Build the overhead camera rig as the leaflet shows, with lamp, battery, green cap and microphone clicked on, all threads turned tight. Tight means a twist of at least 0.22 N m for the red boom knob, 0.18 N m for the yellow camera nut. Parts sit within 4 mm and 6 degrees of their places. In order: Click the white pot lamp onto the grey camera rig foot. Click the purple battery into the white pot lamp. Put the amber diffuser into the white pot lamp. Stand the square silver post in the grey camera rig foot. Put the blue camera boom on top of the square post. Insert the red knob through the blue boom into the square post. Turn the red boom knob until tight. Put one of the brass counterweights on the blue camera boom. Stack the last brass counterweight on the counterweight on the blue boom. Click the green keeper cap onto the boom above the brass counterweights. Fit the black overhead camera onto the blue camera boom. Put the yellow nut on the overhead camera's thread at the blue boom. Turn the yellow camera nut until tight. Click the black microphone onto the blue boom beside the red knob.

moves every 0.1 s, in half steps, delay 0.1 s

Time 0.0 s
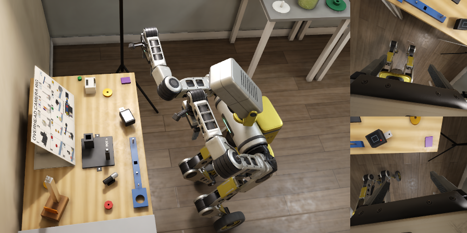C558 R511864552500600500466500594110e532819484 L556848454500600500466500594110e581797387

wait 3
R500500503500498500500
R501498506502496501500
R499498507502494501500e496506502
R501498508503494503500e495508503
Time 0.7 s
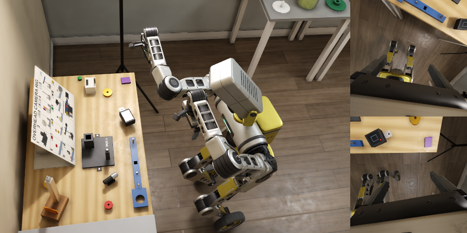C558 R511864553499600501464499593110e532819484 L556848454500600500466500594110e581797387

R502498510503494503500e495508503
R501496511503492503500e495510503
R500496513503488503500e495508506
R501496514505488504500e495508506
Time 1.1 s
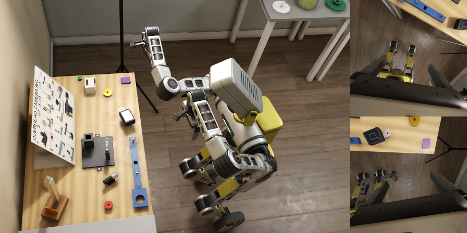C558 R512863555498600503459496591110e531821485 L556848454500600500466500594110e581797387

R503494515505488504500e492512506
R503492518505484504500e491510511
R502492520507482504500e492510509
R503492521509482505500e492514506
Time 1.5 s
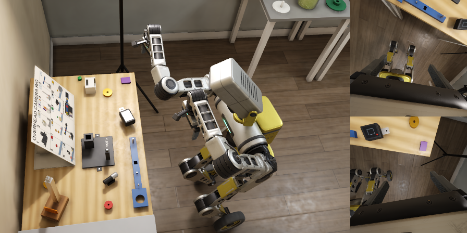C558 R512862559494600506449492586110e530823486 L556848454500600500466500594110e581797387

R502490523509482505500e491516508
R502488525510480503500e491514511
R502486525512478502500e491516511
R504486524514476501500e491518511
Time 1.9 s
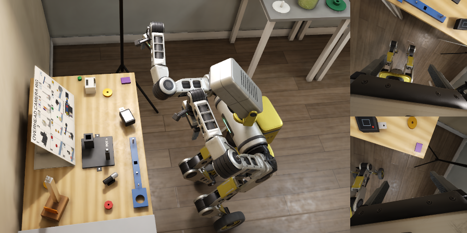C558 R513859564490599512437484576110e528826489 L556848454500600500466500594110e581797387

R504484527516472503500e490522512
R506482528517472501500e490522512
R504478527518472500500e489524517
R504476527521468499500e490522515
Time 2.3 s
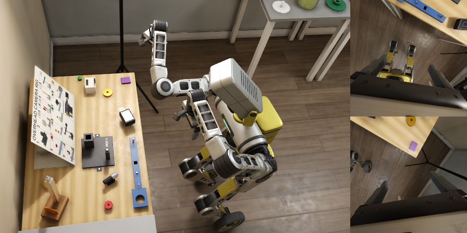C558 R514855570485596522423475559110e526830491 L556848454500600500466500594110e581797387

R504476527523466498500e491522514
R504472527524466496500e492522516
R502470525526464493500e492526516
R502466523528462492500e491530521
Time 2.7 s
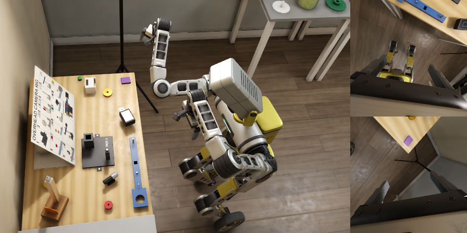C558 R514849576480592534410469531110e524835495 L556848454500600500466500594110e581797387

R502464523530460489500e491532521
R501462521534460487500e493530518
R499460517537458484500e494530516
R500456513538456479500e495528519
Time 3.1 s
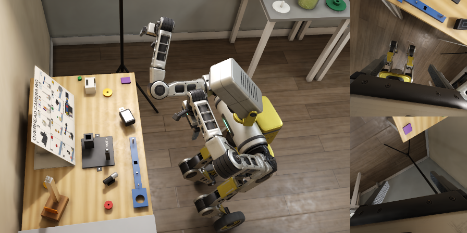C558 R515841580475584549403475495110e522842499 L556848454500600500466500594110e581797387

R498456509539456478500e495530522 Le498500499
R495456506540456473500e496534527
R493452502544454469500e497534526
R490452497546454466500e499532523
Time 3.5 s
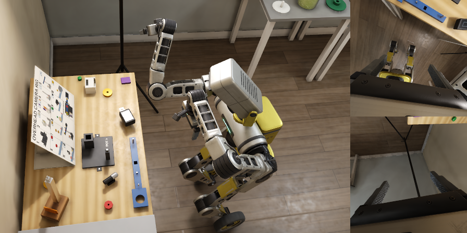C558 R514831582471571564409500458110e521849504 L556848454500600500466500594110e581798387

R488452490549454463500e501534521
R484454484551454457500e501536527
R481456479552456452500e502534525
R476458472555456449500e504534527
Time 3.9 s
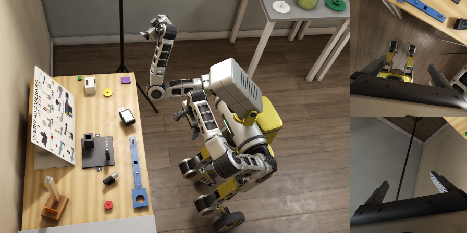C558 R511820579465554577436546439110e521856509 L556848454500600500466500594110e581797387

R474462466556456445500e506536528
R471466460560458440500e507534529
R467470455562460437500e508534528
R464480447563462433500e510534529
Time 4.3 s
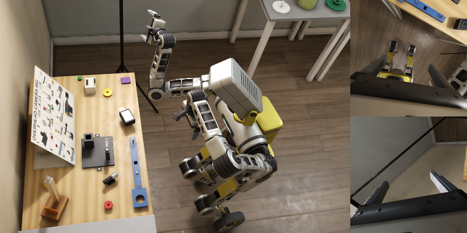C558 R505812571458534584485589456110e522864515 L556848454500600500466500594110e581797387

R459488440565464427500e512534533
R451498431572468419500e515536538
R440514425577480416500e520538545
R434534435572502425500e523536550
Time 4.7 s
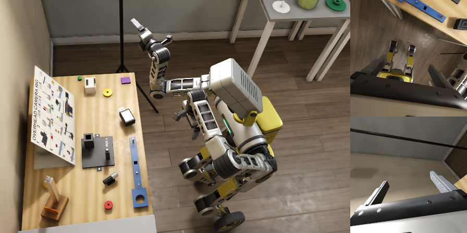C558 R495810557451515586545589510110e525871523 L556848454500600500466500594110e581797387

R440544456566524445500e524528556
R456536474567540472500e526522563
R474510481584542502500e531514575
R487480469605528524500e541504591
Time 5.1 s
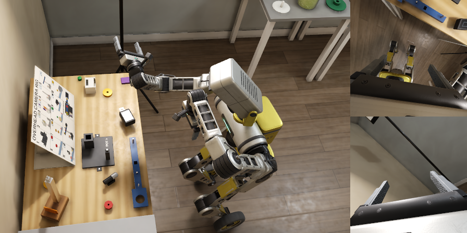C558 R483818548473480594577554534110e530878535 L556848454500600500466500594110e581797387

R493474442619508531500e548492599
R488496415626490523500e552482597
R475532402623472505500e554472591
R465560414608458485500
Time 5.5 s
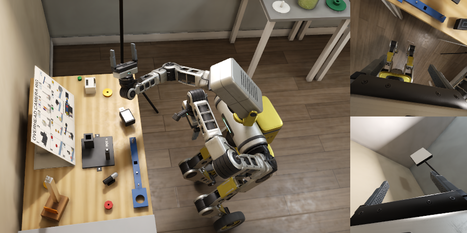C558 R480816533486409540570519569110e540877556 L556848454500600500466500594110e581797387

R462570440582446467500
R461564465558440449500
R466562482538442435500
R472568493524448424500
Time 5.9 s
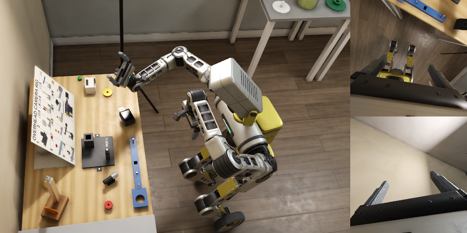C558 R472831522457414474531459586110e553866573 L556848454500600500466500594110e581797387

R482582500516456417500
R495592506514464413500
R513576503525474432500
R527532489539480478500
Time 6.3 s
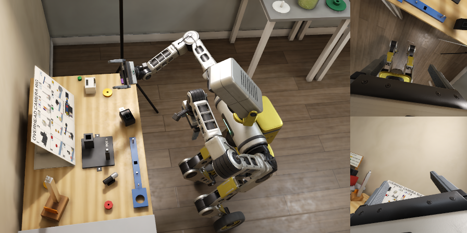C558 R470851522427462443468445577110e568843585 L556848454500600500466500594110e581797387

R530492473546482523500e516484506
R529478465547484544500e503508503
R529480465546486551500e497512500
R530486467545486553500
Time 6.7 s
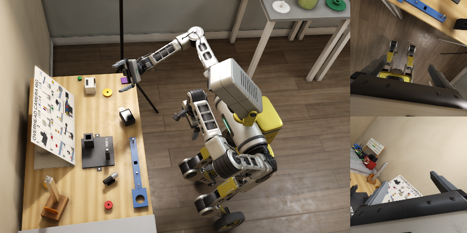C558 R476849516441469425476418552110e570841585 L556848454500600500466500594110e581797387

R527498470546486551500
R523506475546486548500
R519514480547486547500
R514522486546488545500
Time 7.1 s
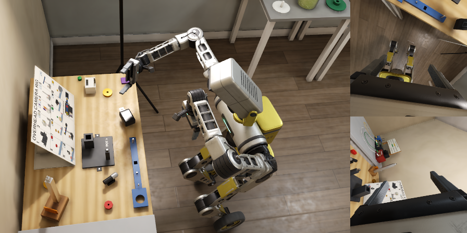C558 R481849510460480410507402519110e569843585 L556848454500600500466500594110e581797387

R509526492547490544500
R504530498547492541500
R499534504547492541500
R494536511546492538500
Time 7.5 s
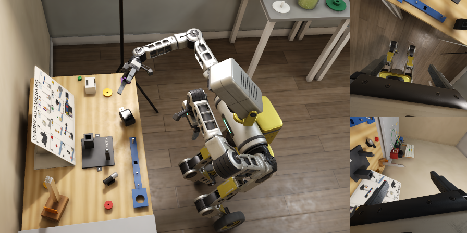C558 R483855509470502405539409486110e567844584 L556848454500600500466500594110e581797387

R486536517545494537500
R482534522546496535500
R479534529546496533500
R475532534544496531500
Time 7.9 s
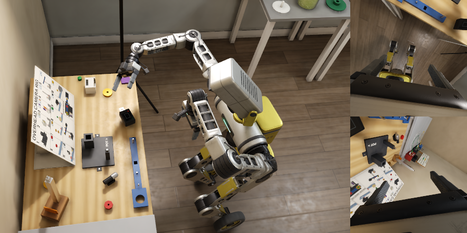C558 R480863513470527409563434460110e565846584 L556848454500600500466500594110e581797387

R474532535546496533500
R477530538549492532500
R484530536550484534500e490504497
R496532527553472536500e490502497
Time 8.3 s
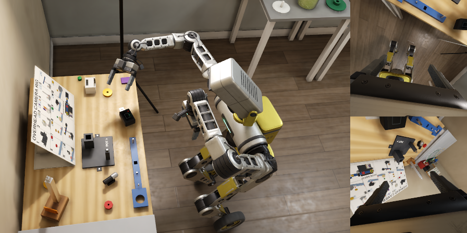C558 R474869521465550421578469446110e563847583 L556848454500600500466500594110e581797387

R512534517553458536500e489492494 Le500498500
R524530509549450532500e489494494
R531530507549442532500e489494494 Le502500501
R529524509542446524500e489496494
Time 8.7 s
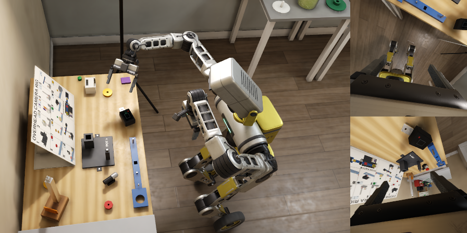C558 R477876524473570434595509471110e561847582 L556848454500600500466500594110e581797387

R525520510537450521500e489494494 Le502498501
R524518512534450518500e489496494
R521512515533452517500e491494495 Le502500501
R520512519530454514500e494494495
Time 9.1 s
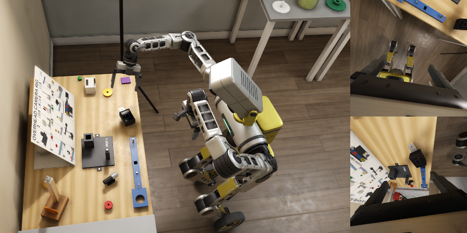C558 R484881527486585449594527519110e558845580 L556848454500600500466500594110e581797387

R518508520528456513500e494494495
R516508521528458510500e491492495 Le502498501
R515504523526460509500e494492495
R512500523523464506500e495492493
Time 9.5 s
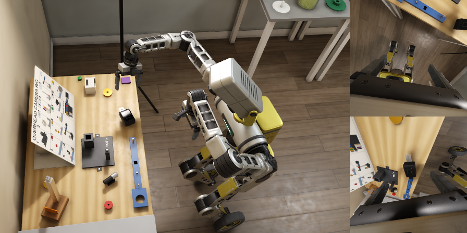C558 R487883532492592463582528551110e557844580 L556848454500600500466500594110e581796387

R512500523522466505500e494492495
R509498523522468505500e495492496
R508496522520470504500e495492496
R508496522517472501500e495492496
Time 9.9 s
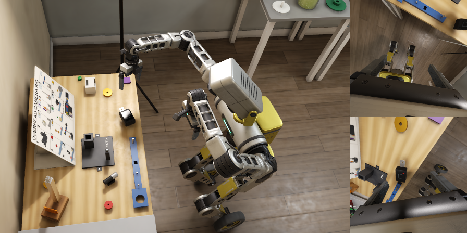C558 R489882537495597477564520574110e556843579 L556848454500600500466500594110e581796387

R509496520516476500500
R508494519516478500500
R506494518516480500500
R504494517513482500500
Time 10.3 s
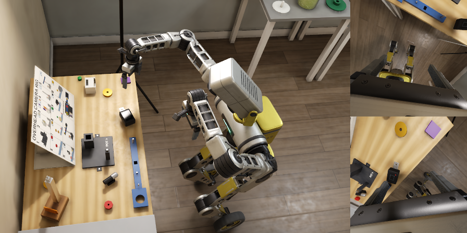C558 R491881541498599489549510587110e556841578 L556848454500600500466500594110e581796387

R504494514510484500500
R504496511508488499500
R502496510508490499500e500490497
R502496507507492498500
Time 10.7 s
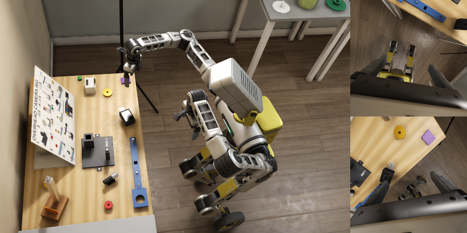C558 R492880544499600497539503592110e555841578 L556848454500600500466500594110e581796387

R503496505504494498500
R502500504503496500500
R500500503
hold
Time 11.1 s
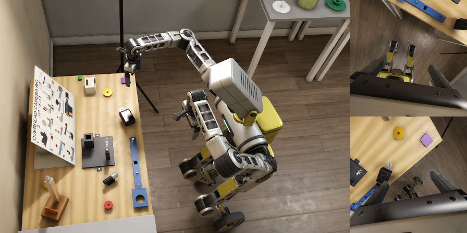C558 R492879545500600500535500594110e555840578 L556848454500600500466500594110e582797387

hold
R500498500 L500498500
R500488500e500486500 L500488500e496492499
R500472500e500470500 L500472500e496476499
R500460500e500462500 L500462500e498462499
R500460500e500460500 L500460500e500458500
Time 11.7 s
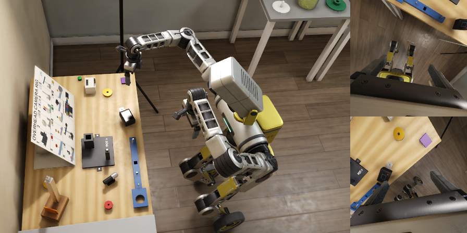C558 R492876545500600500535500594110e555836578 L556845454500600500466500594110e581794387

R500468500e500464500 L500468500e500464500
R500482500e500480500 L500482500e500480500
hold
hold
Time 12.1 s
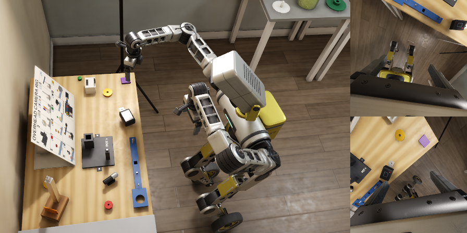C558 R492869545500600500535500594110e555829578 L556838454500600500466500594110e581787387

hold
hold
B500500499
B500500494
B500500485
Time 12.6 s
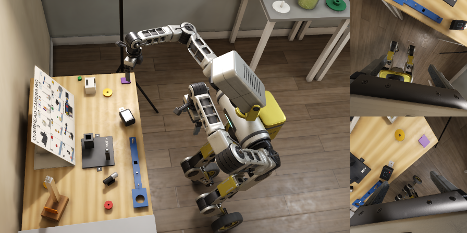C558 R492869546500600500535500594110e555829578 L556838454500600500466500594110e581787387

B500500475
R500500503 B500500466
L500500503 B500500458
R502500501 B500500450
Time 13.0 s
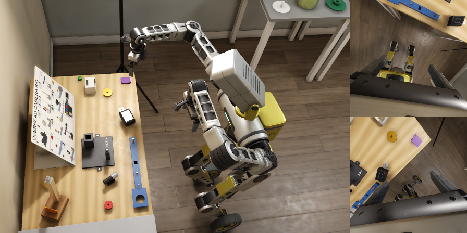C558 R498869555500600500542500591110e563829583 L555838459500600500473500596110e575787390

R502500501 B500500443
R502500501 B500500436
B500500431
B500500427
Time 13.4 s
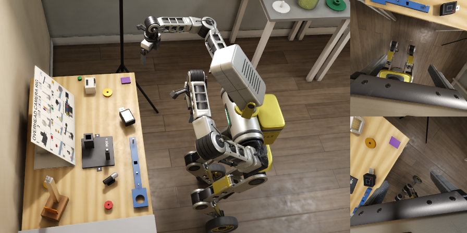C558 R516869576500600500557500582110e585830592 L555838472500600500490500600110e563787400

B500500424
R502500501 B500500422
B500500421
B500500421
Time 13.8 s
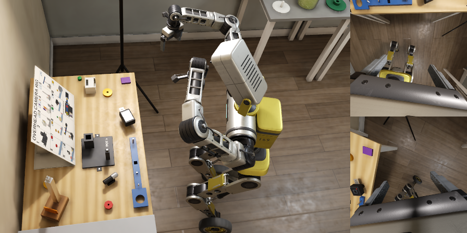C558 R544869598500600500574500567110e615830598 L558838488500600500514500599110e549787416

B500500423
B500500426
B500500429
R498500499 B500500434
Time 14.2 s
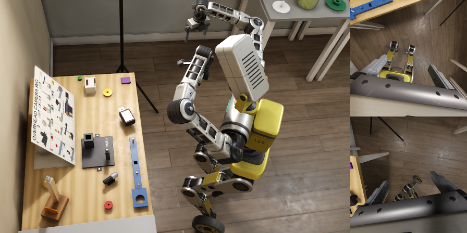C558 R578869614500600500588500547110e646830596 L565838503500600500537500593110e539787436

B500500439
B500500446
B500500454
B500500462
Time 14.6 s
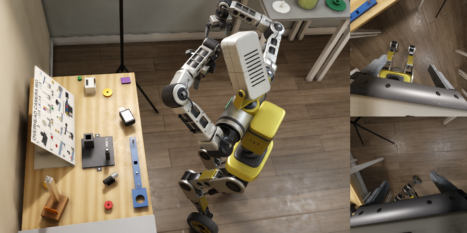C558 R607869620500600500596500529110e671830590 L573838514500600500554500584110e535787453

B500500470
R497500500 L498500499 B500500479
B500500489
R497500500 B501500499
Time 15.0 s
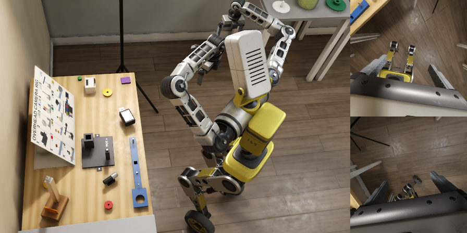C558 R621869621500600500598500520110e682830585 L578838519500600500562500579110e534787461

B506500509
B513500520
R497500500 B521501531
R496500499500498500500 B528501541
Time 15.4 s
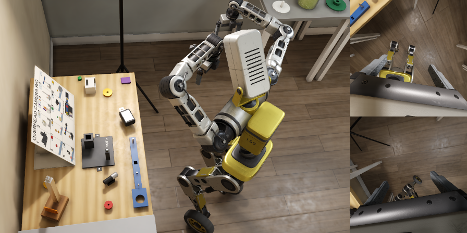C558 R616869622500600500597500522110e677830588 L575838519500600500560500580110e532787461

R496500499 B533501550
L497500500 B538502558
R497500500 L498500499 B543503565
B547503570
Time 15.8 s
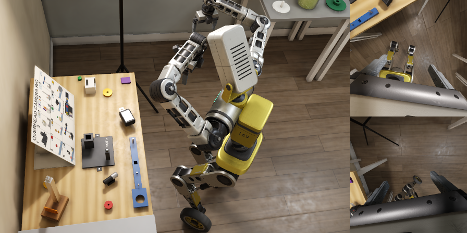C558 R580869627499600500593501538110e646829603 L556838519500600500547500588110e522787455

B549503574
B550504576
B551504577
B550504576
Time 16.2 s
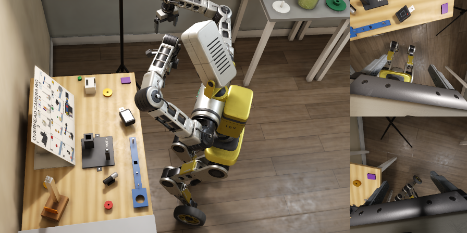C558 R526869624500600500582500557110e596829615 L527838513500600500526500597110e509787443

B548503574
L501500498 B545503570
B542503564
B538502556
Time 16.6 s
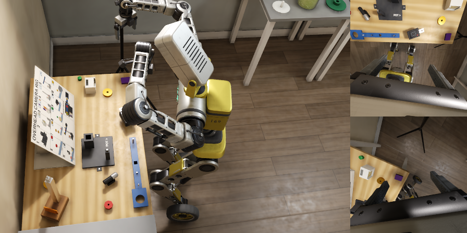C558 R475869609500600500567500575110e545829616 L501838501500600500503500600110e499787429

B532501548
R503500503 B525501539
B519501529
B512500519
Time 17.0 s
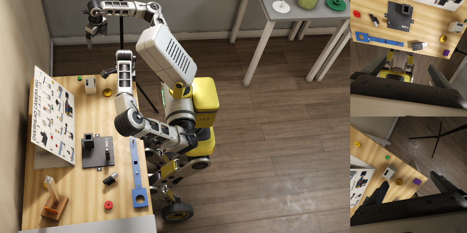C558 R442869593500600500554500584110e511829610 L484838490500600500488500599110e494787418

R502500501 L500500503 B505500508
R503500503
hold
hold
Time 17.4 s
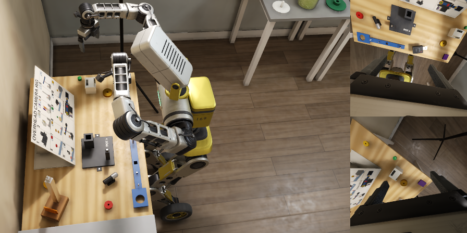C558 R436869588500600500552500586110e504830608 L481838487500600500485500599110e493787416

hold
hold
hold
R499508494500516500486 L495508481500484500460
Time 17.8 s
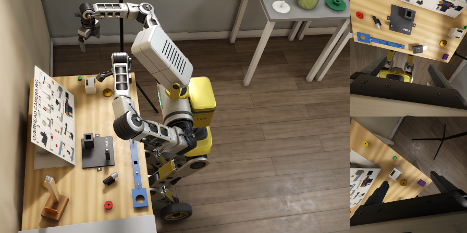C558 R436869589500600500552500586110e504830609 L482838487500600500485500599110e493787416

R499518489500532500500 L489518460500466500460
R500526482500546500500 L485526443500454500460
R499530479500554500500 L481530435500446500460
R499532479500558500500 L479532431500442500468e524502442
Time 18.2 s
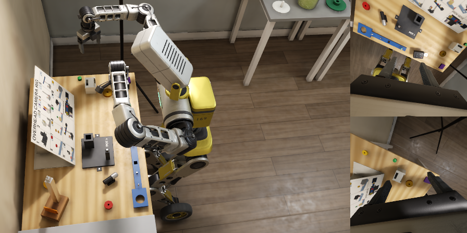C558 R436874586500600500573500569096e504830608 L479842478500600500458500591046e495788409

R499532479500560500500 L480532429500440500500
R499532479500558500500 L482530431500440500500
R498532480500558500500 L481530432500442500500
R498532480500560500500 L481532432500442500500
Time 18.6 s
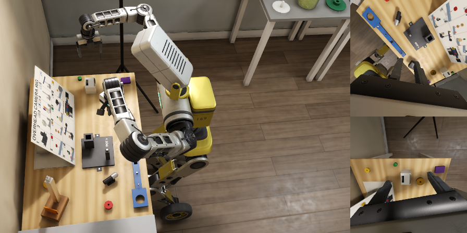C558 R436881581500600500595500530096e503831608 L474849462500600501422500563029e500789396

R499532479500560500500 L482532431498442499500e529508459
R499530479499558502500 L480530429498442499500
R499530479499558502500 L479530431499440502500
R499532479500558500500 L481532432499440502500
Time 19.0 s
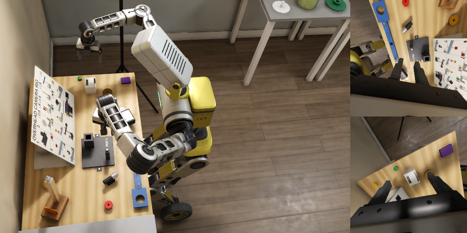C558 R436888576499600500599501485096e501832608 L470856447500600500403500522029e506792386

R499532479500558500500e489496494 L481532432500442500500
R499532479498560499500 L481530432500442500500
R498530477500560500500 L480530429500442500500e524512474
R498532480500558500500 L480532429500442500500e523514475
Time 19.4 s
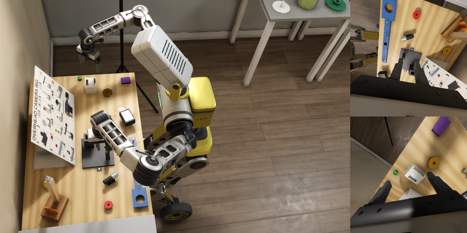C558 R435895571500600500582500443096e498832606 L466863431500600501403500477029e511796378

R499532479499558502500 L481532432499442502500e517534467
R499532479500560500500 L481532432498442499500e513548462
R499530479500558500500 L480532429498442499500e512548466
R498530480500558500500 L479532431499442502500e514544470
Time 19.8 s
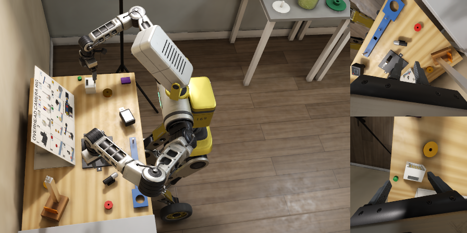C558 R435902567500600500549500413096e495832605 L461871416500600500423501437029e515803371

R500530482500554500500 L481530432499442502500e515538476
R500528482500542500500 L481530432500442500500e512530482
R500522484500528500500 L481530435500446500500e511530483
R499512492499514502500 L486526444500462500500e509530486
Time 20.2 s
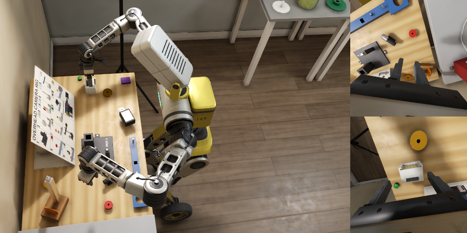C558 R435908562500600500516500401096e492833603 L457878401500600501458501409029e519812365

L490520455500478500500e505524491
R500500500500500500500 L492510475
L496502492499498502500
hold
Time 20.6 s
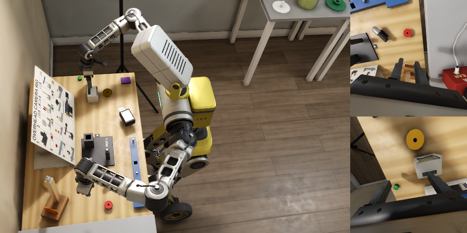C558 R435909562500600500512500401096e491834602 L455881393500600501472501404029e520817363

hold
hold
R507500479
R514500457
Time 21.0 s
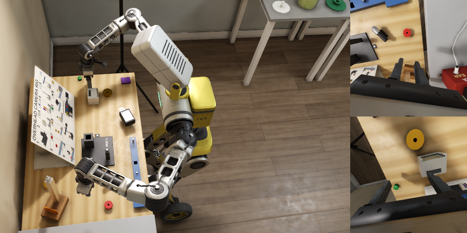C558 R435909561500600500512500401096e491834602 L455881393500600500472500404029e520817363

R520500441
R521500434
R519500443
R513500459
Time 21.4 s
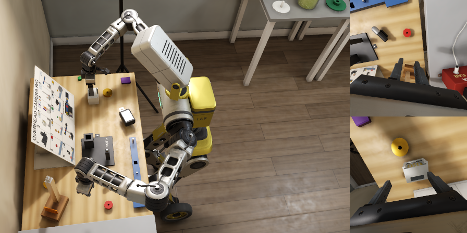C558 R439909548500600500512500401096e487833599 L455881393500600500472500404029e520817363

R508502478
hold
R500500500
hold
R500502500
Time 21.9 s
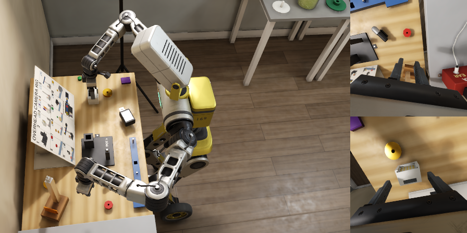C558 R441910544500600500512500401096e484833598 L455881393500600500472500404029e520817363

R500520500
R499540502500498500500
R497546500
R498544499e486510491
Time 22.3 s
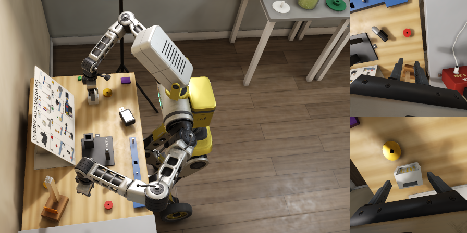C558 R440917544500600500513500401096e483836596 L455881393500600500472500404029e520817363

R501536498e489506491
R500526500
R500514500
hold
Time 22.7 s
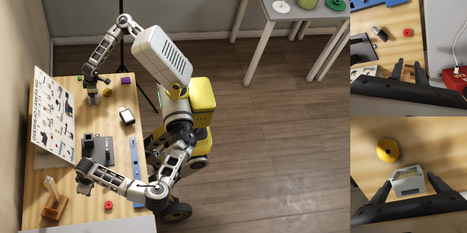C558 R440922544500600500513500401096e481837595 L455881393500600500472500404029e520817363

hold
R500500500500500500460
R500500500500500500460
R500500500500500500460
R500500500500500500460
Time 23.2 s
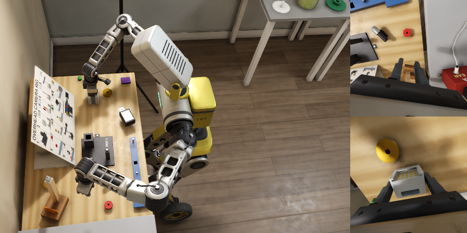C558 R440923544500600500513500401069e481837595 L455881393500600500472500404029e520817363

R500500500498500499490
R500500500498500499490
R500500500500500500490
hold
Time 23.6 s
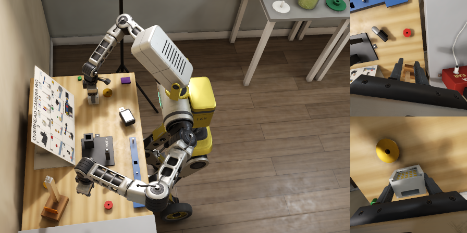C558 R440923544500600500513500401069e481837595 L455881393500600500472500404029e520817363

hold
hold
hold
R501488498
R502474494500496500500
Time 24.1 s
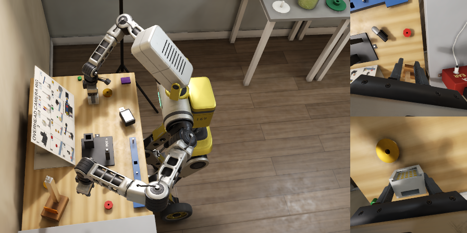C558 R440922544500600500513500401069e481837595 L455881393500600500472500404029e520817363

R508462475500484500500
R514456452500470500500
R521458424500458500500
R526460405500452500500
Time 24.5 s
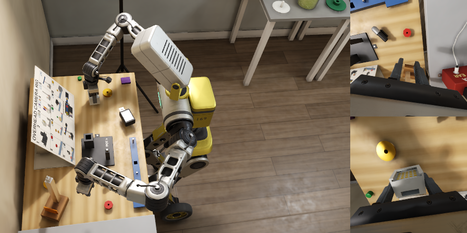C558 R443914536500600500529500404069e480835594 L455881393500600500472500404029e520817363

R531464396500448500500e449478440
R531466393500446500500
R531464393500446500500
R531464393498448499500
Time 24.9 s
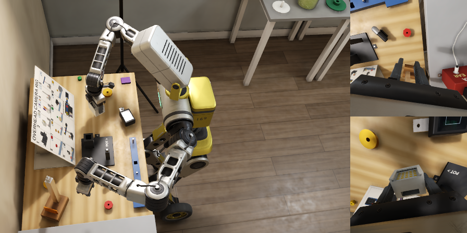C558 R449906513500600500564501424069e470831582 L455881393500600500472500404029e520817363

R531464393498448499500
R530466395500446500500e465478407
R530466395500446500500
R533466395498448499500 L500500500
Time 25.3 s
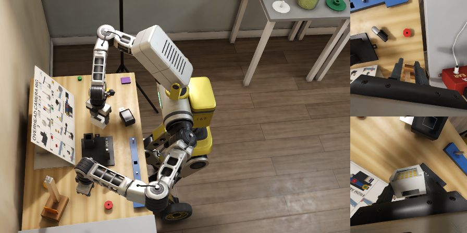C558 R456898490500600501590500456069e460827562 L455881393500600500472500404029e520817363

R533466395498448499500
R530468395499448502500
R529478399499450502500
R528490409500456500500
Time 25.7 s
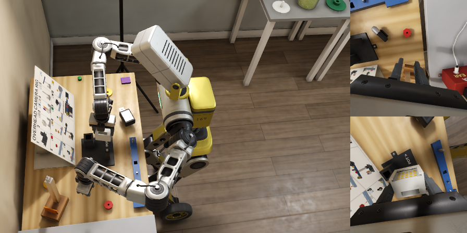C558 R463891466500600500600500495069e457824540 L455881393500600500472500404029e520817363

R518504437500470500500
R508512468498486499500
R503516487497496500500
R502516494
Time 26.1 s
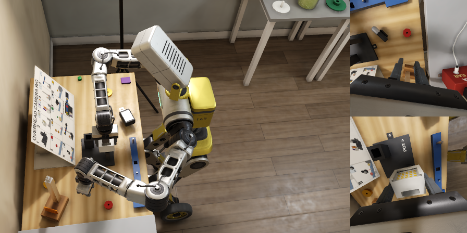C558 R466892454501600500599499514069e458826525 L455881393500600500472500404029e520817363

R501508498500500500500
R500502500
hold
hold
R499510502
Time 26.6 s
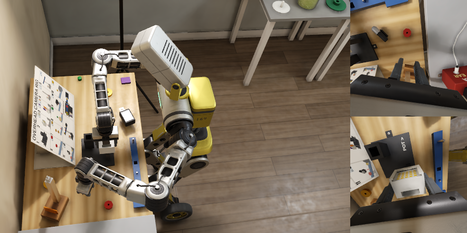C558 R467894454500600500599500514069e458827524 L455881393500600500472500404029e520817363

R500522503
R500522500
R500516500
R500516500
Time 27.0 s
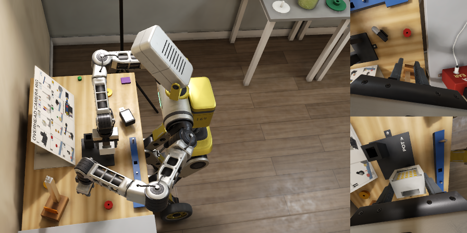C558 R467898454500600500599500514069e458829524 L455881393500600500472500404029e520817363

R500518500
R500518500
R500516500
R500518500
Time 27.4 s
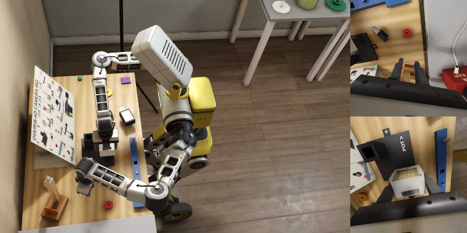C558 R467901454500600500599500514069e458831524 L455881393500600500472500404029e520817363

R500524500
hold
hold
R499514502
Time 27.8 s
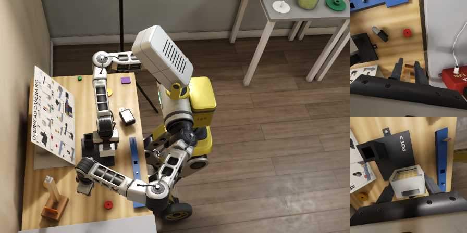C558 R467901454500600500599500514069e458831524 L455881393499600500472500404029e520817363

R499504502
R499498502
R500494500
hold
hold
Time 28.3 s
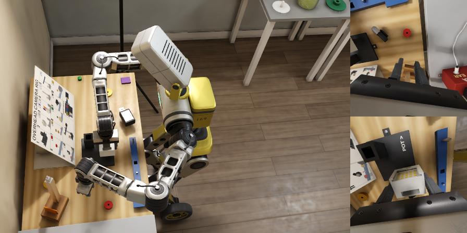C558 R467901454500600500599500514069e458831524 L455881393500600500472500404029e520817363

R500500500500500500500
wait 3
R500500500500500500513
hold
hold
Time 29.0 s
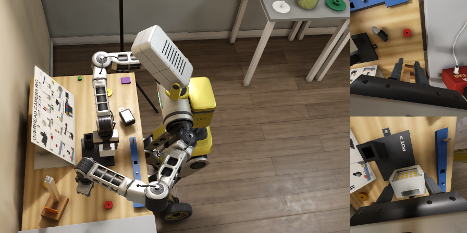C558 R467901454500600500599500514082e458831524 L455881393500600500472500404029e520817363

hold
R500492500
R502470501
R500452503
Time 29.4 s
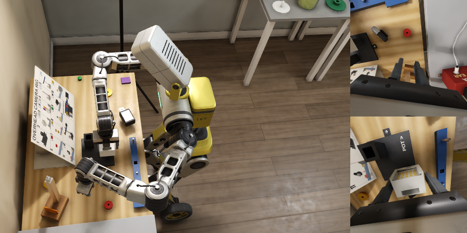C558 R467900454500600500599500514082e458831524 L455881393500600500472500404029e520817363

R499450504
R498456512
R497468523
R494480545500496500500
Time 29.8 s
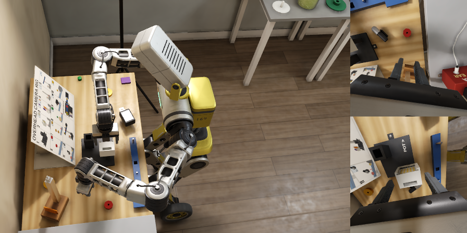C558 R466889456500600500599500514082e458825526 L455881393500600500472500404029e520817363

R492496579501484498500
R490510606501472498484
R493526616502460501500
R497538617502454501500
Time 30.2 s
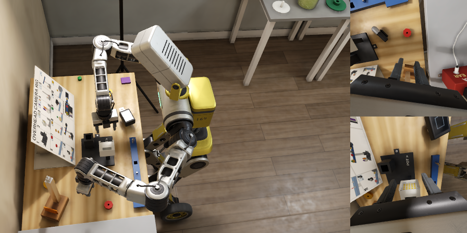C558 R464889475500600500596500529066e457825543 L455881393500600500472500404029e520817363

R502542613503452500500
R508542613503452500500e532516609
R515540614502452501500e544514607
R521536613502452501500e556516608
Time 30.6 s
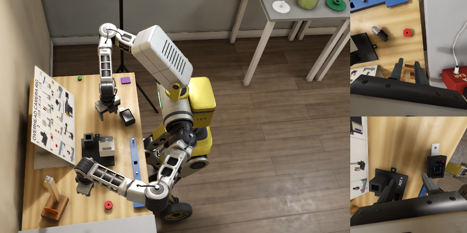C558 R466899500499600501578500562066e462829567 L455881393500600500472500404029e520817363

R525532614503450500500e568516606
R528532614503450500500
R529532612502452501500
R529530612502452501500
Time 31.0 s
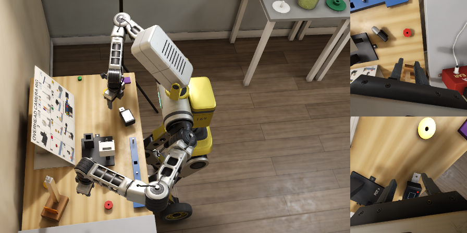C558 R472906525498600501550500587066e478833592 L455881393500600500472500404029e520817363

R531528614502452501500
R531528614502452501500
R531530614503450500500
R531530614503450500500e660516529
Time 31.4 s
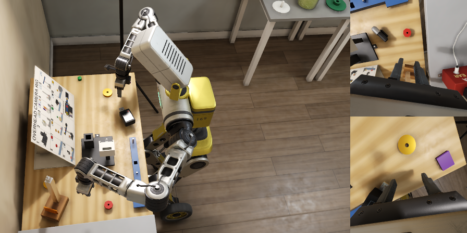C558 R479912550497600500515501599066e509838610 L455881393500600500472500404029e520817363

R529530612502452501500e651514508
R527526603502458501500e626508495
R522520583500474500500e589498490
R517514558501488498500
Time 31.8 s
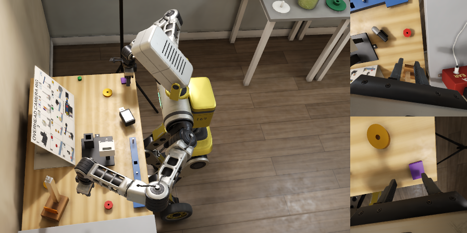C558 R485919575496600498482501598066e545840612 L455881393500600500472500404029e520817363

R507506529503496500500
hold
R498500499
hold
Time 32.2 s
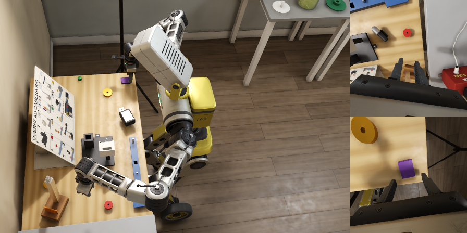C558 R486920579497600499480500598066e548840612 L455881393500600500472500404029e520817363

hold
R500520500
R500538500e466486506
R500538500e465482508
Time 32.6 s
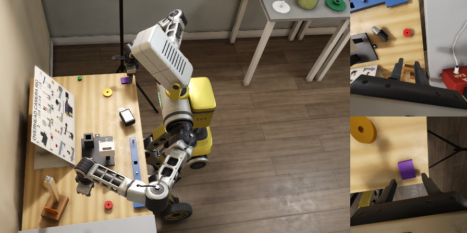C558 R486923579497600500480500598066e546840612 L455881393500600500472500404029e520817363

R500528500e473488504
R500516500e486496501
Re497500500
hold
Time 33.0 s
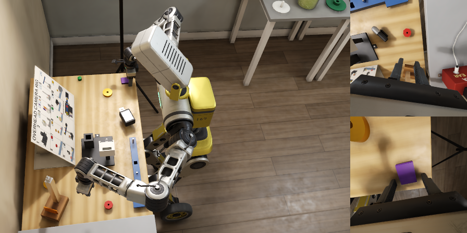C558 R486928579497600500480500598066e540837613 L455881393500600500472500404029e520817363

R498498499500500500460
R498498499500500500460
R498500499500500500460
R500500500500500500490
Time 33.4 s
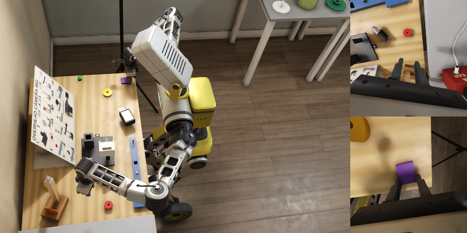C558 R486928579497600500480500598039e540837613 L455881393500600500472500404029e520817363

R500500500500500500490
R500500500500500500490
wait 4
R501484498500502497500
R499466494499506494500
R498462483500512490500
R498468467503518484500
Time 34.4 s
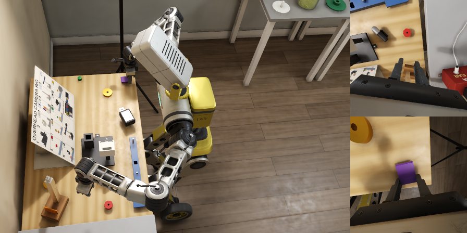C558 R486923578500600500483500599039e540837613 L455881393500600500472500404029e520817363

R494470438503528471500
R493468411501538462500
R490464399499542457500
R490464396495544459500
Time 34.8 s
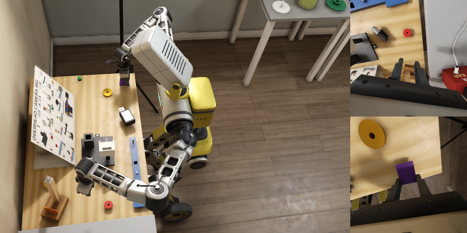C558 R485916562523597498507500600039e515839612 L455881393500600500472500404029e520817363

R490464393492544460500
R489464390486544460500e407496462
R487462390482544462500e426494465
R485462392481544463500
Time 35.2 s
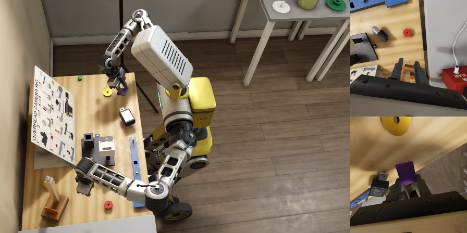C558 R483909541546587483535500594039e498839606 L455881393500600500472500404029e520817363

R485462389478544464500
R482460387474544466500
R478460388471546469500
R477460390469546472500
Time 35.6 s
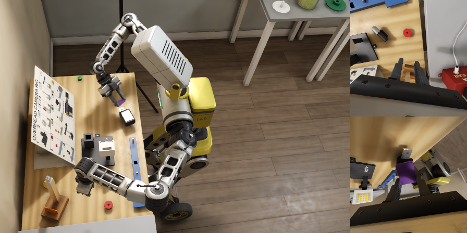C558 R479900517557568454563499577039e486840599 L455881393500600500472500404029e520817363

R475460389466546475500e481520482
R474460390465546476500
R471458393463546479500
R470458395460546483500
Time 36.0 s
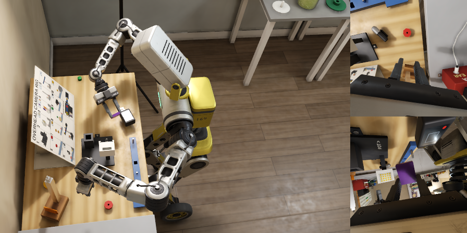C558 R473890489545537419587499549039e481848593 L455881393500600500472500404029e520817363

R470460395461546488500
R469462402464544491500
R474470422474532494500
R482480443484518497500
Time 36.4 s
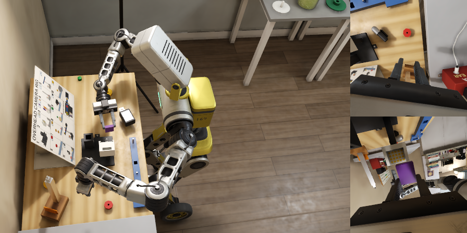C558 R468882469522511403597499522039e479859588 L455881393500600500472500404029e520817363

R490490471
R496498492499504502500
hold
hold
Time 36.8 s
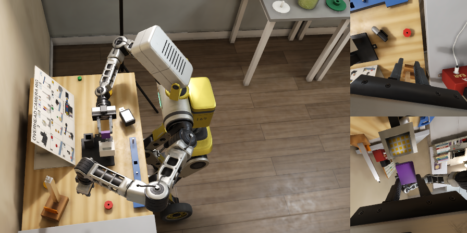C558 R466879461514504401599499514039e478864584 L455881393500600500472500404029e520817363

hold
hold
R503502487
R506504471
R506504461
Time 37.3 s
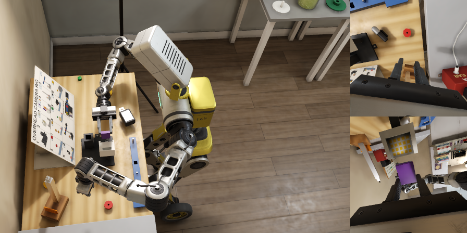C558 R466879460514504401599499514039e477865583 L455881393500600500472500404029e520817363

R506506458499500502500
R505508460
R505508465
R502512481e491502482
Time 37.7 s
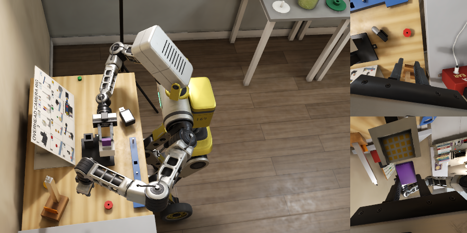C558 R467880451514503401599500514039e474868575 L455881393500600500472500404029e520817363

R502514494e497502495
R500512500e501506498
R500510500e503506500
Re503504500
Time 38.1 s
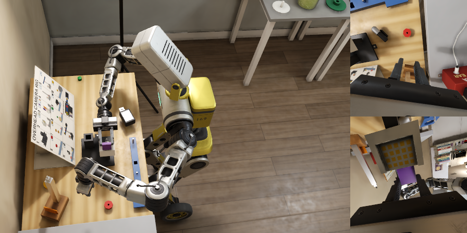C558 R468883448514503401599500514039e473869573 L455881393500600500472500404029e520817363

hold
hold
R500508500
R500518500
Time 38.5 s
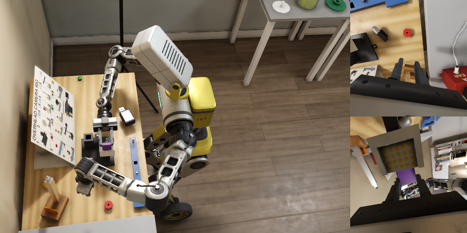C558 R467884448514503401599500514039e473870573 L455881393500600500472500404029e520817363

R500522500
R500524500
R500524500
R500524500
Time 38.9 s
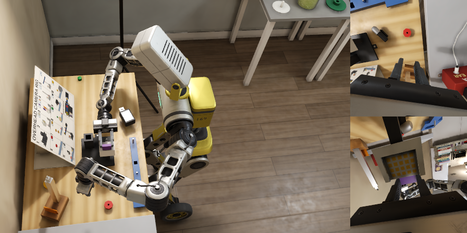C558 R467887449514503401599500514039e475873572 L455881393500600500472500404029e520817363

R500524500
R500522500
R500520500
R500524500
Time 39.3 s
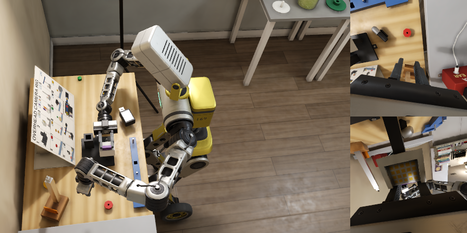C558 R467890449514502401599500514039e476875572 L455881393500600500472500404029e520817363

hold
hold
R500516500
R501506498
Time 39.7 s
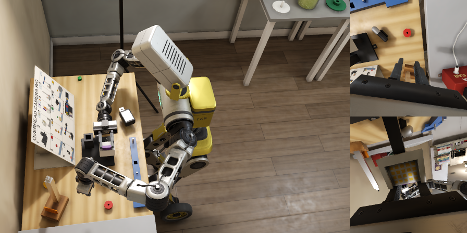C558 R467890449514501401599500514039e476876572 L455881393500600500472500404029e520817363

R501500498
R500496500
R500494500
hold
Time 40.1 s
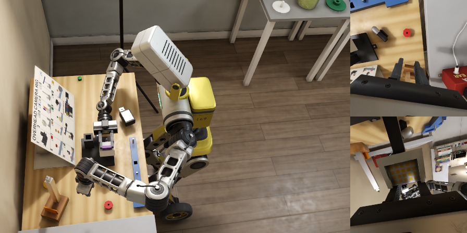C558 R467890448514504401599500514039e475875572 L455881393500600500472500404029e520817363

hold
R500500500500500500500
hold
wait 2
R500500500500500500513 L479518485504500514500
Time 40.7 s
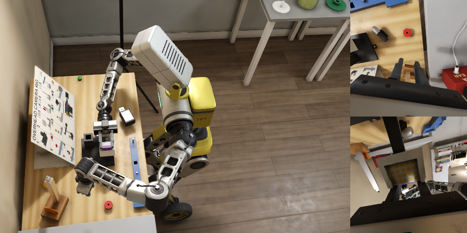C558 R467890448514504401599500514039e475874572 L455881393500600500472500404029e520817363

R500496500 L453536469509500530500
R502478501 L432548454512500541500
R500460503500502500500 L414550450515500551500
R495462506503508500500 L402544453517500555500
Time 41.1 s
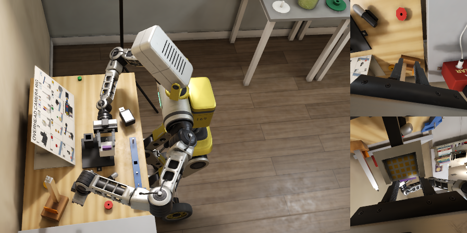C558 R468887449514504401599500514052e475873572 L443889385476597508472501404029e524823360

R489476514507518501500 L394536462517500555500
R480488525516534500500 L393536485514500556500e475534505
R472494534524546499500 L400538508514500553500e465536510
R467500543527554496500 L421534520509500539500
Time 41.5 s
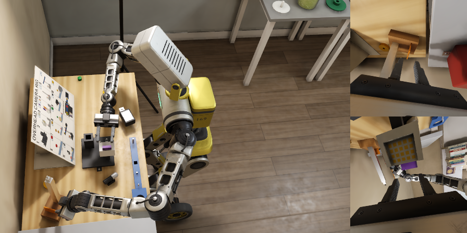C558 R464882453494513401600500494052e473866577 L421898380440578518471500404029e522831359

R466506547526556493500 L445528519507498524500
R466512550526556490500 L470514514
R468514551527558489506e486490489
R471512551524558486500 L499500502
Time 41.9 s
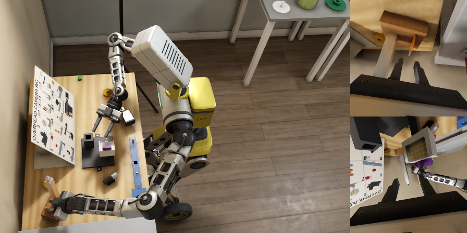C558 R457883463456533416589499454056e471855580 L411903383429567521472500404029e515837362

R472512552524556483500
R473512555521558481500
R475512555518558478500
R478510555515558476500
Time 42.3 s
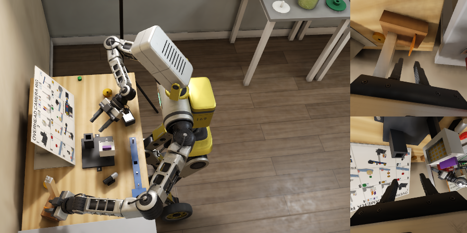C558 R451886477431555453556500417058e466855571 L411903383429567521472500404029e515837362

R480510553513558475500
R482510553510558475500
R484510554507558472500
R491510555504558473500e490492481
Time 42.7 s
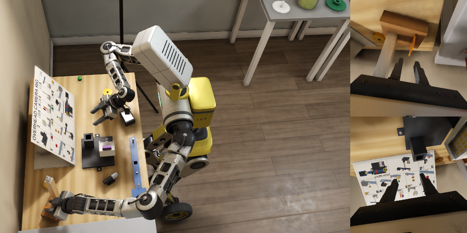C558 R448888488430569484521500402058e463856565 L411903383429567521472500404029e515837362

R497512554502556473500e489472491
R501512552499556473500e489454504
R506514552494556472500e495454509
R509514552492558472500e500456518
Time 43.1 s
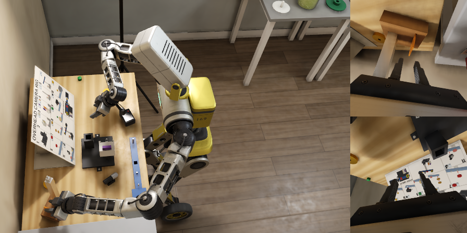C558 R447891500446583512478500402058e461851563 L411903383429567521472500404029e515837362

R510516550490558474500e504456529
R511514546486556476500e510456535
R513514544483556476500e517470542
R513516544481556479500e525494552
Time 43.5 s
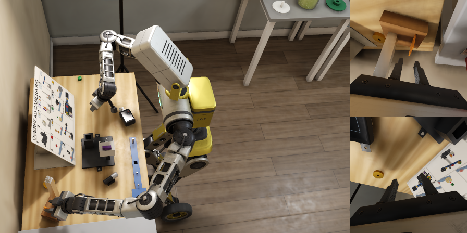C558 R450894510471593522439500421058e463841569 L411903383429567521472500404029e515837362

R511516543480556481500e531512557
R510514542477556484500e537512556
R509514539477554487500
R508512538475554490500
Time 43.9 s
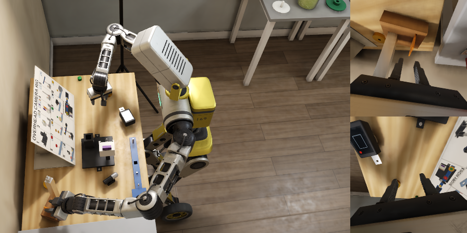C558 R452897520492599514411499455058e469842581 L411903383429567521472500404029e515837362

R505514538475552492500
R504514545484534494500
R505514548494514498500
R501508530 L500500500
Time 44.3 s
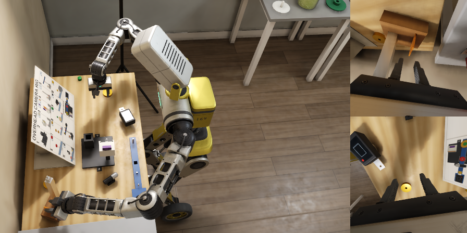C558 R453900529500600500401500485058e481843594 L411903383429567521472500404029e515837362

R501504508
hold
R500500500
L500502500
L500516500497500503500
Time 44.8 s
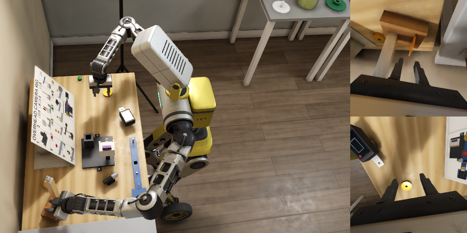C558 R454901532500600500401500485058e484843597 L411903383429567521472500404029e515837362

L500530500495500503500
L500536500
L500534500
L500528500
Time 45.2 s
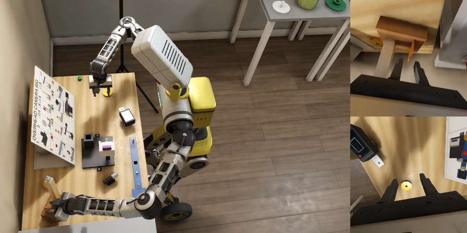C558 R454901532500600500401500485058e484843597 L411908383428567519472498404029e514839363

L498520499
hold
L501504498
hold
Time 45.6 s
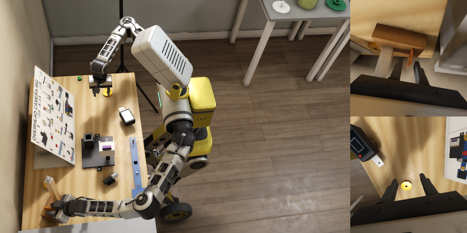C558 R454901532500600500401500485058e484843597 L411913383428567519472498404029e513841364

L500500500500500500471
hold
hold
hold
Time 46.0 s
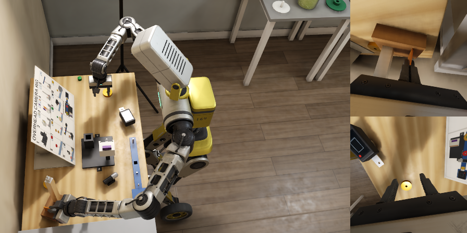C558 R454901532500600500401500485058e484843597 L411913383428567519472498404002e513842364

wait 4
L500480500
L502458501
L506440499500504500500
L511432499500512500500
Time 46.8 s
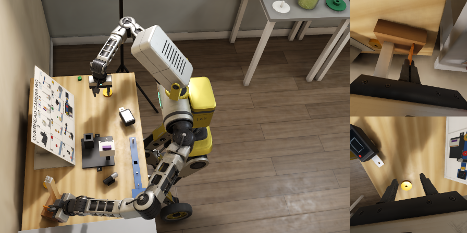C558 R454901532500600500401500485058e484843597 L411909383428566519472498404002e514839363

L522430495501526498500
L534432494501540498500
L544432497500550500500
L554426498500558500500
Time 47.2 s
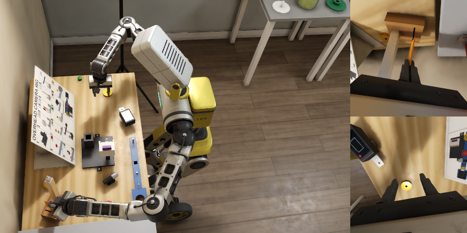C558 R454901532500600500401500485058e484843597 L415894382433567532455498411002e522838360

L563422505502564501500
L566424523502566501500
L567432542500564500500
L564442561498564499500
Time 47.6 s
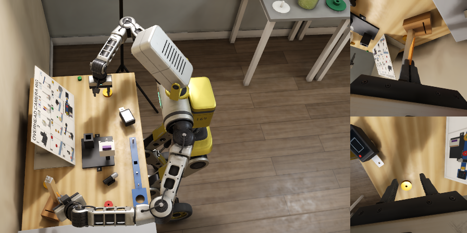C558 R454901532500600500401500485058e484843597 L429877384454566559420498440002e526837358

L560452575500564497500
L555464584500562497500
L551472589498562499500
L549478592498564499500
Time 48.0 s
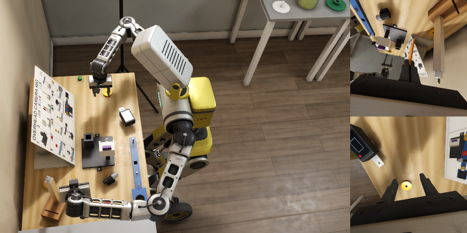C558 R454901532500600500401500485058e484843597 L442865399487566574401498484002e521835360

L546482592501564498500e447484526
L543482590501562498500e446480531
L542484587498562499500e441486537
L541488588498562499500e435490545
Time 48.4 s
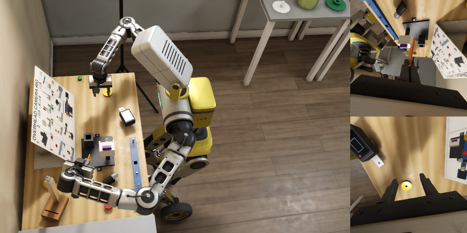C558 R454901532500600500401500485058e484844597 L453861420523566571405499532002e510832365

L538494589500562500500e430492554
L534502588500562500500e431496562
L531514585500562500500
L525526583500560500500
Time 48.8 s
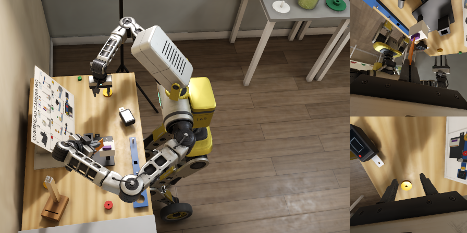C558 R454901532500600500401500485058e484844597 L462860442557567548436500577002e491830381

L519542575500560500500
L515556564500560500500e444502593
L510558547500550500500e459494581
L505550525500528500500e476500551
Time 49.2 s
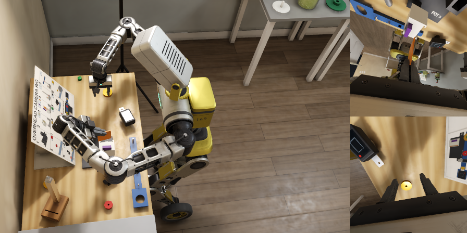C558 R454901532500600501401500485058e484843597 L466868456572567521472500596002e481832396

L501536508500512500500e492498522
L499516502e498496509
Le499502502
hold
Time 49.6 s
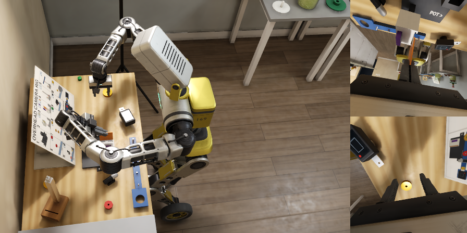C558 R454901532500600500401500485058e484844597 L467876459574566511486500599002e478831404

L501500498
hold
L500504500
L498514499
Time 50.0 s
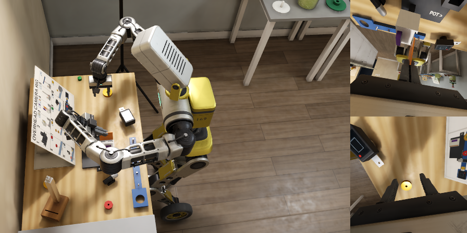C558 R454901532500600500401500485058e484844597 L467876459574567511486500599002e478832404

L498520499
L500518500
L500512500
L500508500
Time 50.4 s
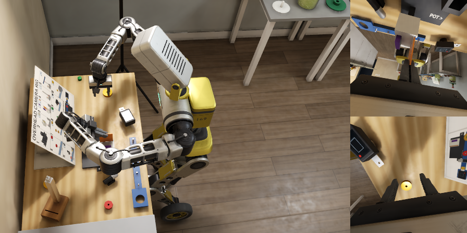C558 R454901532500600500401500485058e484844597 L467880459574566511486500599002e478834404

L500506500
hold
hold
hold
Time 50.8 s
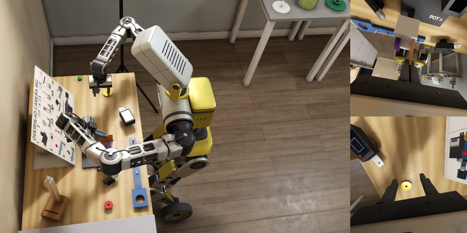C558 R454901532500600500401500485058e484844597 L467881459574567511486500599002e478834404

L500518500
L500534500
L500542500
L500540500
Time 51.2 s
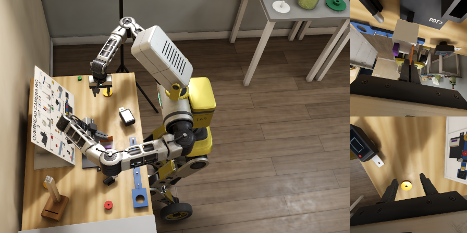C558 R454901532500600500401500485058e484844597 L467886459574566511486500599002e478837404

L500532500
L500518500
L500508500
hold
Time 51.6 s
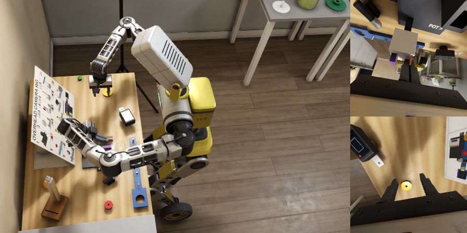C558 R454901532500600500401500485058e484844597 L467891459574566511486500599002e477840405

hold
L500500500
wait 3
L500500500500500500513
hold
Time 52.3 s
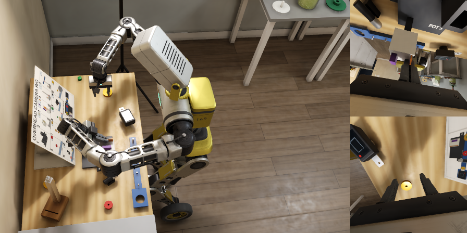C558 R454901532500600500401500485058e484844597 L467891459574567511486500599003e477840405

hold
hold
L500494500
L500478500
L496458499497498503500
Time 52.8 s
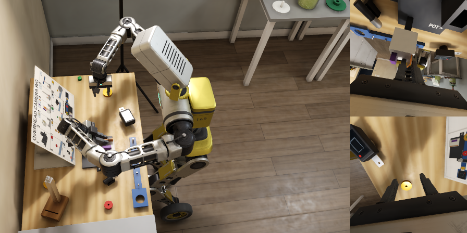C558 R454901532500600500401500485058e484844597 L467890459574566511486500599015e477840404

L487440494497488510500
L472428487495476522536
L452424471492466532500
L436428452488458537500e531434453
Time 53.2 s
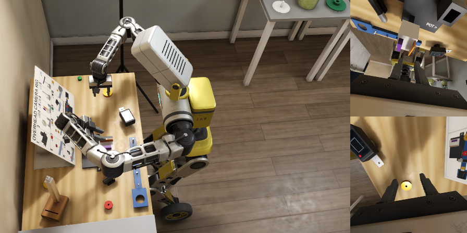C558 R454901532500600500401500485058e484844597 L462876457563575517473501596045e479832400

L430438434485456537500e539434452
L430446424481456536500e539446459
L431452417476454535500
L432458410473454532500
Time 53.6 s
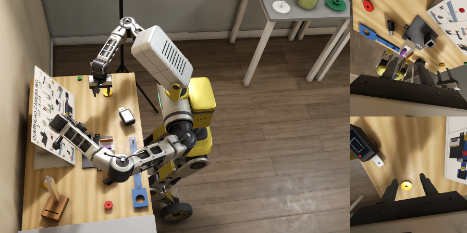C558 R454901532500600500401500485058e484844597 L447863442532592522442500582051e487818390

L433464406471456528500
L431470404470456527500
L431474401466456526500
L432478397464456522500
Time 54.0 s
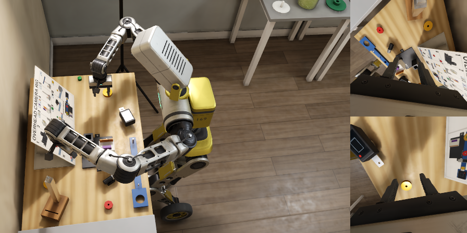C558 R454901532500600500401500485058e484844597 L431855421505600507418500557051e493811386

L433482398462456518500
L441486408466462513500e482486534
L453490428480478509500e483494530
L468494450492492504500
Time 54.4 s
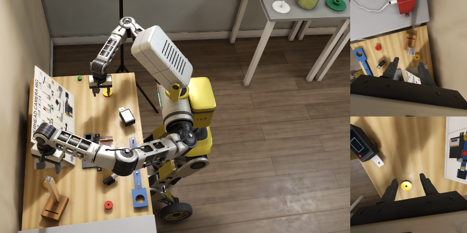C558 R454901532500600500401500485058e484843597 L418851400495598482404500529051e491808391

L485500477
hold
hold
hold
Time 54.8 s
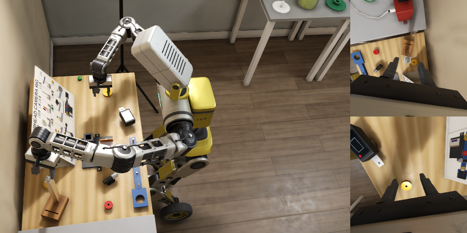C558 R454901532500600500401500485058e484844597 L415850395494598480404500528051e488808394

hold
L500520500
L500542500
L500554500
L500556500
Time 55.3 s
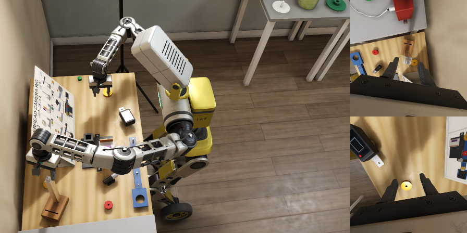C558 R454901532500600500401500485058e484844597 L415855395494598480404500528051e488810393

L499556502499500502500
L500554500
L500552500
L500546500
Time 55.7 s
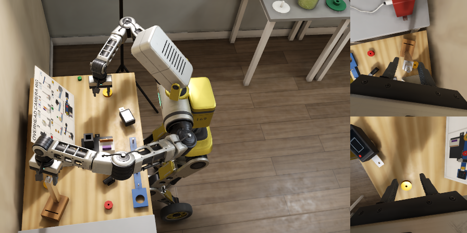C558 R454901532500600500401500485058e484844597 L415867395494598480404500528051e489815390

L500538500
L500528500
L500514500
hold
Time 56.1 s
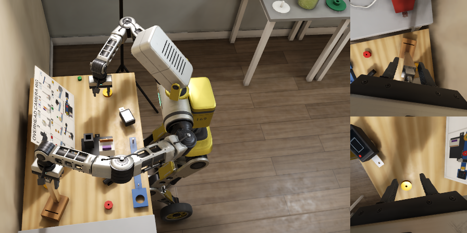C558 R454901532500600500401500485058e484844597 L415876395494598480404500528051e488819388

hold
L500500500500500500460
L500500500500500500460
L500500500500500500460
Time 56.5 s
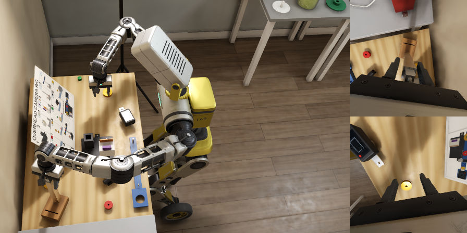C558 R454901532500600500401500485058e484844597 L415876395494598480404500528030e488819388

L500500500500500500490
L500500500500500500490
L500500500500500500490
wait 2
L500482500
L500462500
L500448503
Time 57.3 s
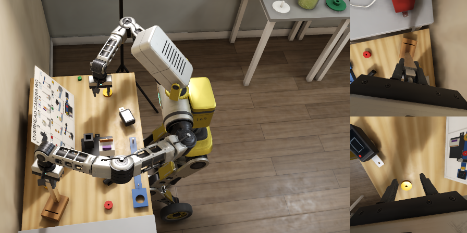C558 R454901532500600500401500485058e484844597 L415875395494598480404500528025e488818389

L502448507500504500500
L506454518500512500500
L512460536500520500500
L522466565500530500500
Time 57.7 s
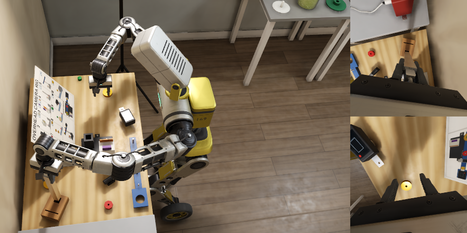C558 R454901532500600500401500485058e484844597 L415865397493598480405500532025e489814390

L530470589500538500500e512470502
L534472600500542500500e509470508
L536474605500544500500e503476513
L534476606501546498500e498480519
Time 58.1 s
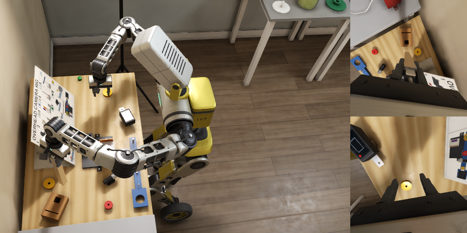C558 R454901532500600500401500485058e484844597 L421858415488598482417500556025e491808390

L534476606501546498500e495480525
L536476607500544500500
L537476606500544500500
L536478605500544500500
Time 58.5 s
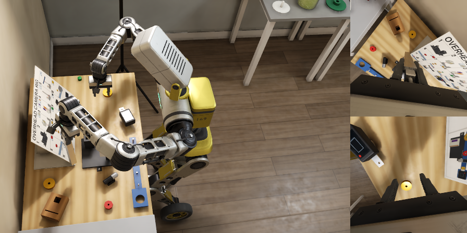C558 R454901532500600500401500485058e484844597 L429853438483598487442500581025e491803395

L536480605500544500500
L535488602500542500500
L532498594501538498500
L523508566501528498500e489496532
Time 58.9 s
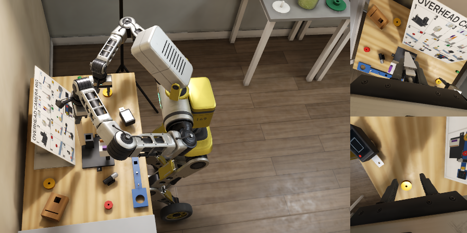C558 R454901532500600500401500485058e484844597 L437849462479598493472501596025e487801404

L512514536500516500500
L506516515
L503516505
L502510501
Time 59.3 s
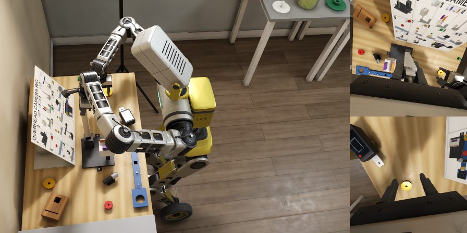C558 R454901532500600500401500485058e484843597 L441852472479598497486500599025e485801409

L500502500
hold
hold
L498508499
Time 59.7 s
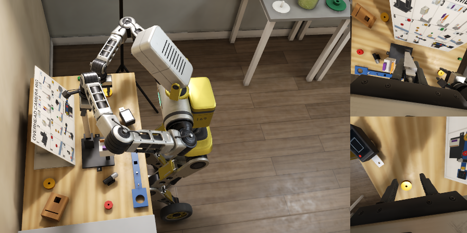C558 R454901532500600500401500485058e484843597 L441853472479598497486500599025e485801409

L498516499502500501500
L500516500
L500512500
L500510500
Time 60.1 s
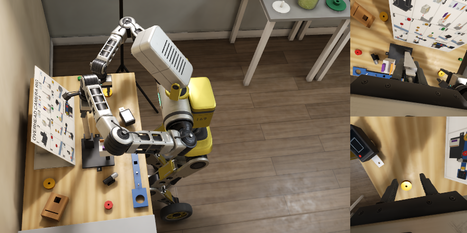C558 R454901532500600500401500485058e484843597 L441856472479598497486500599025e485802409

L500506500
L500502500
hold
hold
L500512500
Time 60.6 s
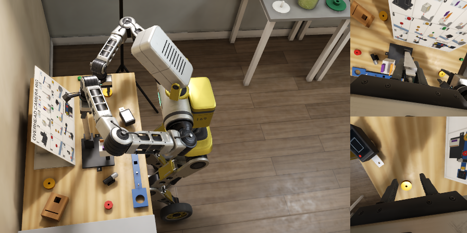C558 R454901532500600500401500485058e484843597 L441858472479598497486500599025e484803409

L500528500
L500538500
L500538500
L500540500
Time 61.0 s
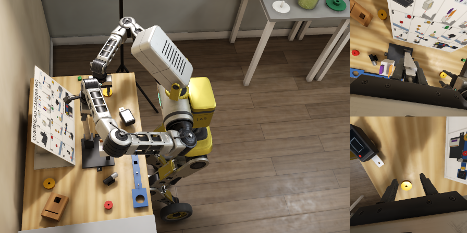C558 R454901532500600500401500485058e484843597 L441863472479598497486500599025e483805408

L500540500
L502536501
L502530501
L500522500
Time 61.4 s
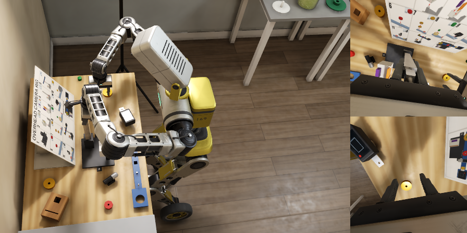C558 R454901532500600500401500485058e484843597 L441872472479598497486500599025e482809408

L500514500501500498500
hold
hold
R519504474 L502502501500500500512
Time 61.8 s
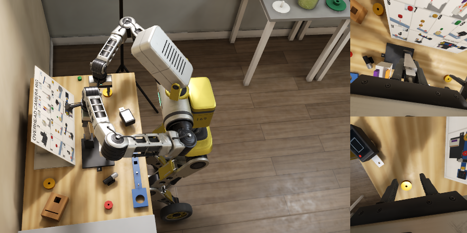C558 R454901532500600500401500485058e484843597 L441875472479598497486500599025e481811408

R539508447 L500498500
R553512427 L500480500
R561512413 L500460500e510478500
R566510407 L500444500e513470500
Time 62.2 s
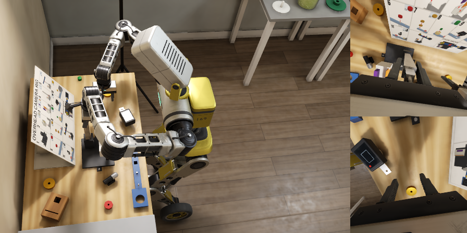C558 R461903522500600500401500485058e478846591 L441874472479598497486500599037e481810408

R565510406 L501432498e514468501
R565508406 L500428500
R563506404 L498430499
R560506402 L505438494501494498500
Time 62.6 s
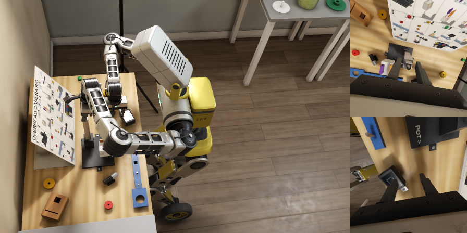C558 R475905501500600501401500485058e465852572 L441859472479598497486500599037e484804408

R556506398e471514375 L511450483500486497500
R551504397 L522460461500472497500
R550504396 L534470437501458496500
R547506393 L540486411502446494500
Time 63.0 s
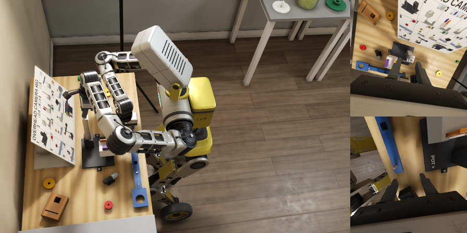C558 R488906478500600501401500485058e459855544 L444848468481598495474500597037e488799406

R542506392 L537504396502440494526e547496424
R538506394 L532518389502438494500e549504421
R534504399 L528524391504436495500e550514424
R529504415 L524530393505436494500e550522427
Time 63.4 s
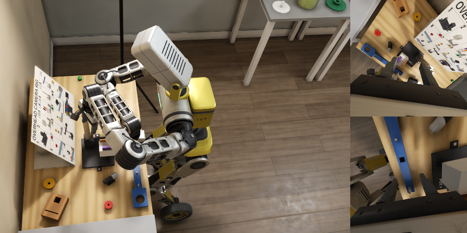C558 R497907455500600501401500485058e463858517 L451848446488599490435499576063e497798390

R520504438 L519536392505438494500e549528431
R508502468 L514542395505438497500e549534437
R503500490 L510548397504438498500e549538444
L507552400504438498500e546540450
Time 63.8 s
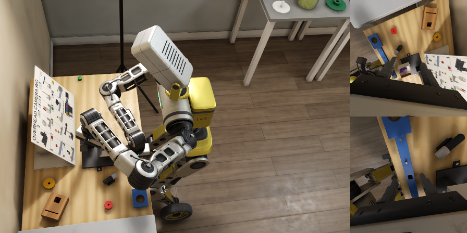C558 R502908441500600501401500485058e468857504 L456855422496600491407499537063e509804375

L505554400506438499500e544540456
L503556402507438501500e545540462
L502556403507438501500
L502556403504438501500
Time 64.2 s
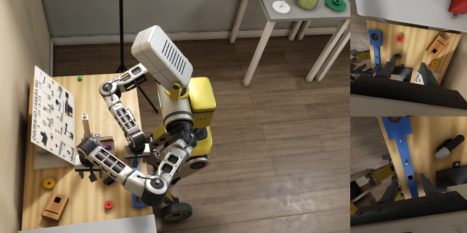C558 R502908441500600500401500485058e468857504 L457867399500600495401500489063e519813365

L502554406504442501500
L501544423503460503500
L500532443502478501500
L499516470500490500500
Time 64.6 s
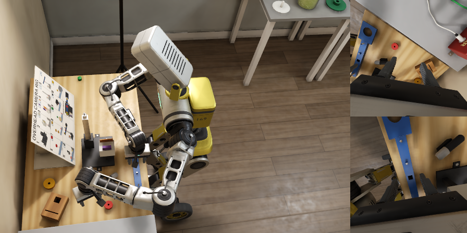C558 R502908441500600500401500485058e468857504 L458879379500600500413500450063e527821360

L498504490
L500500500
hold
R500504500
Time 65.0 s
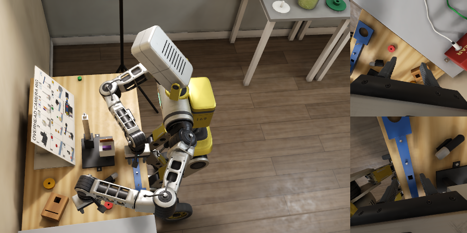C558 R502908441500600500401500485058e468857504 L457881375500600500416500446063e527822359

R500522500
R499540502
R500550500
R500556500
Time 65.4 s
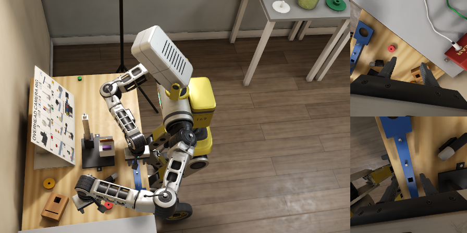C558 R502914441500600501401500485058e469860505 L457881375500600500416500447063e527822359

R500554500
R500548500
R500536500
R500526500
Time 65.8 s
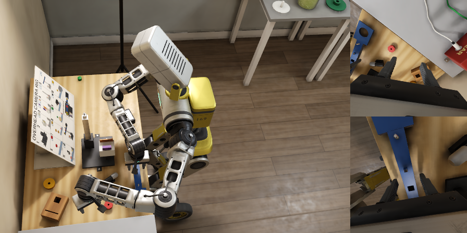C558 R502925441500600501401500485058e471865505 L457881375500600500415500447063e527822359

R500514500
R500504500
hold
R500500500498500499460
R500500500498500499460
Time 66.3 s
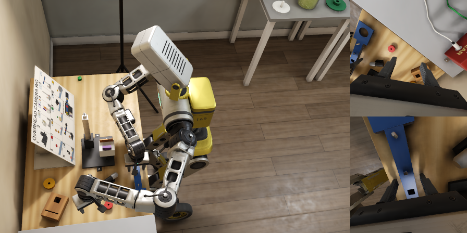C558 R502928441500600500401500485058e471867506 L457881375500600500415500447063e527822359

R500500500500500500460
R500500500500500500490
R500500500500500500490
R500500500500500500490
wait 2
R497474500500504500500
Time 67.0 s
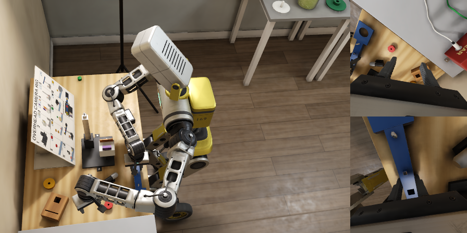C558 R502928441500600500401500485031e471867506 L457881375500600500415500447063e527822359

R492448501500514500500
R482430500500534500500
R472422503500552500500
R465418502500560500500
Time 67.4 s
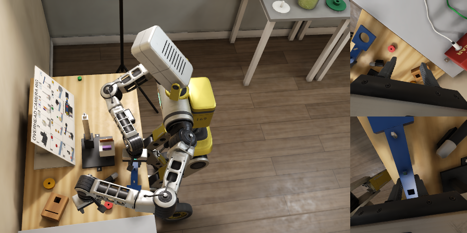C558 R499916441500600500400500504032e469864507 L457881375500600500415500447063e527822359

R462422502500562500500
R461424504500562500500e481452508
R461424504500562500500e477434509
R460422501500560500500e478424511
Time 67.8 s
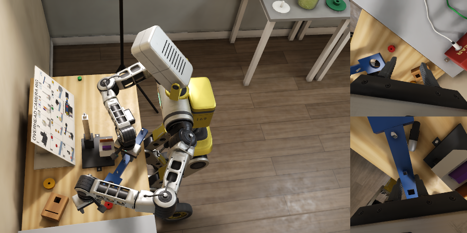C558 R490899442500600500413500550032e466856509 L457881375500600500415500447063e527822359

R462424502502560501500e483420512
R462424502502562501500e488426511
R461424504500562500500e491426514 Le500502500
R461424504499562502500e496428515
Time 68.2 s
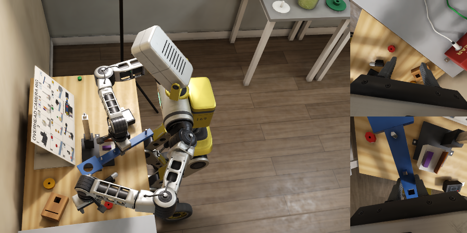C558 R482882442500600500446500584032e462840511 L457881375500600500415500447063e527822359

R462422502499562502500e501440508
R462424505500560500500e504438511
R460424508500560500500e507432514
R460426514500562500500e507442516
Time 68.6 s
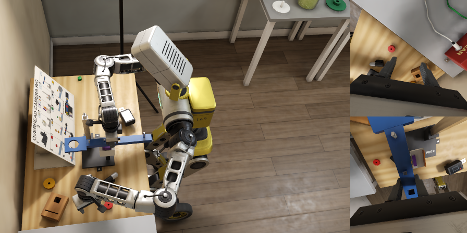C558 R473866444500600500491500600032e462825513 L457881375500600500415500447063e527823359

R461428519500562500500e506452521
R460430529500562500500e509442530
R463434539500560500500e508444538
R466442550500560503500e504460545
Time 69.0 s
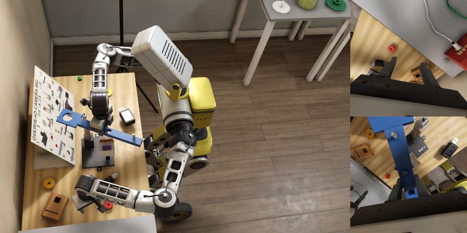C558 R464850449500600500539500592032e463812518 L457881375500600500415500447063e527822359

R467450559502562501500e507460555
R468458567500562500500e509456564
R470468571500560500500e509464567
R474484572500558500500e514466568
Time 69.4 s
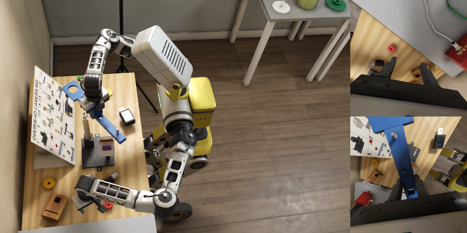C558 R457840463500600500577500564032e465803530 L457881375500600500415500447063e527822359

R477498569500556500500e514476568
R482520563500554500500e506496562
R486544551501550498500e499510551
R492554532503534500500
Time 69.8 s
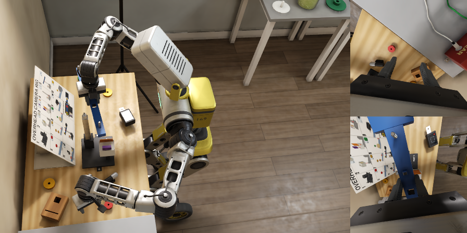C558 R452842477500600499597500526032e467798546 L457881375500600500415500447063e527823359

R497548516502516501500
R501528506
L500500500
hold
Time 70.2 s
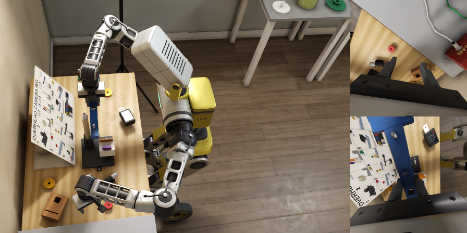C558 R452851480500600500599500514032e466802551 L457881375500600500415500447063e527823359

hold
hold
R481500498
R464504494
R457510493
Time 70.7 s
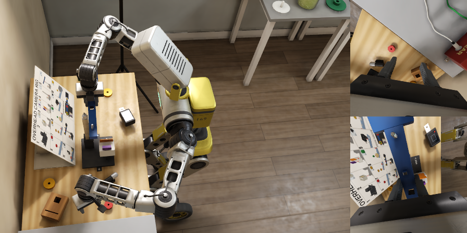C558 R448851480500600500599500514032e465803549 L457881375500600500415500447063e527823359

R458512494
R471518497502500501500
R487524497
R497524497500500500500
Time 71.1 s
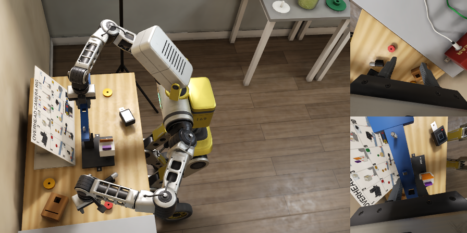C558 R442855479500600501599500514032e464805547 L457881375500600500415500447063e527823359

R500520500
R502516501
R502514501
R500514500
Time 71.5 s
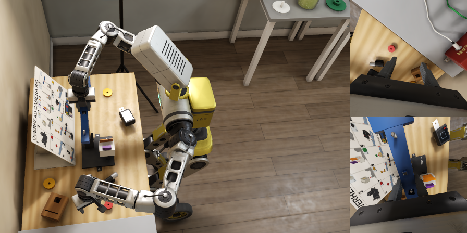C558 R441860479500600501599500514032e463807547 L457881375500600500415500447063e527823359

R500514500
R500512500
R500510500
hold
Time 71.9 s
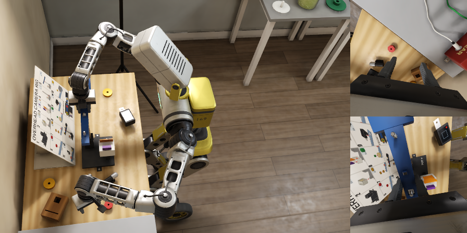C558 R441863479500600501599500514032e462809548 L457881375500600500415500447063e527823359

hold
R502502501501500498512 L507522511
R502500501 L518546522e508506496
R500482500 L526564532
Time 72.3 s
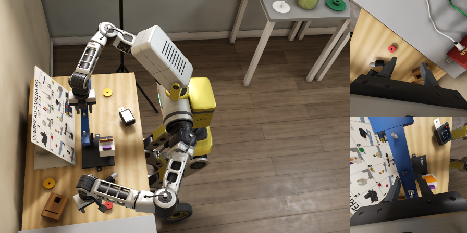C558 R442863479500600501599500514044e462809548 L459885377501600500415500447063e528823359

R500460500e509476495 L529574537
R500442500 L534582541e505534494
R500434500 L534582541
R501438498 L532580540
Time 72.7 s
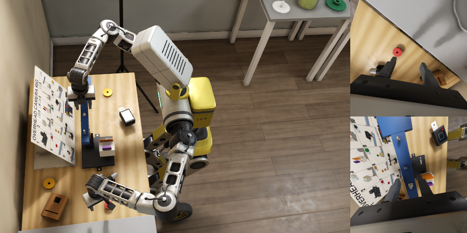C558 R441852479500600501599499514044e464804547 L466904387501600500415500447063e529829358

R502446501 L529576537
R503462505 L524560530e496526499
R509482515 L518542522
R519498534 L510522510
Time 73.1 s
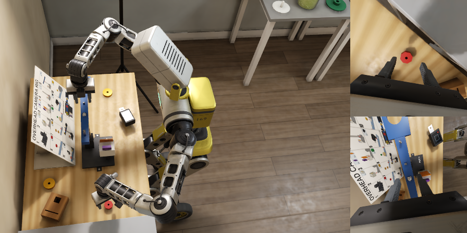C558 R442843480500600501599499514044e466801546 L471916393500600500415500447063e528833358

R532508552499502502500
R545522574
R554538589500502500500e525512598
R553548596
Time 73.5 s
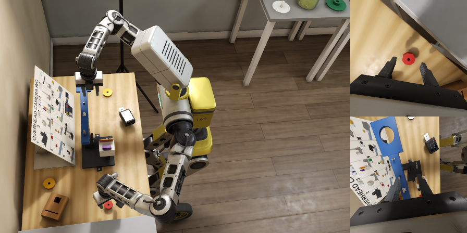C558 R450847493499600500599501513044e468802559 L472918394500600500415500447063e527834358

R548554596501502498535
R538560596501504498500
R530566595
R522572593
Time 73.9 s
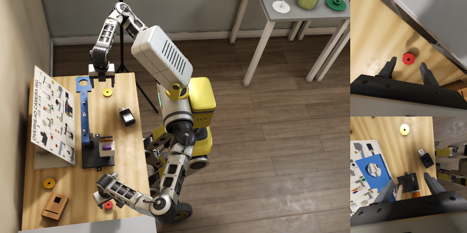C558 R460859514499600500599501511079e476809581 L472918394500600500415500447063e527834358

R511578590501502498500
R504584583
R499590580500502500500
R494594573500504500500
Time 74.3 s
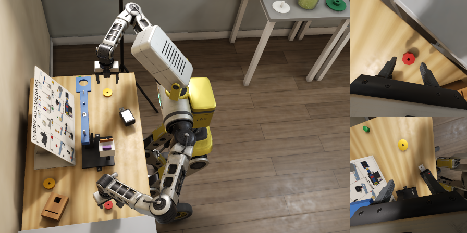C558 R462877534500600500599500510079e488822599 L472918394500600500415500447063e527834358

R489596566
R485598563500502500500
R481596557e531522515
R486580545
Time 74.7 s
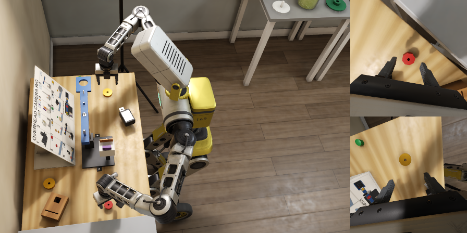C558 R460899548501600500600499508079e500833607 L472918394500600500415500447063e527834358

R489556532
R493530518
hold
hold
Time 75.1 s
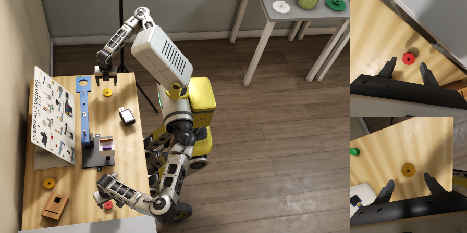C558 R458910554500600500600500508079e502836608 L472918394500600500415500447063e527834358

hold
hold
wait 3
L499516502
L499530502
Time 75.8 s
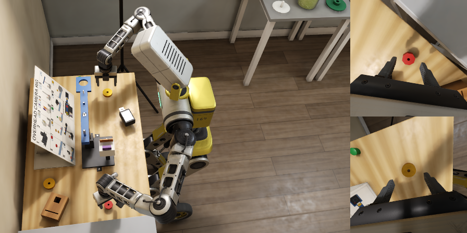C558 R458909554500600500600500508079e502836608 L472918394500600500415500447063e527834358

L500534500
L498532499
L500526500
L500518500
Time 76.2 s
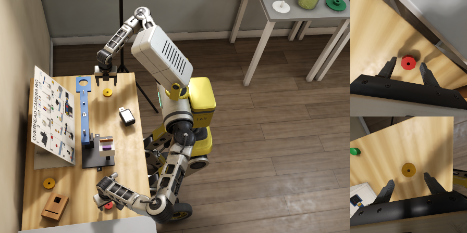C558 R458909554500600500600500508079e502836608 L472926394501600500415500447063e525836358

L500508500
L500502500
hold
L500500500499500502460
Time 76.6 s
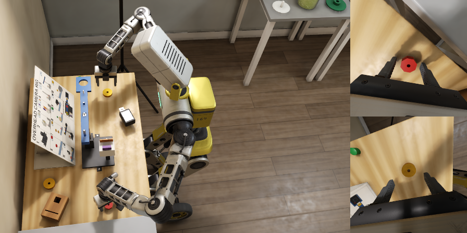C558 R458909554500600500600500508079e502836608 L472928394500600500415500447063e524837359

L500500500499500502460
L500500500500500500460
L500500500501500498490
L500500500500500500490
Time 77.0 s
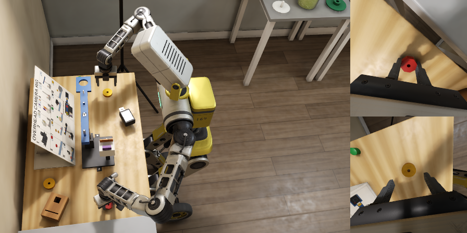C558 R458909554500600500600500508079e502836608 L472928394500600499415500447036e524837359

L500500500500500500490
hold
hold
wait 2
L502474504
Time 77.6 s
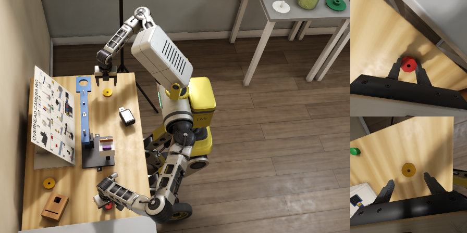C558 R458909554500600500600500508079e502836608 L472928394500600500415500447036e524837359

L503446513
L505422532
L508408550500500500500
L509402562
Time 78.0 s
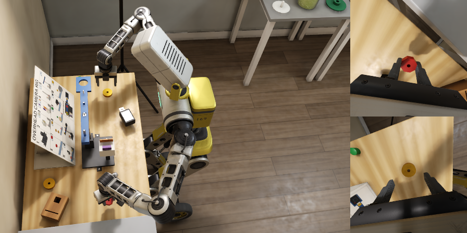C558 R458909554500600500600500508079e502836608 L472917397500600500415500447036e526834358

L509402567e478464511
L508402569e474454512
L508402569500502500500
L507402570
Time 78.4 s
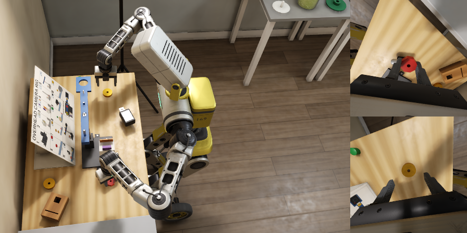C558 R458910554500600500600500508079e502836608 L474895412499600500415499447036e523827360

L503404572
L497406576
L490410578e449438549
L476416579501502498500e446438559
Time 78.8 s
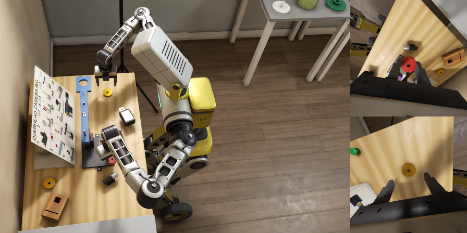C558 R458909554500600500600500508079e502836608 L475873428499600499415499447036e513815367

L463424583e443446569
L447436586e439456580
L434446586e440464585
L425454581e445474589
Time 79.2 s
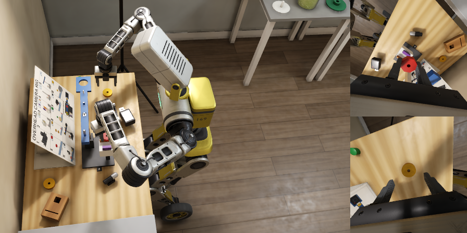C558 R458910554500600500600500508079e502836608 L467856446500600500415500448036e501803382

L421462580
L419474579500502503500
L426488571
L448502548
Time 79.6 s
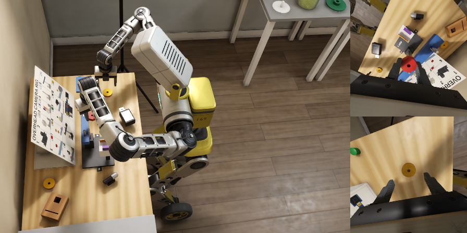C558 R458909554500600500600500508079e502836608 L451847465500600500414500449036e489799404

L470514524
L485518509502500501500
L493518502
L497512500
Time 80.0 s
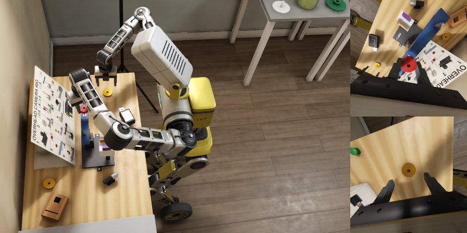C558 R458909554500600500600500508079e502836608 L443849472500600500414500449036e484801413

hold
hold
L499508502
L497516503498500499500
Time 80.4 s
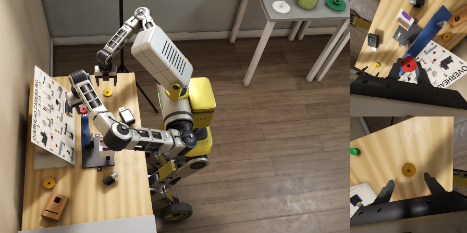C558 R458909554500600500600500508079e502836608 L443851472500600500414500449036e484802413

L499518502
L500516500
L500516497
L498516499
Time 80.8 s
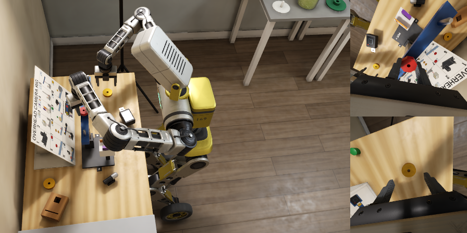C558 R458909554500600500600500508079e502836608 L442855472500600500414500449036e483803413

L500512500
L500508500
hold
hold
L500504500500544500500
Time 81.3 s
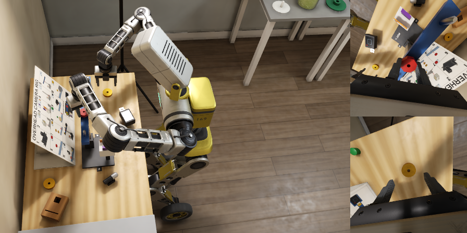C558 R458909554500600500600500508079e502836608 L442857472500600499414500449036e483804413

L500504500500588500500
L500504500500602500500e494514495
L500504500500602500500
L500504500500604500500
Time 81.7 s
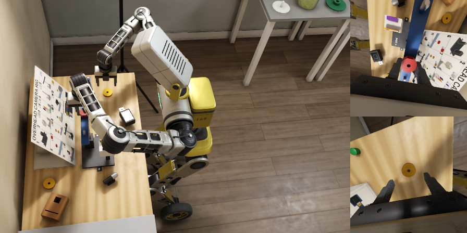C558 R458909554500600500600500508079e502836608 L442857472500600499400500498036e482807412

L500504500500604500500
L500504500500604500500
L500504500500600500500
L500504500500576500500
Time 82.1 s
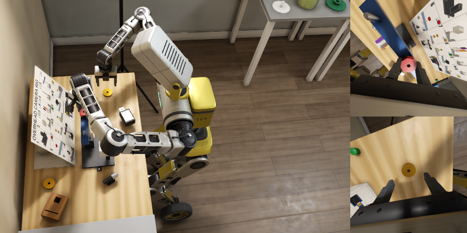C558 R458909554500600500600500508079e502836608 L442857472500600500427500569036e480810411

L500504500500550500500e500502500
L500504500500538500500
L499504502500536500500
L499504502500536500500
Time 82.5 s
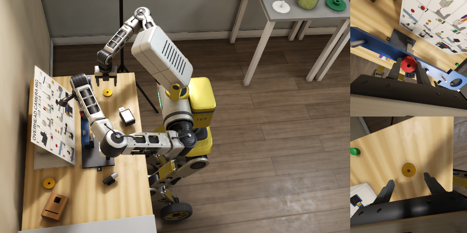C558 R458909554500600500600500508079e502836608 L443857472499600500464500593036e480812411

L500504500500540500500
L500504500500564500500
L500504500500590500500
L498504499500600500500
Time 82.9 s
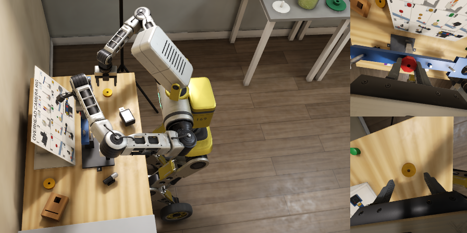C558 R458909554500600500600500508079e502836608 L443857472499600500499500600036e479813411

L498504499500596500500
L499504502500560500500
L499504502500522500500
hold
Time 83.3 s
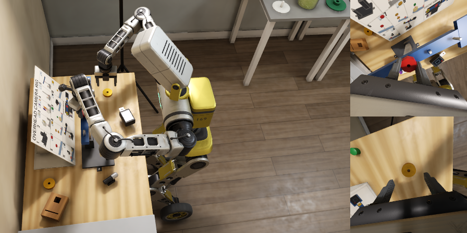C558 R458909554500600500600500508079e502836608 L442857472500600500557500582036e478816411

hold
L500500500
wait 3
L500500500500500500513
hold
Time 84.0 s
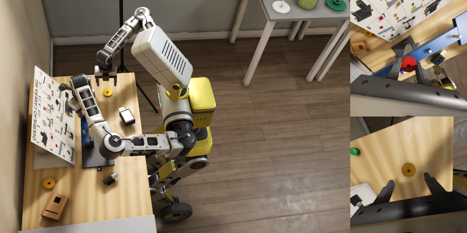C558 R458909554500600500600500508079e502836608 L443857472500600500559500581036e478816411

hold
hold
L500500500500498500500
L500502500500462500500
L500504500500418500500
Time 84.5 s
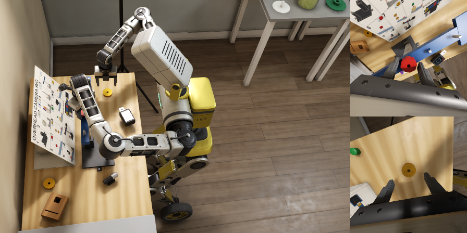C558 R458909554500600500600500508079e502836608 L443857472500600500559500581049e478816411

L500502500500396500500
L500500500502390501500
L498500499500388500500
L498500499500390500500e506482502
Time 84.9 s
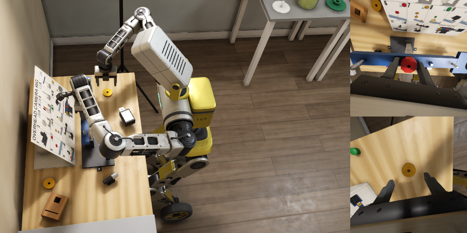C558 R458909554500600500600500508079e502836608 L443857472499600500491500600049e479814411

L499500502500390500500
L502498501500390500500
L502500501500390500500
L500500500500388500500
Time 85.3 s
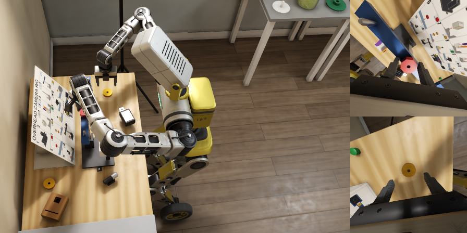C558 R458909554500600500600500508079e502836608 L442857472500600500419500559049e480811411

L500500500500388500500e509478502
L500500500500390500500
L500498500500390500500
L500498500500390500500
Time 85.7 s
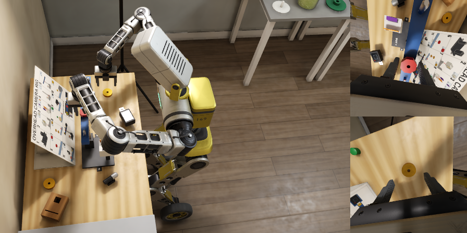C558 R458909554500600500600500508079e502836608 L442857472500600499402500479049e482807412

L500500500499390502500
L500500500499390502500
L502500501500390500500e511476506
L500500500500388500500
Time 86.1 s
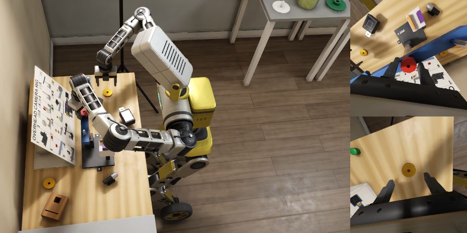C558 R458909554500600500600500508079e502836608 L442857472500600499451500413049e483803413

L500498500500388500500
L500498500500390500500
L500500500500390500500
L500500500500390500500e515474513
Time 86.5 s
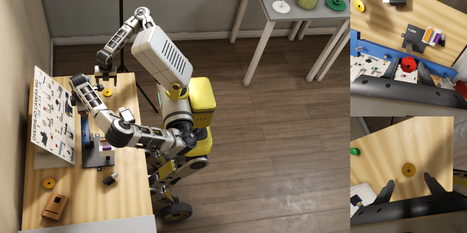C558 R458909554500600500600500508079e502836608 L442857472501600500533500406049e486798415

L500500500500390500500
L500498500500390500500
L500500500500390500500
L500500500500392500500
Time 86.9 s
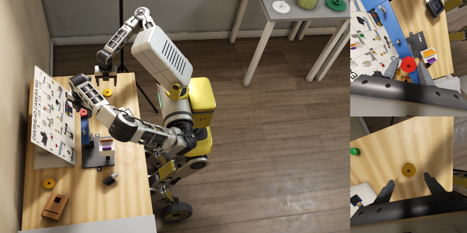C558 R458909554500600500600500508079e502836608 L442857472500600501592500462049e489793417

L500500500500426500500
L500500500500472500460
L501500498500496500460
L500500500500500500464
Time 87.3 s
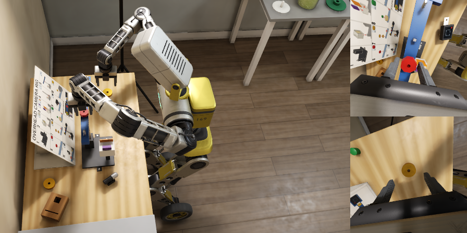C558 R458909554500600500600500508079e502836608 L442857472500600501599500515036e491789420

L500500500
hold
hold
L500500500500550500500
L500500500500600500500
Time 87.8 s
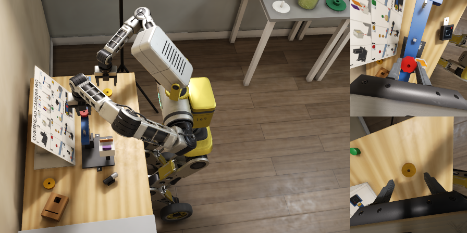C558 R458909554500600500600500508079e502836608 L442857472500600501599500510036e491789420

L500500500500616500500
L500500500500616500500
L499500502500616500500e486520491
L499500502500616500500
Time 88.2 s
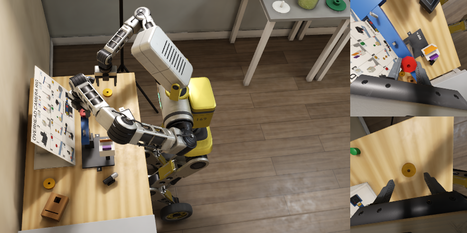C558 R458909554500600500600500508079e502836608 L442857472501600501571500430036e487795416

L499500502500616500500
L499500502500616500500
L499500502502616501500
L499500502502616501500
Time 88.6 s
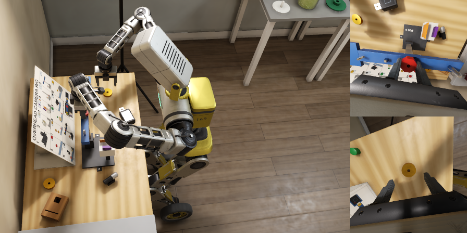C558 R458909554500600500600500508079e502836608 L442857472501600500491500400036e484800414

L499500502502616501500
L499500502502616501500e494516495
L500500503502618501500
L500500503502618501500
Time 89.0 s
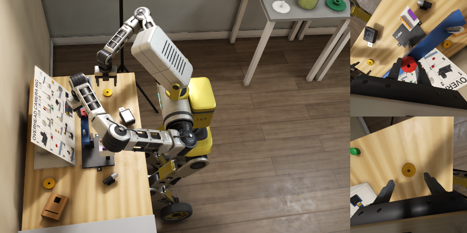C558 R458909554500600500600500508079e502836608 L442857472501600499417500444036e482805413

L502500501503616500500
L502500501503616500500
L500500503503616500500
L500500503503616500500e495512496
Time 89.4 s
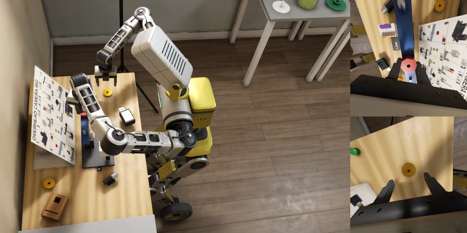C558 R458909554500600500600500508079e502836608 L442857472500600499404500529036e481809412

L502500501503618500500
R500500500 L502500501501618498500
L502500501501616498500
L500500500501616498500
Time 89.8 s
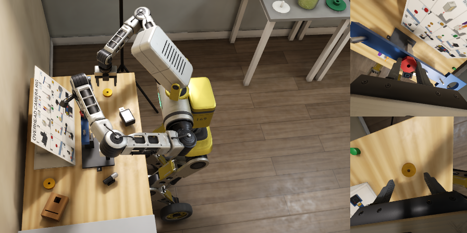C558 R458909554500600500600500508079e502836608 L442857472499600499463500593036e479812411

L500500500501616498500
L500500500501608498500
L500500500501568498500
hold
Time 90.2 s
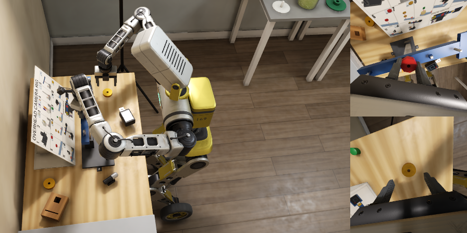C558 R458909554500600500600500508079e502836608 L442857472499600500541500591036e478816411

hold
hold
L502500501500500500513
hold
hold
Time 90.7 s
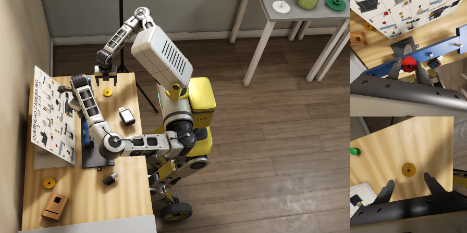C558 R458909554500600500600500508079e502836608 L442857472499600500545500589038e478817411

L500500500501500498500
L500500500501476498500
L498500499500430500500e506486499
L498500499500398500500
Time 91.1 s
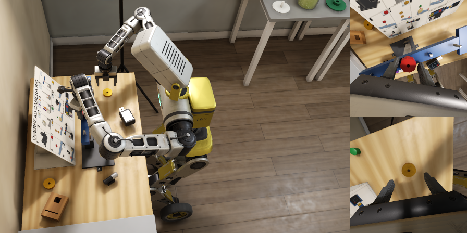C558 R458909554500600500600500508079e502836608 L443857472500600500539500592049e478817411

L500500500500390500500
L501500498500390500500
L502500501500390500500
L500500500500390500500
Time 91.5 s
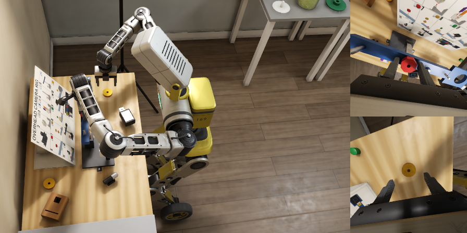C558 R458909554500600500600500508079e502836608 L443857472499600500460500592049e479813411

L500500500500390500500e507480501
L500500500500388500500
L500500500500388500500
L500500500500390500500
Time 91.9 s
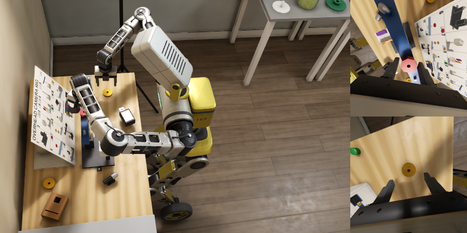C558 R458909554500600500600500508079e502836608 L443857472500600499405500531049e481809412

L500500500500390500500
L500500500500390500500
L500500500500390500500e509476505
L500498500499390502500
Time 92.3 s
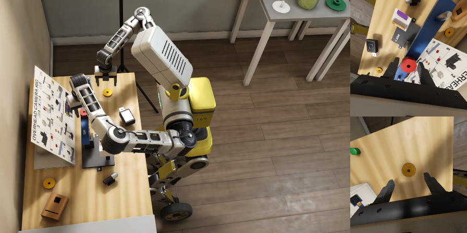C558 R458909554500600500600500508079e502836608 L443857472501600500414500450049e482806412

L502500501500390500500
L502502501500390500500
L500500500500388500500
L500498500500388500500
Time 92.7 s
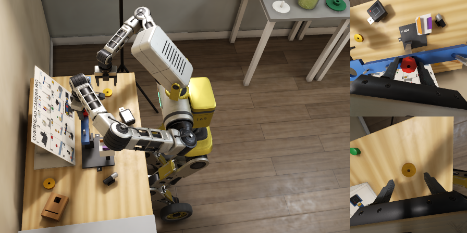C558 R458909554500600500600500508079e502836608 L443857472501600500480500402049e484802413

L500500500500390500500e515474510
L500500500500390500500
L500498500500390500500
L500500500500390500500
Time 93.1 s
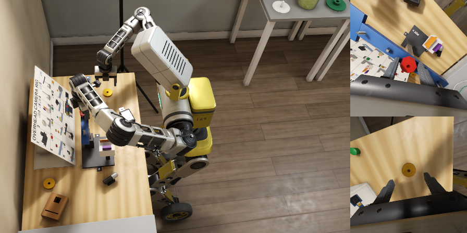C558 R458909554500600500600500508079e502836608 L443857472501600500560500420049e487796415

L500500500500390500500
L500500500500390500500
L500500500500390500500
L500500500500414500500
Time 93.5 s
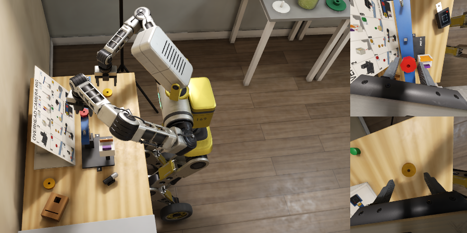C558 R458909554500600500600500508079e502836608 L443857472500600501600500492049e490791418

L500500500500458500500
L500500500500490500460
L500500500500500500460
L500500500500502500460
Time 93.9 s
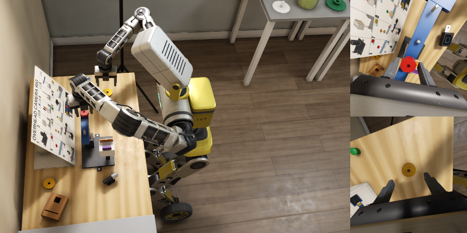C558 R458909554500600500600500508079e502836608 L443857472499600501595500531043e491789420

L500500500500502500490
L500500500500500500490
L500500500500500500490
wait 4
L500500500500546500500e495506496
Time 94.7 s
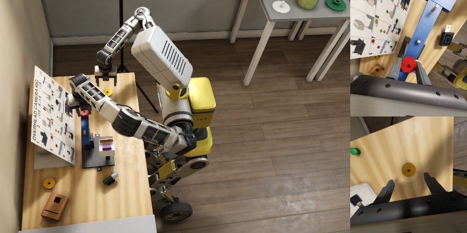C558 R458909554500600500600500508079e502836608 L443857472499600501595500531036e491789420

L500500500500594500500
L500500500500610500500
L500500500500610500500
L499500502500610500500
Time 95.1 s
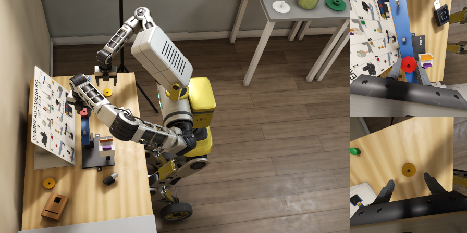C558 R458909554500600500600500508079e502836608 L443857472500600501594500466036e489792418

L499500502500610500500
L499500502500610500500
L499500502500612500500
L499500502500612500500e491518492
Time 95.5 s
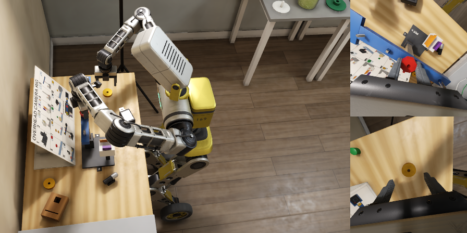C558 R458909554500600500600500508079e502836608 L442857472501600500537500407036e486798415

L499500502502610501500
L499500502502610501500
L499500502502610501500
L499500502502610501500
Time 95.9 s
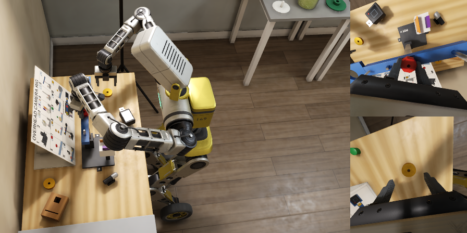C558 R458909554500600500600500508079e502836608 L442857472501600499455500411036e483803414

L500500503502612501500
L500500503503612500500e497512495
L500500503503610500500
L500500503503610500500
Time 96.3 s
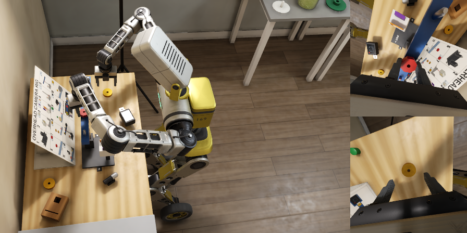C558 R458909554500600500600500508079e502836608 L442857472500600498403500475036e482807413

L502500501503612500500
L502500501503612500500
L502500501503610500500
L502500501501610498500
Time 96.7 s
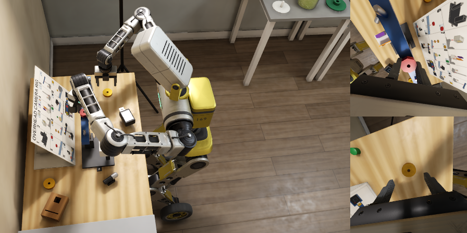C558 R458909554500600500600500508079e502836608 L442857472499600499417500556036e480811412

L502500501501612498500
L502500501501612498500
L502500501501610498500e497510497
L500500500501610498500
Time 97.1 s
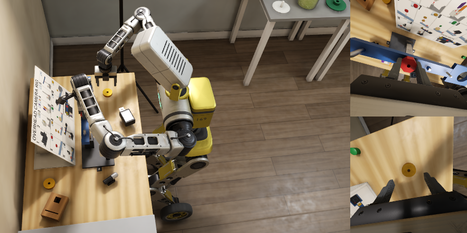C558 R458909554500600500600500508079e502836608 L443857472499600500497500600036e479815411

L500500500501602498500
L500500500501564498500
hold
L502500501501504498500
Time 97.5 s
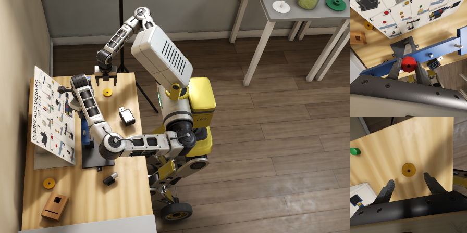C558 R458909554500600500600500508079e502836608 L443857472499600500545500590036e478817411

hold
hold
L502500501501500498513
hold
L500500500
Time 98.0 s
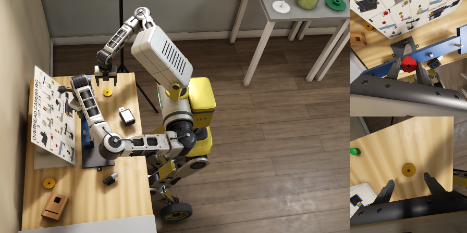C558 R458909554500600500600500508079e502836608 L443857472499600500545500589049e478817411

hold
L498500499500492500500
L498500499500452500500
L500500500500410500500
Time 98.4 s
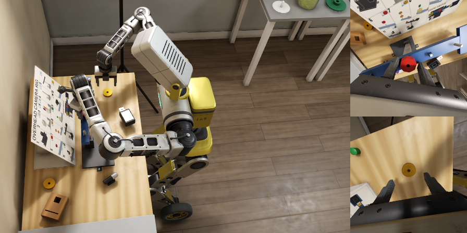C558 R458909554500600500600500508079e502836608 L443857472500600501543500590049e478817411

L500500500500394500500
L500500500500390500500e506480502
L500500500500390500500
L500498500500390500500
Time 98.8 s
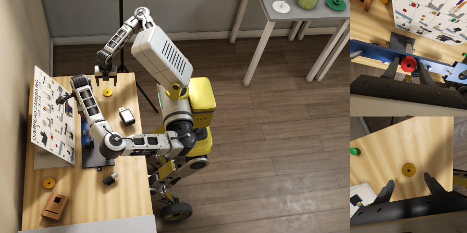C558 R458909554500600500600500508079e502836608 L443857472499600500470500595049e479814411

L500500500500388500500
L500500500500388500500
L500500500500390500500
L500500500500390500500e509480502
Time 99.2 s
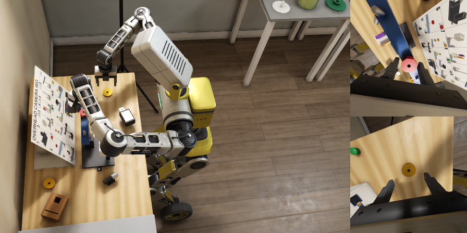C558 R458909554500600500600500508079e502836608 L443857472500600499409500540049e480811411

L502500501500390500500
L502500501500390500500
L500500500500390500500
L500500500500390500500
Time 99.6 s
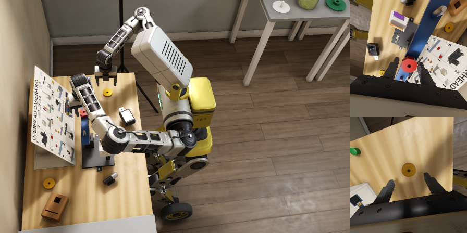C558 R458909554500600500600500508079e502836608 L443857472500600499409500459049e482807412

L500500500500390500500e510476503
L500500500500388500500
L500500500500388500500
L500500500500390500500
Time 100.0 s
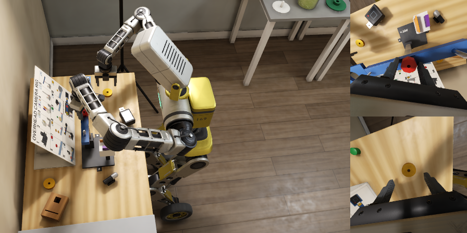C558 R458909554500600500600500508079e502836608 L443857472501600500471500404049e484802413

L500500500500390500500
L500500500500390500500
L500500500500390500500e515472513
L500498500498390499500
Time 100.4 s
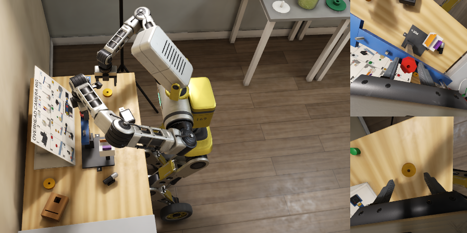C558 R458909554500600500600500508079e502836608 L443857472501600501552500415049e486798414

L500498500498390499500
L500500500500388500500
L501500498500388500500
L500500500500398500500
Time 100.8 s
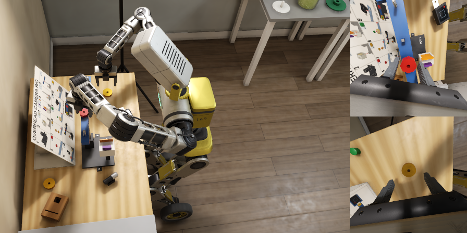C558 R458909554500600500600500508079e502836608 L443857472500600501598500483049e489792418

L499500502500438500500
L500500500500478500460
L500500500500496500460
L500500500500500500460
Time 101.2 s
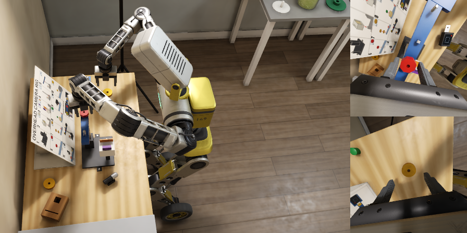C558 R458909554500600500600500508079e502836608 L443857472500600501595500532043e491789420

L500500500500502500490
L500500500500502500490
L500500500500500500490
hold
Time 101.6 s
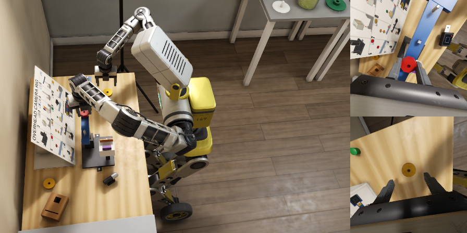C558 R458909554500600500600500508079e502836608 L443857472500600501595500532036e491789420

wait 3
L500500500500550500500
L500500500500600500500
L500500500500614500500
L500500500500614500500
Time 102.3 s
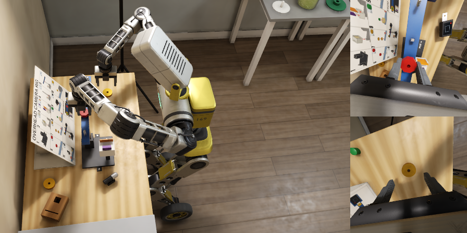C558 R458909554500600500600500508079e502836608 L443857472500600501600500495036e489792418

L499500502500616500500
L499500502502616501500e488520490
L499500502502616501500
L499500502502618501500
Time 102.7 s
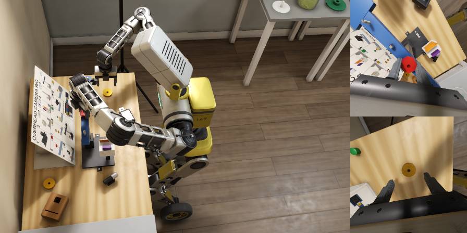C558 R458909554500600500600500508079e502836608 L443857472501600500560499420036e486797415

L499500502502618501500
L499500502503616500500
L499500502503616500500
L500500503503616500500
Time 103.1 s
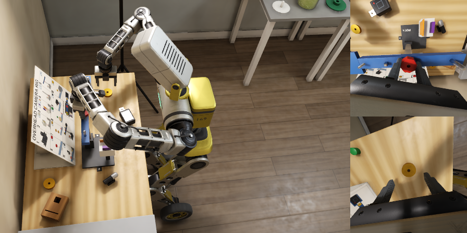C558 R458909554500600500600500508079e502836608 L442857472501600499475499403036e483803414

L500500503503616500500e495516493
L500500503503608500500
L502500504503568500500
hold
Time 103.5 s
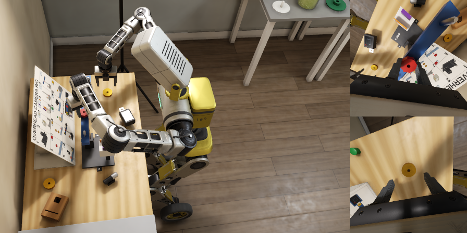C558 R458909554500600500600500508079e502836608 L442857472500600498410499456036e482807413

hold
hold
L500500503503500500513
hold
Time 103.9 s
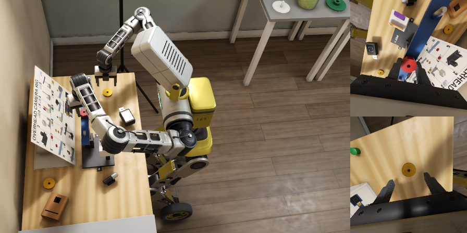C558 R458909554500600500600500508079e502836608 L442857472500600498406499465036e481807413

hold
hold
L500502500501476498500
L500500500500434500500
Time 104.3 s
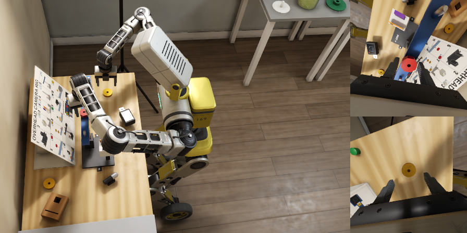C558 R458909554500600500600500508079e502836608 L442857473500600499407500463049e481807412

L500500500500406500500
L501500498500400500500
L500500500500422500500
L500500500500462500500
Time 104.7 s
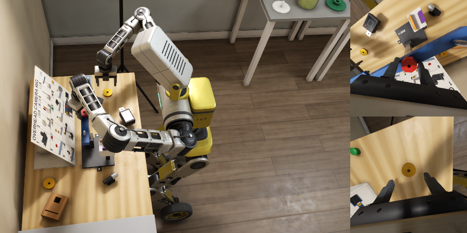C558 R458909554500600500600500508079e502836608 L442858472500600500450500414049e482805413

L500500500500490500460
L500500500500500500460
L500500500500500500462
hold
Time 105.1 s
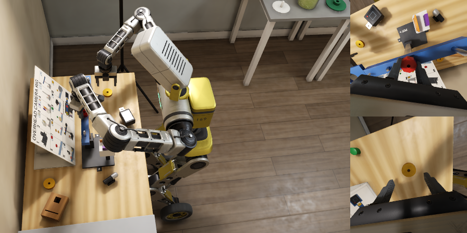C558 R458909554500600500600500508079e502836608 L442858472500600500459500409036e483804413

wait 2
L500500503500546500500e499502502
L500500503500592500500
L500500503500606500500
L500500503500606500500
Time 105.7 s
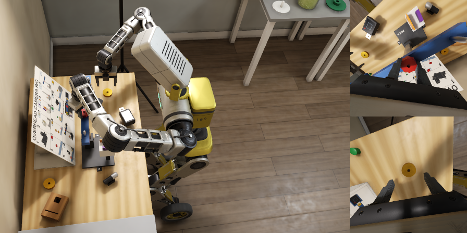C558 R458909554500600500600500508079e502836608 L442858472500600499431500428036e482805413

L502500501500606500500
L502500501500606500500
L500500503500608500500
L500500503500606500500e497510497
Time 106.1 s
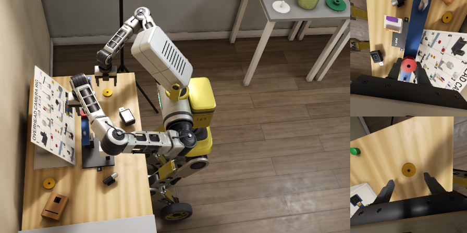C558 R458909554500600500600500508079e502836608 L443858472500600499400500500036e481809412

L500500503500606500500
L502500501503604500500
L502500501503594500500
L500500503501582498500
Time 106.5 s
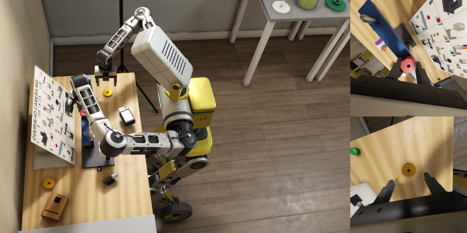C558 R458909554500600500600500508079e502836608 L443858472500600499431500572036e480812411

L500500503501564498500
L500500503503546500500
L500500503503528500500
hold
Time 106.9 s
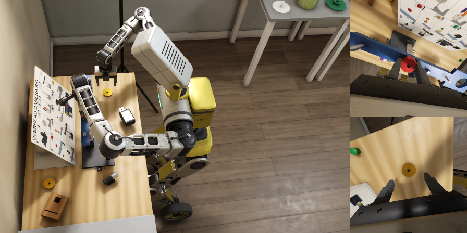C558 R458909554500600500600500508079e502836608 L443858472500600499472501596036e479814411

hold
L502500504502500501500
L502500504502496501500
hold
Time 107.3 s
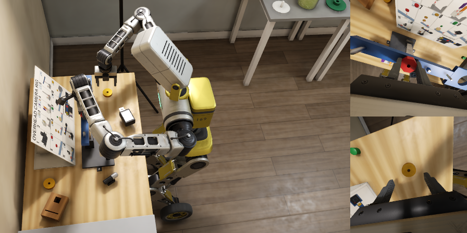C558 R458909554500600500600500508079e502836608 L443858472499600499475500597036e479815411

L500500503503498500500
hold
hold
R500522500 L500500503503498500513
R500542500 L500496503
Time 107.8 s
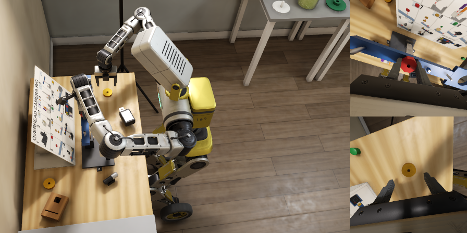C558 R458910554500600500600500508079e502836608 L443858472499600499474501596037e479815411

R500546500 L500476500
R500538500 L497454495500496500500
R502522501 L494440482501478498500
R500508500 L490436465503458497529e516462493
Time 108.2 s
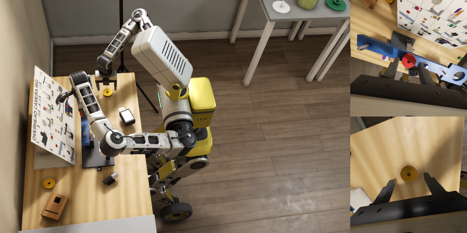C558 R458919554500600500600500508079e500838607 L442851472499600500470500595049e479812412

L482444443501444496500e525454482
L476456428502438494500e526464472
L475478420504438495500
L478500414504438498500
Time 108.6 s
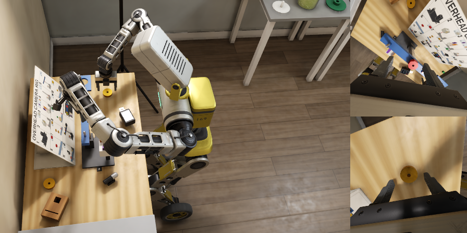C558 R458919554500600500600500508079e499838607 L438839459503600502433500574078e484804408

L482518412504438498500
L483530414504438498500
L487540419504438498500
L494548422504438498500
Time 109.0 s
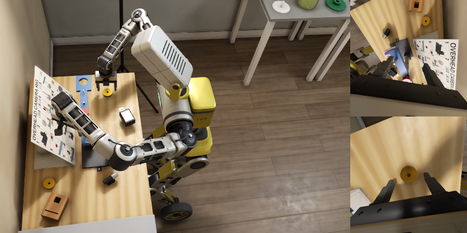C558 R458919554500600500600500508079e499838607 L434844439502600507406499534078e489806396

L503554427504438498500
L510560431506438499500e540522439
L515566437504438501500e544526440
L521566443504436501500e546534442
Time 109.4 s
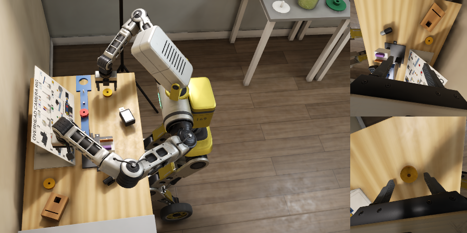C558 R458919554500600500600500508079e499838607 L435857423498599511401500487078e496812382

L526570449504436501500e547538446
L529572452504438501500
L531572453503438503500
L533572454503438503500
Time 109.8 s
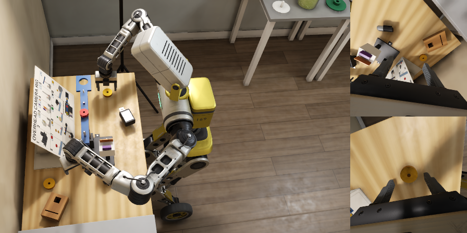C558 R458919554500600500600500508079e499838607 L441873412491599512419500442078e506820370

L534572453505438504500
L532574451503438505500
L529572452502438504500
L530568455502440504500
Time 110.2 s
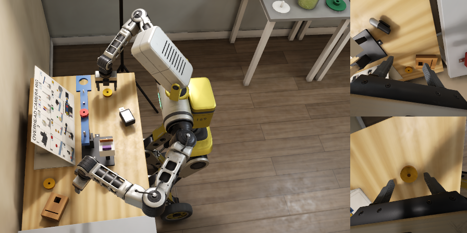C558 R458919554500600500600500508079e499838607 L449891400482598507460500408078e521829360

L527558460500456503500
L521546468502474501500e525508492
L511526483e514500496
L504506495500498500500e504504498
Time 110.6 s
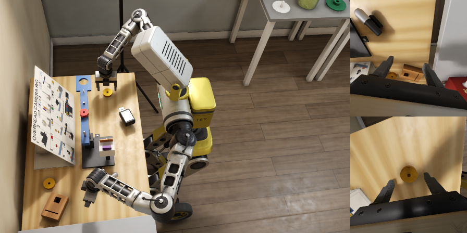C558 R458919554500600500600500508079e499838607 L453901393480598504482500402078e526832358

Le500502500
hold
hold
hold
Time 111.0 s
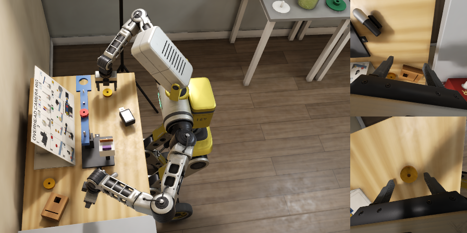C558 R458919554500600500600500508079e499838607 L454901393480598504482500402078e527832358

hold
R502520501
R502540501
R500540500
R500530500
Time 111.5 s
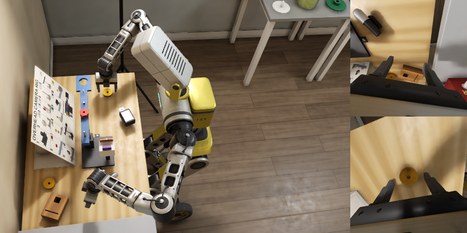C558 R458924554500600500600500508079e498839606 L454901393480598504482500402078e527832358

R500516500
hold
hold
R500500500500500500460
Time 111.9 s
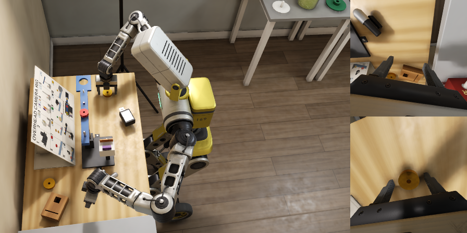C558 R458928554500600500600500508079e497840605 L454901393480598504482500402078e527832358

R500500500500500500460
R500500500500500500460
R500498500500500500490
R500498500500500500490
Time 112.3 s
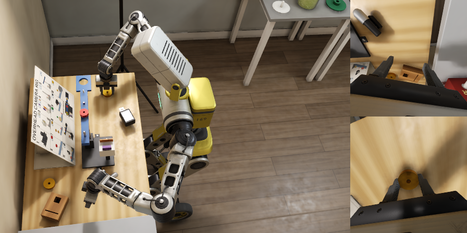C558 R458928554500600500600500508048e497840606 L454901393480598504482500402078e527832358

R500500500500500500490
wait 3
R501476496
R503450487500498500500e508484506
R510426466500494500500e500480503 L500500500
R516412449500492500500e491478492
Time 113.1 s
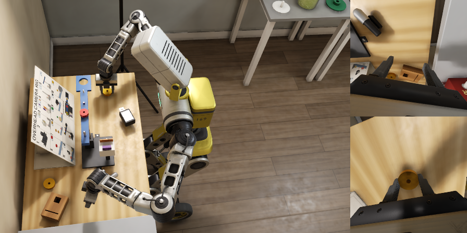C558 R458923553500600500600500509048e498838606 L453901393480598504482500402078e527832358

R519408436500492500500
R520408428500492500500
R520410426500492500500
R520412426500492500500
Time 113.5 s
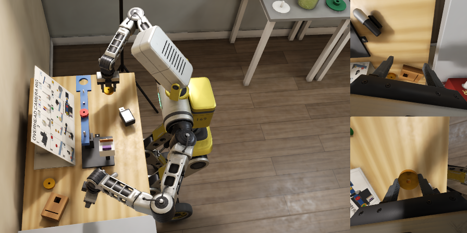C558 R462903540500600500599500515048e493833603 L453901393480598504482500402078e527832358

R517414423500492500500e446448453
R514414421498492499500
R508416418498492499500
R505420416500492500500
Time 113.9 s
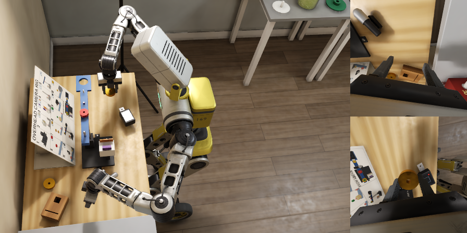C558 R466881520500600500598500522048e478820589 L453901393480598504482500402078e527832358

R502422413500492500500
R498422408498492499500
R494426407500492500500
R490432406499492502500e477452408
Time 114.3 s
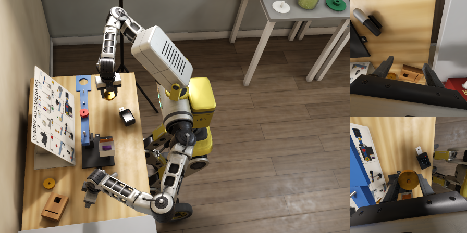C558 R466866503500600500596500527048e471811575 L453901393480598504482500402078e527832358

R482436402499492502500e484458406
R475440402499492502500e488468402
R468446401500492500500e492476400
R463452400498492499500e497482397
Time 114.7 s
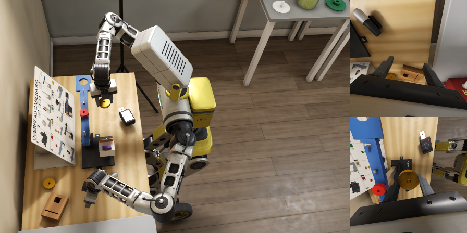C558 R463851482500600500594500533048e466802553 L453901393480598504482500402078e527832358

R459458399497492500500
R453464399499492502500
R451476402
R454488411
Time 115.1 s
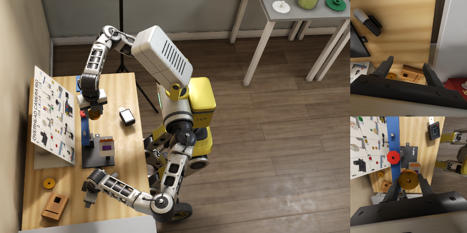C558 R454842459501600500592499539048e467800529 L453901393480598504482500402078e527832358

R468502438
R480512468
R489516488
R494516495
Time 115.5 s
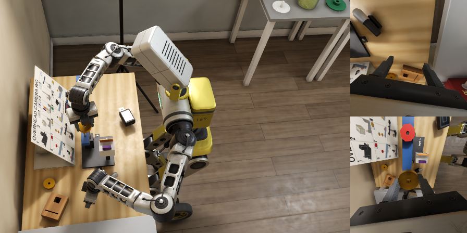C558 R447842445501600500592499539048e470803511 L453901393480598504482500402078e527832358

hold
hold
hold
hold
hold
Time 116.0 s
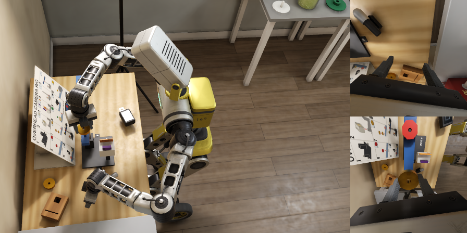C558 R446844444500600500592500539048e470804511 L453901393480598504482500402078e527832358

hold
R500500503
hold
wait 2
R500510500
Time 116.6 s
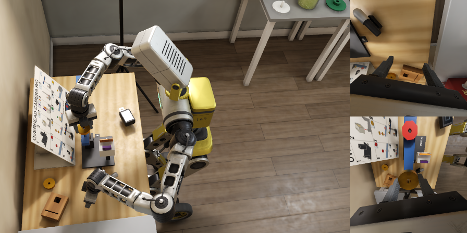C558 R446844444500600500592500539048e470804511 L453901393480598504482500402078e527832358

R498522499
R498522499
R500520500
R502524501502500501500e496504505
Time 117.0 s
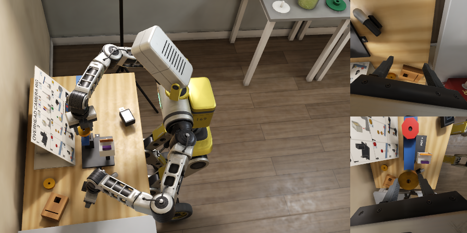C558 R446848444500600500592500539048e469806512 L453901393480598504482500402078e527832358

R500530500e496506505
R500532500e493510505
R500530500e493512505
R500522500e495508503
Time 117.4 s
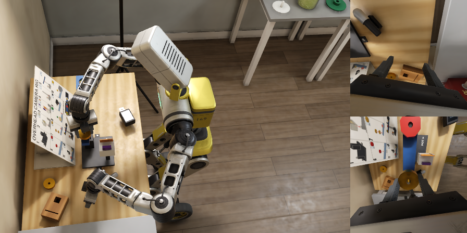C558 R446855444500600501592500539048e467808513 L453901393480598504482500402078e527832358

R500512500
R500504500
hold
hold
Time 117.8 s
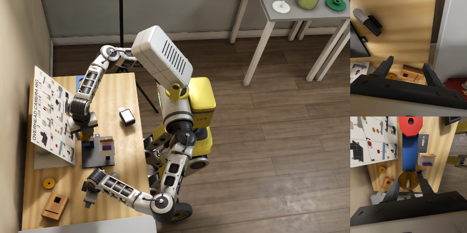C558 R446858444500600500592500539048e467809513 L453901393480598504482500402078e527832358

R500502500500500500516 L470508514
R500498500 L439514530
R499482502 L414520541
R500464503 L402522549
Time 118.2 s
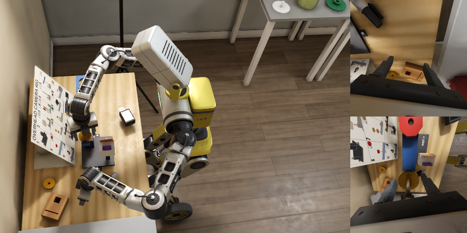C558 R446857444500600500592500539064e467809513 L445903398480598504482500402078e519831361

R501464508 L396524551499500502500
R498470522 L393524551
R494476552500506500500 L392522549
R492480582500514500484 L395522546
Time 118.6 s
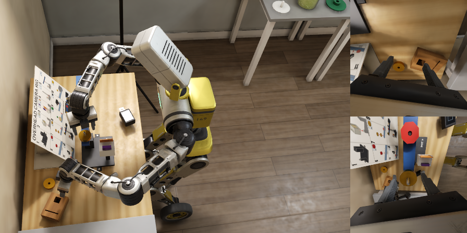C558 R446850448500600500592500539064e467806515 L421909409480598504482500402078e497834374

R490484603500518500500e488480602 L408518536
R490490613500520500500e493484609 L427516523
R490492616501522498500e499494611 L454518514
R490494616501522498500e506498609 L479522513
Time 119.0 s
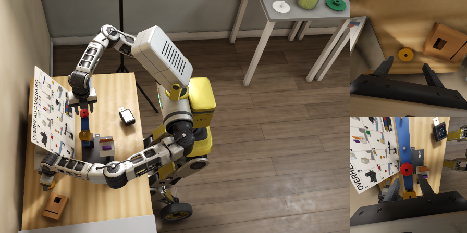C558 R444847471499600500597501525048e465802536 L403913416480598504482500402078e483841393

R490496616501522498500e514502605 L494528511
R491498617500522500500e521508603 L502530510
R493502616500520500500e528514601 L502520507
R494506617501520498500e533518595
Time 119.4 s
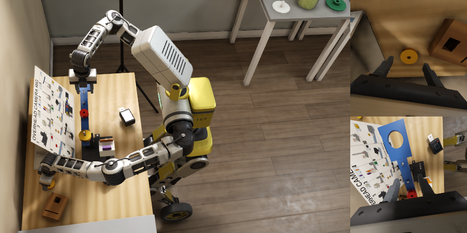C558 R442846497499600500600501508048e468803561 L402919419480598503482500402078e480845398

R495512616501522498500e537522590
R497516614500522500500 L501498498
R497526614500522500500
R495536610503522500500
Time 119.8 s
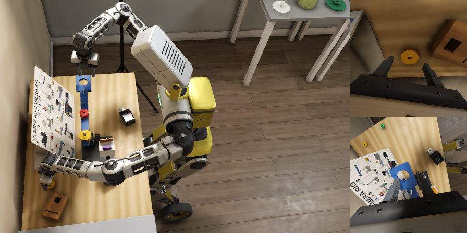C558 R441849523500600499600500492048e476808581 L402919419479598503482500402078e480845398

R490554600503520500500
R486570589500520500500
R482584576500522500500
R476592563501522498500e522534526
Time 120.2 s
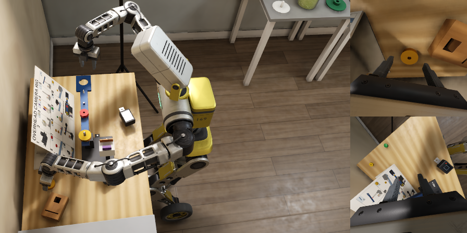C558 R439863544500600499597500476048e486819596 L402919419479598503482500402078e480845398

R472598552501520498500e514530517
R472602547502520501500e508532512
R473602545500518503500e502532507
R473596542499512502500e497528503
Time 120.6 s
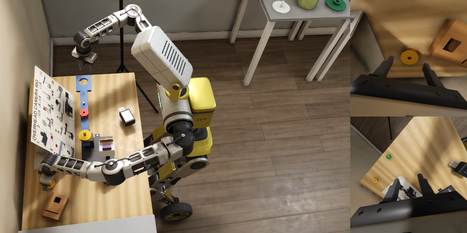C558 R433885556500600500592500461048e489826600 L402919419479598503482500402078e480845398

R478580536e497518500
R484558526e494516498
R491530514502500501500e498508499
Re500500500
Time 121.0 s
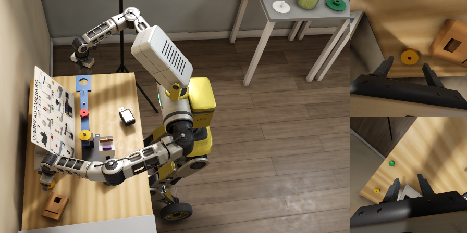C558 R429901563500600500590500457048e489831601 L402919419479598503482500402078e480845398

hold
hold
hold
hold
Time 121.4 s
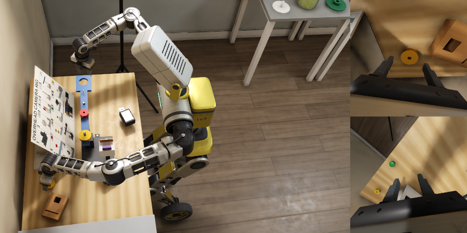C558 R429901563500600500590500457048e489831601 L402919419479598503482500402078e480845398

L500520500
L498540499
L498540499
L498528499
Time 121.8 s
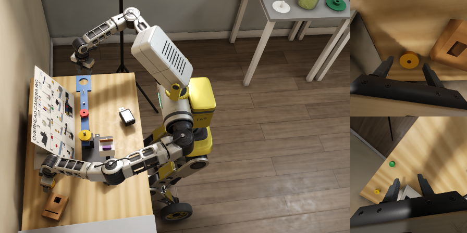C558 R429901563500600500590500457048e489831601 L402925419480598503482500402078e480849400

L500516500
hold
hold
L500500500500500500460
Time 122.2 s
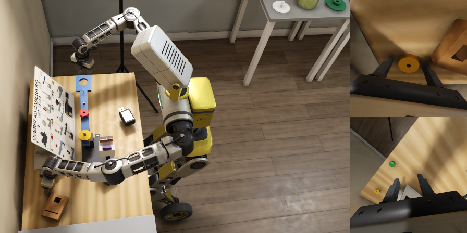C558 R429901563500600500590500457048e489831601 L402928419480598503482500402078e480850401

L500500500500500500460
L500500500500500500460
L500500500500500500490
L500500500500500500490
L500500500500500500490
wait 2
L503474503500502500500
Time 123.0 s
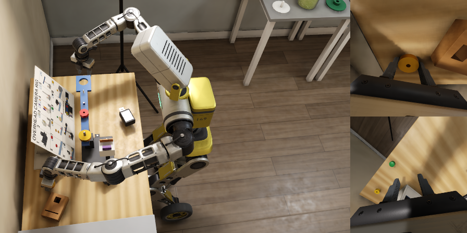C558 R429901563500600500590500457048e489831601 L402928419480598503482500402051e480850401

L507444504500506500500
L517412504500514500500
L529396509501520498500
Re498500499 L536388509500524500500e525430451
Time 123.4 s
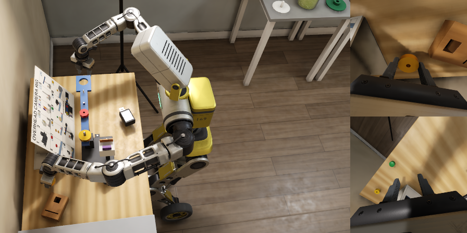C558 R429901563500600500590500457048e489831601 L404917419480598504476499403051e482843395

L539386512500524500500e531432456
L543386514501524498500e529440465
L543386514501524498500e530448470
L542384512500524500500e526448478
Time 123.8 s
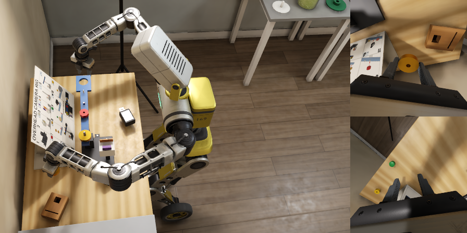C558 R429901563500600500590500457048e489831601 L413892422481598508459500409051e488829386

L543386514500526500500e528450482
L544388518501526498500e526452488
L546388523501524498500
L550392528500524500500
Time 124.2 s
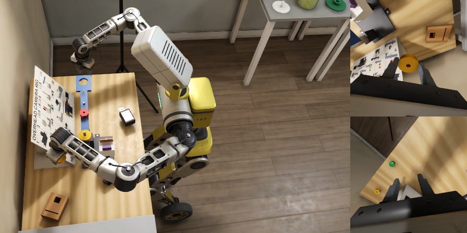C558 R429901563500600500590500457048e489832601 L423868425483598512443500418051e494818381

L556396536500524500500
L561408548500524500500
L565424559500524500500
L559452557501520498500
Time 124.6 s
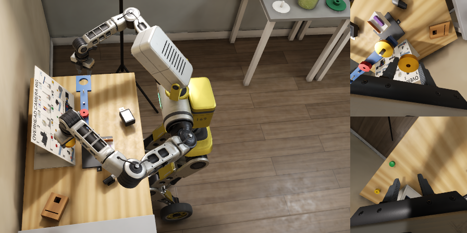C558 R429901563500600500590500457048e489831601 L435845433485598514429499430051e498809381

L549478548501516498500
L530500533
L518512520
L510522510e503500497
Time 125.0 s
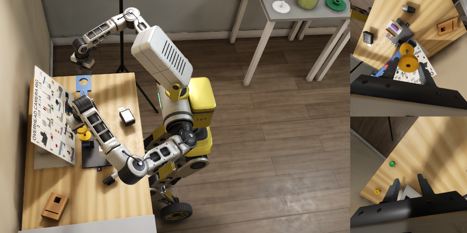C558 R429901563500600500590500457048e489832601 L446840444487598516421500438051e499806382

L503524505
L502514501
hold
hold
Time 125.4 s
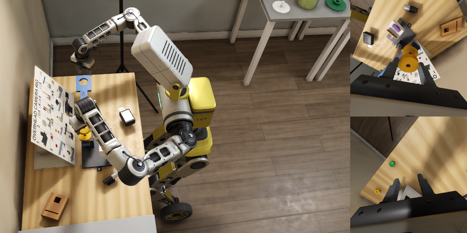C558 R429901563500600500590500457048e489831601 L447844445487598516421500438051e499807382

hold
L498510499
L497522497
L498524499
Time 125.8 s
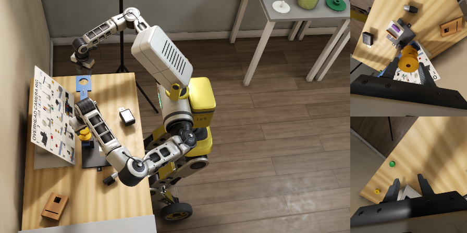C558 R429901563500600500590500457048e489831601 L447846444487598516421500438051e499807381

L500520500
L501524498
L500530500
L500524500
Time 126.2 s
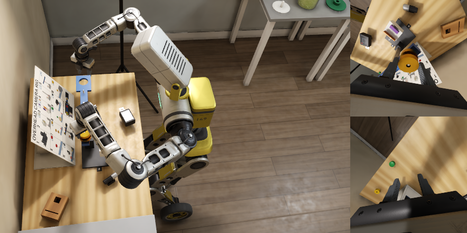C558 R429901563500600500590500457048e489831601 L446851444487598516421500438051e499810380

L500514500
hold
hold
R487520515 L502502501498500499513
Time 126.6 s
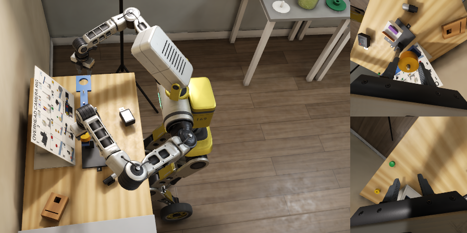C558 R429901563500600500590500457048e489831601 L446854444487598516421500438051e498811380

R473542532 L502500501
R463560545 L499482502
R459566549 L501462498500502500500
R466556544 L506462492500508500500
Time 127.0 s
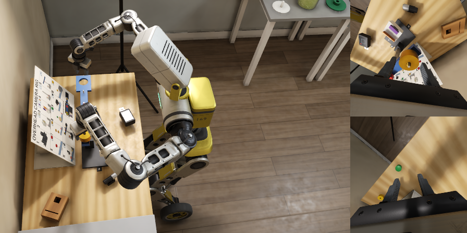C558 R422911571500600500590500457048e486834599 L446851444487598516421500438064e498811380

R475540534 L513472485498516499500
R486520517 L532478461497530497500
L552488440495546496489
L563510427493556496500
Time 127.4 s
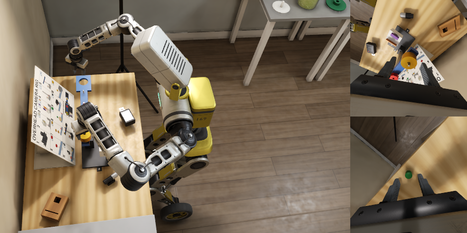C558 R418919577500600500590500457048e483838596 L452845438491598516411500454059e501809378

L564534426491560498500e555530449
L555562436491562498500e550538455
R500500500 L544584450491562498500e536546465
L529598465491562498500e523546475
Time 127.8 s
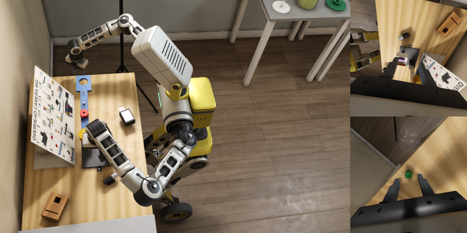C558 R418918577500600500590500457048e483838596 L464855423499599512400499498053e513817367

L522602474492562501500e517542483
L518606478490564502500e514538486
L514606480492564504500
L512604482493562505500
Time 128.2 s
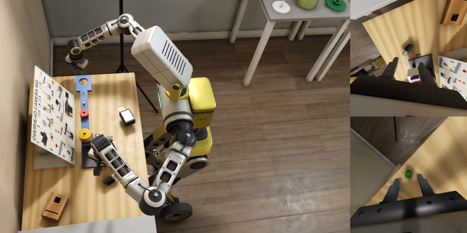C558 R418918577500600500590500457048e483838596 L469878417502600505411500545053e517826362

L512600482493558505500
L511582486495544503500
L508560491497526503500
L504532495499512502500
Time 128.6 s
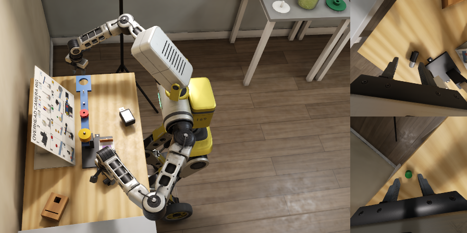C558 R418918577500600500590500457048e483838596 L472898414500600500434500575053e519834360

L501510498
hold
hold
R500516500
R500530500 L498500499
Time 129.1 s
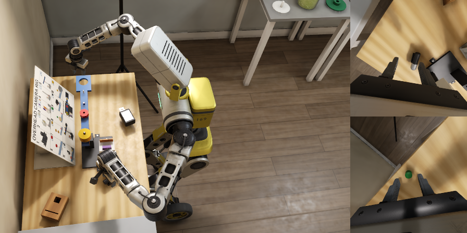C558 R418919577500600500590500457048e482839596 L472901413500600500436500577053e520836360

R500534500e489506491
R498530499 L500500500
R498524499
R500518500
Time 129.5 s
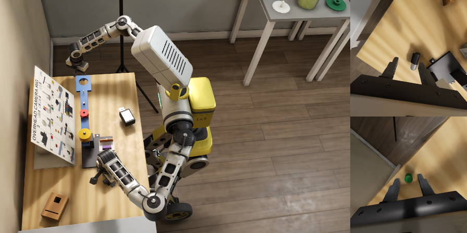C558 R418925577500600500590500457048e481840595 L472901413500600500436500577053e520836360

R500510500
hold
hold
R500498500498500499460
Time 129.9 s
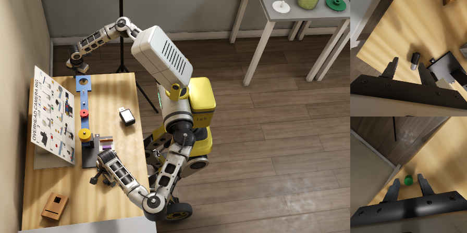C558 R418928577500600500590500457048e480841594 L472901413500600500436500577053e520836360

R500498500498500499460
R500500500500500500464
hold
hold
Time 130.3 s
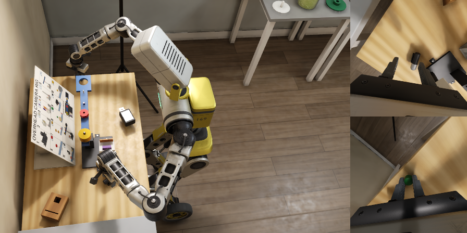C558 R418928577500600500590500457021e480841594 L472901413500600500436500577053e520836360

hold
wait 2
R500476497
R500446490
R500422472
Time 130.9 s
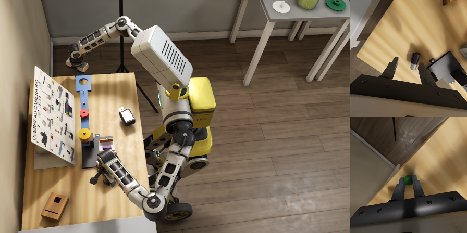C558 R418924576500600500590500457021e481840594 L472901413500600500436500577053e520836360

R500408456500498500500
R498400446500490500500e500458497
R499398442501482498500
R498398439501476498500
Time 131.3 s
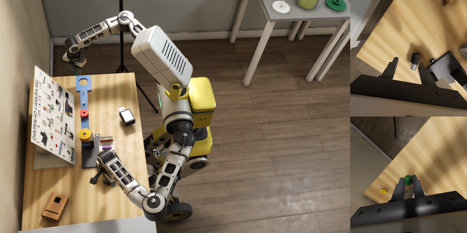C558 R417903566499600500593501462021e482833596 L472901413500600500436500577053e520836360

R500400440498474499500
R500400440498476499500
R500400440500476500500
R500400438500474500500e481456466
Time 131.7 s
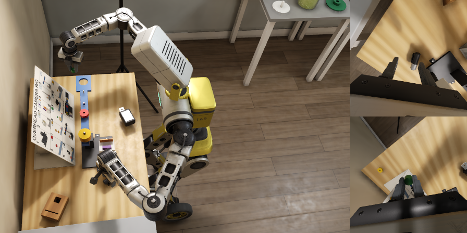C558 R417881553500600500598500480021e479825592 L472901413500600500436500577053e520836360

R502402434500474500500e481450461
R508406431500476500500
R514412426500476500500
R522426417500476500500
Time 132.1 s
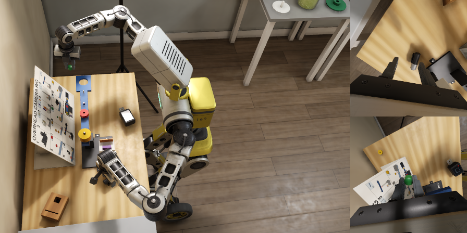C558 R418859538499600500600501500021e475815584 L472901413500600500436500577053e520836360

R527438408500476500500
R532454399500476497500
R533466395498476499500e480470437
R534476390500474500500e482472434
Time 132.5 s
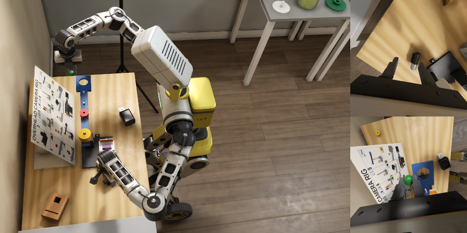C558 R425846517500600500598500518021e470808572 L472901413500600500436500577053e520836360

R534480390500474500500e482478428
R532484389498476499500e484482422
R532486389497476500500
R533486387499476502500
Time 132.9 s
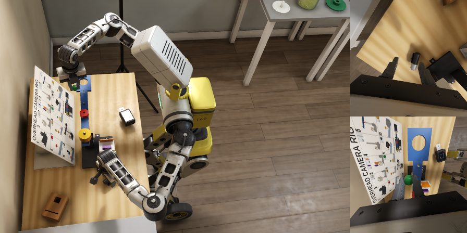C558 R432842492501600500593499537021e466803556 L472901413500600500436500577053e520836360

R533488387500476500500
R533488387500474500500
R532490389500476500500e514492398
R532496389499482502500e521496396
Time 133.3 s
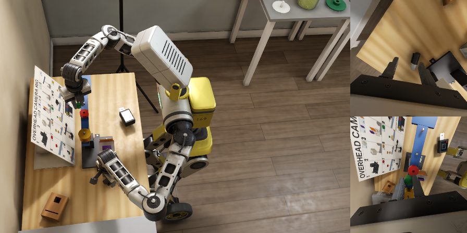C558 R440839464501600500583499556021e466801529 L472901413500600500436500577053e520836360

R532502392499486502500e524506398
R525512417e521512421
R515522447e513512453
R506524477498500499500
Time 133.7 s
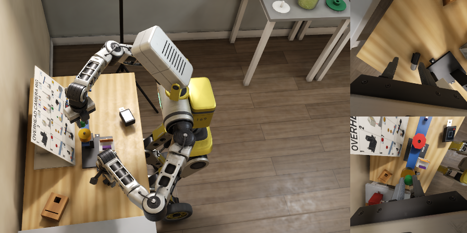C558 R446841446500600500579500561021e470802513 L472901413500600500436500577053e520836360

R503520490
R501512496
hold
hold
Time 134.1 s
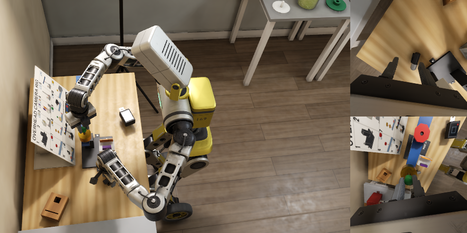C558 R446844444500600500579500561021e470804510 L472901413500600500436500577053e520836360

hold
R500510500
R503520500
R502522501
R500518500
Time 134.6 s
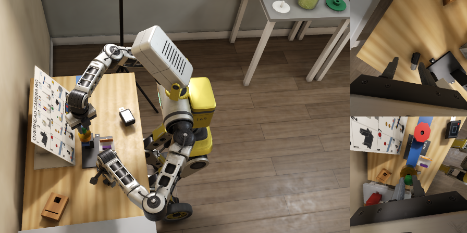C558 R446846444501600500579500561021e470805511 L472901413500600500436500577053e520836360

R500516500
R500516500
R500518500
R500518500
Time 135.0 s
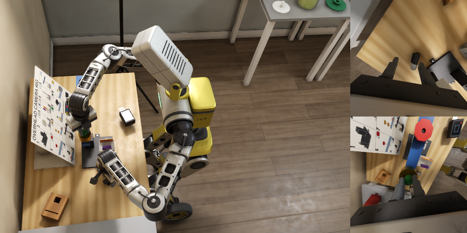C558 R447850444500600500579500561021e468806512 L472901413500600500436500577053e520836360

R499524502
R499528502
R499528502
hold
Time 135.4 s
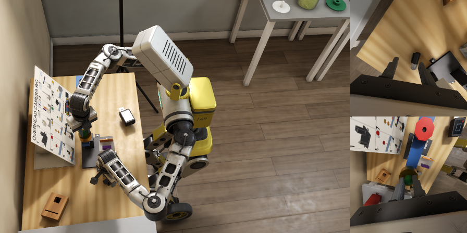C558 R447851444500600499579501561021e468807512 L472901413500600500436500577053e520836360

hold
R497516503
R497506503
R499500502
R499496502
R499494502
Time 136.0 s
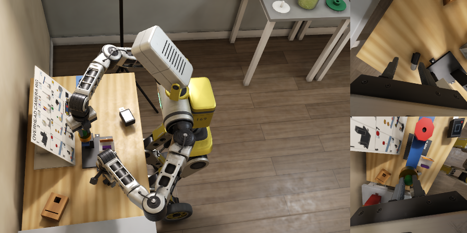C558 R446851444500600500579500561021e468807512 L472901413500600500436500577053e520836360

hold
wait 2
R500500500
hold
hold
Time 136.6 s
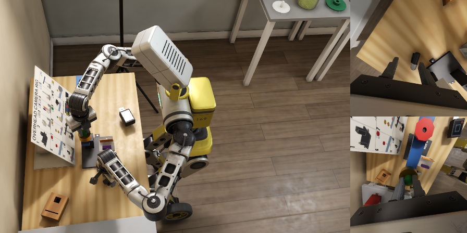C558 R446851444500600499579500561021e468807512 L472901413500600500436500577053e520836360

hold
R502500501500500500513
hold
hold
hold
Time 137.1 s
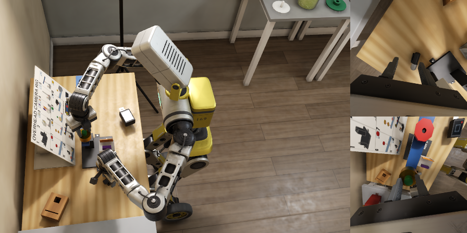C558 R446850444500600499579500561034e468807512 L472901413500600500436500577053e520836360

R500492500
R500472500
R503460503500496500500
R508466509498488499500
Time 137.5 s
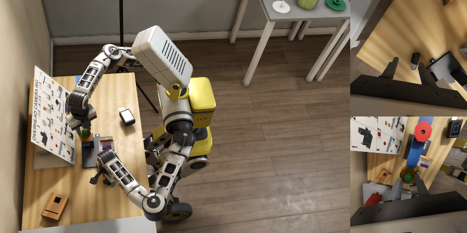C558 R446846444500600499579500561034e469806511 L472901413500600500436500577053e520836360

R518474520495474496500
R529480537495458493500
R539488550494446492500
R541502557493442489500e477508572
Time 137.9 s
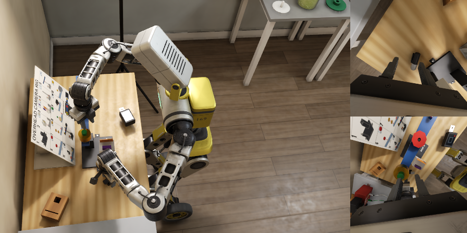C558 R451841450504600497561500579034e468804518 L472901413500600500436500577053e520836360

R543514558495440488540e479516566
R542528556496438486540e478528555
R539538553499438486537
R536544551500438484500
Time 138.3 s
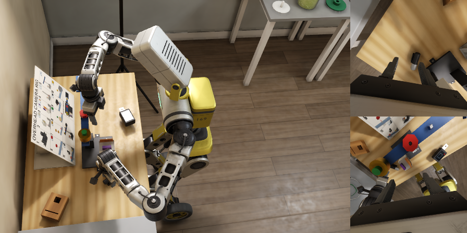C558 R461845463515599497519500598074e463807532 L472901413500600500436500577053e520836360

R534548546501440486500
R531552544503440487500e492522525
R528556544503438487500e495516522
R528556544505438488500e494520516
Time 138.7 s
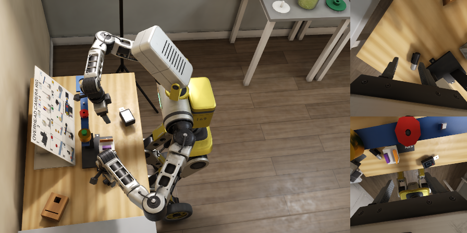C558 R468856473524597507472500596082e459815539 L472901413500600500436500577053e520836360

R527556543507440488500e496512507
R525556542509440489500e499506502
R525556542509440489500e500502497
R524556543510438490500e499500494
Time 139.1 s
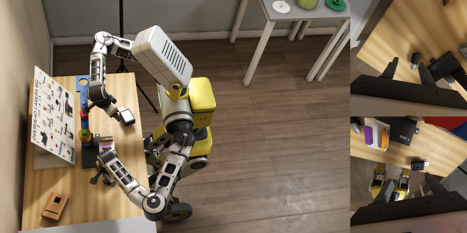C558 R474869483525594524432500573082e459818542 L472901413500600500436500577053e520836360

R521554543511438493500e500496490
R520556542511440493500e498508490
R520556542512440495500e496516486
R521556541513438497500e499500479
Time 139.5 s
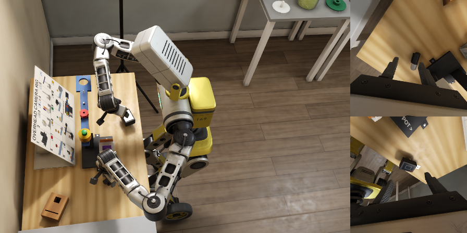C558 R479881492515590541406500534082e458819540 L472901413500600500436500577053e520836360

R519554539511438499500e502496473
R517554540513440500500e499508473
R517554540513442500500e500522466
R518554538512442502500e500524466
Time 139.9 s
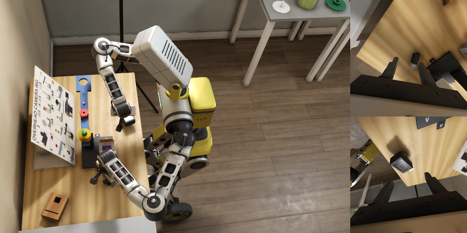C558 R484895502490584553402500482082e458821532 L472901413500600500436500577053e520836360

R516550534510448503500
R516544528507464504500
R513534521504480501500
R507518511
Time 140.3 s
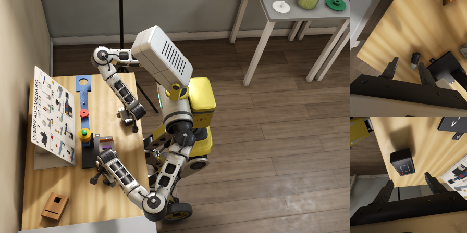C558 R487904508473581552411500455082e458825527 L472901413500600500436500577053e520836360

R502504501500498500500
hold
hold
R500520500
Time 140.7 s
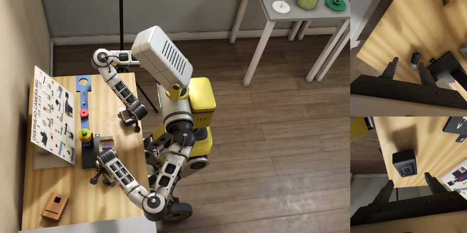C558 R487906509472581552412500453082e458827526 L472901413500600500436500577053e520836360

R500540500497500500500
R500548500
R500544500
R500536500
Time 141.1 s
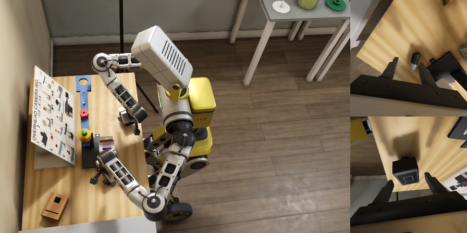C558 R487914509472581551412500453082e458832524 L472901413500600500436500577053e520836360

R500526500
R500512500
R500504500
hold
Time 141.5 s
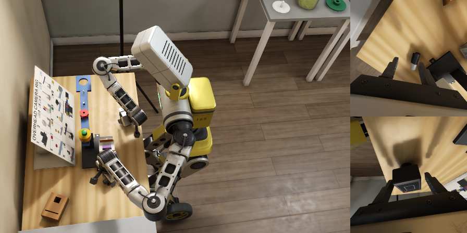C558 R487919509472581551412500453082e458836523 L472901413500600500436500577053e520836360

R500500500500500500460
R500498500500500500460
R500498500500500500460
R500498500500500500490
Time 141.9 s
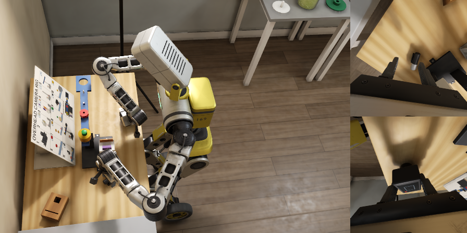C558 R487919509472581551412500453056e458836523 L472901413500600500436500577053e520836360

R500500500500500500490
R500500500500500500490
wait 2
R500476500500510500500
R500454500500522500500
R499440502502540501500
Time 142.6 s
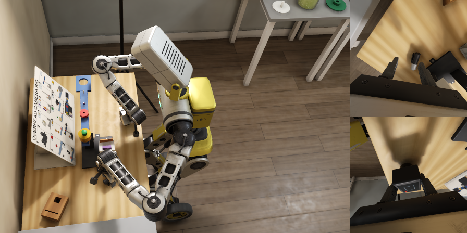C558 R487915509475582552409500458056e458835524 L472901413500600500436500577053e520836360

R496432502502556501500
R494430501500562500500
R494432498500562500500e502460551
R493432496501562498500e506462546
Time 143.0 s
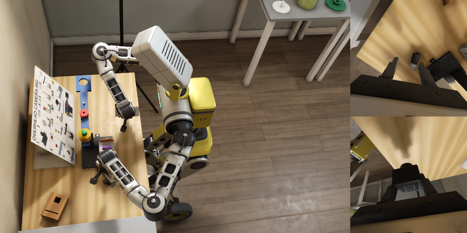C558 R486901509499582558400499498056e457827535 L472901413500600500436500577053e520836360

R493432496501562498500e508466550
R493432496500562500500e510468550
R491432495502564501500e513466550
R489434494502564501500
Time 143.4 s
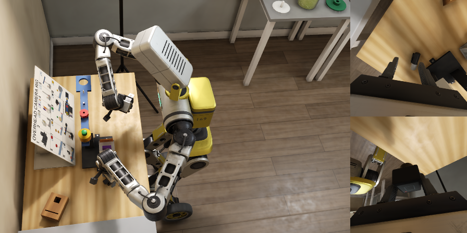C558 R485885508526581552411500545056e459819546 L472901413500600500436500577053e520836360

R487434494500562500500
R483434499501562498500
R480436499501562498500
R476438501500562500500
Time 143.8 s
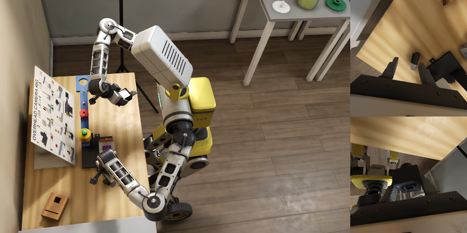C558 R481871508548581534443500582056e463813558 L472901413500600500436500577053e520836360

R473440504500562500500e529478553
R468442507500562500500e532478550
R464444509500562500500e532484550
R461446512500562500500e533490551
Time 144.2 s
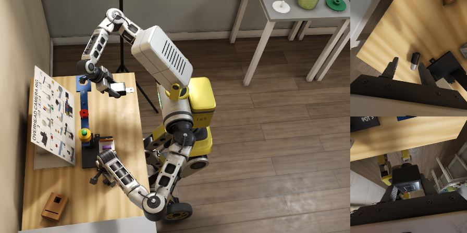C558 R475858509558581507488500599056e469808570 L472901413500600500436500577053e520836360

R459450512500562500500e533492545
R454452514500560500500e531494541
R453454516500562500500e531496538
R449456518500562500500e532494534
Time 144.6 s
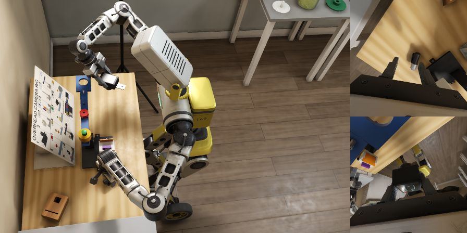C558 R465846512555581480535500594056e476806580 L472901413500600500436500577053e520836360

R446458518500562500500e530496530
R442462517500562500500e528494526
R439468517500562500500
R437480513500558500500
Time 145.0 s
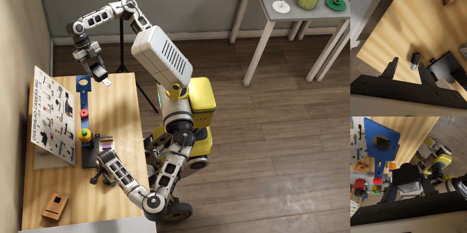C558 R453838516539581456575500566056e483805587 L472901413500600500436500577053e520836360

R436496509500556500500e506516515
R441516506500554500500
R451530503500550500500
R469538500500538500500
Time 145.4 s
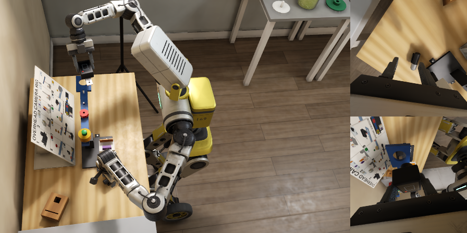C558 R439839518518581444596499529056e486808591 L472901413500600500436500577053e520836360

R484536500500524500500
R494524501500512500500
hold
hold
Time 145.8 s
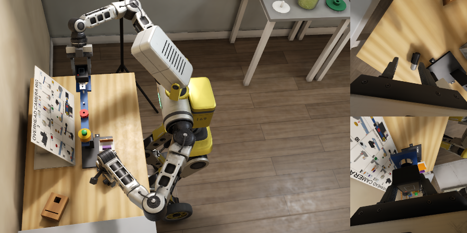C558 R436845518508581442599499513056e487811594 L472901413500600500436500577053e520836360

hold
R502510501
R502522501
R500524500
R500518500
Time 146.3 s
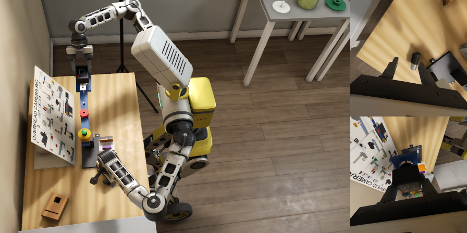C558 R436849518508581442599499514056e487812595 L472901413500600500436500577053e520836360

R500516500
R500516500
R500518500
R500520500
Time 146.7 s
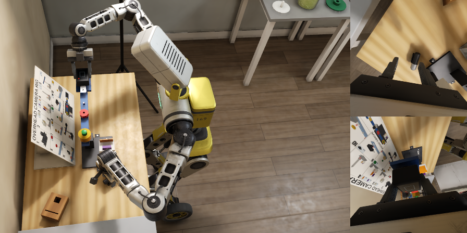C558 R436852518508581442599499514056e487813595 L472901413500600500436500577053e520836360

R500516500
R500510500
hold
R500502500
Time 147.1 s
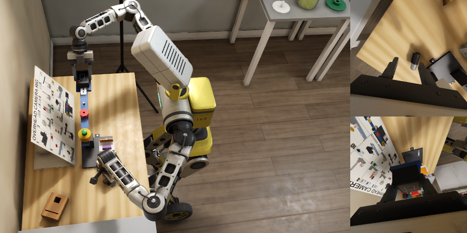C558 R436856518508581442599500514056e487815595 L472901413500600500436500577053e520836360

hold
hold
R501502498500498500512
hold
hold
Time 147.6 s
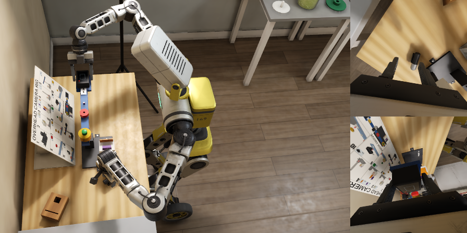C558 R436856518509581443599500514068e487815595 L472901413500600500436500577053e520836360

hold
R499488502
R499470502e504482495
R500456500
R500452500
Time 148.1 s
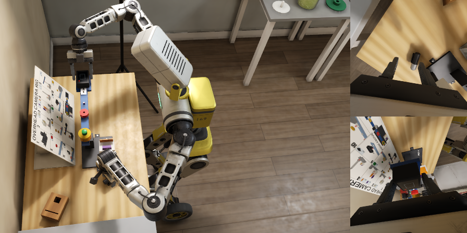C558 R436853518509581442599500514068e487813595 L472901413500600500436500577053e520836360

R495458506502498501500
R490470512504492501500
R475484531512482502500
R454498558519468505500
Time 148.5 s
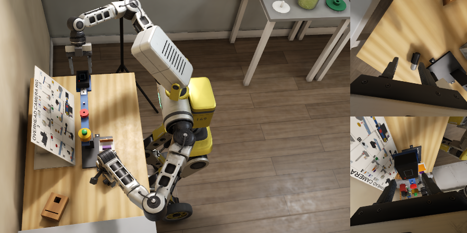C558 R435844519510582444599500517068e487810593 L472901413500600500436500577053e520836360

R439516580526458509484
R433536587530454511500e455498450
R436556587529452516500e460504457
R440572585527450517500e469514469
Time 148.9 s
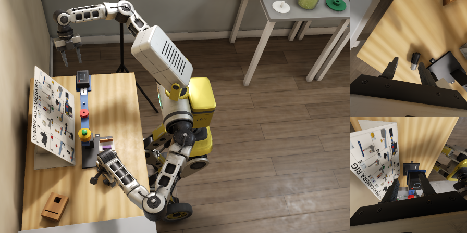C558 R423847535518591464589500545052e478808584 L472901413500600500436500577053e520836360

R444582581526450522500e476522482
R446588575525450523500e487526494
R447592570522450526500e491530505
R447596565520450529500e494534513
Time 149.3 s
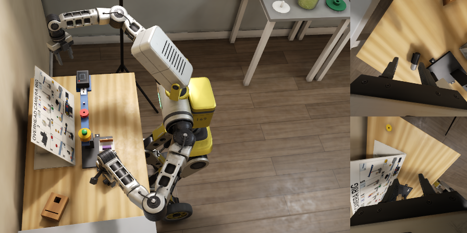C558 R409866554511599491563500578052e472815579 L472901413500600500436500577053e520836360

R444600555517450530500e499538514
R440602541513448531500e498538512
R437602526510450532500
R437604513509450533500
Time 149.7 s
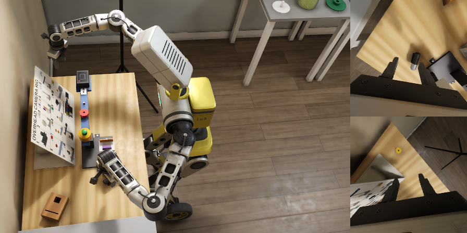C558 R398885564493600502533501594052e471821581 L472901413500600500436500577053e520836360

R436602499505450535500
R436600489500452534500
R445588485497458529500
R456570487498470522500
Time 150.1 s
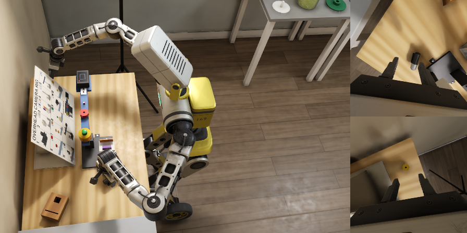C558 R384908565469595499496500600052e469834580 L472901413500600500436500577053e520836360

R472544490499484514500
R488518495
hold
hold
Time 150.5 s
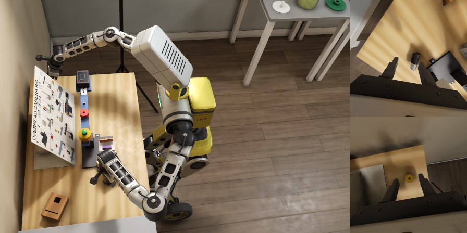C558 R378918563460591493481500598052e467843577 L472901413500600500436500577053e520836360

hold
R501520498500498500500
R501540498500496500500
R500542497e493520484
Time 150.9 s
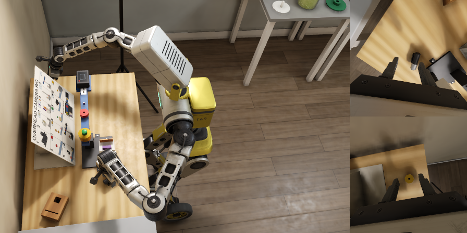C558 R378921563460591492480500598052e467844577 L472901413500600500436500577053e520836360

R500528500
R500514500
hold
hold
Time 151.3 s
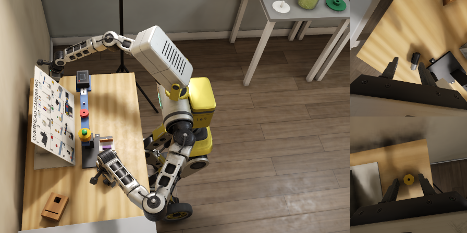C558 R378926563460591492480500598052e466847575 L472901413500600500436500577053e520836360

R500500500500500500460
R500500500500500500460
R500500500500500500466
hold
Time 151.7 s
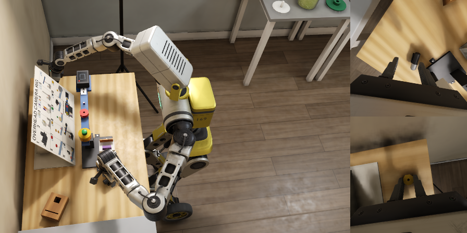C558 R378926563460591492480500598025e466847575 L472901413500600500436500577053e520836360

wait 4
R502472501500494500500
R506442499500488500500
R516414500498478499500
R524398502498468499500
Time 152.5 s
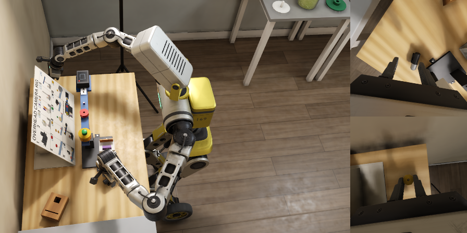C558 R379918563461591489473500596025e467844578 L472901413500600500436500577053e520836360

R529386503500462500500e533448545
R533384501500462500500e531448538
R536384501501462498500e529458531
R537384499501460498500e525462523
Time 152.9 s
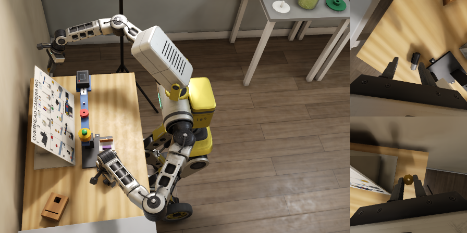C558 R386893563465591479448500585025e474832588 L472901413500600500436500577053e520836360

R543390486498460499500e522462518
R548394470498462499500
R555402452500462500500
R561412439500460500500
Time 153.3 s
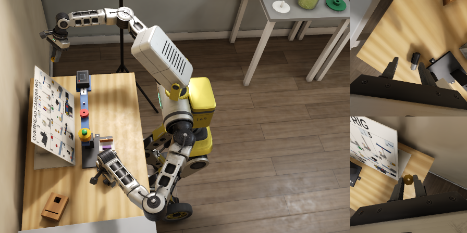C558 R396868559473591470425500566025e480824592 L472901413500600500436500577053e520836360

R564424428500460497500
R566432420500462497500e504472495
R565440411498462499500e502470491
R567444410500462500500
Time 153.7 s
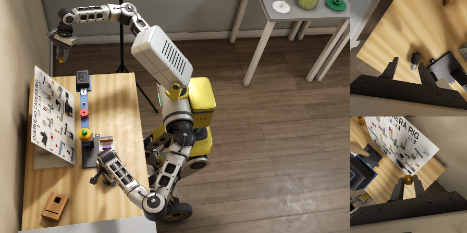C558 R410852543483591463409500541025e483819593 L472901413500600500436500577053e520836360

R567448410500460500500
R567450410498460499500
R568454408498462499500
R565460409500466500500e484468466
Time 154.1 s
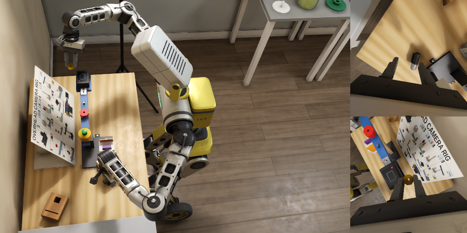C558 R425840523495591460401500512025e481814589 L472901413500600500436500577053e520836360

R556474419500478500500
R545492433
R529518449
R519540464
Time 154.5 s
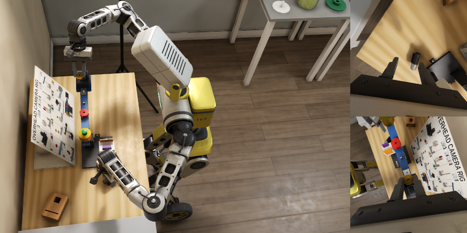C558 R436836506500592460400500499025e478808583 L472901413500600500436500577053e520836360

R511556478
R505556488e496514505
R503536497
hold
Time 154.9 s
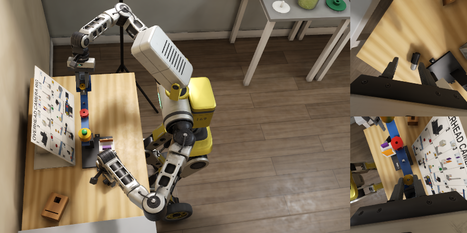C558 R438848501500591460400500499025e476811583 L472901413500600500436500577053e520836360

R500500500
hold
hold
hold
R500508503
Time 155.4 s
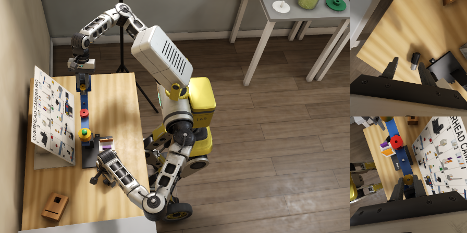C558 R438848501500591459400500499025e476811583 L472901413500600500436500577053e520836360

R501518506501500498500
R499520504
R499516502
R500514500
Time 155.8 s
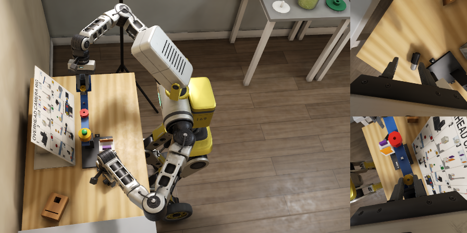C558 R438851502501592460400501499025e476813584 L472901413500600500436500577053e520836360

R500516500
R500514500
R500510500
hold
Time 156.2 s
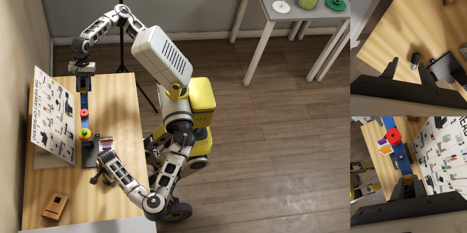C558 R438854502501592460400501499025e476814584 L472901413500600500436500577053e520836360

hold
R500502500500500500510
R500502500500500500509
hold
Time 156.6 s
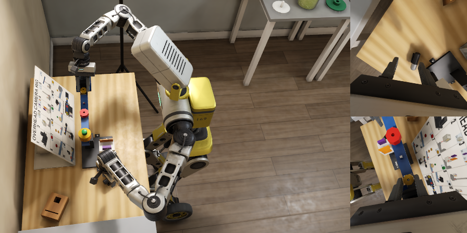C558 R438855502501592460400500499035e476814585 L472901413500600500436500577053e520836360

hold
R500500500503500500500
R500500500520500501500
R500502500540500502500
R500502500551500501500e474448424
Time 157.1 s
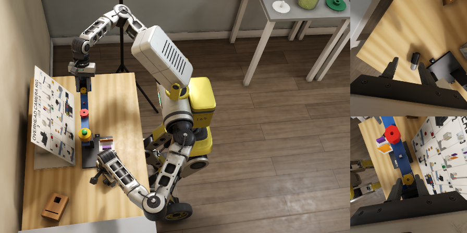C558 R438855502501594466400500499034e475813582 L472901413500600500436500577053e520836360

R500502500552500499500
R500500500536500501500
R500500500513500500466
hold
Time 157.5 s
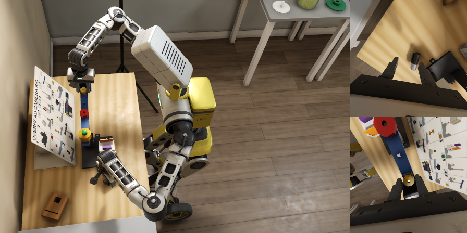C558 R438855502500600499400500499034e470804567 L472901413500600500436500577053e520836360

hold
hold
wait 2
R499500502500544500500
R499500502500590500500e510482498
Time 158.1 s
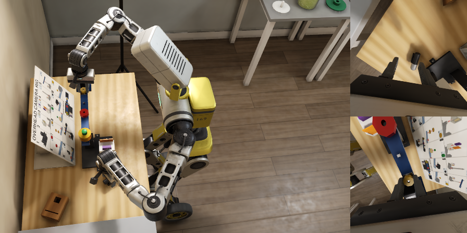C558 R438855502500600500400500499025e470804567 L472901413500600500436500577053e520836360

R500500500500606500500
R500500500500606500500e512476495
R500500500500606500500
R500500500500606500500
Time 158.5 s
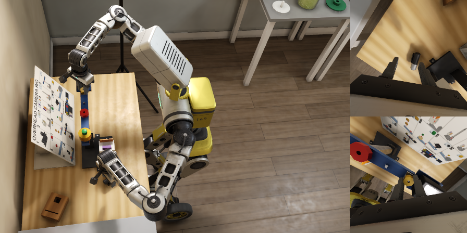C558 R438855502500600499426501567025e472800566 L472901413500600500436500577053e520836360

R500500500500606500500e512476492
R500500500500606500500
R500500500500606500500
R500500500500606500500e516476487
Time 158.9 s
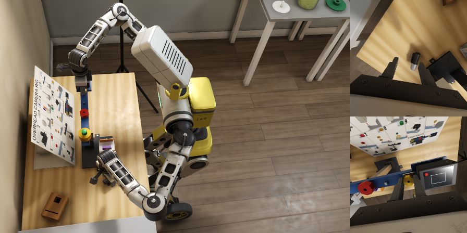C558 R438855502500600499497501600025e474795565 L472901413500600500436500577053e520836360

R500500500500606500500
R500500500500606500500e507490495
R500500500500606500500
R500500500500606500500e500498500
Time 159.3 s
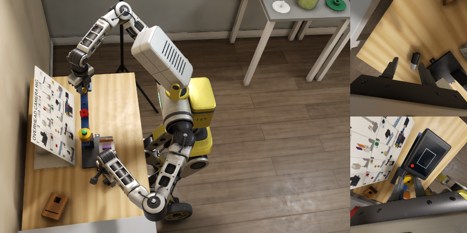C558 R438855502500600500570500571025e477791563 L472901413500600500436500577053e520836360

R500500500500606500500
R500502500500598500500
R500500500500562500500
hold
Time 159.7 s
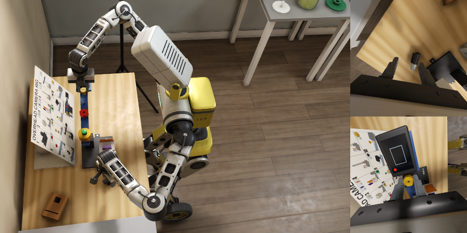C558 R438855502500600500600500495025e478789562 L472901413500600500436500577053e520836360

hold
R500500500500500500500
R500500500500500500510
R500500500500500500509
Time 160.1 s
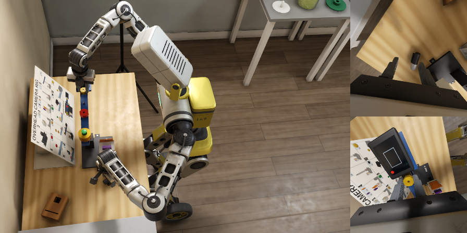C558 R438855502500600500600500491025e478789562 L472901413500600500436500577053e520836360

R500496500500492500500
R500470500500452500500
R500448500500408500500e499504507
R500462500500390500500e494510508
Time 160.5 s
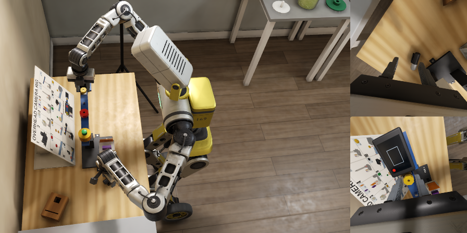C558 R438853502500600500600500506034e478789562 L472901413500600500436500577053e520836360

R500486500500386500500e487522510
R498500499500386500500e484526510
R500502500500386500500
R500500500500386500500
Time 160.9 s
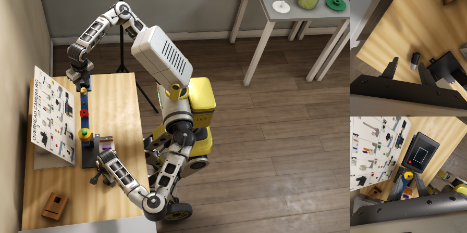C558 R438848502500600499552501586034e475795565 L472901413500600500436500577053e520836360

R500500500500386500500e488520505
R500500500500386500500
R500500500500386500500
R500500500500386500500e490518502
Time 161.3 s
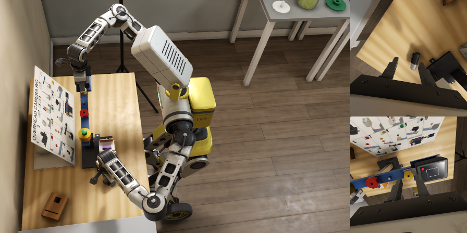C558 R438847502500600499478501598034e473798566 L472901413500600500436500577053e520836360

R500500500500386500500
R500500500500386500500
R500504500500386500500e490518502
R500516500500386500500
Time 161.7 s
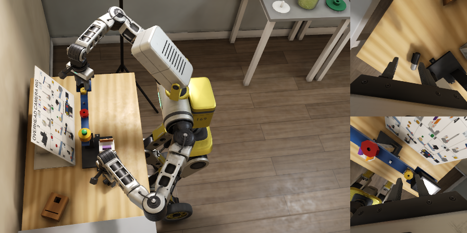C558 R438847502501600500411501546034e470803566 L472901413500600500436500577053e520836360

R500528500500386500500
R500534500500386500500e491528505
R500532500500394500500e493522505
R500518500499434502500
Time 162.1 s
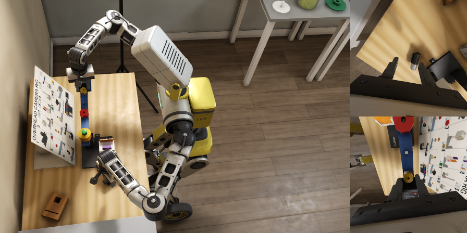C558 R438853502501600500408501461034e467809567 L472901413500600500436500577053e520836360

R500506500499476502466
hold
hold
hold
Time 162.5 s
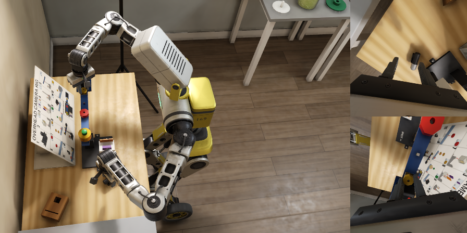C558 R438855502500600500423500436025e467811568 L472901413500600500436500577053e520836360

hold
hold
R500500500500550500500
R500500500500598500500
R500500500500612500500e507480498
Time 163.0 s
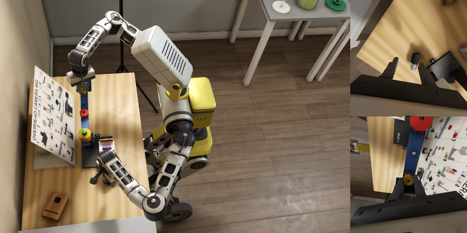C558 R438855502500600500409500458025e467811568 L472901413500600500436500577053e520836360

R500500500500612500500
R500500500500614500500
R500500500500614500500e508480496
R500500500500614500500
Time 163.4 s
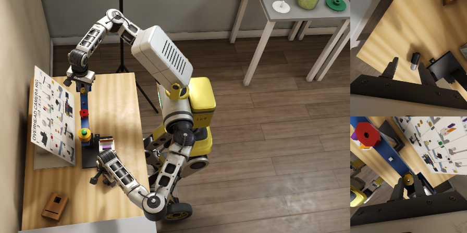C558 R438855502500600500409500541025e468807568 L472901413500600500436500577053e520836360

R500500500500614500500e510480498
R498500499500614500500
R498500499500614500500e511478496
R500500500500614500500
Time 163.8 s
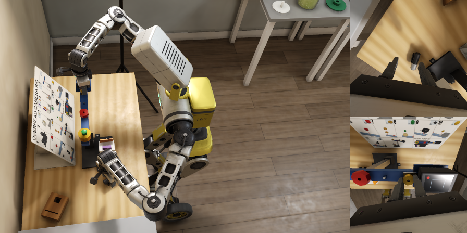C558 R438855502500600500473500596025e470803567 L472901413500600500436500577053e520836360

R500500500500612500500e512478495
R500500500500612500500
R500500500500614500500
R499500502500614500500e515474491
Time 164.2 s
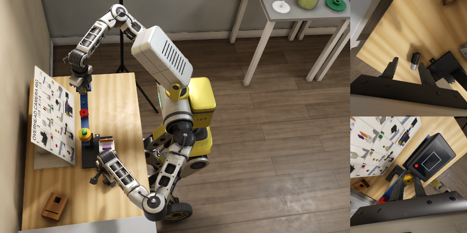C558 R438855502500600500555500583025e473798566 L472901413500600500436500577053e520836360

R499500502500614500500
R500500500502614501500
R500500500502606501500e515474489
R499500502502566501500
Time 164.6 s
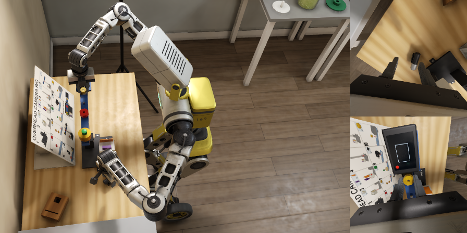C558 R438855502500600500599500512025e476793564 L472901413500600500436500577053e520836360

hold
hold
R500500500500500500500
hold
R500500500502500501510
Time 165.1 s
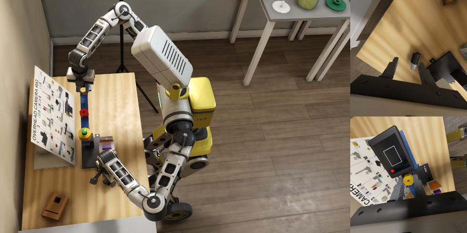C558 R438855502500600500600500493025e477791563 L472901413500600500436500577053e520836360

R500500500502500501509
R502500501500500500500
hold
R500494500500492500500
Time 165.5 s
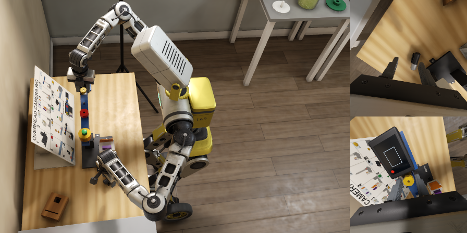C558 R438855502500600500600500493034e477791563 L472901413500600500436500577053e520836360

R498470499500452500500
R500448500500408500500e499504507
R500462500500390500500e495510506
R500488500500386500500e488520508
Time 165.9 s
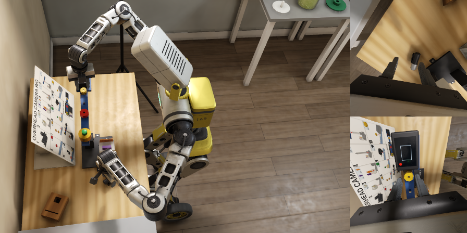C558 R438848502499600500592501539034e477791563 L472901413500600500436500577053e520836360

R499500502500386500500e485526509
R500500500500386500500
R500500500500386500500e486522504
R500502500500386500500
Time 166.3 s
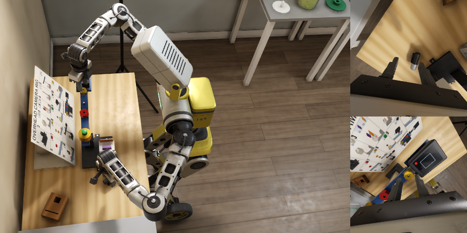C558 R438848502500600499530501595034e474796565 L472901413500600500436500577053e520836360

R500500500500386500500
R500500500500386500500e489518501
R500500500502386501500
R501500498502386501500
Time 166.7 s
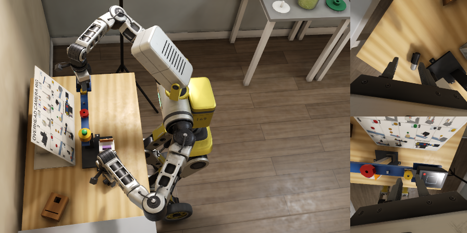C558 R438848502500600500437500578034e471802566 L472901413500600500436500577053e520836360

R500502500500386500500e490518500
R500504500500386500500
R500514500500386500500
R500528500501386498500e489526504
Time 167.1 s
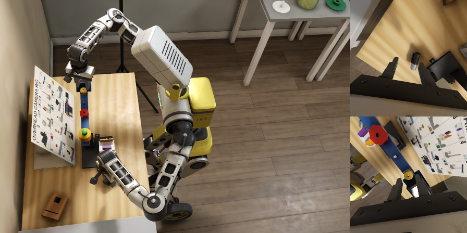C558 R438848502500600500401500513034e469806566 L472901413500600500436500577053e520836360

R499534502500386500500e491524505
R500532500500394500500e492526506
R500520500500434500500
R500506500500476500466
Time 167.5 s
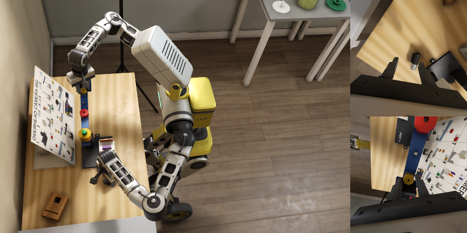C558 R438855502501600500422501438034e466812567 L472901413500600500436500577053e520836360

hold
hold
R500500500
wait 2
R500500500500548500500
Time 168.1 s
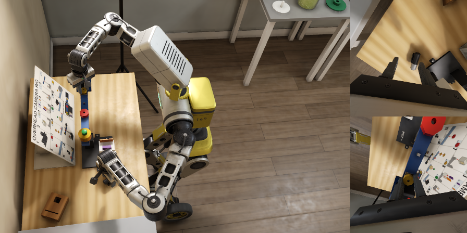C558 R438855502500600500425500434025e466812568 L472901413500600500436500577053e520836360

R500500500500598500500e506486499
R500500500500614500500
R500500500500614500500
R500500500500614500500e508480499
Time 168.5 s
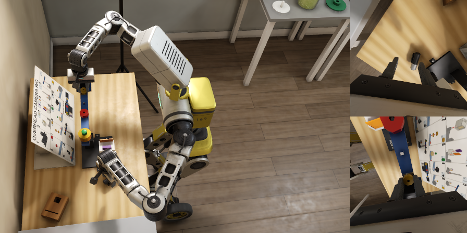C558 R438855502501600500400501497025e467810568 L472901413500600500436500577053e520836360

R500500500500614500500
R500500500500614500500
R498500499500614500500e508480496
R498500499500614500500
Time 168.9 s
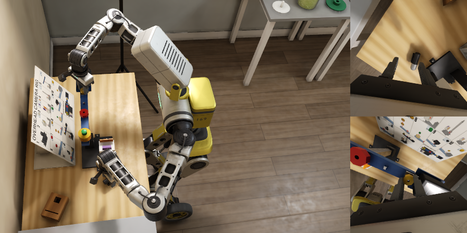C558 R438856502501600499434501575025e469807568 L472901413500600500436500577053e520836360

R500500500500614500500
R500500500500614500500e511478496
R500500500500614500500
R500500500500614500500
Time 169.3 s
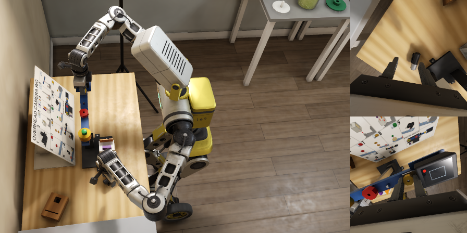C558 R438856502500600499514501599025e471802567 L472901413500600500436500577053e520836360

R500500500500614500500e511476493
R500500500500614500500
R500500500500614500500e513474490
R499500502500614500500
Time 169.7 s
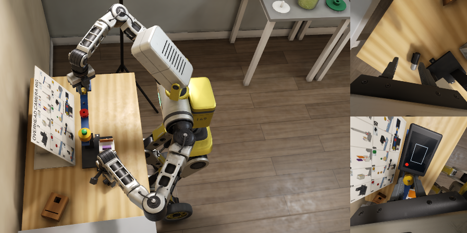C558 R438856502500600499585501553025e473797566 L472901413500600500436500577053e520836360

R499500502500606500500
R499500502500566500500
hold
hold
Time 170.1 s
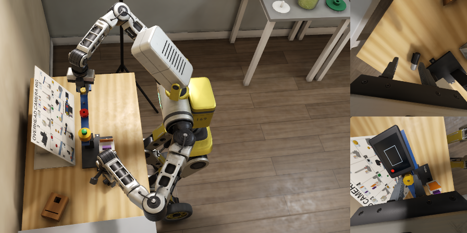C558 R438856502500600500600500494025e475794564 L472901413500600500436500577053e520836360

hold
R502500501500500500510
R502500501500500500509
hold
hold
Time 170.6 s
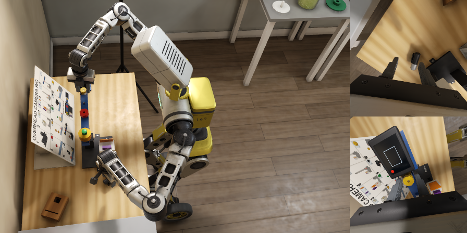C558 R438856502500600500600500494034e475794564 L472901413500600500436500577053e520836360

R498484499500474500500e503494497
R498454499500428500500e503496500
R501450498500396500500e497506503
R502476501500386500500e489518507
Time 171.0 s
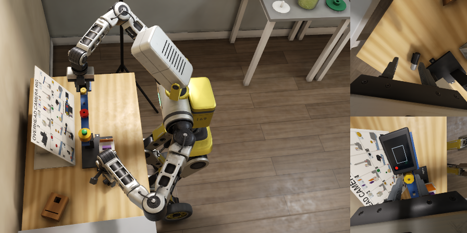C558 R438851502500600499598500519034e476793564 L472901413500600500436500577053e520836360

R499496502500386500500e486522507
R500502500500386500500
R500502500500386500500
R500502500500386500500e487520503
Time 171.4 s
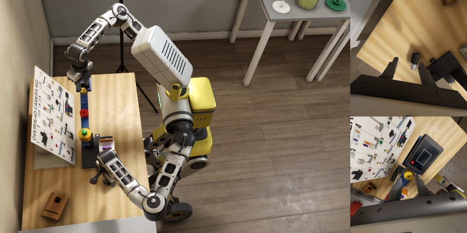C558 R438848502500600499549501587034e473797566 L472901413500600500436500577053e520836360

R500500500500386500500
R500498500502386501500
R500500500500386500500e492518501
R500502500500386500500
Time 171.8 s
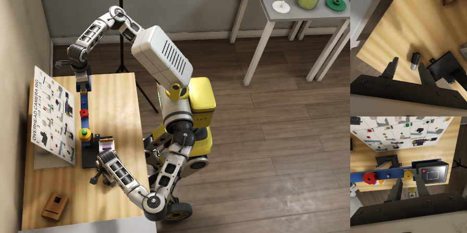C558 R438848502500600500464500593034e470802566 L472901413500600500436500577053e520836360

R500500500500386500500
R500500500500386500500e490516500
R500508500500386500500
R500524500500386500500e490524502
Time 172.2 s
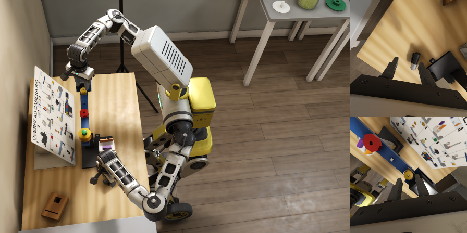C558 R438848502501600500406501533034e468806566 L472901413500600500436500577053e520836360

R500534500500386500500e491528505
R500534500500386500500e491528505
R500526500500412500500e493522502
R500512500500458500500
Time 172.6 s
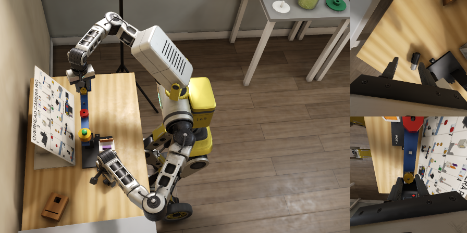C558 R438854502500600500414501449034e466812567 L472901413500600500436500577053e520836360

R500502500500490500466
hold
R500500500500500500500
hold
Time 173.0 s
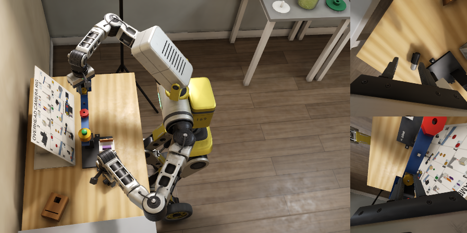C558 R438856502500600500425501434025e466814567 L472901413500600500436500577053e520836360

hold
hold
R500500500500548500500
R500500500500598500500
R500500500500614500500e507482501
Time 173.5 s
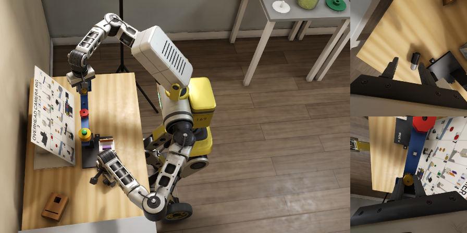C558 R438856502501600500411501455025e466814568 L472901413500600500436500577053e520836360

R500500500500614500500
R500500500502614501500
R500500500502614501500e507480498
R500500500500614500500
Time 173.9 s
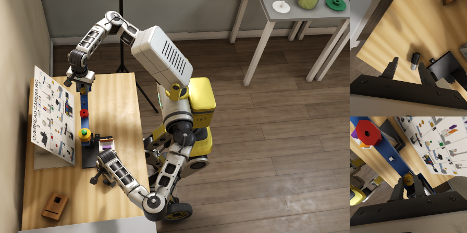C558 R438856502501600500408501539025e467810568 L472901413500600500436500577053e520836360

R500500500500614500500
R500500500500614500500e510478498
R500500500500614500500
R500500500502614501500
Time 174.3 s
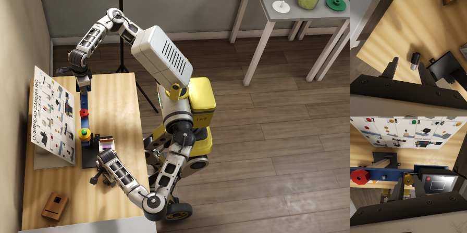C558 R438856502500600499470501595025e469806568 L472901413500600500436500577053e520836360

R500500500500614500500e509478495
R499500502500614500500
R500500500500614500500
R500500500500614500500e511478493
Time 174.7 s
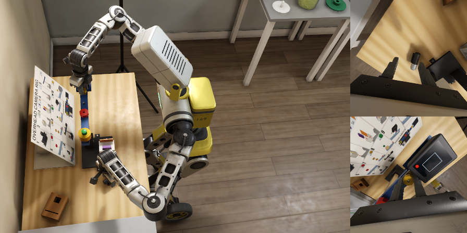C558 R438856502500600499554501584025e471802567 L472901413500600500436500577053e520836360

R500500500500614500500
R499500502500614500500
R499500502500606500500e512476489
R499500502500566500500
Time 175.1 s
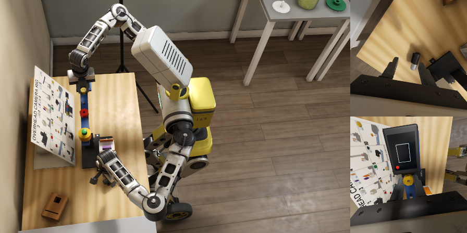C558 R438856502500600499599501514025e473797566 L472901413500600500436500577053e520836360

R500500500500524500500
hold
hold
R500500500500498500510
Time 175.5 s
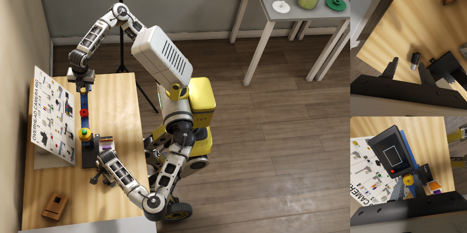C558 R438856502500600500600500494025e474795565 L472901413500600500436500577053e520836360

R500500500500500500509
hold
hold
R500494500500490500500
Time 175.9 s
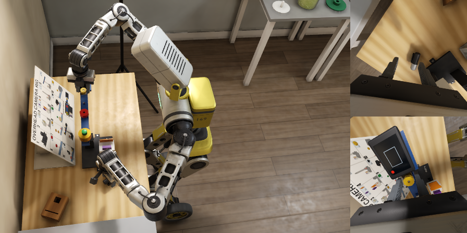C558 R438856502500600500600500494034e474795565 L472901413500600500436500577053e520836360

R500470500500450500500
R500448500500408500500
R500462500500390500500e494508501
R500488500502386501500e492512501
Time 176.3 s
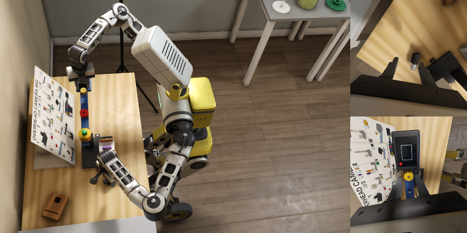C558 R438848502500600499591501540034e474796565 L472901413500600500436500577053e520836360

R500500500500386500500e489520504
R500500500500386500500
R499500502500386500500
R500500500500386500500e489518501
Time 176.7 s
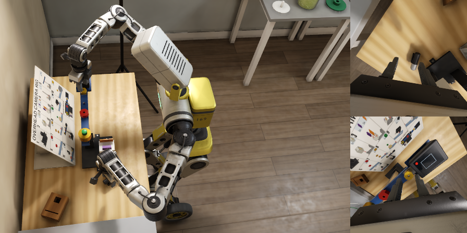C558 R438848502500600499528501596034e472800566 L472901413500600500436500577053e520836360

R500502500500386500500
R500500500502386501500
R500502500500386500500e490516500
R500500500500386500500
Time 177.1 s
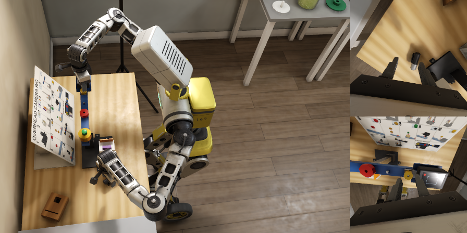C558 R438848502500600500444500583034e469805567 L472901413500600500436500577053e520836360

R502500501500386500500
R500504500500386500500e493516499
R500516500500386500500
R500526500502386501500
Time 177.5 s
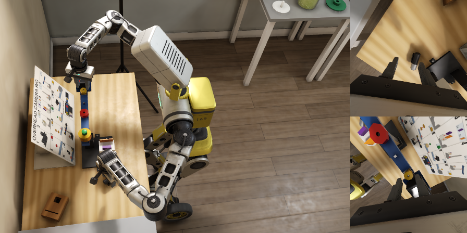C558 R438849502501600500401501511034e467808567 L472901413500600500436500577053e520836360

R500534500502386501500e490528502
R500534500500394500500e493524505
R500520500500434500500
R500506500500476500466
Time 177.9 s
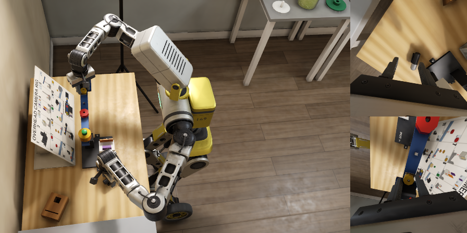C558 R438856502500600500423500437034e465814567 L472901413500600500436500577053e520836360

hold
hold
hold
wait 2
R500500500500538500500
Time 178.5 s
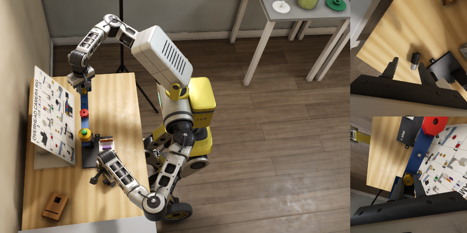C558 R438856502500600500426500433025e465815567 L472901413500600500436500577053e520836360

R500500500500576500500
R500500500500588500500e506484499
R500500500500586500500
R500500500500586500500
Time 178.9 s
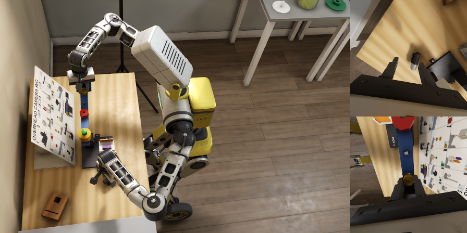C558 R438856502500600500402500480025e466814568 L472901413500600500436500577053e520836360

R500500500500582500500
R500500500500552500500
hold
hold
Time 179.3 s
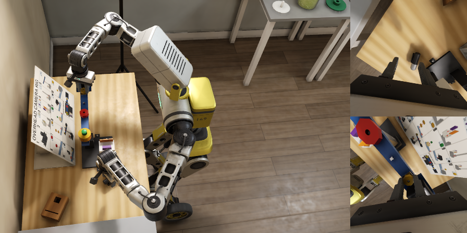C558 R438856502501600500404501527025e466812568 L472901413500600500436500577053e520836360

hold
R500500500500500500510
R500500500500500500509
hold
hold
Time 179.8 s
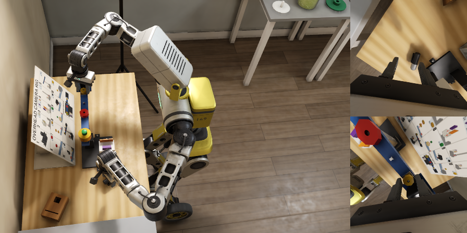C558 R438856502501600500404501527035e466812568 L472901413500600500436500577053e520836360

R500500500500476500500
R500500500500434500500e498504499
R500500500500406500500
R500500500500398500500
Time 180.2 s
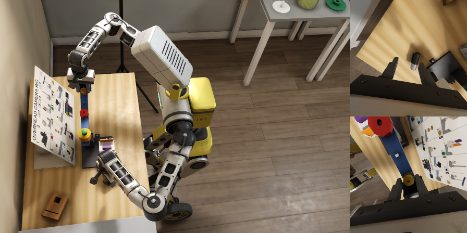C558 R438856502501600500400501495034e466813568 L472901413500600500436500577053e520836360

R500500500500422500500
R500500500500464500500e500498500
R500500500500490500466
hold
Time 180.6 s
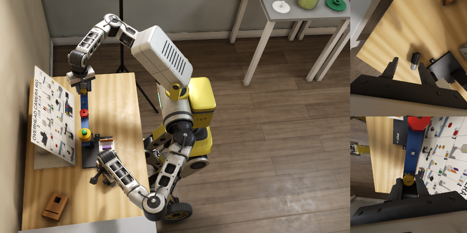C558 R438856502500600500413501451025e465815568 L472901413500600500436500577053e520836360

hold
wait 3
R500500500500546500500
R500500500500592500500
R500500500500606500500e506484499
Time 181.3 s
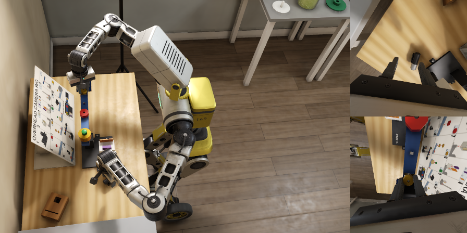C558 R438856502501600500407501463025e466814568 L472901413500600500436500577053e520836360

R500500500500608500500
R500500500500608500500
R500500500500608500500e507484501
R498500499502608501500
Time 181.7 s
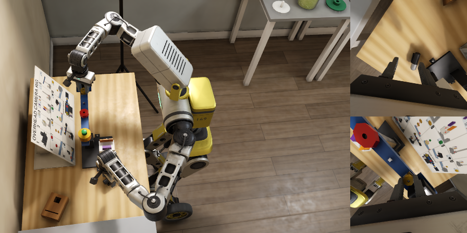C558 R439856502501600500410501543025e467811568 L472901413500600500436500577053e520836360

R498500499502608501500
R499500502500608500500e508480499
R499502502500608500500
R500500500500608500500
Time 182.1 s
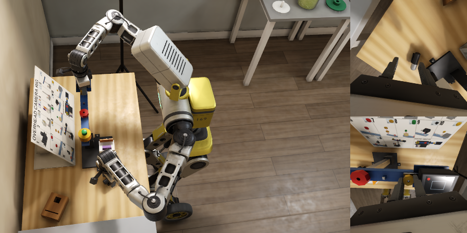C558 R438856502500600499470501595025e468807568 L472901413500600500436500577053e520836360

R500500500502608501500
R500500500500606500500e509478495
R500500500500604500500
R500500500500596500500
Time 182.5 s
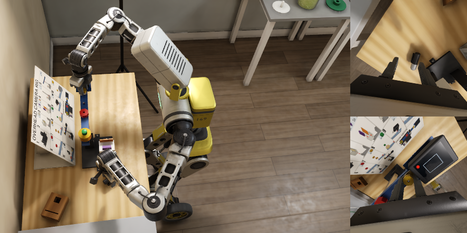C558 R438856502500600499549501587025e470804567 L472901413500600500436500577053e520836360

R499500502500582500500
R499500502500564500500e507484495
R499500502500548500500
R499500502500528500500
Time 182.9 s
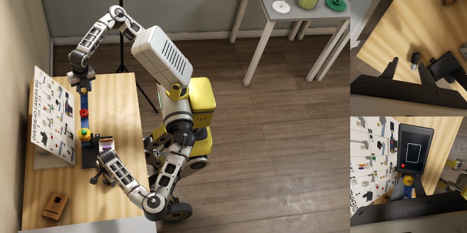C558 R438856502500600499590500543025e472801567 L472901413500600500436500577053e520836360

hold
hold
R497500500500500500500
R494500501500498500500
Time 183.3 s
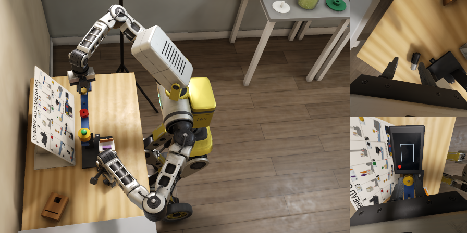C558 R439856502500600499594500533025e472800566 L472901413500600500436500577053e520836360

hold
hold
hold
R497500500502500501510 L499522523
R497496500502500501508 L497544544
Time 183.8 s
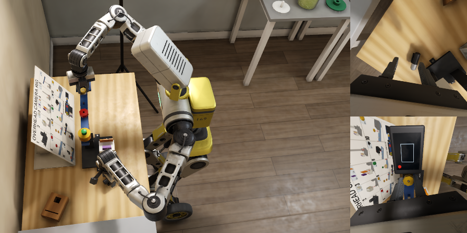C558 R438856502500600499594500534025e472800566 L472901413500600500436500577053e520836360

R500480500 L498550550
R502460501 L498542543
R500458510 L500524526
R498464524
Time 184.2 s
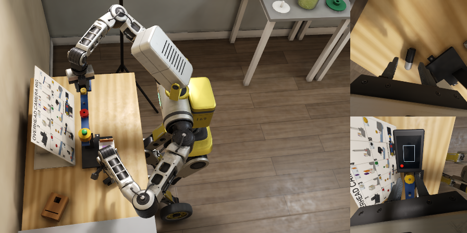C558 R438852502500600500594500534033e472799566 L471911423500600500436500577053e511840365

R492468553
R486472579e528502551
R484474598e531508560
R483474608e533514561
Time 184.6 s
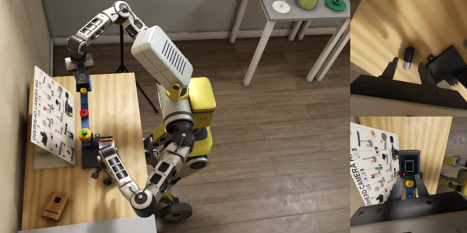C558 R436844516500600500594501534033e478799576 L471912424500600500436500577053e510840365

R482474610e532516555
R483474605e530516545
R486478587e524512533
R489486564
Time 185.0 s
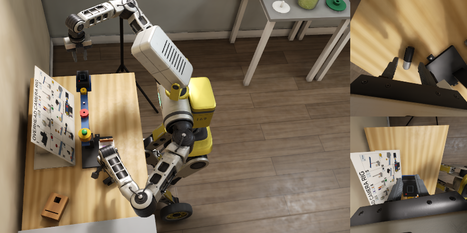C558 R432838537500600499594501534033e484801585 L471912424500600500436500577053e510840365

R496492533
R500498510
hold
R498500499500500500500
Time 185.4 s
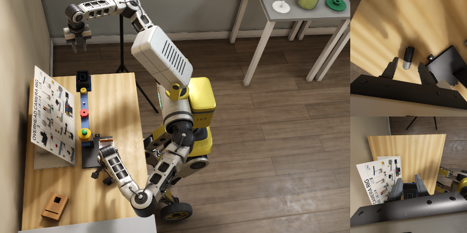C558 R431836546500600500594500534033e486803588 L471912424500600500436500577053e510840365

hold
L500504500
L500524500
L499546502
L499556502
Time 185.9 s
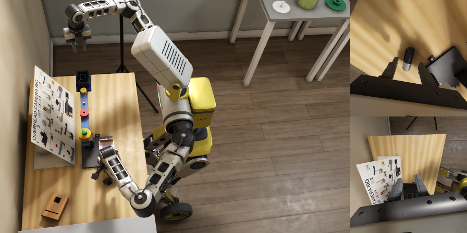C558 R431836546500600500594500534033e486803588 L471915424500600500436500577053e510841365

L500554500
L500544500
L500532500
L500516500
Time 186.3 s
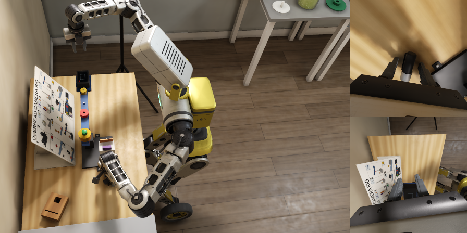C558 R431836546500600500594500534033e486803588 L471926424500600500436500577053e508847367

hold
hold
L500500500500502500460
L500500500500502500460
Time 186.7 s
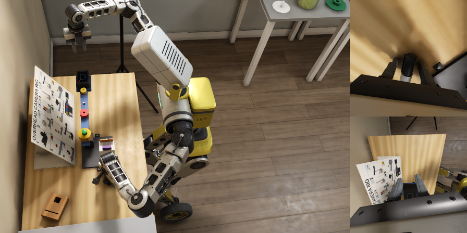C558 R431836546500600500594500534033e486803588 L471927424500600500436500577051e508848367

L500500500500500500465
hold
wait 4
L502474501
L502446507e504472493
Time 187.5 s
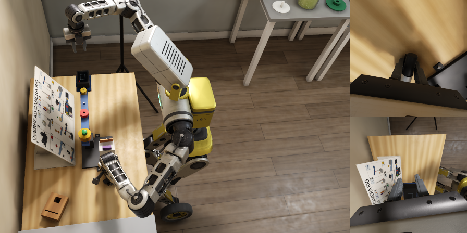C558 R431836546500600500594500534033e486803588 L471927424500600500436500577027e508848367

L506420515500506500500e498458496
L510402526501512498500
L513394534501516498500
L513392537500518500500
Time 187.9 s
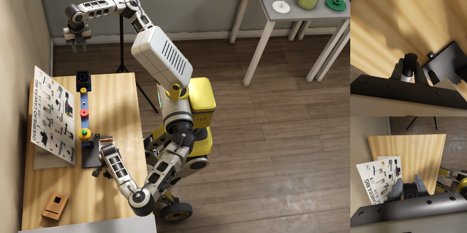C558 R431837546500600500594500534033e486803588 L473911428500600500440499580027e508840366

L512392539498518499500
L512392539498518499500
L508394543500518500500e474446525
L502396548501518498500e469438537
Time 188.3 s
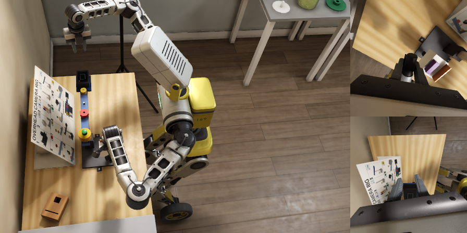C558 R431836546500600500594500534033e486803588 L475886436500600500452500588027e504830370

L491400558501518498500e462444546
L481406564500518500500e456448560
L470416571500518500500
L460424576500516500500
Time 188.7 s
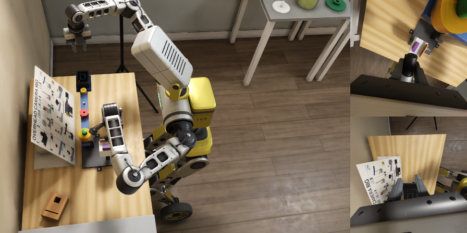C558 R431836546500600500594500534033e486803588 L474864448500600500464500593027e496817380

L448434579500516500500
L438444581502518501500
L429458579502518501500
L421472577502516501500
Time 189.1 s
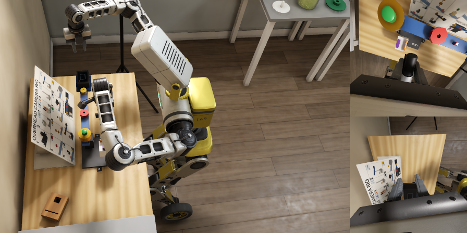C558 R431836546500600500594500534033e486803588 L463849466501600500477500597027e485809399

L415488575500512503500
L418502567
L439516548
L463524526
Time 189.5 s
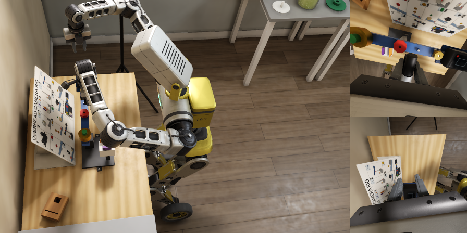C558 R431836546500600500594500534033e486803588 L446845483501600500486500599027e479808421

L478526511
L492524504500500500500
L497516500
hold
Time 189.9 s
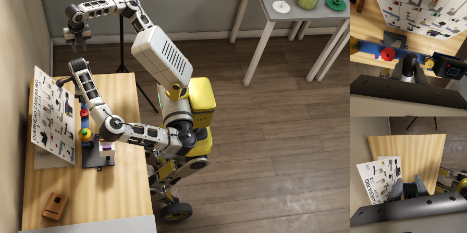C558 R431836546500600500594500534033e486803588 L441850487500600500486500599027e478811427

hold
hold
L500510500
L500520497502502501500
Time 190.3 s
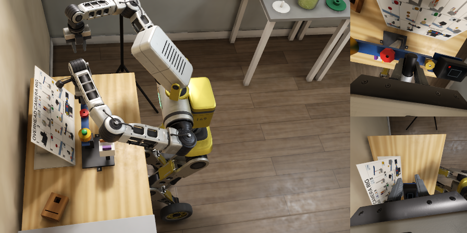C558 R431836546500600500594500534033e486803588 L441851487500600500486500599027e478811427

L500520497e500500490
L500516500500500500500e501500496
L500516500
L500518500
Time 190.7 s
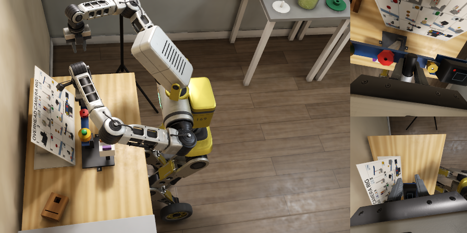C558 R431836546500600500594500534033e486803588 L441855486500600500486500599027e477812425

L500516500
L500516500
L498522499
L498526499
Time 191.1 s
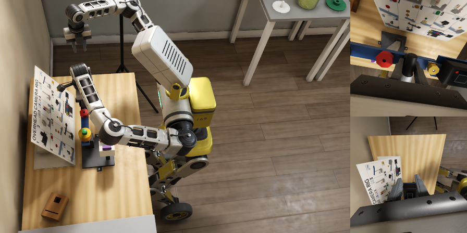C558 R431836546499600500594501534033e486803588 L441857486499600501486499599027e477814424

hold
L500526497
hold
hold
L497514497
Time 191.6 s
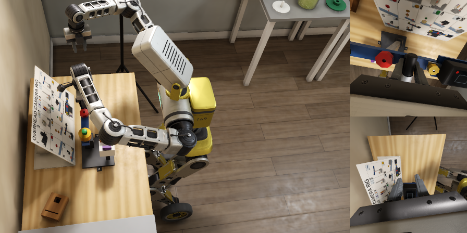C558 R431836546500600500594501534033e486803588 L441857487499600501486499599027e477814425

L497504497498498499500
L500498497
L498494499
hold
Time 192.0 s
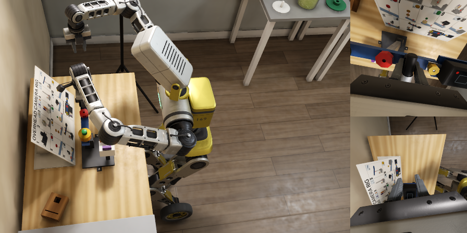C558 R431836546500600500594500534033e486803588 L441857486500600500486500599027e477814425

L500494500
hold
hold
L500500500500500500500
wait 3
L500500500500500500513
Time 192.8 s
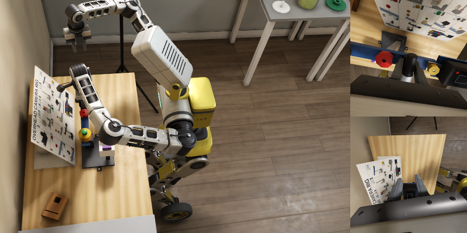C558 R431836546500600500594500534033e486803588 L440857486500600501486499599027e477814425

hold
hold
hold
L500494500
L500476500
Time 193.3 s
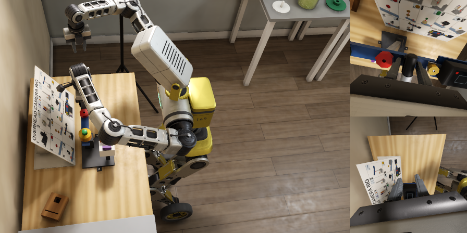C558 R431836546500600500594500534033e486803588 L440857486500600501486499599040e477814425

L500456500
L502444501
L503436500
L511428493e518458510
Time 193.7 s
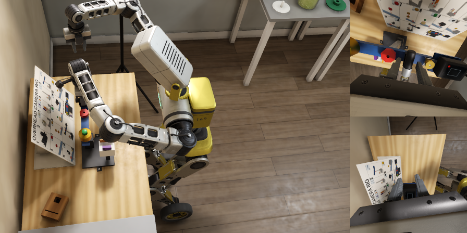C558 R431836546500600500594500534033e486803588 L440849486500600501486499599040e478810426

L518422484500500500530e527444499
L529418477e535436490
L533420476e537442487
L529436480e532454490
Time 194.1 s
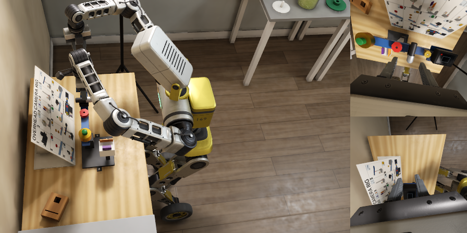C558 R431836546500600500594500534033e486803588 L444832483500600501486499599070e484798426

L520458485e525466495
L508482494
L501496498
hold
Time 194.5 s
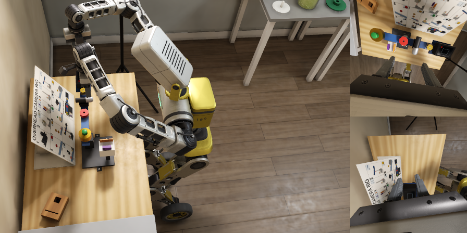C558 R431836546500600500594500534033e486803588 L449821480500600501486499599070e489791425

hold
hold
hold
hold
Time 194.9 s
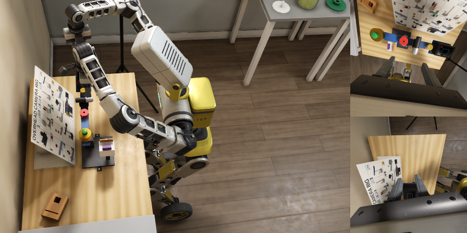C558 R431836546500600500594500534033e486803588 L449822480500600501486499599070e489791425

hold
hold
hold
hold
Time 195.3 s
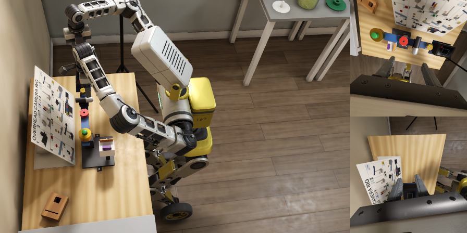C558 R431836546500600500594500534033e486803588 L449822480500600501486499599070e489791425

done
